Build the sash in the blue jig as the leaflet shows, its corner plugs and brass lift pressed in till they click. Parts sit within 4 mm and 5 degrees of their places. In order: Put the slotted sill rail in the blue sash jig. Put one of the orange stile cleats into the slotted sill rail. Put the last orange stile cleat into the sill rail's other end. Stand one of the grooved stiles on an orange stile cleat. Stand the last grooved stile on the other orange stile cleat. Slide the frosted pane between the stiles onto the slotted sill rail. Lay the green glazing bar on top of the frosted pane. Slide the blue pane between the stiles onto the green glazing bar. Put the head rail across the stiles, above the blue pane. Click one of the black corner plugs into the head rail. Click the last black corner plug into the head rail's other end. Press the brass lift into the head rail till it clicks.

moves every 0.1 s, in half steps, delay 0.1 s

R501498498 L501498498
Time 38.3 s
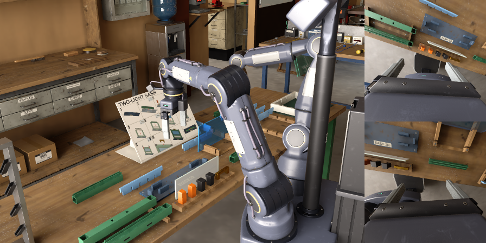C523 R555652630500600500547500588110e625576601 L491639563500600500547500588110e530577495

R501494498 L501494498
R501484498e500486500 L501486498e500486500
R501472498e500470500 L501472498e500470500
R501458498e500458500 L502458497e500458500
R501448498e500456500 L501448498e500456500
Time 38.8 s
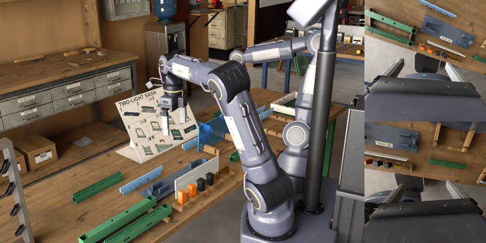C523 R555647630500600500547500588110e625571601 L491634563500600500547500588110e530572495

R501444498e501456498 L501444498e500456500
R501450498e500456500 L503450499e500456500
R502454497e500456500 L503452499e500456500
R502456497e500456500 L501456498e500456500
R501456498e500458500 L501456498e500456500
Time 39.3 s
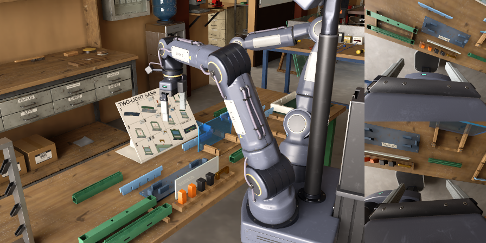C523 R555634630500600500547500588110e625560600 L491620563500600500547500588110e530560495

R501458498e499458502 L502458497e500458500
R501460498e499458502 L502460497e500458500
R503458499e500456500 L501458498e500456500
R501456498e500456500 L501456498e500456500
R502456497e500458500 L501456498e500458500
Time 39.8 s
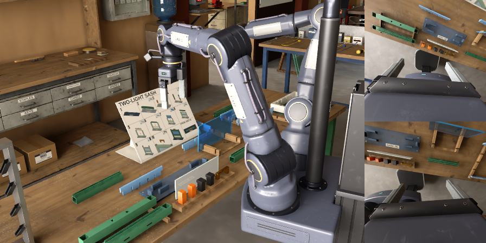C523 R555623630500600500547500588110e625548600 L491610563500600500547500588110e530549495

R502460497e499458502 L501460498e500458500
R501470498e497458501 L501470498e498458499
R501484498e496474502 Le498474499
L502496497
hold
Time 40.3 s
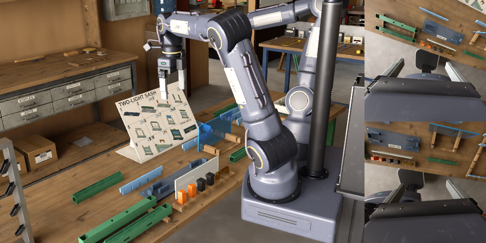C523 R555617630500600500547500588110e625541601 L491604563500600500547500588110e530541495

hold
hold
L494520487499490497460
L485546472498478496460
L473576455499464494460
L468594445498454492500
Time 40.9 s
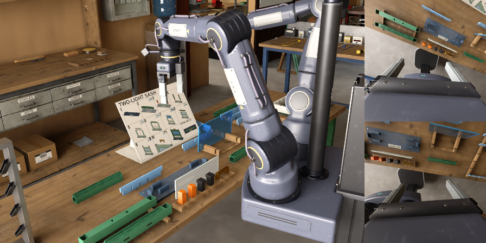C523 R555617630500600500547500588110e625541601 L488610560502600499537500593110e529542494

L463606437499448490500
R501498498 L462612436499446490460
L462612436499446490471
L463612437502446489500
L462610439504446490500
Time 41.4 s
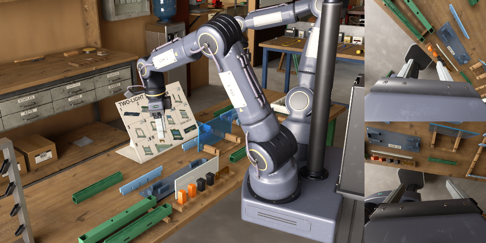C523 R555617630500600500547500588110e625541601 L478639544512599501491500600054e520545495

L461612438504446490500
L461610441504448490500
L463608442505448491500
L462606444507448493500
L464596447506454494500
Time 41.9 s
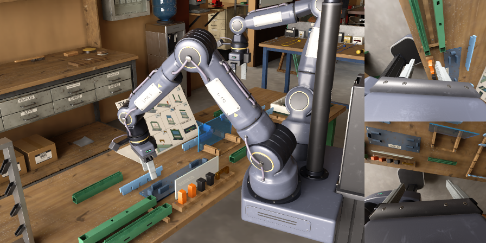C523 R555617630500600500547500588110e625541601 L468669529518598512445500584054e504557496

L473574460505464496500
L482548475504476498500
L492522486502486501500
L499506494500496500500
hold
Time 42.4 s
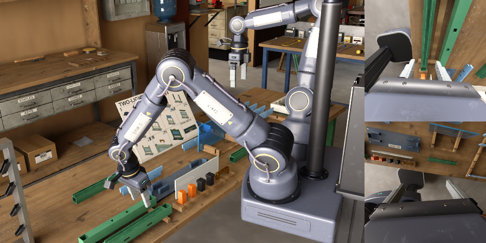C523 R554617630500600500547500588110e625541601 L462683521517597520426500567054e496564494

hold
hold
hold
L503496499
hold
hold
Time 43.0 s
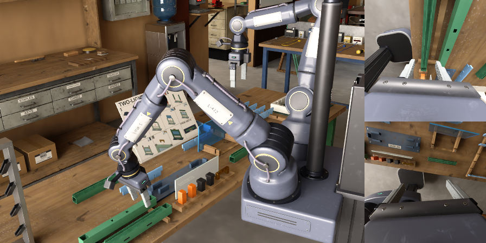C523 R555617630500600500547500588110e625541601 L462683521518597519426500568054e496564494

L503498499
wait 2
L501520498
L501544498
L500570500
L502582501
L503574499
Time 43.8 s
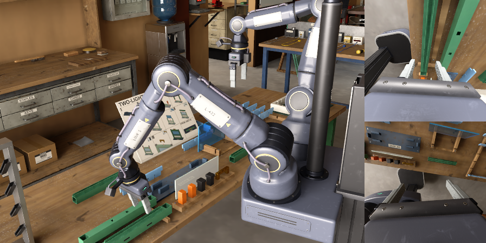C523 R555617630500600500547500588110e625541601 L462694522518596519427500568054e490573496

L503558499501500503500
L501542498
L502528501
L500514500
hold
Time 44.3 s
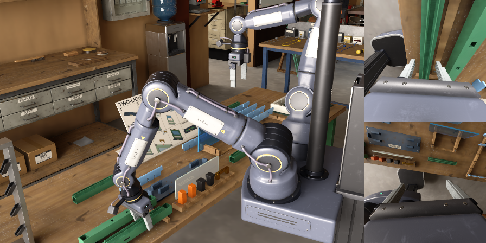C523 R555617630500600500547500588110e625541601 L462707522517597519427499568054e485580497

hold
L503498499500500500464
hold
L503500499
hold
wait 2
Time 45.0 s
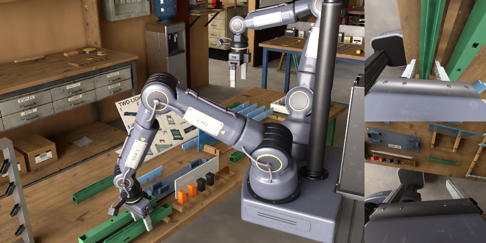C523 R555617630500600500547500588110e625541601 L462707522517597519426499568034e485580497

hold
hold
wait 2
L502476504
L506450513
L513420529
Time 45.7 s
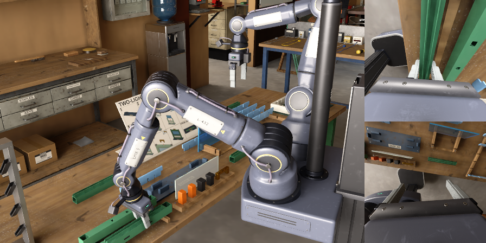C523 R554617630500600500547500588110e625541601 L463703523517597520426499568027e487577497

L520404548
L529410574
L539428597
L545452614
L548470621
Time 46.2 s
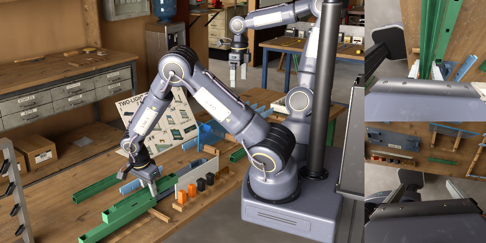C523 R555617630500600500547500588110e625541601 L471683543517597519426499568027e500563507

L551486627
L549492626500500500500
L550496629
L549498626
L551502627
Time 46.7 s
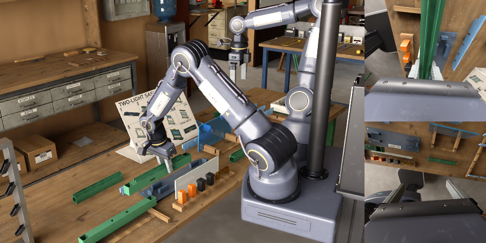C523 R555617630500600500547500588110e625541601 L484681577517597519426500568027e508565528

L550508625
L548520621
L545536617
L535556592
L526570565
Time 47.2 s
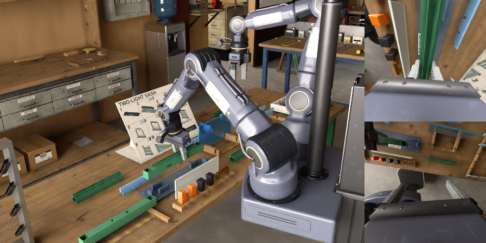C523 R555617631500600500547500588110e625541601 L496689607517597518427500568027e516578548

L515568537
L507552516
L501528503
hold
hold
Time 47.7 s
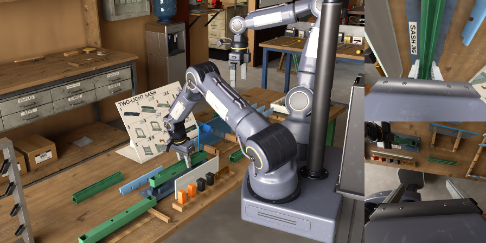C523 R555617630500600500547500588110e625541601 L498701613517597519426500568027e516588554

hold
hold
hold
L499498494
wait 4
L499500497
L499504497
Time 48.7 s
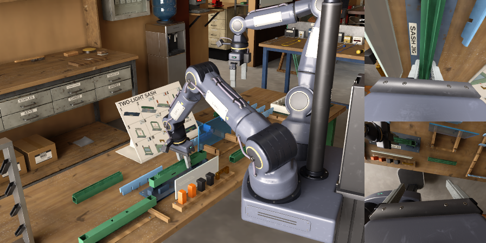C523 R555617630500600500547500588110e625541601 L498701613517597519426500568027e515588554

L499508497
L501508498
L501508498
L501508498
L499508497
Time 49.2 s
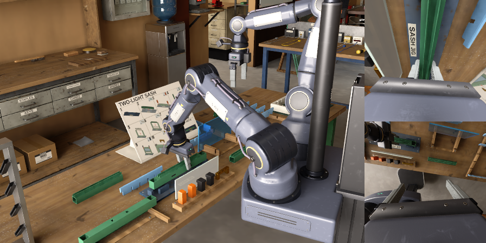C523 R555617630500600500547500588110e625541601 L498703613517597519426500568027e515590555

L499508497
L499508497
L501508498
L501506498
L502508497
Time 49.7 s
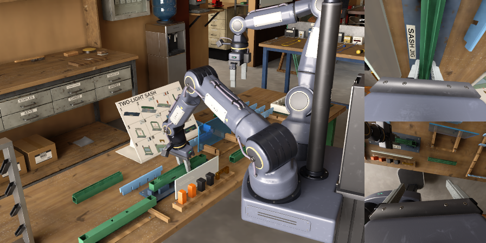C523 R555617630500600500547500588110e625541601 L498706613517597519426500568027e514592555

L502508497
L501508498
L499508497
L499506497
L501502498
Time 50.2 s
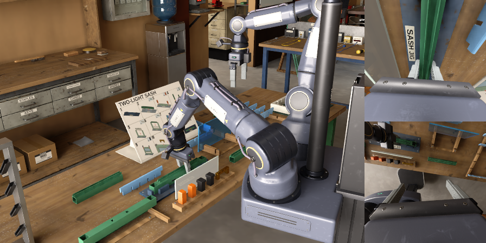C523 R555617630500600500547500588110e625541601 L498709612517597519426500568027e514594556

hold
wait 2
L499496497500500500522
L499494497
hold
hold
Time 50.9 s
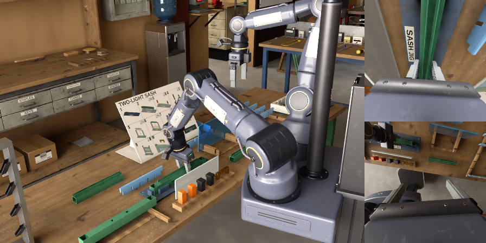C523 R555617630500600500547500588110e625541601 L498708613517597519426500568047e514593556

hold
hold
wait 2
R488516481500490500460 L501474498
R475536464500480500460 L500444496500502500500
R460558443500468500460 L486414484498514503500
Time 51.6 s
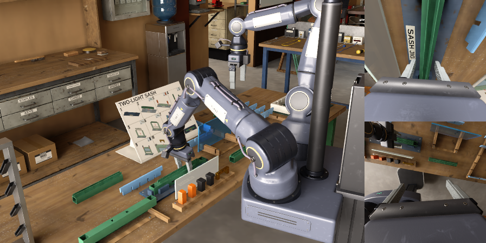C523 R552621627500600500541500591110e623541602 L498703613517597519427500568049e515589554

R449572431502462501500 L467404470493528507500
R442582422502456501500 L446408455491542511500
R438588417500452500460 L427422439490554513500
R438588417499452502467 L410448426491558515500
R438588417499454502500 L399468419492558516500
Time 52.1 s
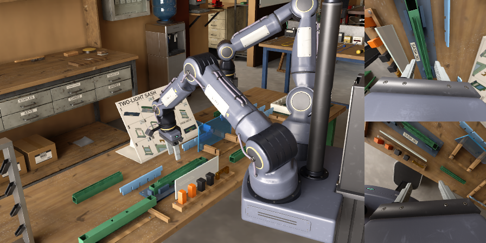C523 R537642608501600500502500600070e603542611 L482683600512599507458499591049e513578546

R440588418499454502500 L398484418494558517500
R438588417500452500500 L393490418496558518500
R437586419502452501500 L393496418497556520500
R439586420501454503500 L395498419498554518500
R439586420499454502500 L396498422501554517500
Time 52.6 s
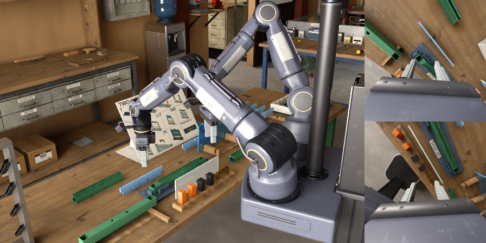C523 R520665588501600501461500592049e570552613 L454681580498600501508499600049e502577534

R439588420499454502500e381570476 L393498422503556518500
R441582424499456502500 L395502423506556518500
R449576431499460502500 L396504424506554518500
R460558447501468503500 L403508429507552516500
R473540464502478501500 L412512437508548514500
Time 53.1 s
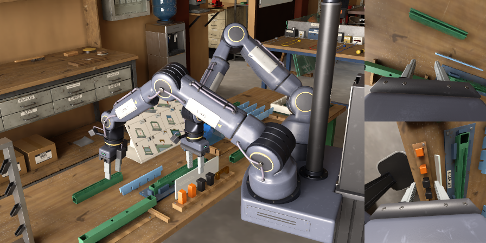C523 R506686569500600500430500571049e544569605 L426682561485598510555500584049e489581517

R485520482 L433512452507538511500
R496506495499496502500 L454510467505526508500
L481504486502514504500
L496500495
hold
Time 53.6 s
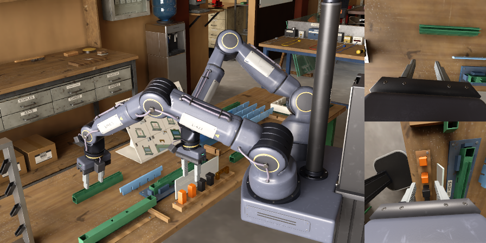C523 R504689567500600500426500568049e542572603 L415684553483597517571500570049e483588508

hold
hold
hold
L505498503
R504496500 L506498506
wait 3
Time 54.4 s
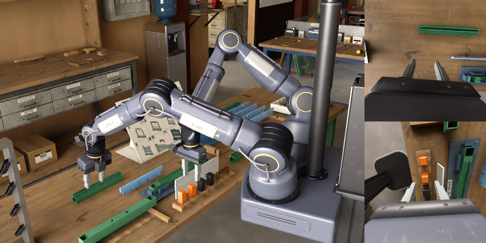C523 R504688567500600500426500568049e542572604 L415684554483597517571500571049e484587508

R500520500
R500540500 L503498499
R501548498
R500544500
R502536501
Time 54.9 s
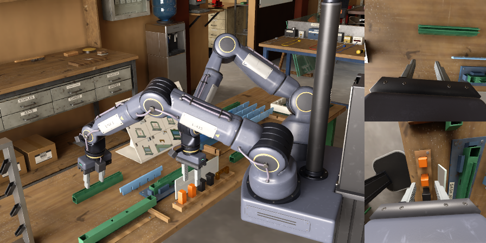C523 R504696567500600500426500568049e538577602 L415684554483597517571500571049e484587508

R502526501
R504514500
R503504499
hold
R502498501500500500463
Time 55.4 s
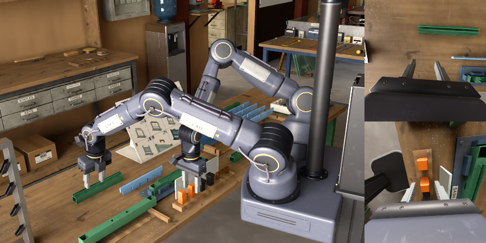C523 R504701567500600500426500568049e536579601 L415684554483597517571500571049e484587508

hold
R502500501
hold
hold
hold
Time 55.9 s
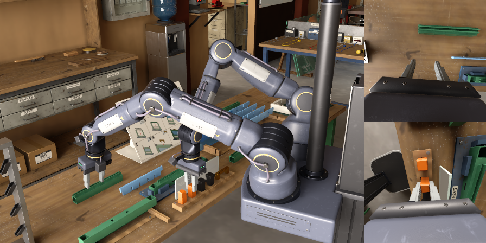C523 R504701567500600500426500568021e536579601 L415684554483597517571500571049e484587508

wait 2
R503480499
R503458499
R503442499
R502432501
R500416500
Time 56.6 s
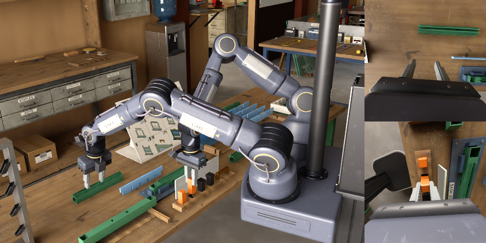C523 R504691567500600500426500568021e541573603 L415684554483597517571500571049e484587508

R492398502
R463406510
R431428521e505506519
R404460530e477536514
R395496534
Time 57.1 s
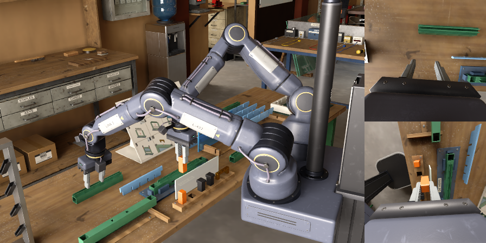C523 R491671571500600500426500568021e546569607 L415684554483597517571500571049e484587508

R393530533
R404554530
R429566524
R449568518
R470558510
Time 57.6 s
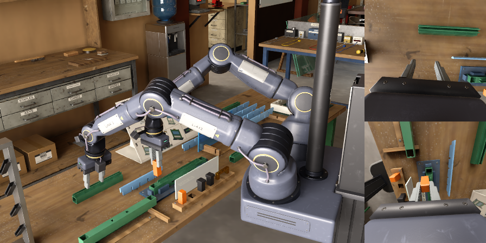C523 R468683578501600500426501568021e533588604 L415684554483597517571500571049e484587508

R488544504
R497526501
hold
hold
hold
R503500499
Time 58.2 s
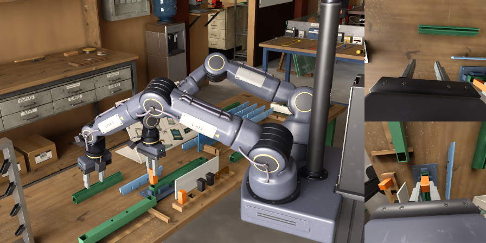C523 R466690579500600500426500568021e531592603 L415684554483597517571500571049e484587508

R503504499
R504508500
R504508500
R503510499
R503510499
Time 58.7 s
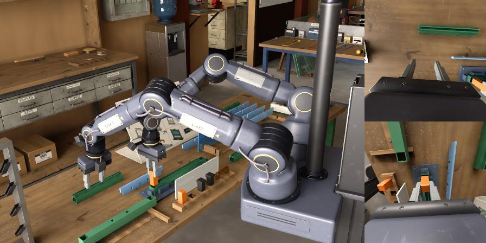C523 R467692579500600500426500568021e530593603 L415684554483597517571500571049e484587508

R503510499
R502508501
R502508501
R502508501
R503508499
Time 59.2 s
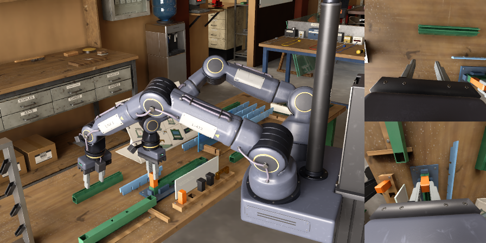C523 R467695578500600500426500568021e530595603 L415684554483597517571500571049e484587508

R503508499
R503510502
R503510502
R502510501
R503508499
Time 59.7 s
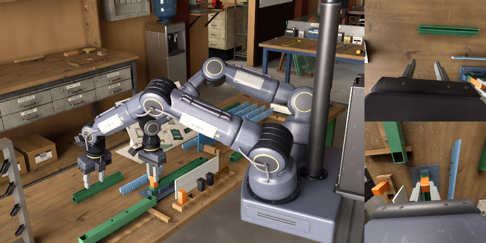C523 R467697579500600500426500568021e529597603 L415684554483597517571500571049e484587508

R503508499
R502508501
R502506501
hold
hold
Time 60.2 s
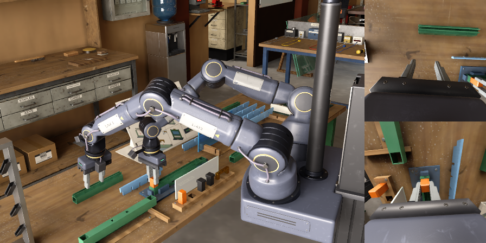C523 R467699579500600500426500568021e529598603 L415684554483597517571500571049e484587508

R503498499500500500523
R502496501
hold
hold
hold
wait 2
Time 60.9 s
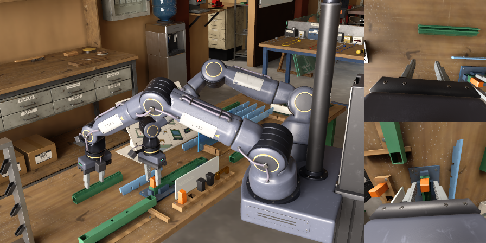C523 R467699579500600500426500568044e529598603 L415684554483597517571500571049e484587508

hold
hold
hold
R506474499
R509448496500500500504
R527422479
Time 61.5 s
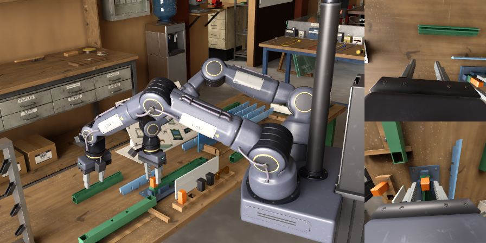C523 R467694578500600500426500568044e530594603 L415684554483597517571500571049e484587508

R552416461e530428504
R578434442e533426499
R592464434e528438489
R590502433
R579530441
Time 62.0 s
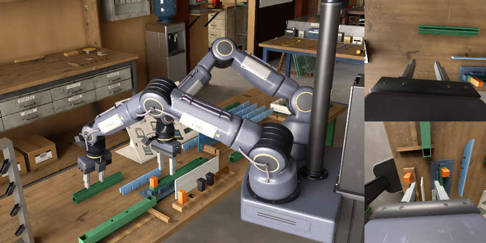C523 R486682564500600501426499568048e537577601 L415684554483597517571500571049e484587508

R561540455
R541532471
R522518488
hold
hold
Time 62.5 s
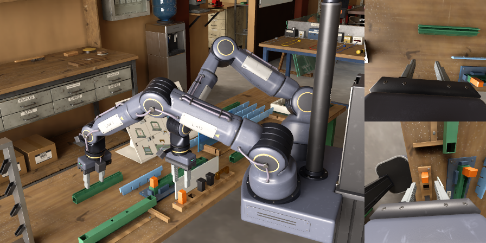C523 R495689557500600500426500568048e536576596 L415684554483597517571500571049e484587508

hold
R502518501
R502538501
R502546501
R502542501
R503534502
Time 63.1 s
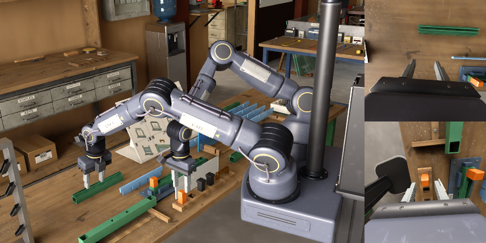C523 R494696557500600500426500568048e533582595 L415684554483597517571500571049e484587508

R503526499
R502512501
R502504501
hold
R502498501499502502464
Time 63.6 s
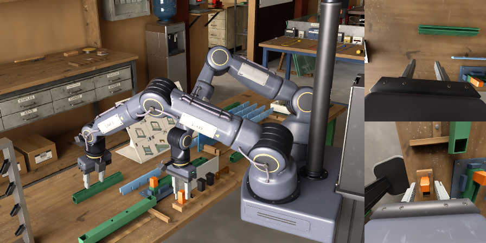C523 R494701557500600500426500568048e532584594 L415684554483597517571500571049e484587508

R502500501
R502500501500500500500
hold
hold
hold
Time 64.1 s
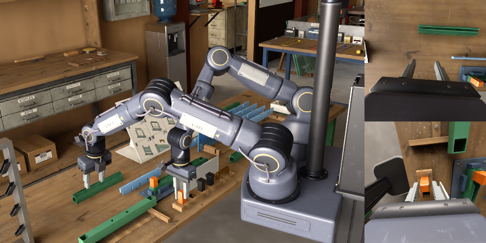C523 R494701557500600500427500568022e532584594 L415684554483597517571500571049e484587508

hold
hold
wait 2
R503478499
R503456502
R505438510
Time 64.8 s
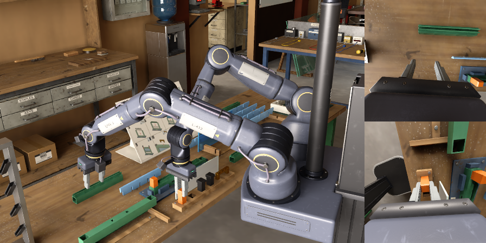C523 R494697557500600500427500568021e533581595 L415684554483597517571500571049e484587508

R509430520
R511414535e543452545
R515402552
R523416577
R530436600
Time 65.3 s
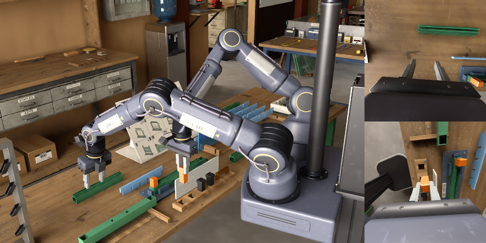C523 R497676568500600500427500568021e546568606 L415684554483597517571500571049e484587508

R536460616
R535478618
R536490621
R535496623
R536504625
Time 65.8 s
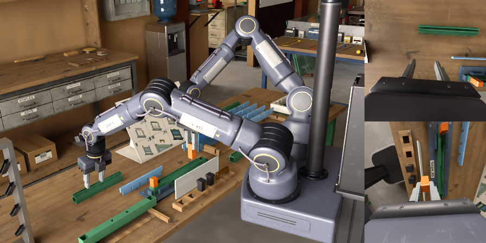C523 R507670599500600500427500568021e564562622 L415684554483597517571500571049e484587508

R535512623
R535526618e539520552
R532540609
R524558583
R517570557
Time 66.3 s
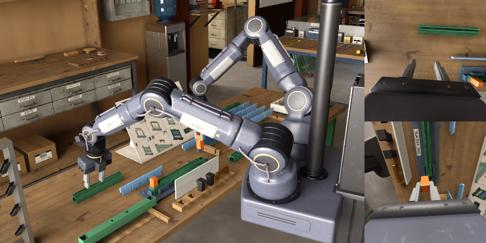C523 R515679628500600499427500568021e573567635 L415684554483597517571500571049e484587508

R511564528
R504548512
R502524504
hold
hold
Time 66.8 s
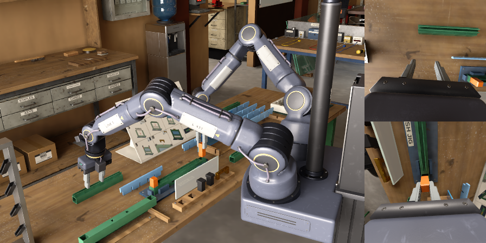C523 R516689632500600500427500568021e569573638 L415684554483597517571500571049e484587508

hold
R501500498
hold
R501502498
R499504497
R498506499
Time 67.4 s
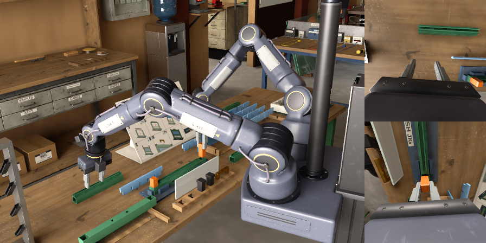C523 R516690632500600500427500568021e569573638 L415684554483597517571500571049e484587508

R498504499500498500500
R501500498
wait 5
R501498498
hold
hold
R503500499
R503502499502502501500
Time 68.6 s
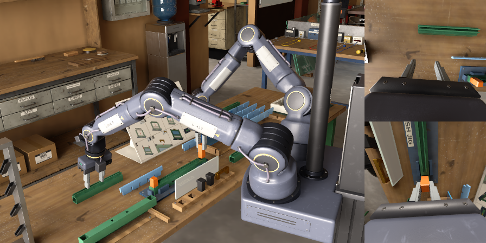C523 R516691632500600500426500567021e568574638 L415684554483597517571500571049e484587508

R503504499
R501508498
R501510498
R503510499
R503508499
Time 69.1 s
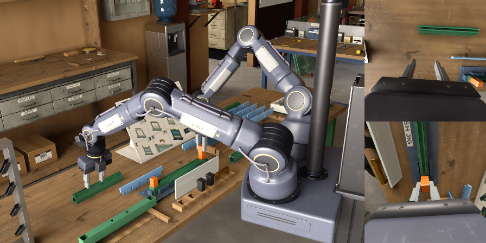C523 R516693632500600501427499568021e567575638 L415684554483597517571500571049e484587508

R501508498
R501510498
R500510500
R500510500
R503510499
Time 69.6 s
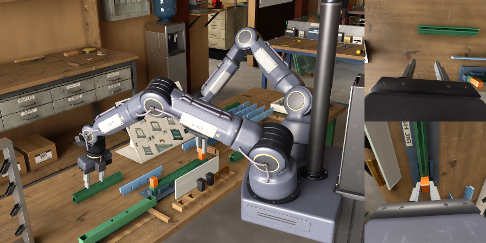C523 R516696632500600501427499568021e566577638 L415684554483597517571500571049e484587508

R503510499
R503510499
R501508498
R501508498
R501508498
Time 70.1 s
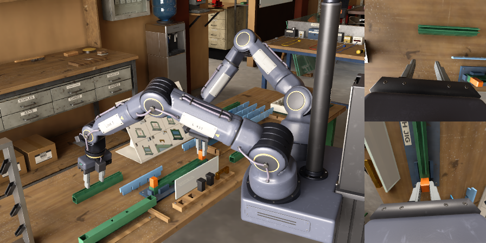C523 R516699632500600501427499568021e564578638 L415684554483597517571500571049e484587508

hold
R501498498
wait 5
R503498499500500500523
hold
R502496501
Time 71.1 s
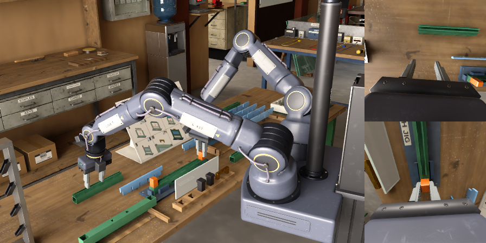C523 R516699632500600501427499568027e564578638 L415684554483597517571500571049e484587508

hold
R501498498
hold
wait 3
R504472500501500498500
R513442506505500496510
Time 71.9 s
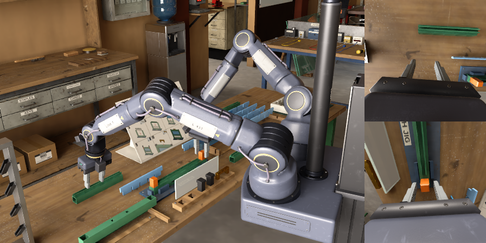C523 R516699632500600501427500568044e565577638 L415684554483597517571500571049e484587508

R541418521516500486500
R576412537528500473500
R602422551537500466500
R620442560542500462500
R630486564544500459500
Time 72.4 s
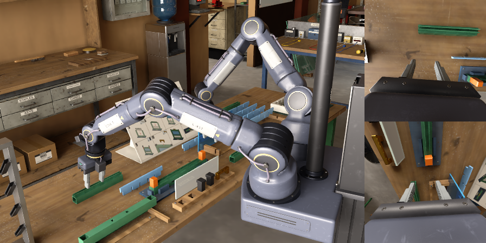C523 R533679641519596521427500568054e572561628 L415684554483597517571500571049e484587508

R622526561544500459500e451524491
R611558556543500461500
R589572546537498466500
R566564531530498474500
R544546520520500482500
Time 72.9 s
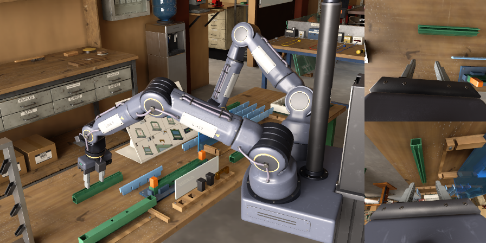C523 R561690654548571551426501568054e555575628 L415684554483597517571500571049e484587508

R523524509511500490500
hold
hold
hold
R503524499
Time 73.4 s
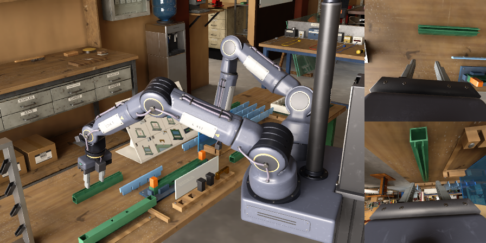C523 R564694656552564556426500568054e551580627 L415684554483597517571500571049e484587508

R504548498502500501500
R502562497
R502558497
R503548499
R503532499
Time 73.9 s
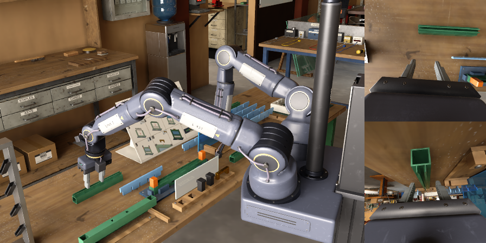C523 R565707656552564557426500568054e544592628 L415684554483597517571500571049e484587508

R501518498
R501506498
hold
R503498499500500500464
hold
R500500500
hold
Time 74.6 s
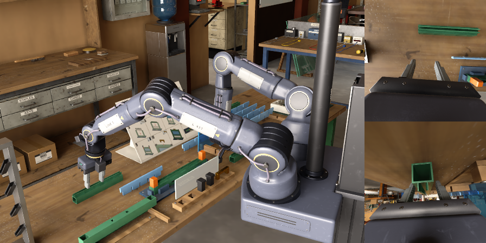C523 R565710656552564557426500568054e543595629 L415684554483597517571500571049e484587508

hold
hold
hold
hold
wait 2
R499478494499500502500
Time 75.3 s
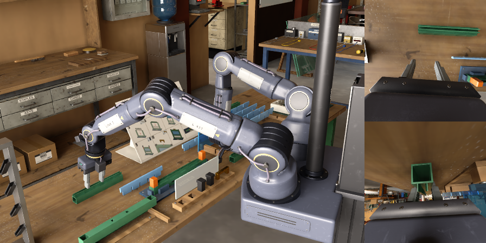C523 R565710656552564557426500568028e543595629 L415684554483597517571500571049e484587508

R492454490498500503500
R477428481495500504500e530430493
R465414469494500506500e540418489
R456400461490500508500
R451392458489500510500
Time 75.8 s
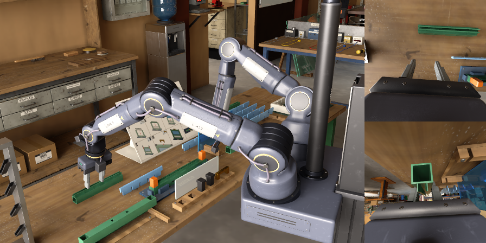C523 R557692650548570553426499567028e552576626 L415684554483597517571500571049e484587508

R450388460489500510500
R449388457490500508500
R444392454487500510500
R437400450484500514500
R428412442480500518500
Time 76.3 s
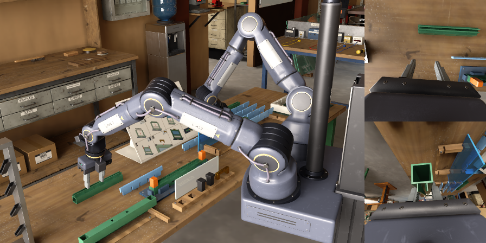C523 R542664638540580544426500567028e569556619 L415684554483597517571500571049e484587508

R420424435476500520500
R411440427470502526500
R402454419467502531500
R397472415463500534500
R391486410462500535500
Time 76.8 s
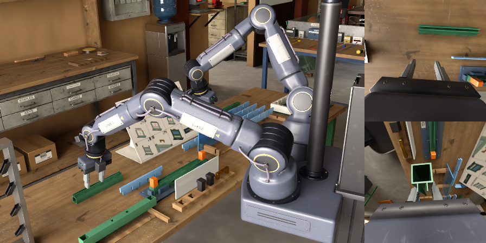C523 R518649619518596520426500568028e574552617 L415684554483597517571500571049e484587508

R391496410459500536500
R388500407457500539500e473530525
R390500411457500539500
R389500410457500539500
R390500411458502538500
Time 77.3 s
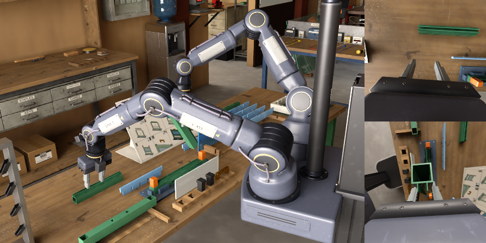C523 R488649596485597483426500567028e567559622 L415684554483597517571500571049e484587508

R393502411457502539500
R407508422458500538500
R426518441462500535500
R459532468474502524500
R486540489
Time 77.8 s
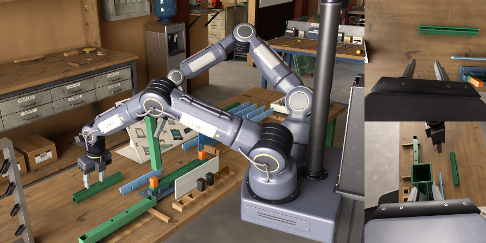C523 R466652579458578454426500567028e559574630 L415684554483597517571500571049e484587508

R501528498496500502500
hold
hold
hold
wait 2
R503502499
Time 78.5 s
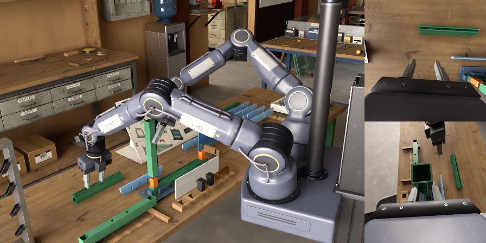C523 R466656578457577452426500567028e558576632 L415684554483597517571500571049e484587508

R503504499502502501500
R504508498
R503508499
R503508499
R502508501
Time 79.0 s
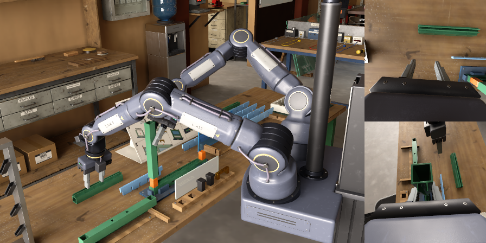C523 R466658578456577453427500568028e557577632 L415684554483597517571500571049e484587508

R503508499
R503510499
R503508499
R503508499
R503508499
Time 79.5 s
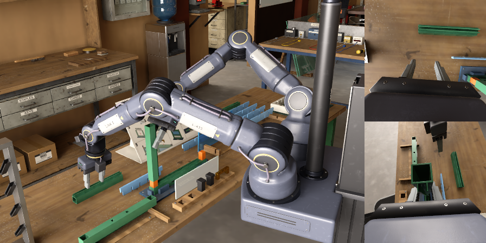C523 R466661578456577453427500568028e556578632 L415684554483597517571500571049e484587508

R503508499
R502508501
R502510501
R503510499
R503508499
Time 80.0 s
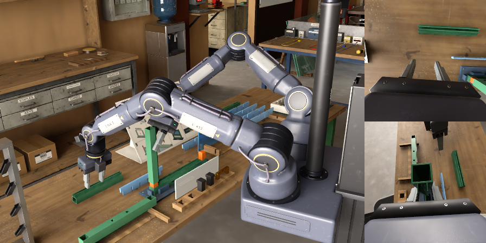C523 R466664578456577453427500568028e555580632 L415684554483597517571500571049e484587508

R503508499
R503508499
R503508499
R503508499
R502508501
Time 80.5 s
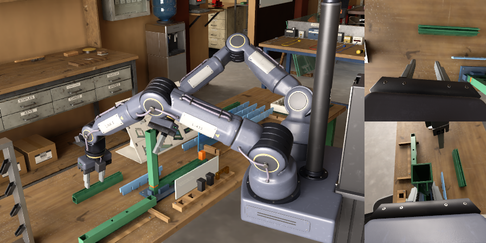C523 R466666578456577453427500568028e554581632 L415684554483597517571500571049e484587508

R502508501
R503506499
hold
hold
R503500499500500500522
R503498499
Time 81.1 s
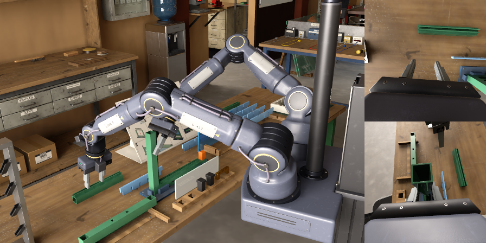C523 R466667578456577453427500568028e554582633 L415684554483597517571500571049e484587508

hold
hold
hold
hold
R501498498
hold
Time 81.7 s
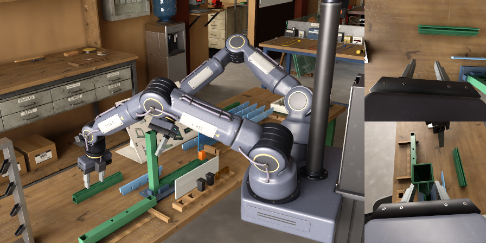C523 R466667578456577453427500568050e554582633 L415684554483597517571500571049e484587508

hold
hold
R503472499
R503440499
R503406499
R505388503
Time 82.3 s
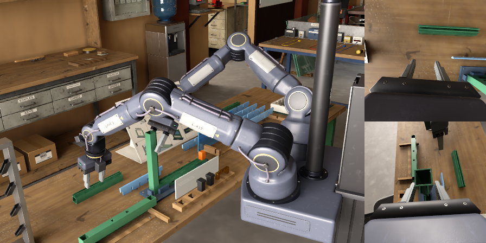C523 R467660578456577453427500568050e558576632 L415684554483597517571500571049e484587508

R521390527
R541412556
R562452585
R573486599
R576506601
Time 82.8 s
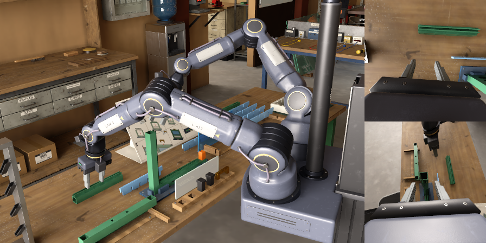C523 R476639591456577454427499568050e577567637 L415684554483597517571500571049e484587508

R570510592
R555508571
R538506549
R519502523
R507502507
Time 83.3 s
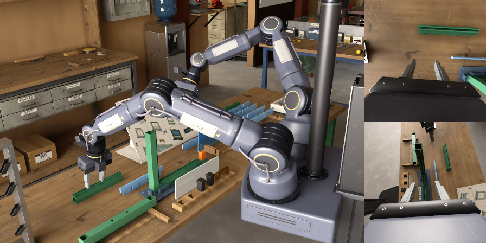C523 R490641610456577453427499568050e590567642 L415684554483597517571500571049e484587508

hold
hold
R501498498
B502494502
B506484505
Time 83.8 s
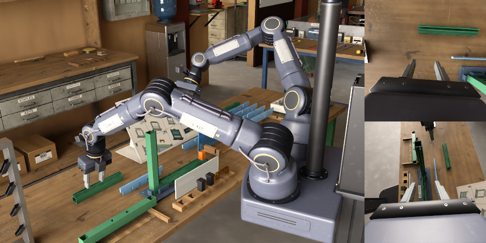C523 R491641611456577453427500568050e590568643 L415684554483597517571500571049e484587509

B511472509
B515462513
B519453516
B521446518
B524440520
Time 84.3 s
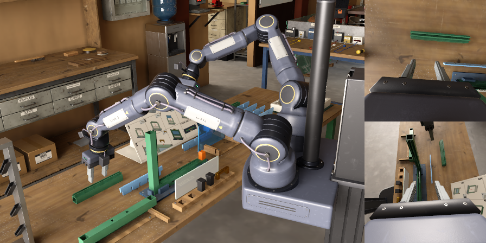C523 R489641628459577451424500564050e586568665 L416684567482597517567500574049e487588525

B525437521
B525437521
B524439520
B522443519
B520449517
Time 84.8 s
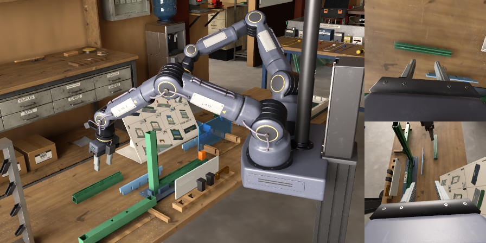C523 R485641654462577448419500558050e579567698 L417684589481597515561500579049e491587552

B516458514
B513466511
B509478507
B504490503
hold
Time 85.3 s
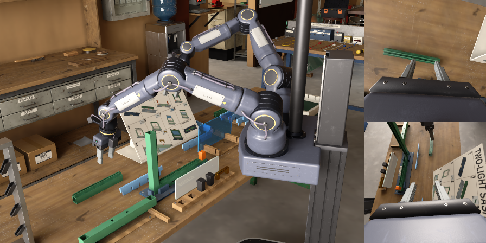C523 R482641667464577447417500556050e575567714 L417684599480597514559500581049e492587564

hold
hold
hold
hold
hold
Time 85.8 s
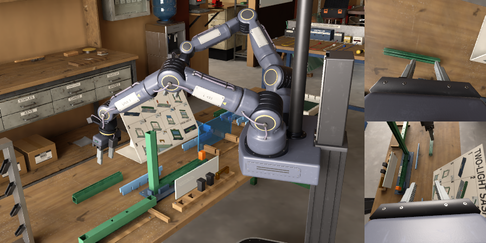C523 R482641667464577447417500556050e575568714 L417684599480597514559500581049e492587564

hold
L508498498496510495504
L515500498490522489500
L525500497484536483500
L531500496479546477500
L532498494474550477500
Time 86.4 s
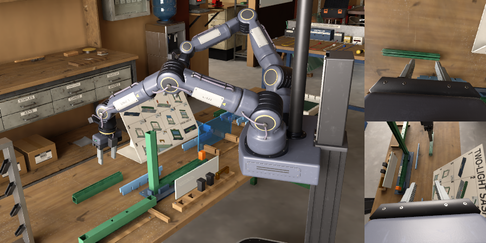C523 R482641666464577447417500556050e575568714 L421684598491599509573500568053e490591567

L534500495470552479500
L532498494470552484500
L530498490466554486500
L528496489467552489500
L525498490465552492500
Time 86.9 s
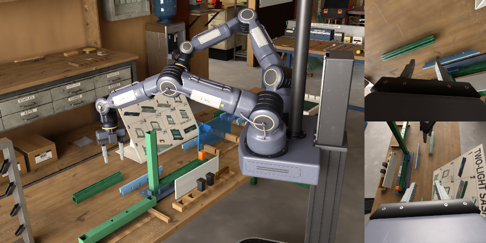C523 R482641667464577447417500556050e575567714 L428684596505598481596500527053e491595577

L516500489464554497500
L508502491465552500500
L495508492466552502500
L484514492464552506500
L469518493466552510500
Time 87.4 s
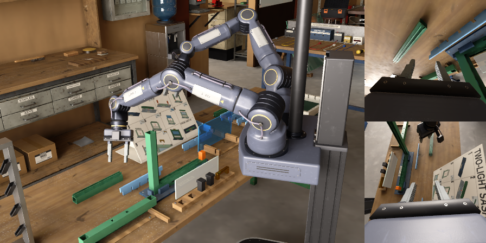C523 R482641667464577447417500556050e575568714 L430685594490587452598500479053e495595589

L459524494467552512500
L449526495469550516500
L447528495473546517500
L454522498482536515500
L466516498489524510500
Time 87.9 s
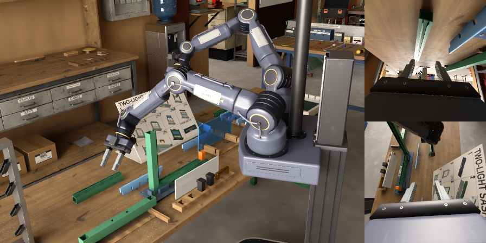C523 R482641667464577447417500556050e575568714 L417692593456568442579499439053e497603598

L482508498494514506500
hold
hold
L501498498
L501502498
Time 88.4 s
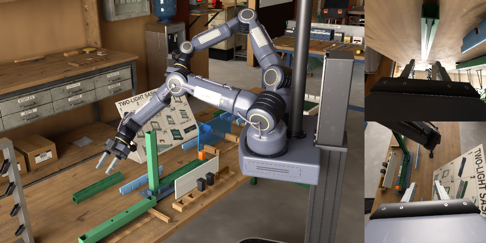C523 R482641667464577447417500556050e575568714 L414694593448564443574500432053e497605599

L501524498
L501546498
L502560497502500501500
L503560499
L503548499
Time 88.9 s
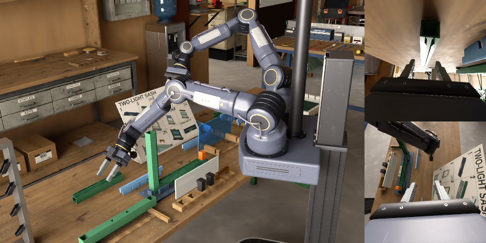C523 R482641667464577447417500556050e575568714 L414705593448564444574500432053e496614600

L503532499
L502516497
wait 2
L503498499500500500464
hold
L500500500
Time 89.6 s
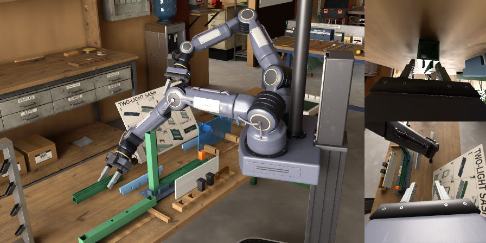C523 R482641667464577447417500556050e575568714 L414710593448564444574500432053e496619600

L501500498
hold
hold
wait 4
L500498496
hold
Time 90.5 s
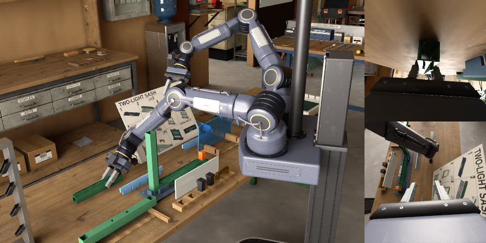C523 R482641667464577447417500556050e575568714 L414710593448565444574500432028e496619600

hold
hold
L508476502
L516452505504500498500
L529422511508500495500
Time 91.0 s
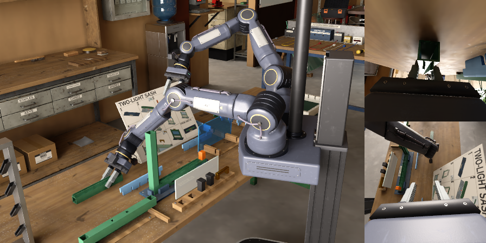C523 R482641667464577447417500556050e575567714 L414708593448565444574500432028e496613600

L542408512510498492500
L553394516511498490500
L558386520512500488500
L562382522512500488500
L563384520513500487500
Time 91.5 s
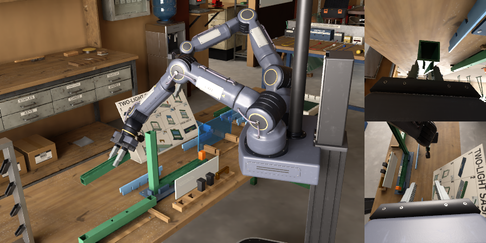C523 R482641667464577447417500556050e575568714 L426682597454574451574501432028e503582595

L571388525517500484500
L581400529521500480500
L596410535526498476500
L609426541532498471500
L620446546537500466500
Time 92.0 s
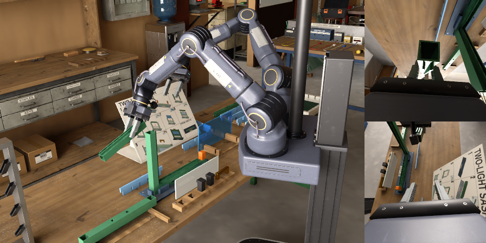C523 R482641667464577447417500556050e575568714 L447657605468588466574501433028e515559579

L628462548542500462500
L633480551544500459500
L636490553546500456500
L634496554548502457500
L634496554548500457500
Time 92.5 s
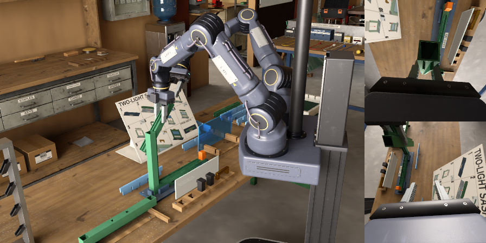C523 R482641667464577447417500556050e575568714 L481650618502600503574500433028e521551560

L630496552547500458500
L628498551547500458500
L609506544544500459500
L586514536539500463500
L548528520526500476500
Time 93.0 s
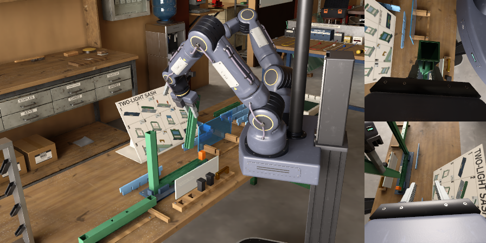C523 R482641667464577447417500556050e575568714 L513651630537584540574500432028e515556549

L517534506513500490500
L504526500
hold
hold
hold
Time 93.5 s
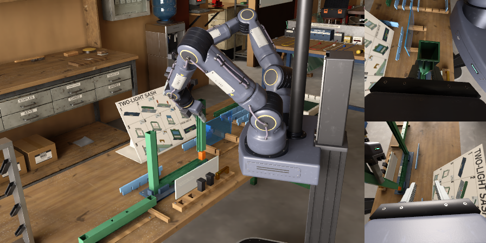C523 R482641667464577447417500556050e575568714 L516657632543577547574500432028e510560548

hold
hold
L500500500
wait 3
L503500499501500498500
L503502499
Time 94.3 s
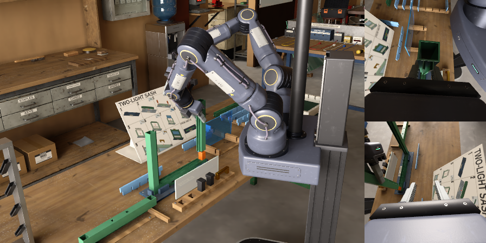C523 R482641667464577447417500556050e575568714 L516657632543577547574500432028e510561548

L503502499
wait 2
L501498498
hold
L501500498
L501502498
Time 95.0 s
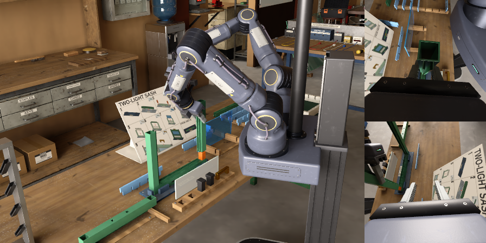C523 R482641667464577447417500556050e575568714 L516658632544576547574500432028e509561548

L501506498
L501508498502498501500
L501508498
L503508499500500500500
L503508499
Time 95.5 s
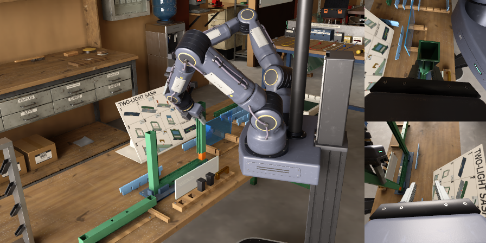C523 R482641667464577447417500556050e575568714 L516660632543576548574500433028e508562548

L503510499
L501510498
L501508498
L501508498
L503510499
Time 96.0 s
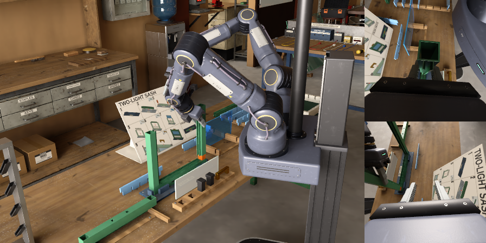C523 R482641667464577447417500556050e575568714 L516663632543576548574500433028e507564549

L503510499
L501508498
L501508498
L501508498
L501510498
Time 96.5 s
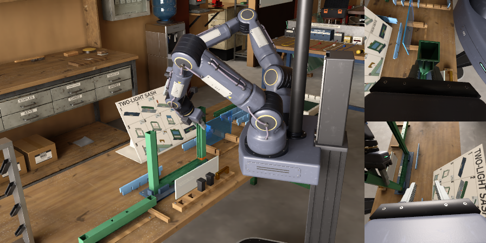C523 R482641667464577447417500556050e575568714 L516666632543576548574500433028e505566550

L501510498
L501510498
L501508498
L503506499
hold
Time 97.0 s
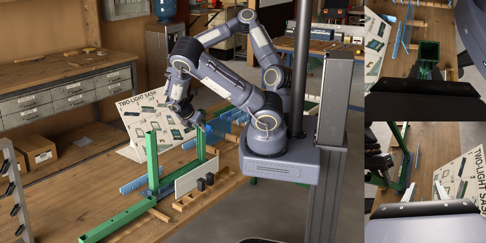C523 R482641667464577447417500556050e575568714 L516668632543576548574500433028e504568550

L501498498
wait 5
L503498499500500500522
hold
L503496499
hold
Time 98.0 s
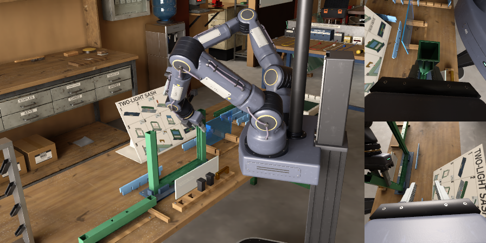C523 R482641667464577447417500556050e575568714 L516668632544576548574500433036e504568550

hold
hold
hold
hold
hold
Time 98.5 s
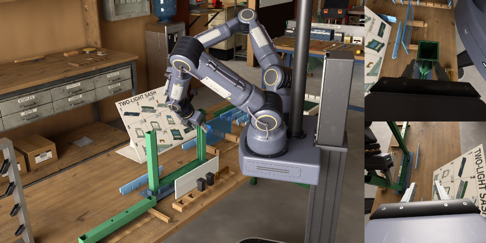C523 R482641667464577447417500556050e575568714 L516668632544576548574500433050e504567550

hold
hold
hold
hold
hold
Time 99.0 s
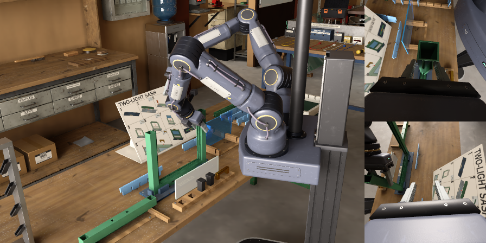C523 R482641667464577447417500556050e575568714 L516668632544576548574500433050e504567550

L501472498
L501442498
L504408498
R503500495501500498485 L501384494
R501510475507502497500 L493378472
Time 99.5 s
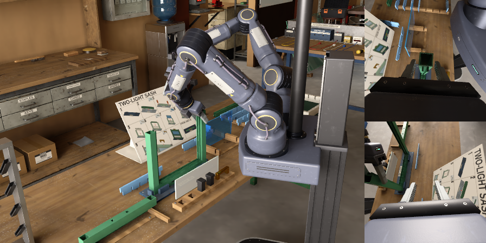C523 R482641666464577447417500556050e575568713 L516650632543576548574500433050e514558546

R501524449514502492500 L483390443
R501538418520504487500 L474414413
R502548398528506482500 L467436393
R506554387531506479500 L462464378
R513556379532506478500 L459486369
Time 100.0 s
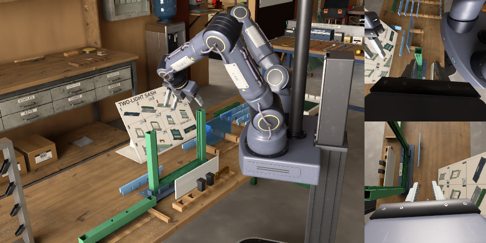C523 R482652645474590464419500559035e560561696 L509630610543576548574501433050e532548532

R526554382534508476500 L460506367
R536552384534508476500 L459516369
R551550386532508475500 L460524370
R564548392532506475500 L460528370
R576544399531506477500 L462528371
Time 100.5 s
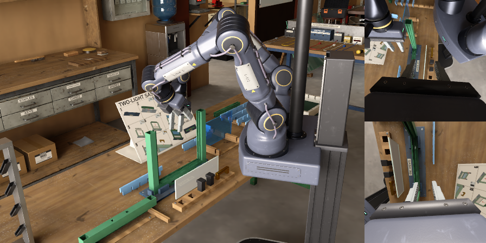C523 R492666615495600493423500564035e542561662 L497634576543576548574501433050e536550525

R582540405529508476500 L463528376
R589538409527508475500 L462528378
R583532422525506478500 L467524390
R570524440518504483500 L475518414
R547514461512502488500 L485512444
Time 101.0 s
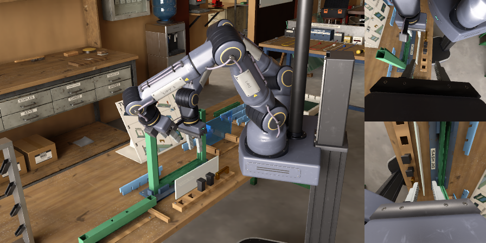C523 R512675593515597517427500568035e538568634 L487640547544576548574500433050e530556519

R525506482 L494506475
L500502493
hold
hold
R502498501500500500500
hold
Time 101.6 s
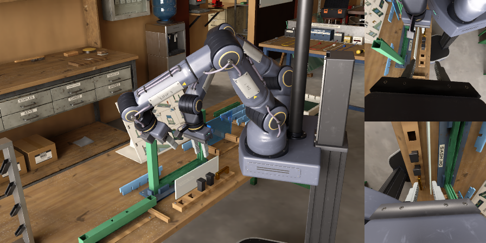C523 R515676591518597519427500568035e538570631 L486641543544576548574500433050e529558518

L502496504
L504496505
hold
hold
hold
R496520507
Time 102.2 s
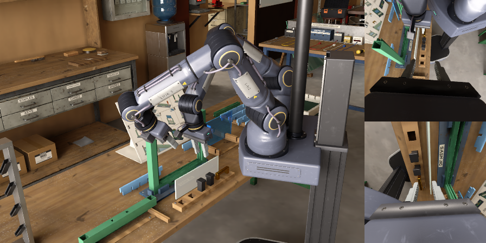C523 R515676591518597519427500568035e538570631 L486641543544576548574500433050e529557518

R489544514
R486566519
R487574518
R494574513e471552494
R500562504498500499500e476546493
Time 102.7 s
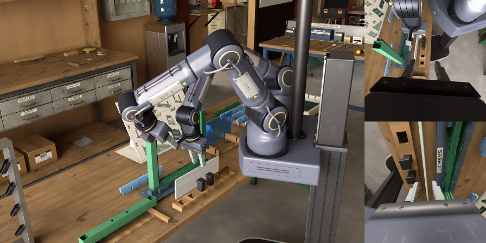C523 R512693594518596519427500568035e532580629 L486641543544576548574500433050e529557518

R502544501e485534491
R503530499e491522492
R504516500
hold
hold
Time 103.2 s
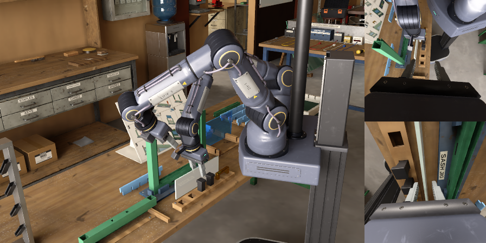C523 R512700594519597518427501568035e529585628 L486641543544576548574500433050e529557518

R502498501500500500465
hold
R502500501
hold
hold
hold
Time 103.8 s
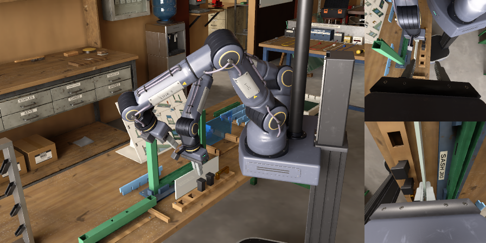C523 R512700594519596518427501569005e529585628 L486641543544576548574500433050e529557518

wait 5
R502498504
hold
hold
hold
R502478501
R502454501
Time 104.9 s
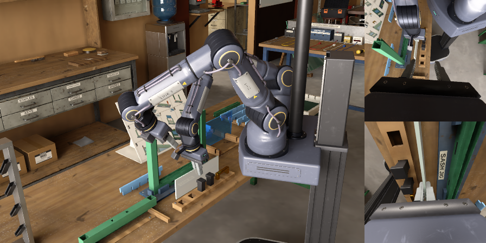C523 R512699595519596518427501569005e529584628 L486641543544576548574500433050e529557518

R500436500
R499428502
R495408504
R494390506502500501500
R493374507
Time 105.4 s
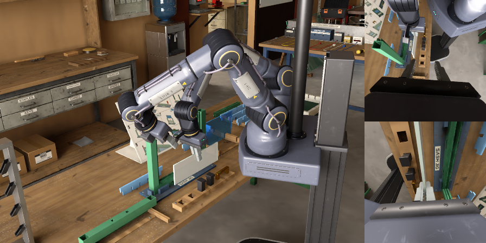C523 R511678595518596519427501568005e535572634 L486641543544576548574500433050e529557518

R491368506
R490368508
R490366508
R489366510
R487370510500498500500
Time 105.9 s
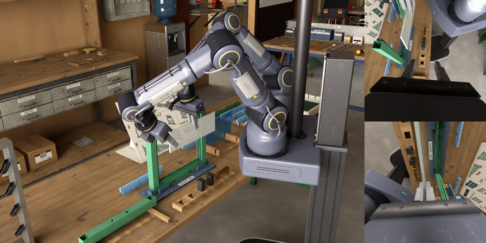C523 R508644597518596519427500569005e545558641 L486641543544576548574500433050e529557518

R478374517
R466388524
R446444537
R433500548
R449536537502500501500
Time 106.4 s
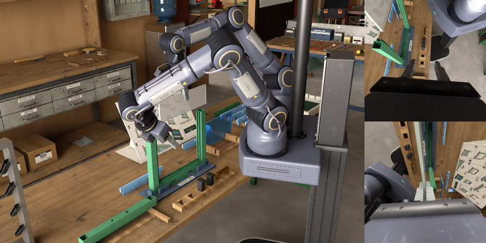C523 R496624604518596519426501568005e545558644 L486641543544576548574500433050e529557518

R476540520
R497524505
hold
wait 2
R502500501
R502504501
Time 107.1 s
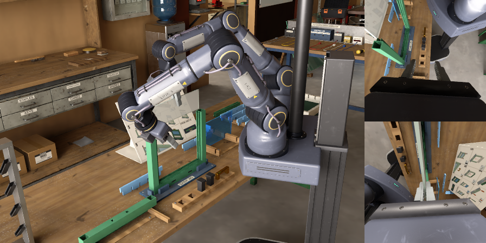C523 R493630607518596520426500568005e543560644 L486641543544576548574500433050e529557518

R503506502
R503508502
R503508502
R502508501
R502508501
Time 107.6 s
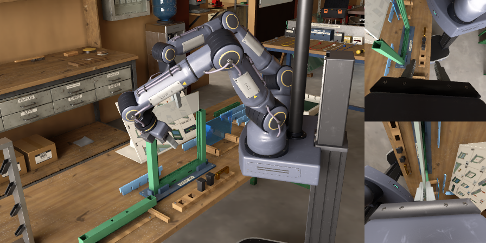C523 R493632607518596520426500568005e543561644 L486641543544576548574500433050e529557518

R504508500
R504508500
R503508502
R502506501
hold
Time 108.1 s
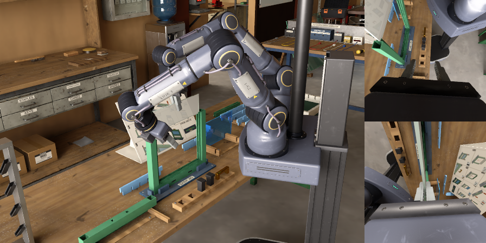C523 R493635607518596520426500568005e542561644 L486641543544576548574500433050e529557518

hold
R503496502
hold
R503510502
R503534502
R503558502
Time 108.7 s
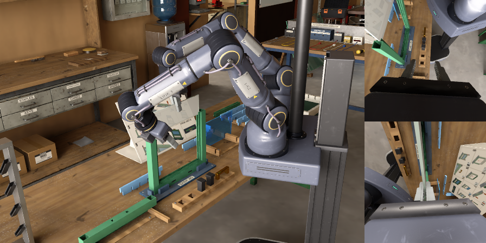C523 R493637607518596520426500568005e541562644 L486641543544576548574500433050e529557518

R502576501e476528501
R502586501
R503590502
R504586500
R503588502
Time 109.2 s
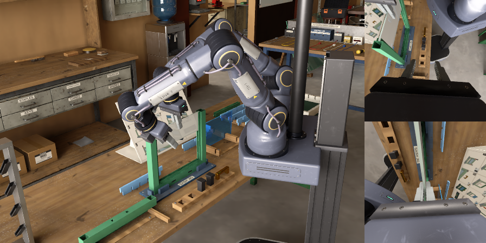C523 R493659607518596520426500568005e535570643 L486641543544576548574500433050e529557518

R502586501
R502586501
R503576499
R503560502
R503540502
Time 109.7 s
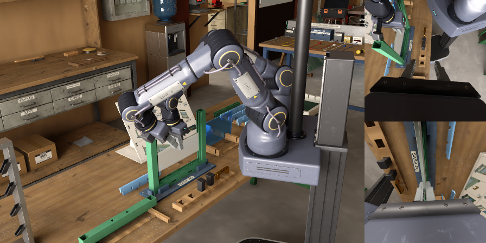C523 R493681607518596520426500568005e529580639 L486641543544576548574500433050e529557518

R502526501
R502516501
R502514501
R502514501
R502514501
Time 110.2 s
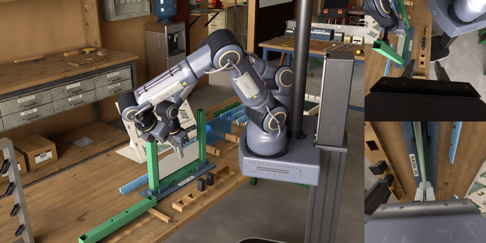C523 R493688607518596520426500568005e527584638 L486641543544576548574500433050e529557518

R502510501
hold
hold
R503498502500500500522
hold
hold
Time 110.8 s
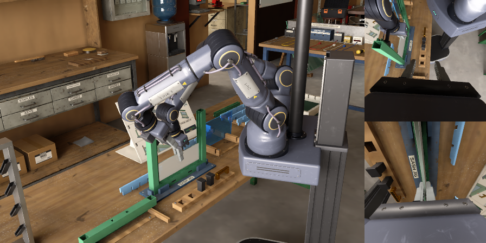C523 R493690607518596519426500568005e527584638 L486641543544576548574500433050e529557518

hold
hold
hold
hold
hold
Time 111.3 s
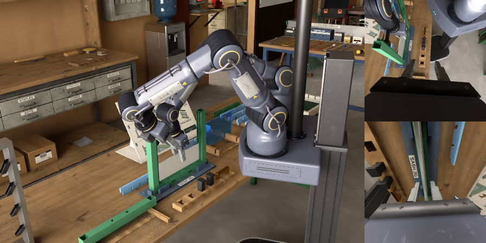C523 R493690607518596520426500568027e527584638 L486641543544576548574500433050e529557518

R502472501
R501444506500500500517
R500420526
R500412554
R498408579
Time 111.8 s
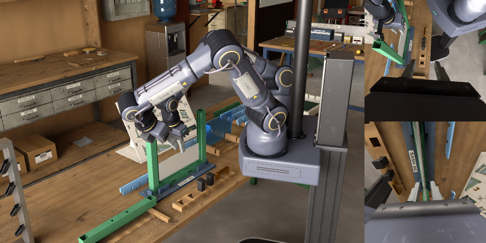C523 R493676612518596520426500568037e531575644 L486641543544576548574500433050e529557518

R497410592
R497412599
R499416600
R504422608500500500500
R509434611
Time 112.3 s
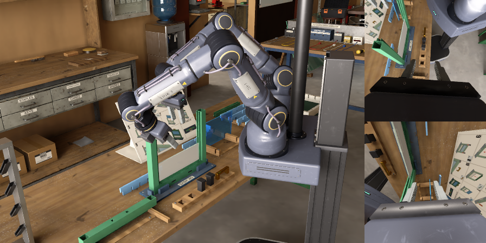C523 R492654638517597519426500568044e542561662 L486641543544576548574500433050e529557518

R518448619
R527466620
R536484625
R542502622
R549518619
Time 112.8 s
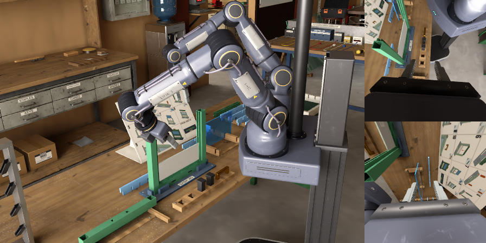C523 R500647669517597519426500568044e556553678 L486641543544576548574500433050e529557518

R554528618
R555534613
R556536615
R556536612
R556538615
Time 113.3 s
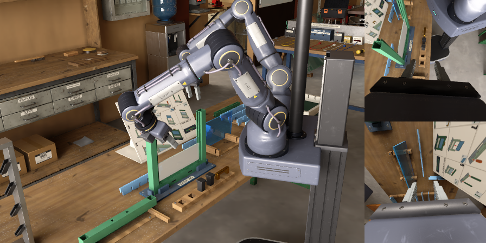C523 R514655699518597519426500568044e567552689 L486641543544576548574500433050e529557518

R554536611e527512545
R556538615e524514545
R556538612
R554536611
R554536611
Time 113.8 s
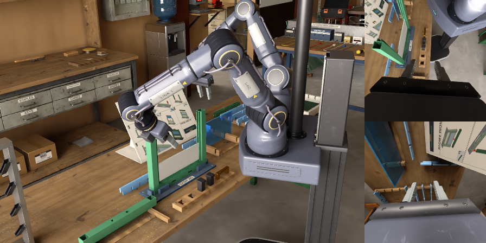C523 R528666728518597519426500568044e573556700 L486641544544576548574500433050e529557518

R555538613
R556538612
R556536612
R556536612
R555536613
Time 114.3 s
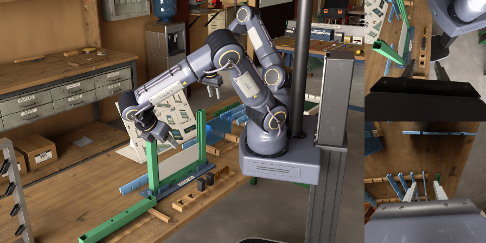C523 R543676757518597519426500568044e577564711 L486641544544576548574500433050e529557518

R555538613
R554538611
R553536608
R553536608
R553534605
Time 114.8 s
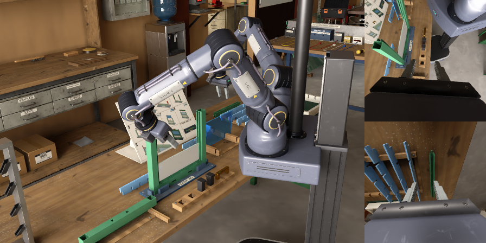C523 R557686787518597519426501568044e581580725 L486641544544576548574500433050e529557518

R546532594
R537524574
R523516550
R511506523
R504500505500498500500
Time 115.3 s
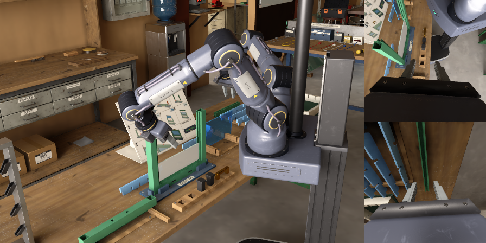C523 R566692804518597519426500568044e584595732 L486641544544576548574500433050e529557518

hold
hold
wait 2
R498498499
hold
R499498497
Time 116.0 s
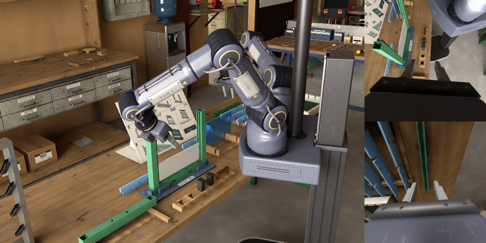C523 R565692804518597519426500567044e584595732 L486641544544576548574500433050e529557518

hold
hold
hold
R504526500
R505556503502502501500
R506574501
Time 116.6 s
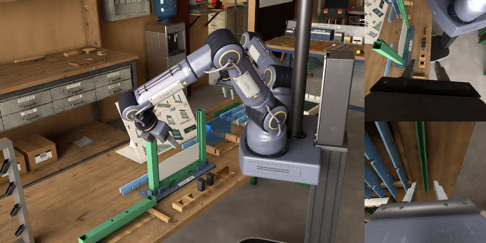C523 R566697804518597519426500567044e584599733 L486641544544576548574500433050e529557518

R504574500
R503558499
R501540498
R501518498
hold
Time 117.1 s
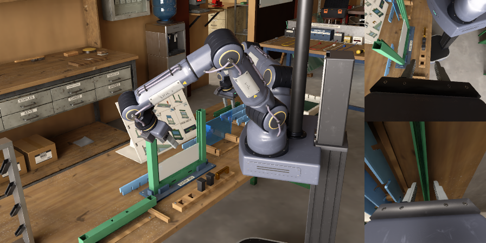C523 R566711804518597519427500568044e582609734 L486641544544576548574500433050e529557518

hold
R500498500500500500465
hold
hold
hold
hold
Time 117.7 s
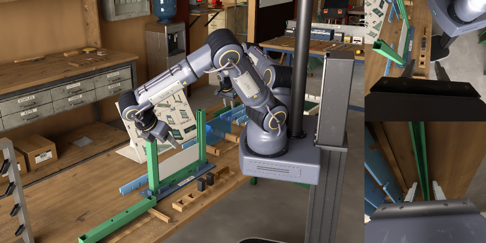C523 R566711804518597519427500568024e582609734 L486641544544576548574500433050e529557518

hold
hold
hold
R496478491
R490456482
R478430468
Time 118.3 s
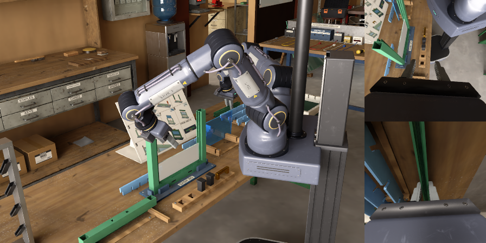C523 R565709803518597519426500568017e582604734 L486641544544576548574500433050e529557518

R471418452
R461404441
R458400434
R453394431
R456396431
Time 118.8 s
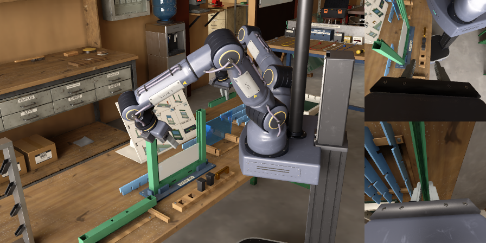C523 R556686790517596520426499568017e580580724 L486641544544576548574500433050e529557518

R455396432
R457396433
R455396432
R455396432
R456400431
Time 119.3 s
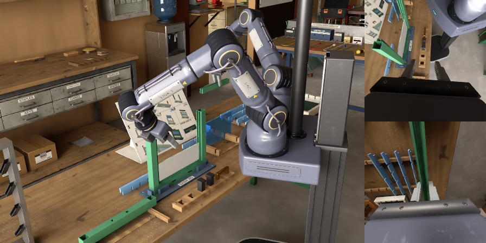C523 R543659772517596520426499568017e580562711 L486641544544576548574500433050e529557518

R455400428
R453408420
R451416411
R454432403e508476468
R453444396
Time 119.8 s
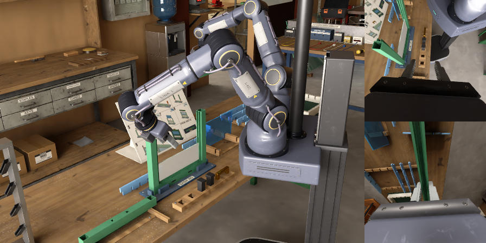C523 R531635752517596520426499568017e583552699 L486641544544576548574500433050e529557518

R453458389
R453470382
R458484381
R459492376
R459498376
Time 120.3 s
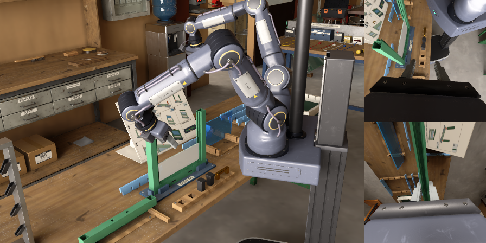C523 R518627722518596520427500568017e580548692 L486641544544576548574500433050e529557518

R459500376
R461500377
R463500376
R468502377
R470504373
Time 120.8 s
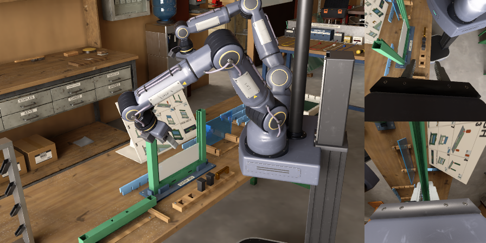C523 R507627690518596520427500568017e570549685 L486641544544576548574500433050e529557518

R474506374
R479508374
R483512372
R486514374
R491514373
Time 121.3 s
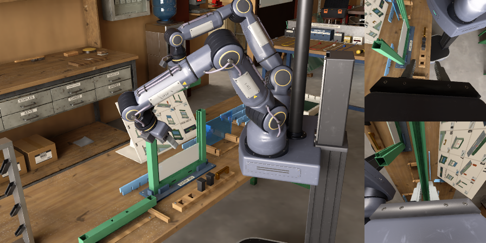C523 R500630656518596520427500568017e557551673 L486641543544576548574500433050e529557518

R495514375
R496516373
R496516377
R496518387
R497520397
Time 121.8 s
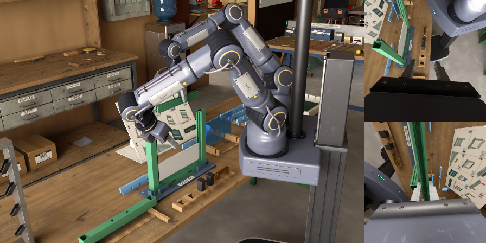C523 R497634623518596520427500568017e546557655 L486641543544576548574500433050e529557518

R499526433
R500530465
R502522489
hold
hold
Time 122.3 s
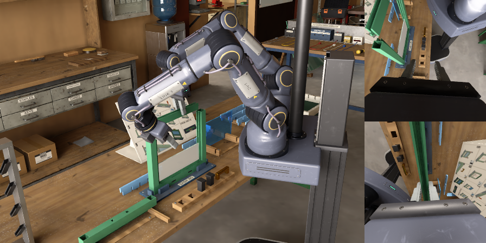C523 R496641610518596519427500568017e542561649 L486641544544576548574500433050e529557518

hold
hold
Re494504506
R504498505
hold
hold
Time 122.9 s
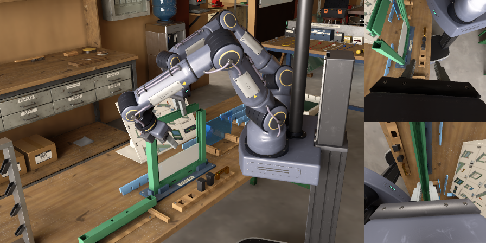C523 R496641611518597519426500568017e542561650 L486641543544576548574500433050e529557518

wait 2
R502502501
R502506501
R502510501
R503510502
R503510502
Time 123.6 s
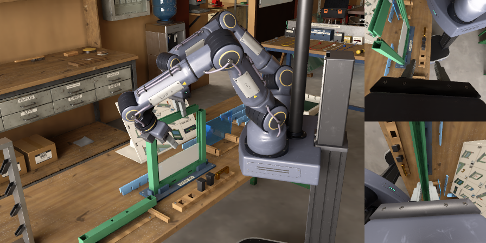C523 R496643611518596519426500568017e541561650 L486641543544576548574500433050e529557518

R502508501
R502508501
R503510502
R503510502
R502510501
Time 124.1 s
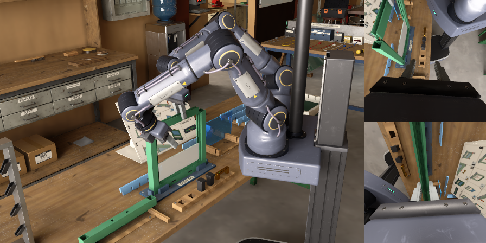C523 R496645611518596519426500568017e540562650 L486641543544576548574500433050e529557518

R503508499
R504510500
R503508502
R502508501
R502504501
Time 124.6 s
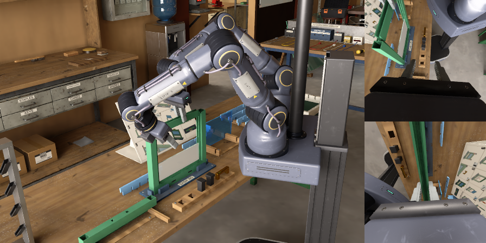C523 R496648611518596519426500568017e540563649 L486641543544576548574500433050e529557518

hold
hold
R503522502
R503546502
R503570502
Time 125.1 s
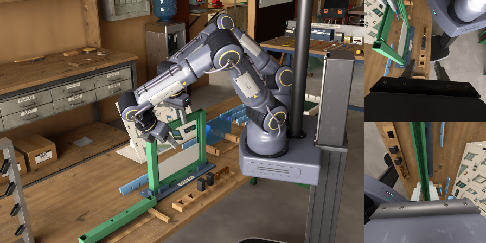C523 R496653611518596519427500568017e538565649 L486641543544576548574500433050e529557518

R502580501
R502584501
R502582501
R502564501
R503546502
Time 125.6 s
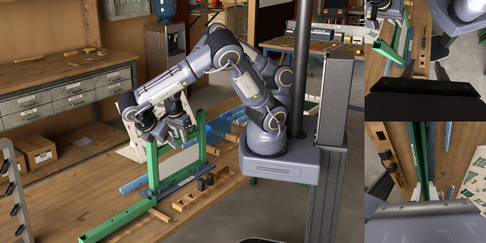C523 R496674611518596520427500568017e532574646 L486641543544576548574500433050e529557518

R502528501
R502520501
R502516501
R502514501
R503516502
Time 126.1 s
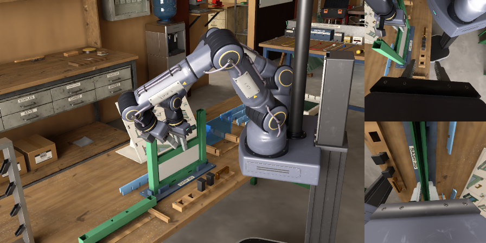C523 R496680611518597519427500568017e530577645 L486641543544576548574500433050e529557518

R503514502
hold
R503500499
hold
R502500501
R502500501500500500523
R502498501
R502496501
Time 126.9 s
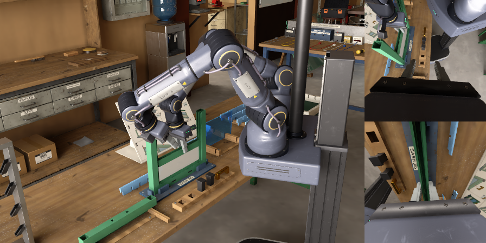C523 R496682611518597519427500568017e529578644 L486641543544576548574500433050e529557518

hold
hold
hold
hold
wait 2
R503472502
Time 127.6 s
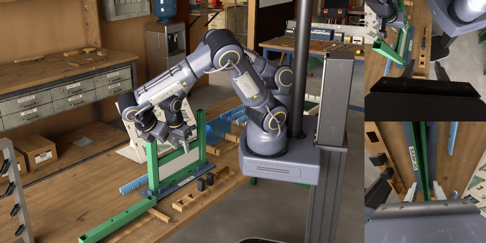C523 R496682611518596519427500568040e529578644 L486641543544576548574500433050e529557518

R504444505499500502500 L504498505499500502485
R508414521 L510494525498500503500
R513398543496500502500 L521488550494500506500
R517386557495500504500 L531484580489500510500
R518384563495500504500e560438567 L538480599484498514500
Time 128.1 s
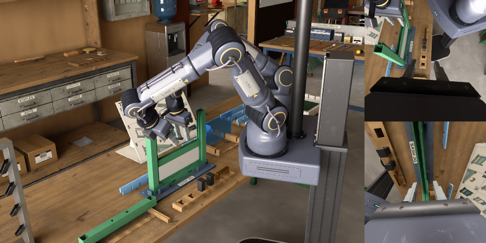C523 R497663617516597517427500568040e539563654 L489640550541579546574500433035e534552521

R518382565496500502500e564444568 L543478613483498516500
R519386568496500502500 L545480617483498516500
R520396574496500502500 L543484618485500517500
R523404585495500504500 L543486618485500517500
R525416597495500504500 L545488617484500514500
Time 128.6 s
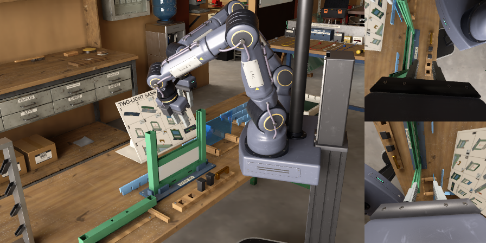C523 R502634634512598513426500568040e558550670 L500635580529590534574501433035e545545529

R527426608497500505500 L548490621483498516500
R531442613496500502500 L544494619483498516500
R532452620496500502500 L543494621485498517500
R532466623496500502500 L544500619486500515500
R532474623497500505500 L545504617484500514500
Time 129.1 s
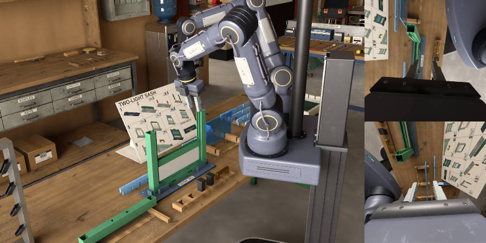C523 R510618664509599509426500568040e580544682 L512634611515597520574502433035e537544539

R533476626497500505500 L544510619483498516500
R533476626496500502500 L544516616485498517500
R533476626496500502500 L544526616485498517500
R532476623497500505500 L541534612485498517500
R533476626497500505500 L542542611483500516500
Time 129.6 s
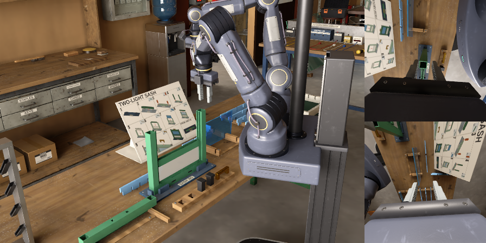C523 R519612697505600505426500568040e594543686 L523639642501600505574503433035e526549571

R532476623498500503500 L539548604483500516500
R532476623498500503500 L538556603485500517500
R532476620496500502500 L537560600485500517500
R532476616496500502500 L537560593486500515500
R528478607498500503500 L531556583487500513500
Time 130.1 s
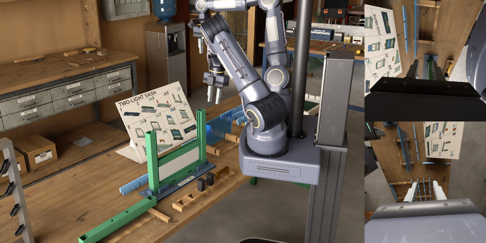C523 R527606730502600501426501568040e594545691 L534653669486598490574503433035e533563608

R522484579 L523544561491500511500
R514488553499500502500 L517528541496500507500
R509492524 L507512519498500503500
L502504504
R502498497
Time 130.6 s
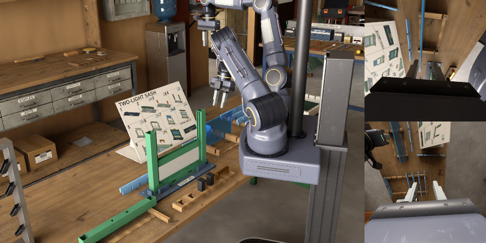C523 R532603746500600499426501568040e591548695 L538662682479596483574504433035e540572621

L501498498
hold
hold
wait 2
R500498496 L500498496
R500498493 L500498493
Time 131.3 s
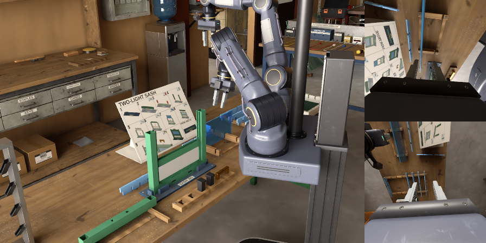C523 R532603746500600499426500568040e591548695 L538662682480596483574504432035e540572621

hold
R501496494
hold
hold
L495520504
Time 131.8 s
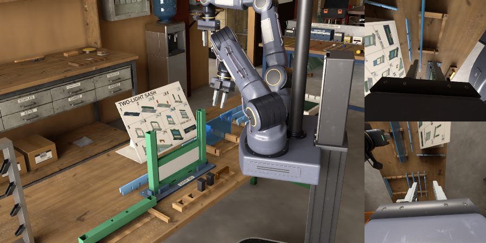C523 R532603745500600499426500568040e591547695 L538661682480596483574504433035e539572621

L489544510
L484566514
L484576514502500501500
L491572506
L496562502
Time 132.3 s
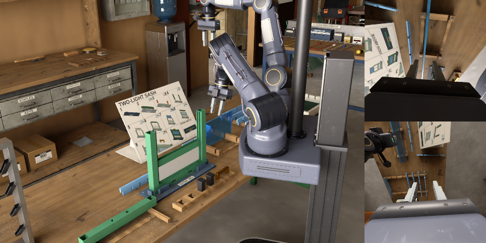C523 R531603745500600499426500568040e591547695 L535676685479596483574504433035e538582627

L500544500
L501530498
L501516498
hold
hold
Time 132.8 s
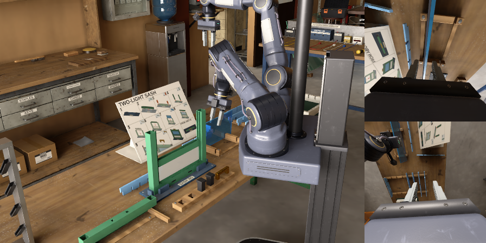C523 R532603745500600499426500568040e591547695 L534685685479596484574505433035e538587629

L502498497500500500465
hold
hold
hold
hold
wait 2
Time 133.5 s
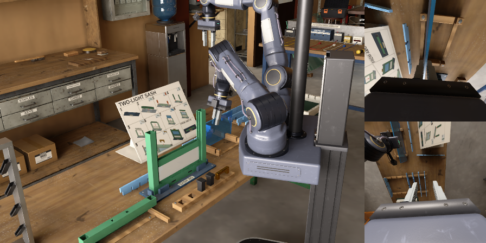C523 R531603745500600499426500568040e591547695 L534685685479596484574505433005e539587629

hold
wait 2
L502478497
L501456494
L498438487
L493430477
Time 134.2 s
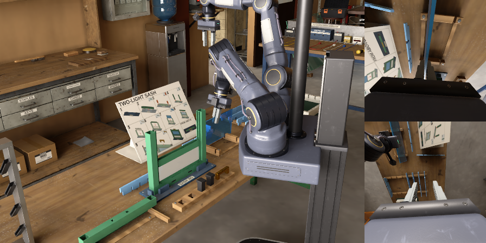C523 R531603745500600499426500568040e592547695 L534680685479596484574505432005e538582626

L484418462
L473404448
L468396438498500499500
L467390435
L470390434
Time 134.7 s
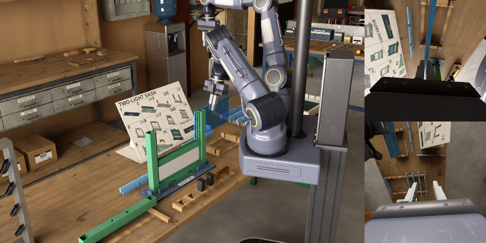C523 R531603745500600499426501568040e591547695 L528658673480596483573504432005e534565611

L468388433
L466388432498500499500
L465390431
L464394429
L461400422
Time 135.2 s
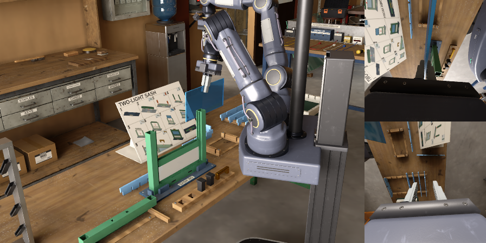C523 R531603745500600499426501568040e591547695 L519630656481596482573502432005e533550589

L456412412498500499500
L450426401
L446446394
L442466389
L443486387498498499500
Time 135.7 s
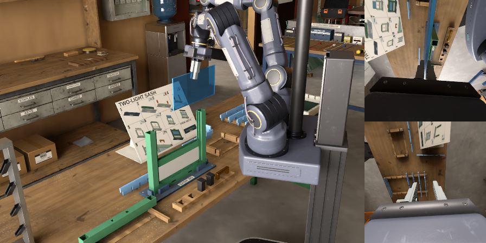C523 R531603745500600499426501568040e591547695 L506612633481597482573501432005e535543565

L440500383
L446508396
L452512407
L471520437498500499500
L484526464
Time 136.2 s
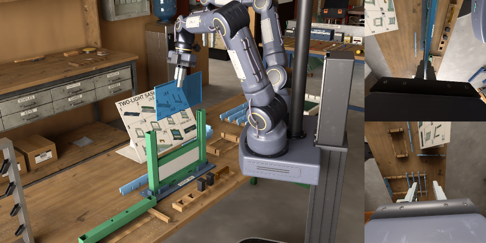C523 R531603745500600499426500568040e591547695 L491614606482597481574500432005e538542549

L496518488
hold
L503496499
hold
hold
L503500499502500501500
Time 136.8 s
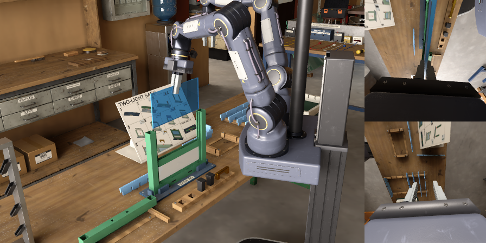C523 R531603745500600499426500568040e591547695 L490617604483596480574500432005e538542549

L503506499
L503508499502502501500
L501508498
L501506498
L501508498
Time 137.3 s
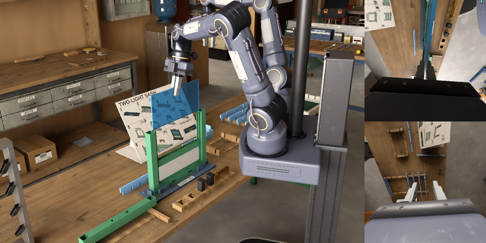C523 R531603745500600499426500568040e591547695 L490619604482597482573501432005e538542549

L504508498
L504508498
L501508498
L501508498
hold
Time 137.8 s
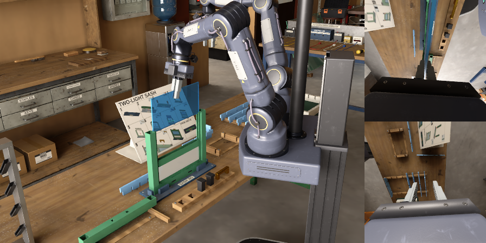C523 R531603745500600499426500568040e591547695 L490622604482597481573501432005e537543549

hold
hold
L501524498
L501554498
L502578497
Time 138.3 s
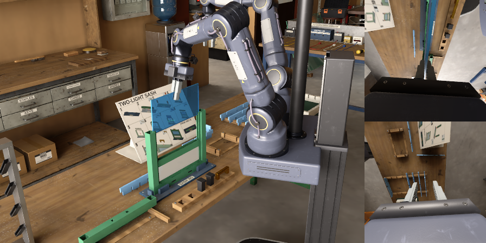C523 R532603745500600499426500568040e591547695 L490627604482597482573501432005e535543550

L503588499
L503584499e459520524
L503570499
L502546497
L504528498
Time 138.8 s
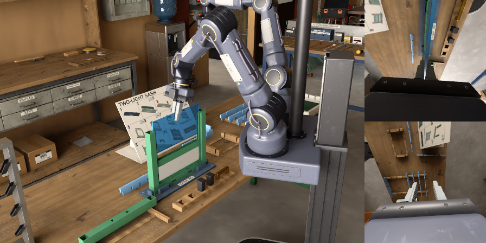C523 R531603745500600499426500568040e591547695 L490648604482597481573501432005e527547556

L503518499
L503516499
L501516498
L502514497
L502506497
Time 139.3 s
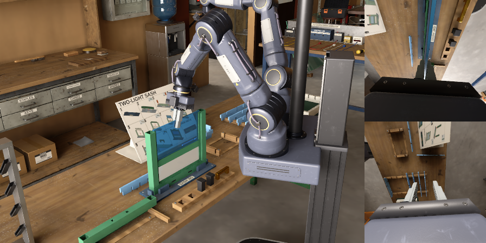C523 R531603745500600499426500568040e591547695 L490654604482597481573501432005e525549558

L501500498
hold
hold
L501498498500500500522
L501496498
hold
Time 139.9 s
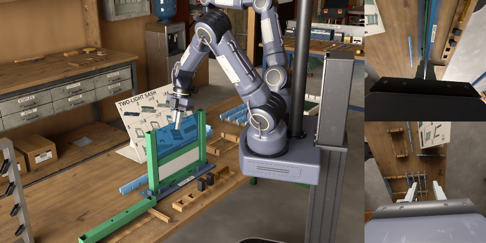C523 R531603745500600499426500568040e591547695 L490654604482597481573500432005e524549558

hold
hold
hold
hold
hold
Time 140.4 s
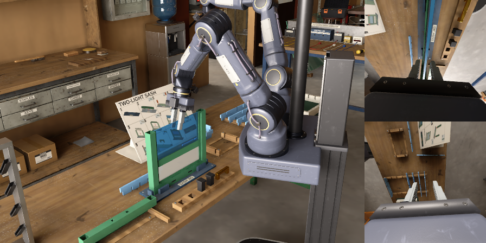C523 R531603745500600499426500568040e591547695 L490654604482597481573501432027e525549558

hold
hold
hold
hold
L502472497
L498444492500500500527
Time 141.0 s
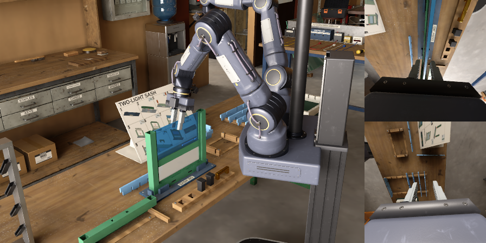C523 R531603745500600499426500568040e591547695 L490653604482597481573500432027e525548557

R502498497 L482426468
L465422439
L450430413
L440440399
L433452391
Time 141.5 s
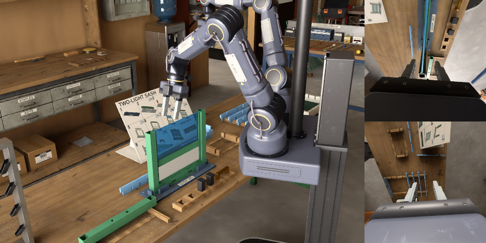C523 R531603745500600499426500568040e591547695 L481635591482597482573501432054e535544544

L431462387
L430476384
L430490384
L431514387
L435538392
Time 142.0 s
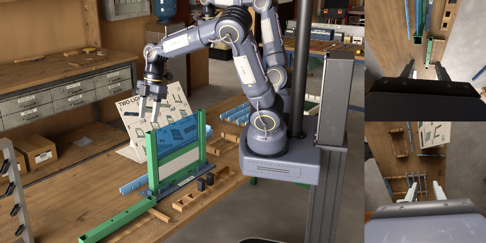C523 R531603745500600499426500568040e591547695 L462629562482597482573500432054e536545537

L442564403499498502500
L447584414
L455602425
L462612436500500500500
L465620443
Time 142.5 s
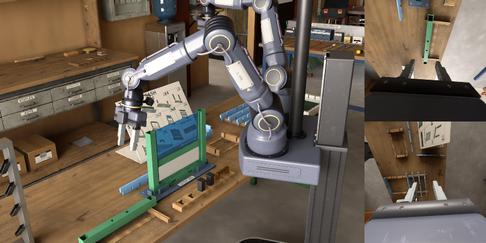C523 R531603745500600499426500568040e591547695 L448649539482597481574500433054e522554534

L468620450
L471616452
L473606455
L480582467
L487556480
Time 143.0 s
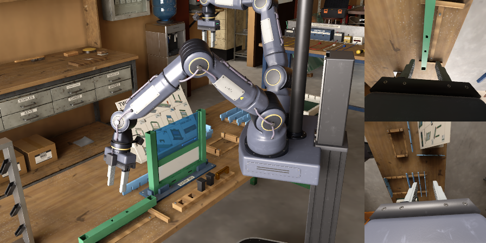C523 R531603745500600500426500568040e591547695 L439678526483597481574500433054e507570530

L494526491
L499508497
hold
hold
L502498501
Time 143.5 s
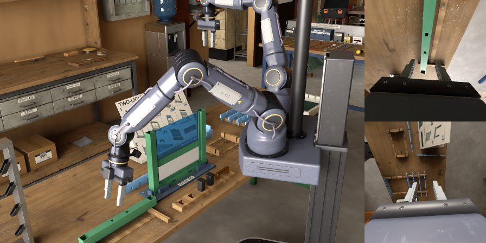C523 R531603745500600500426500568040e591547695 L438684524483597481574500433054e505573530

hold
L501498503
L502498504
hold
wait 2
L502520501
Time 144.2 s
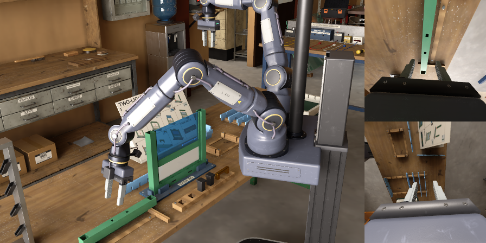C523 R531603745500600500426500568040e591547695 L438684525483597481574500433054e505573530

L502544501
L502570501
L503580499
L504576500
L503556502
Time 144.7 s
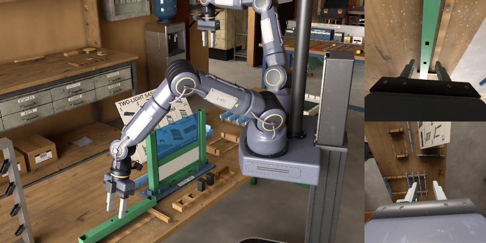C523 R531603745500600500426500568040e591547695 L438701525483597481574500433054e498583532

L503540502
L503528499
L501514498
hold
hold
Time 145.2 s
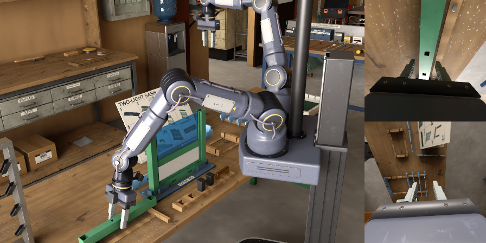C523 R531603745500600500426500568040e591547695 L438707525483597481574500433054e496588532

L502498501500500500464
L502500501
hold
hold
hold
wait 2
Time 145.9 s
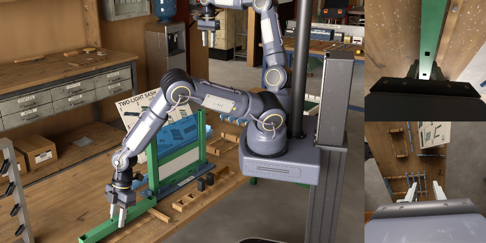C523 R531603745500600500426500568040e591547695 L438708525483597481574500433028e495588532

hold
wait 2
L499478502
L494454506
L481430519
L468418532
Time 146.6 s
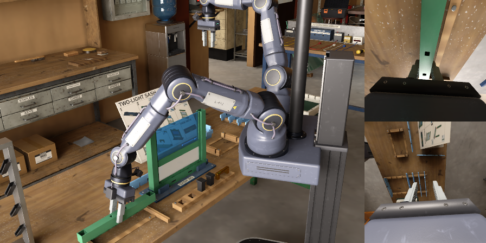C523 R531603745500600500426500568040e591547695 L436700527482597481574500433027e498583533

L454406544
L447396552
L442388556
L445388555
L447390559
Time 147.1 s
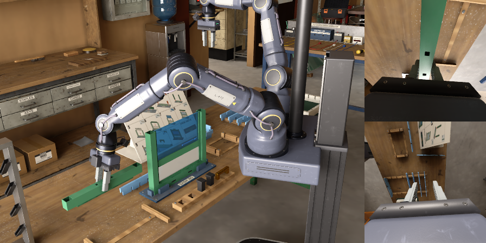C523 R531603745500600500426500568040e591547695 L423673540483597481574500433027e500576539

L452392562
L468394574
L488400584
L512412594
L534424601500502500500
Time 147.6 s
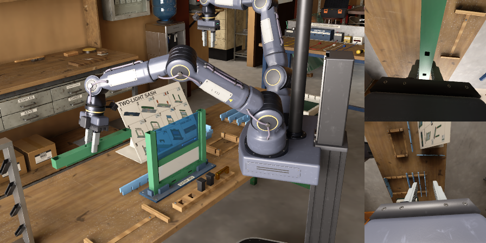C523 R531603745500600500426500568040e592547695 L417647561483597481574500433027e500572550

L555440605
L571454602
L578466602
L581468601
L584470601
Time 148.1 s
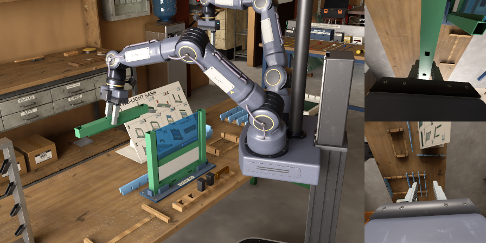C523 R531603745500600500426500568040e592547695 L435636588482597481573500432027e510560559

L585470602
L584470601
L584470604
L580470596
L575474588
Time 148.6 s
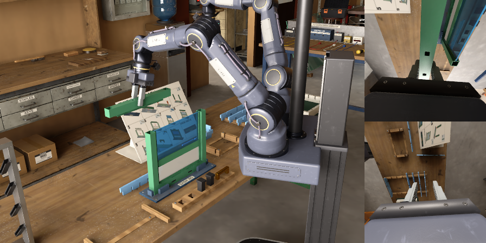C523 R531603745500600499426500568040e591547695 L457628615482597481573500432027e518554568

L556480565
L538486545
L520492521
L509496505
hold
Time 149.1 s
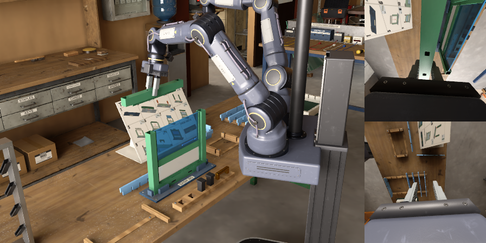C523 R531603745500600499426500568040e591547695 L466625625482597481573500432027e521553574

hold
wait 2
L500498496
L500498493
hold
hold
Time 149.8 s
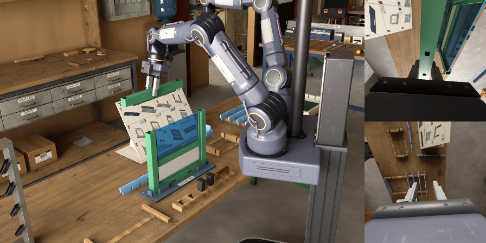C523 R531603745500600499426500568040e591547695 L465625625482597481573500432027e521553573

hold
B499500500
B492504500
B479510500
B464517501
B454521501
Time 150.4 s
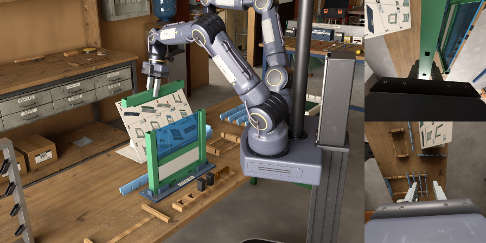C523 R535603742500600499426501568040e598547688 L469626621483597481573499432027e527552567

B450523501
B455521501
B464517501
R493504503500500500500 B477511501
B490505500
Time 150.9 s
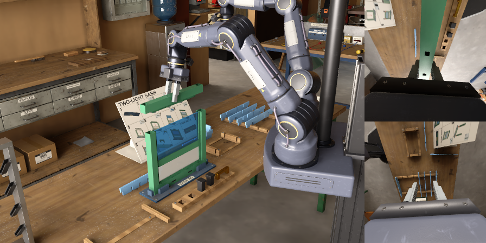C523 R553603723500600500426500567040e614548673 L488625602482597481573500432027e543553551

R499500502
hold
L503498499
hold
hold
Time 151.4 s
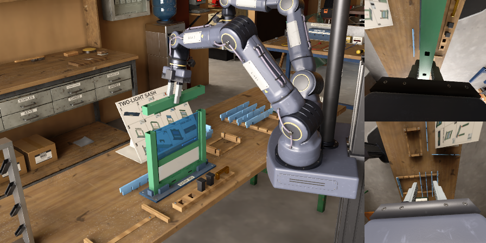C523 R554603723500600500426500567040e614547672 L488625602483597481574500432027e544553551

hold
hold
L501524498
L502548501
L502558501
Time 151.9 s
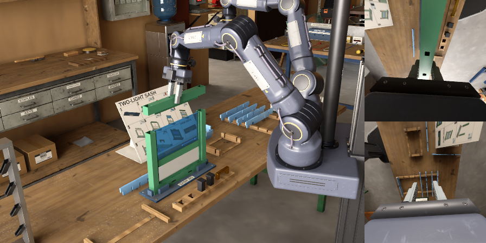C523 R554603723500600500426500567040e615547672 L488629602483597481574500432027e543554551

L501548498
L502528497
hold
hold
hold
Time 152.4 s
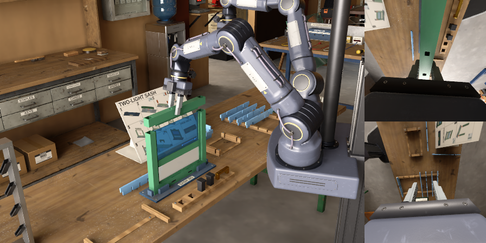C523 R554603723500600500426500567040e615547672 L488637602483597481574500432027e541555552

L501500498
L502502497
L502504497
L503506495
L502506497
L502508497503500499500
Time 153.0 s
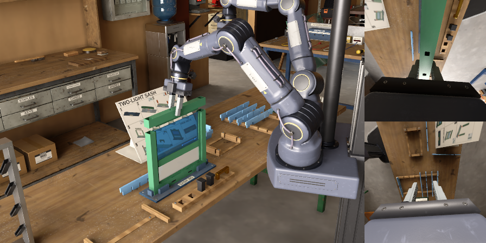C523 R554603723500600500426500567040e615547672 L489639602483597481573500432027e541555552

L502508497
L502508497
L503508499
L503510499
L501510498
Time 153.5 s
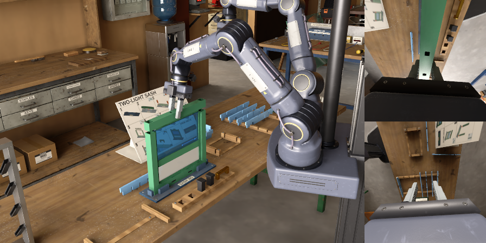C523 R554603723500600500426500567040e615547672 L489641602483597482574500432027e540556552

L502508497
L502508497
L502508497
L501506498
hold
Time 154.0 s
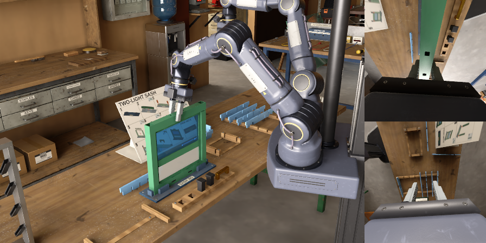C523 R554603723500600500426500567040e615547672 L489644602482597481574500432027e540557553

hold
hold
L501500498501500498523
L502498497
L502496497
hold
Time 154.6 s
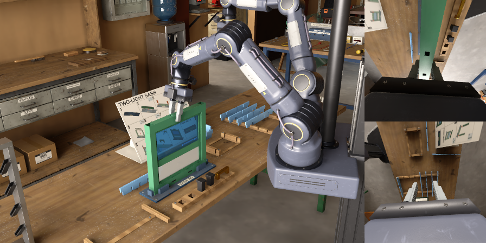C523 R554603723500600500426500567040e614547672 L489644602483597481573500432039e540557553

hold
hold
hold
hold
L501472498
L506444494500500500503
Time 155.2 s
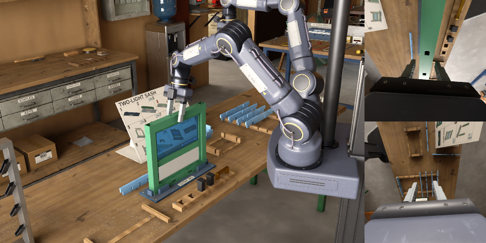C523 R554603723500600500426500567040e615547672 L489642602483597482574500432050e540556553

L528422470503500499500
L552426443505500496500
L571454419509500494500
L576504415510500492500
L563562433508500491500
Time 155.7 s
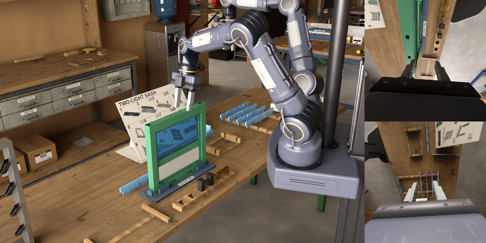C523 R554603722500600500426500567040e614547672 L501630588486598487573501432050e552546535

L544606455508500491500
L529626471508500491500
L523630479508500491500
L520634482510500492500
L519634481509500494500
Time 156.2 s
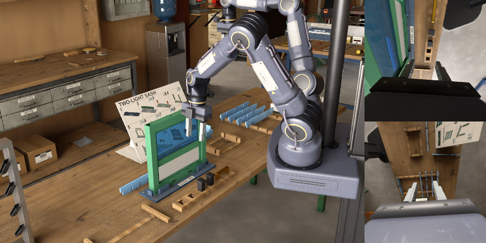C523 R554603723500600500426500567040e614547672 L509661580494600494573500432053e545551534

L518628483509500494500
L516614486509500494500
L513588490
L511562490504500498500
L505528496
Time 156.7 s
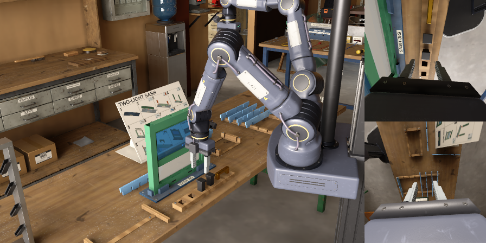C523 R554603723500600500426500567040e614547672 L513688577499600500573500432053e531562541

hold
hold
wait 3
L500500500
hold
hold
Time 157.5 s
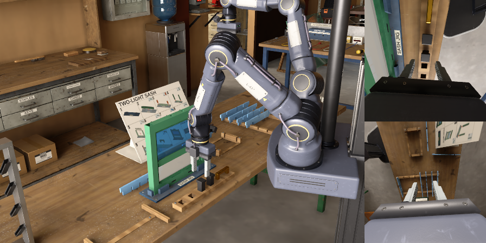C523 R554603723500600500426500567040e614547672 L513690577499600500573500432053e531563542

L501498498
hold
L501502498
L503522499501500498500
L504540500
L504544498
L503534499
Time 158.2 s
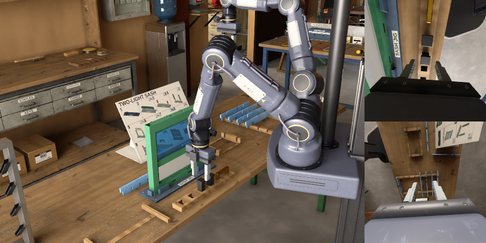C523 R554603723500600500426500567040e614547672 L513696577500600500573500432053e527567545

L501518498
L501506498
hold
L501498498500500500464
L501498498
L501500498
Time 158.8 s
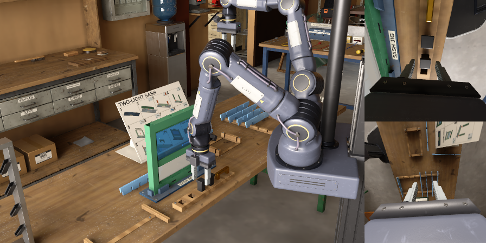C523 R554603723500600500426500567040e615547672 L513699577500600500573500432053e526569546

hold
hold
hold
hold
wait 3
L501478498
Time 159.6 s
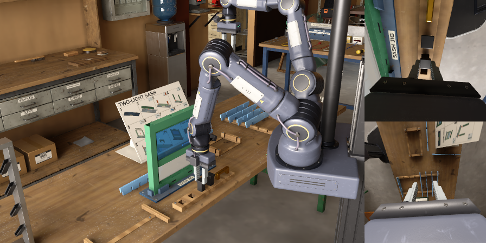C523 R554603723500600500426500567040e614547672 L513699577500600500573500432027e526569546

L501456498
L498440499
L494432499
L487410499
L484394499
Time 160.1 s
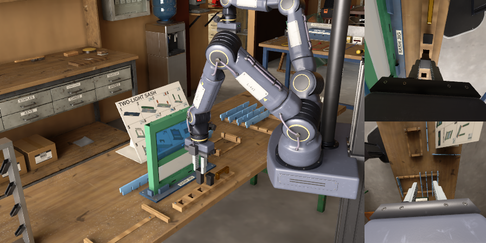C523 R554603723500600500426500567040e614547672 L511683577500600500573500432027e533560537

L479380499
L479376499
L479376499
L479376499
L479380499
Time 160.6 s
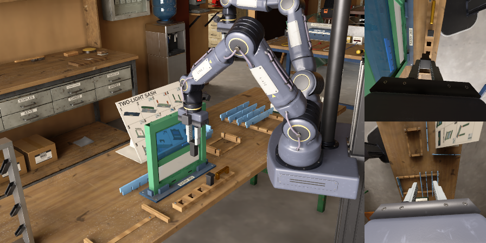C523 R554603723500600500426500567040e614547672 L506651577500600500573500432027e547550526

L477376500
L472378499
L465380500
L446392500
L427412500
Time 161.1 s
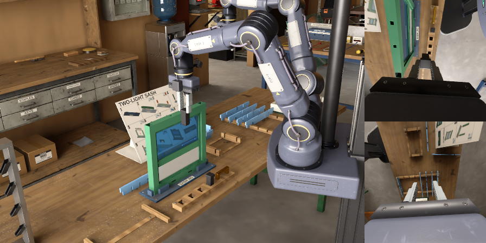C523 R554603723500600500426500567040e614547672 L497620578500600500573500432027e552547524

L403452501
L387490501
L390520500
L407532499
L440538498
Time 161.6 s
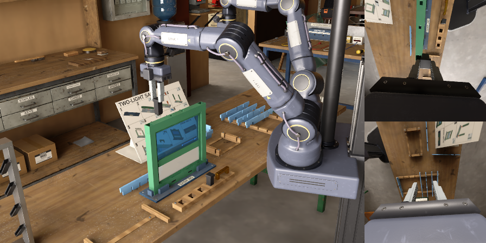C523 R554603723500600500426500567040e614547672 L471617579501600500573499432027e536558534

L469536497
L489524498
hold
hold
hold
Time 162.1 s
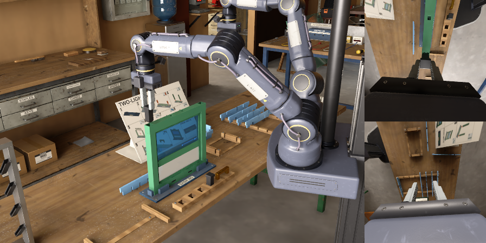C523 R554603723500600500426500567040e615547672 L467622579500600500573500432027e533561536

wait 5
L502502497
L503504495
L504508493
L503510495
L502510497
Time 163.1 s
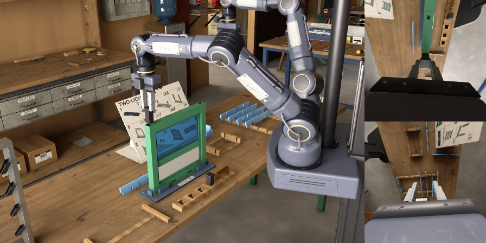C523 R554603723500600500426500567040e615547672 L467624578500600500573500432027e533561535

L501510498
L501510498
L503512499
L503510499
L501510498
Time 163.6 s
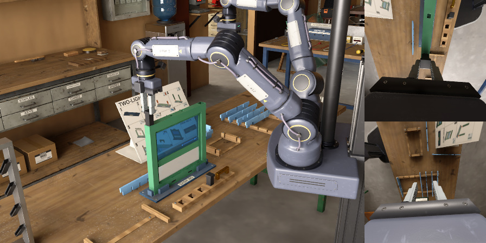C523 R554603723500600500426500567040e615547672 L467627578500600500573500432027e532561535

L501510498
L502510497
L504510498
L503510499
L501510498
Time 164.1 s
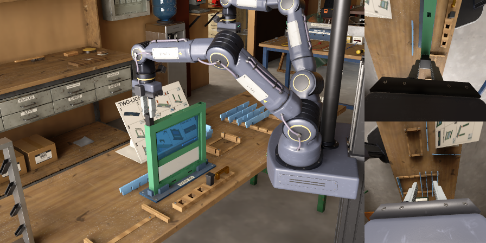C523 R554603723500600500426500567040e615547672 L467630578500600500573500432027e532562535

L501510498
L501510498
L503510499
L504510498
L502510497
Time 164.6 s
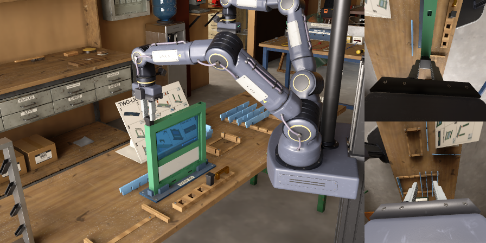C523 R554603723500600500426500567040e615547672 L467633578500600500573500432027e531562535

L501510498
L501512498
L501512498
L502510497
L504510498
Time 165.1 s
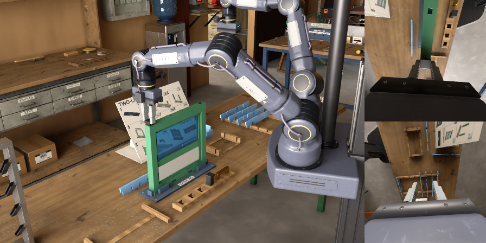C523 R554603723500600500426500567040e615547672 L467636578500600500573500432027e531563535

L503510499
L501510498
L501514498500502500500
L502518497
L504522498
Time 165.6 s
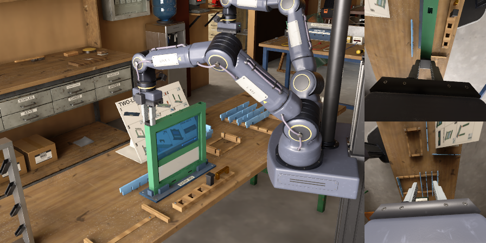C523 R554603723500600500426500567040e614547672 L467637578500600500573501432027e530563534

L504528498
L504532498
L504536498
L504540498
L504544498
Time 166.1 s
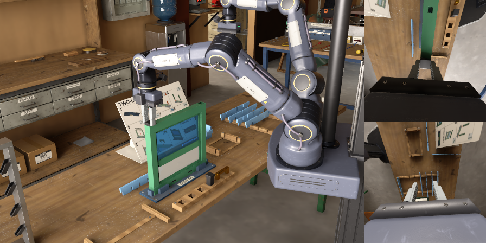C523 R554603723500600500426500567040e614547672 L467637578499600501573501432027e530563534

L505548496499500497500
L502498497499500497500
hold
R499498497
hold
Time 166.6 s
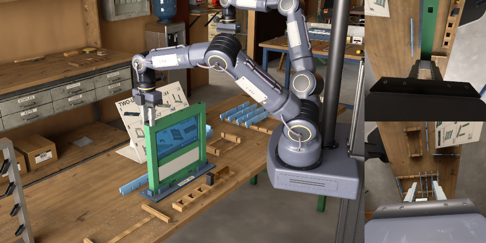C523 R554603723500600500426500567040e614548672 L466638578500600500573500432027e530563535

L504498498
hold
hold
L504496498501500498523
hold
hold
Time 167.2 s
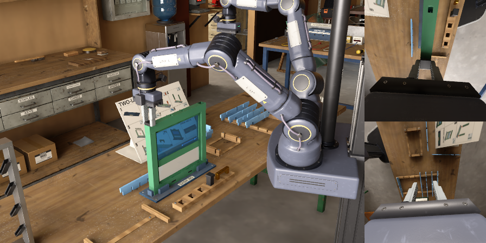C523 R554603723500600500426500567040e615547672 L467638578500600500573500432027e530563534

hold
hold
hold
hold
hold
R496504472500500500514 L505474491
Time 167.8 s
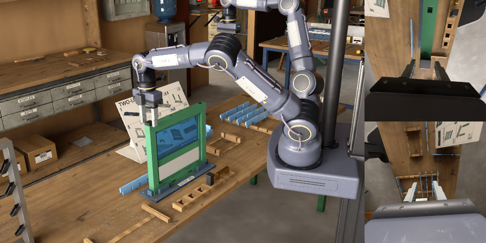C523 R554603723500600500426500567040e615547672 L467637578500600500573500432050e530563534

R491508443 L508446479
R483512410 L515428448
R479518386 L525432414
R475520369 L532456391
R475520369 L533482389
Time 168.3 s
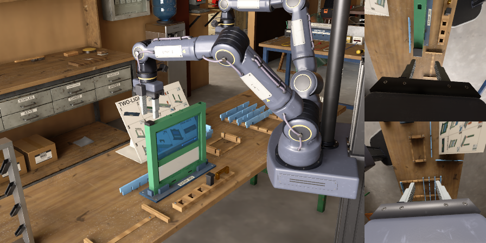C523 R549607703500600500426500567054e620544666 L470624566500600501573500432050e539555525

R473524368 L528496409
R473524368 L518498436
R473524368 L511500467
R474522371
R474522371
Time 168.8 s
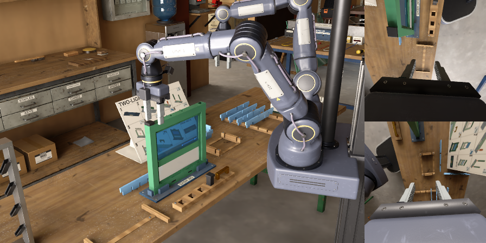C523 R541613668500600500426500567054e618542663 L475623548500600501573500432050e546552517

R474524371
R474526371
R474528371
R475538372
R477552380
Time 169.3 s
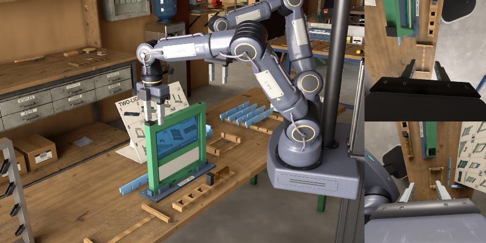C523 R533620635500600500426500567054e604543659 L475623548500600501573500432050e546552517

R478568388
R480582399
R482598411
R485610425
R487618438
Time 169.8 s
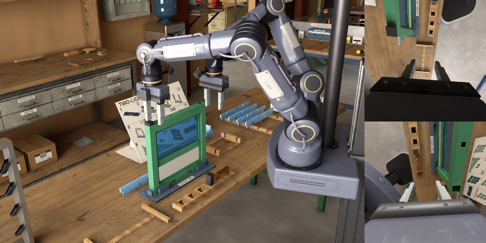C523 R527641608500600500426500567054e582550648 L475623548500600501573500432050e546552517

R489622446
R490622452
R490624452
R491618454
R492606460
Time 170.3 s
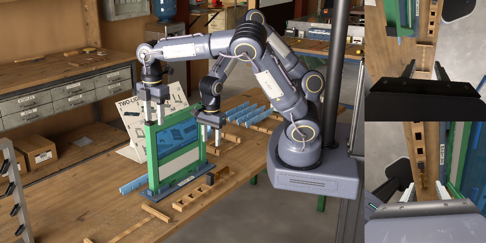C523 R524674593500600500426500567054e562564634 L475623548500600501573500432050e546552517

R495582471
R496556479
R499526490
R501508498
hold
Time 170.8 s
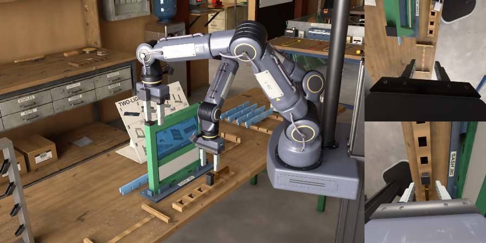C523 R522690587500600500426500567054e555572627 L475623548500600501573500432050e546552517

hold
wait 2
R502498504
L502496504
R502498504
hold
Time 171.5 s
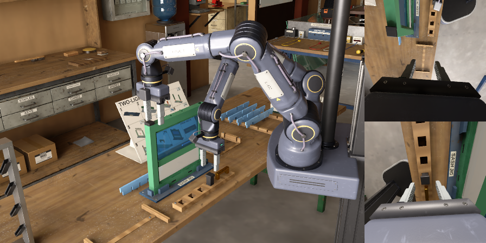C523 R522690587500600500426500567054e556572627 L475623548500600501573500432050e546552517

hold
R503522502503502499500
R503544502e479532489
R503546499
R502534501
R502518501
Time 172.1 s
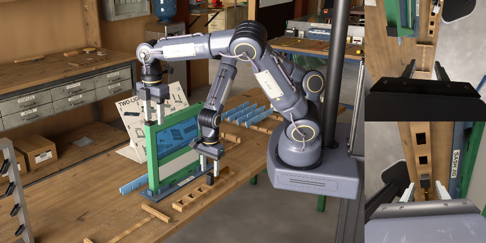C523 R522698587500600501427500568054e552578625 L474623548500600501573500432050e546552517

hold
hold
R503498502500500500464
hold
hold
R502500501
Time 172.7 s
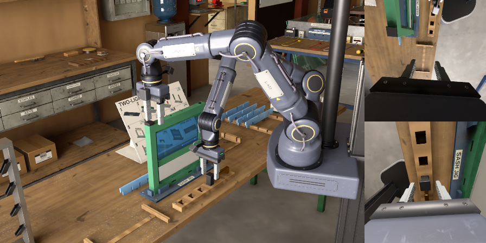C523 R523699587500600501427500568043e552578625 L475623548500600501573500432050e546552517

hold
hold
hold
hold
R502478501
R502456501
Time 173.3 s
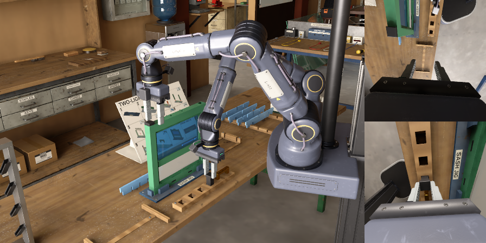C523 R522698587501600501427500568027e552578625 L474623548500600501573500432050e546552517

R502436501
R502424504
R500404507
R501386510
R501372510
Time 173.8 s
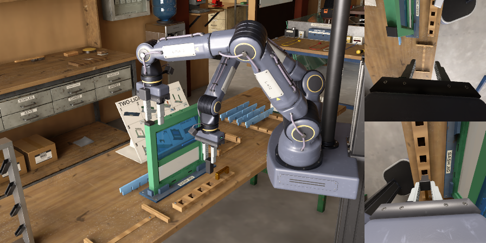C523 R522676589500600501427499568027e561565632 L475623548500600501573500432050e546552517

R501372510
R501370510
R501370510
R500372512
R498374518
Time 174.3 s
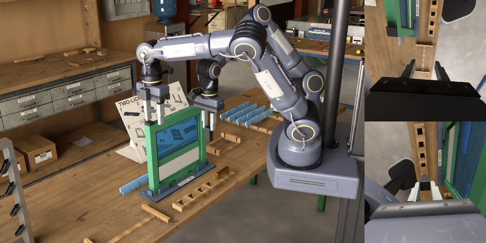C523 R522642591500600501427499568027e575552639 L475623548500600501573500432050e546552517

R498376529
R496382545
R492404570
R488432596
R485462615
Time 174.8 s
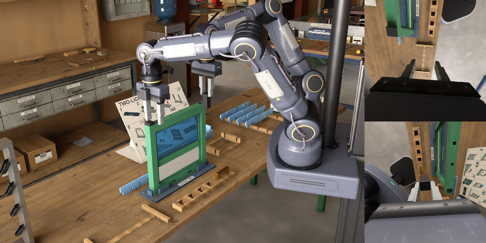C523 R520615606500600501427500568027e586547647 L475623548500600501573500432050e546552517

R484490622
R485514615
R490528597
R494536560
R499536525500500500500
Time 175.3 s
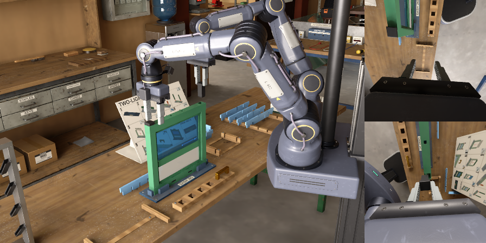C523 R517619632501600501427500568027e590548656 L475623549500600501573500432050e546552517

R500524507
hold
hold
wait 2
R503500499
R503504499
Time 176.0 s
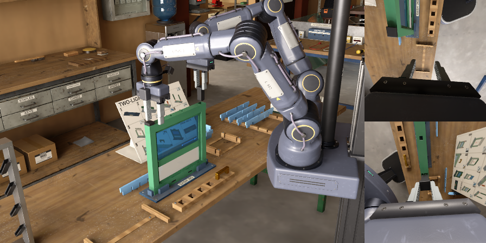C523 R516622632501600501427500568027e589548657 L475623548500600501573500432050e546552517

R504506498
R503508499
R503510499
R504512500
R504510500
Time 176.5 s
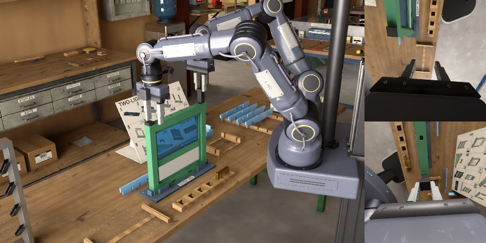C523 R516625632501600501427500568027e588548657 L475623548500600501573500432050e546552517

R502510501
R502510501
R502510501
R503510499
R503510499
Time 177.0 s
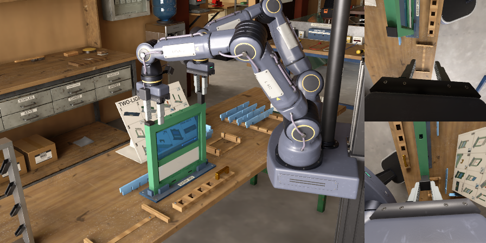C523 R516628632501600501427500568027e588549657 L475623548500600501573500432050e546552517

R504510500
R503510502
R502510501
R502510501500498500500
R503510499
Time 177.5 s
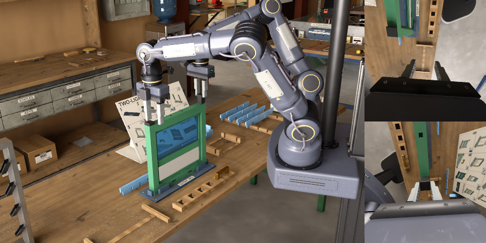C523 R516631632501600501426500568027e587549657 L475623548500600501573500432050e546552517

R503510499
R503512499
R502512501
R502510501
R502510501
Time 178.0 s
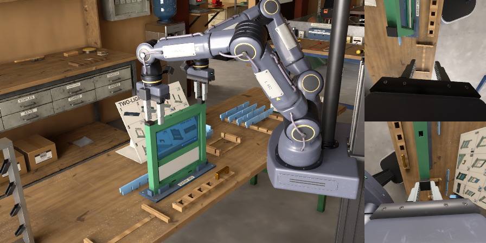C523 R516634632501600501426500567027e586550657 L475623548500600501573500432050e546552517

R504510500
R504510500
R502510501e494508506
R502510501e491508506
R503510499
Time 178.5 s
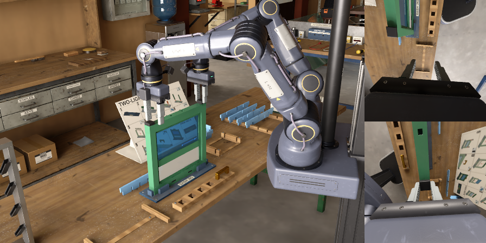C523 R516637632501600501426500567027e585551658 L475623548500600501573500432050e546552517

R503510499
R503516499
R503520499
R503524499 L502500501
R503528499
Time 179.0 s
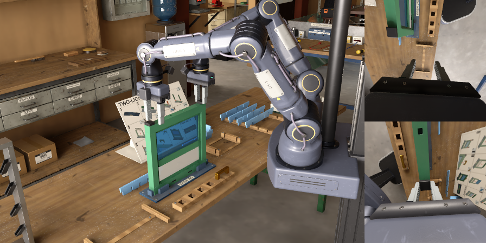C523 R516637632500600501426499567027e584551658 L475623548500600501573500432050e546552517

R504532500
R504538500
R504542500
R504544500
R502500501500500500500 L500500500
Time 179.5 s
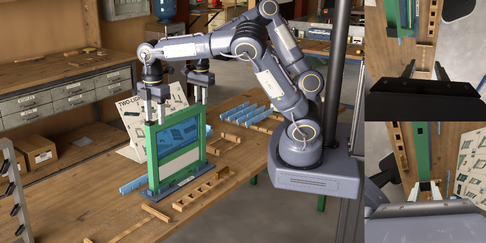C523 R516638632500600501426499567027e584551659 L475623548500600501573500432050e546552517

R502500501501500498500
hold
hold
hold
hold
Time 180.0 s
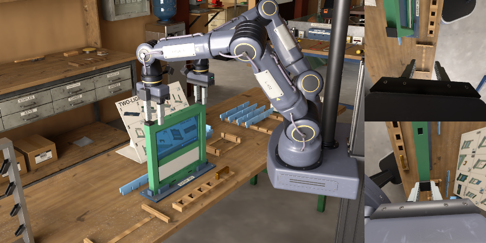C523 R516638632500600501426499567027e585551658 L475623548500600501573500432050e546552517

hold
R504498500501502498523
hold
hold
hold
hold
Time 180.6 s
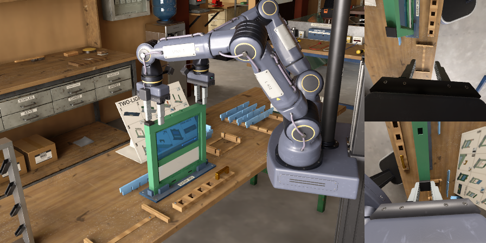C523 R516638632501600501427500568040e585551658 L475623548500600501573500432050e546552517

hold
hold
hold
R505476496500500500490
R510454487
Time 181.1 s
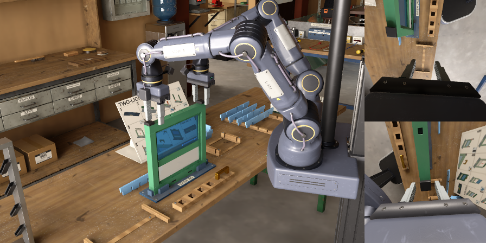C523 R517636632501600501427500568050e585551658 L475623548500600501573500432050e546552517

R528438463
R545440438
R558466421
R561504416
R549556432
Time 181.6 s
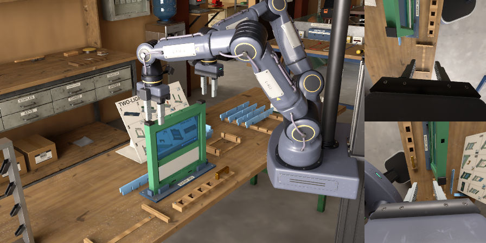C523 R527627616501600501427499568040e592546653 L475623548500600501573500432050e546552517

R533594454497498501500
R523616470
R518618478
R514618481
R513622482
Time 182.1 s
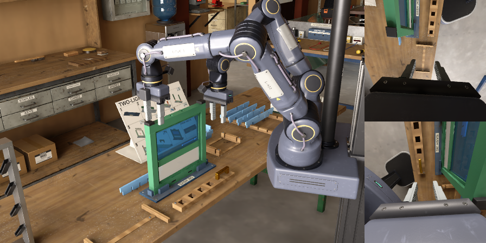C523 R533655607501600501426500567040e580550648 L475623548500600501573500432050e546552517

R514620485
R513616487499500502500
R513610487
R512602488
R509576489
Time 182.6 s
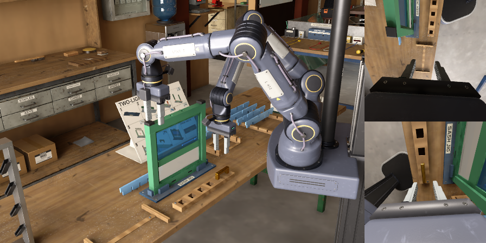C523 R535685603500600500426500567040e564562638 L475623548500600501573500432050e546552517

R506550494
R504524498 L503498502
hold
hold
hold
R502520501
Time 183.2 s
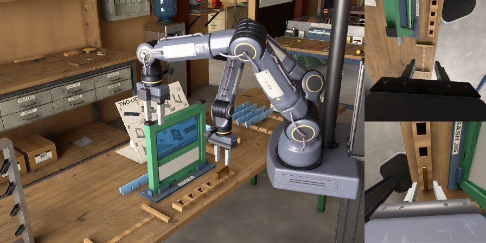C523 R536692602500600500426500567040e560566634 L475623548500600501573500432050e546552517

R502540501
R500550500
R499548502
R502540501
R503528502
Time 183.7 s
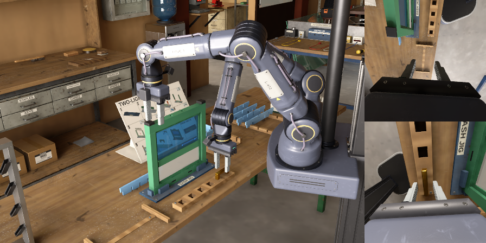C523 R536703602500600500426500567040e554574629 L475623548500600501573500432050e546552517

R502514501
hold
hold
R503498502499500502467
R502500501
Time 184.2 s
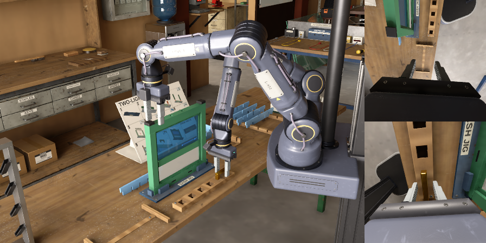C523 R536706602500600500426500567040e553575628 L475623548500600501573500432050e546552517

hold
hold
hold
hold
hold
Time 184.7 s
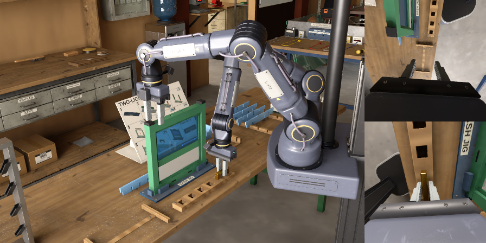C523 R536706602500600500426500567013e553575628 L475623548500600501573500432050e546552517

hold
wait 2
R502476501
R502452501
R497428501e528458543
R492416502
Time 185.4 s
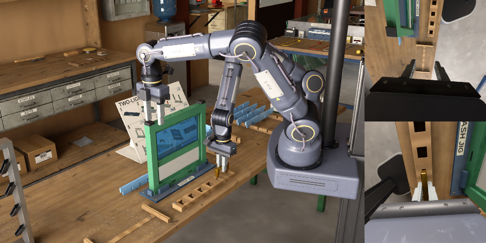C523 R535698602499600500426500567013e557570632 L475623548500600501573500432050e546552517

R483394504
R482378503
R480370502
R480366502
R480366502
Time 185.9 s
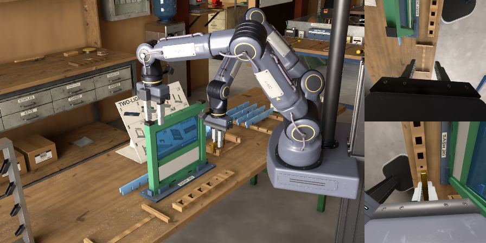C523 R530667602499600500426500567013e572555644 L475623548500600501573500432050e546552517

R478364501
R476366501
R473372502
R460372504
R444386503
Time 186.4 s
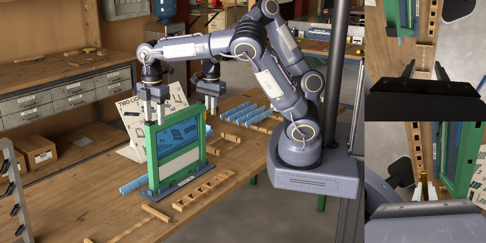C523 R523632603499600500426500567013e583548648 L475623548500600501573500432050e546552517

R412424505
R386466505
R382506509
R397526507
R430538506
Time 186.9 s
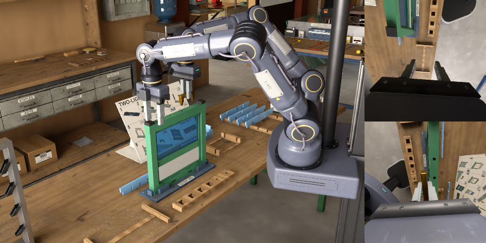C523 R497623605500600499426501567013e567559640 L474623548500600501573500432050e546552517

R463542503
R487528502
hold
hold
hold
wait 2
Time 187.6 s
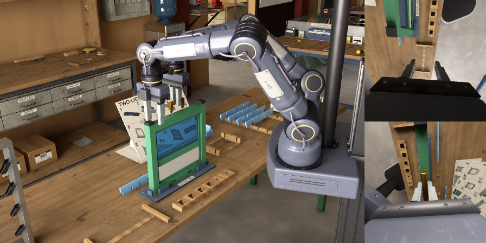C523 R491629605500600500426500567013e563563639 L475623548500600501573500432050e546552517

R503500502
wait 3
R503500502500502500500
R502504501
R502508501
R502510501
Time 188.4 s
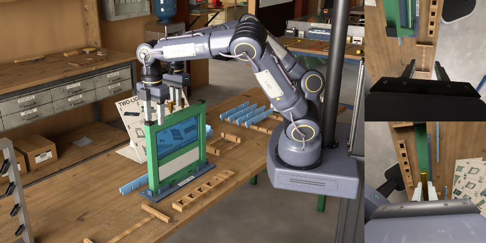C523 R491630605500600500427500568013e562564639 L475623548500600501573500432050e546552517

R503510502
R503510502
R503508502
R502508501
R502508501
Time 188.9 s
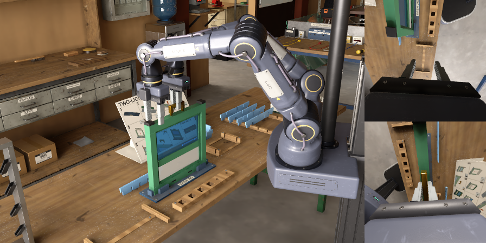C523 R491633605500600500427500568013e562564639 L475623548500600501573500432050e546552517

R503510502
R503510502
R503510502
R503510502
R502514501
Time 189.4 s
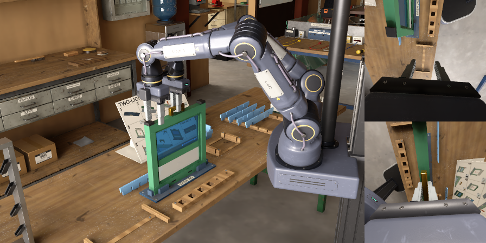C523 R491635605499600500427500568013e562564639 L475623548500600501573500432050e546552517

R502520501
R503524502
R503528502
R502532501
R503536502
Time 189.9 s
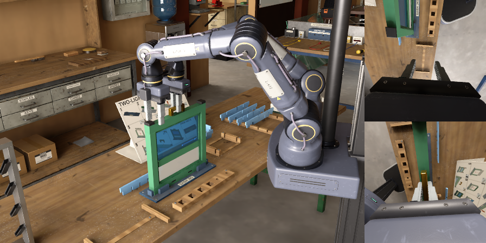C523 R491636605499600499427499568013e561565639 L475623548500600501573500432050e546552517

R503538502
R503540502
R504542500
R502500501500500500500
R502498501501500498500
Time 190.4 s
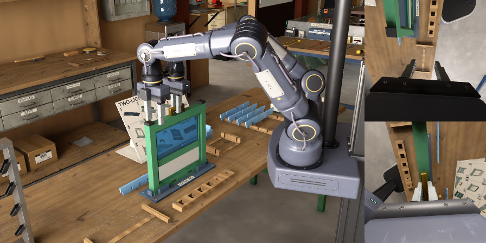C523 R491636605499600499427500568013e561565639 L475623548500600501573500432050e546552517

L502498501
R506500501
hold
hold
R503498502500500500523
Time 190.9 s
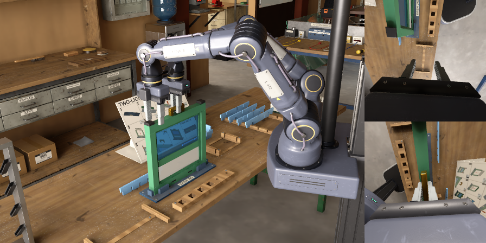C523 R491636605499600499427500568013e562565639 L475623548500600501573500432050e546552517

hold
hold
R504498500
hold
hold
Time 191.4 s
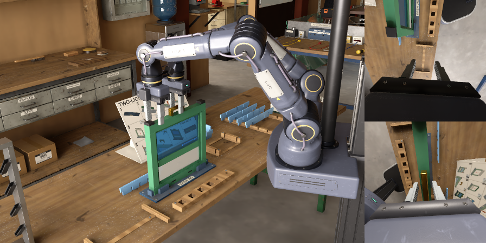C523 R491636605499600499427500568036e562564640 L475623548500600501573500432050e546552517

hold
hold
R502474501
R506448499
R523424481
R545414462
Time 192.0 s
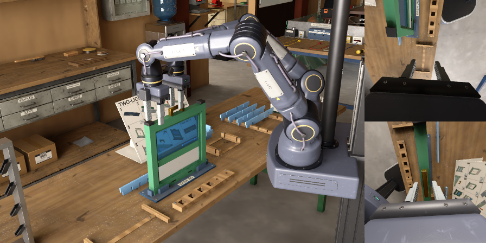C523 R493627604499600499427500568036e564562638 L475623548500600501573500432050e546552517

R563426447
R571448442
R561472451
R543488465
R522498483
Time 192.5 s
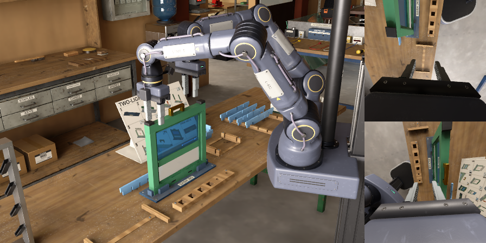C523 R507615591499600500427500568036e573553635 L475623548500600501573500432050e546552517

hold
hold
hold
R503500502
hold
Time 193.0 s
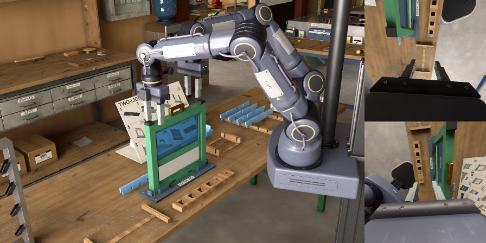C523 R508615590499600499427500568036e573553635 L475623548500600501573500432050e546552517

hold
hold
hold
hold
hold
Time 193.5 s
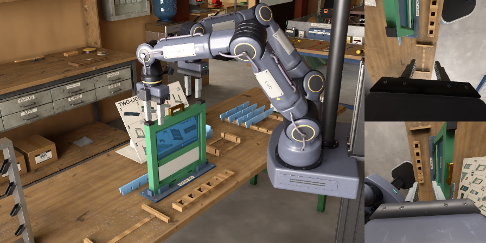C523 R508615590499600499427500568036e573553635 L475623548500600501573500432050e546552517

done
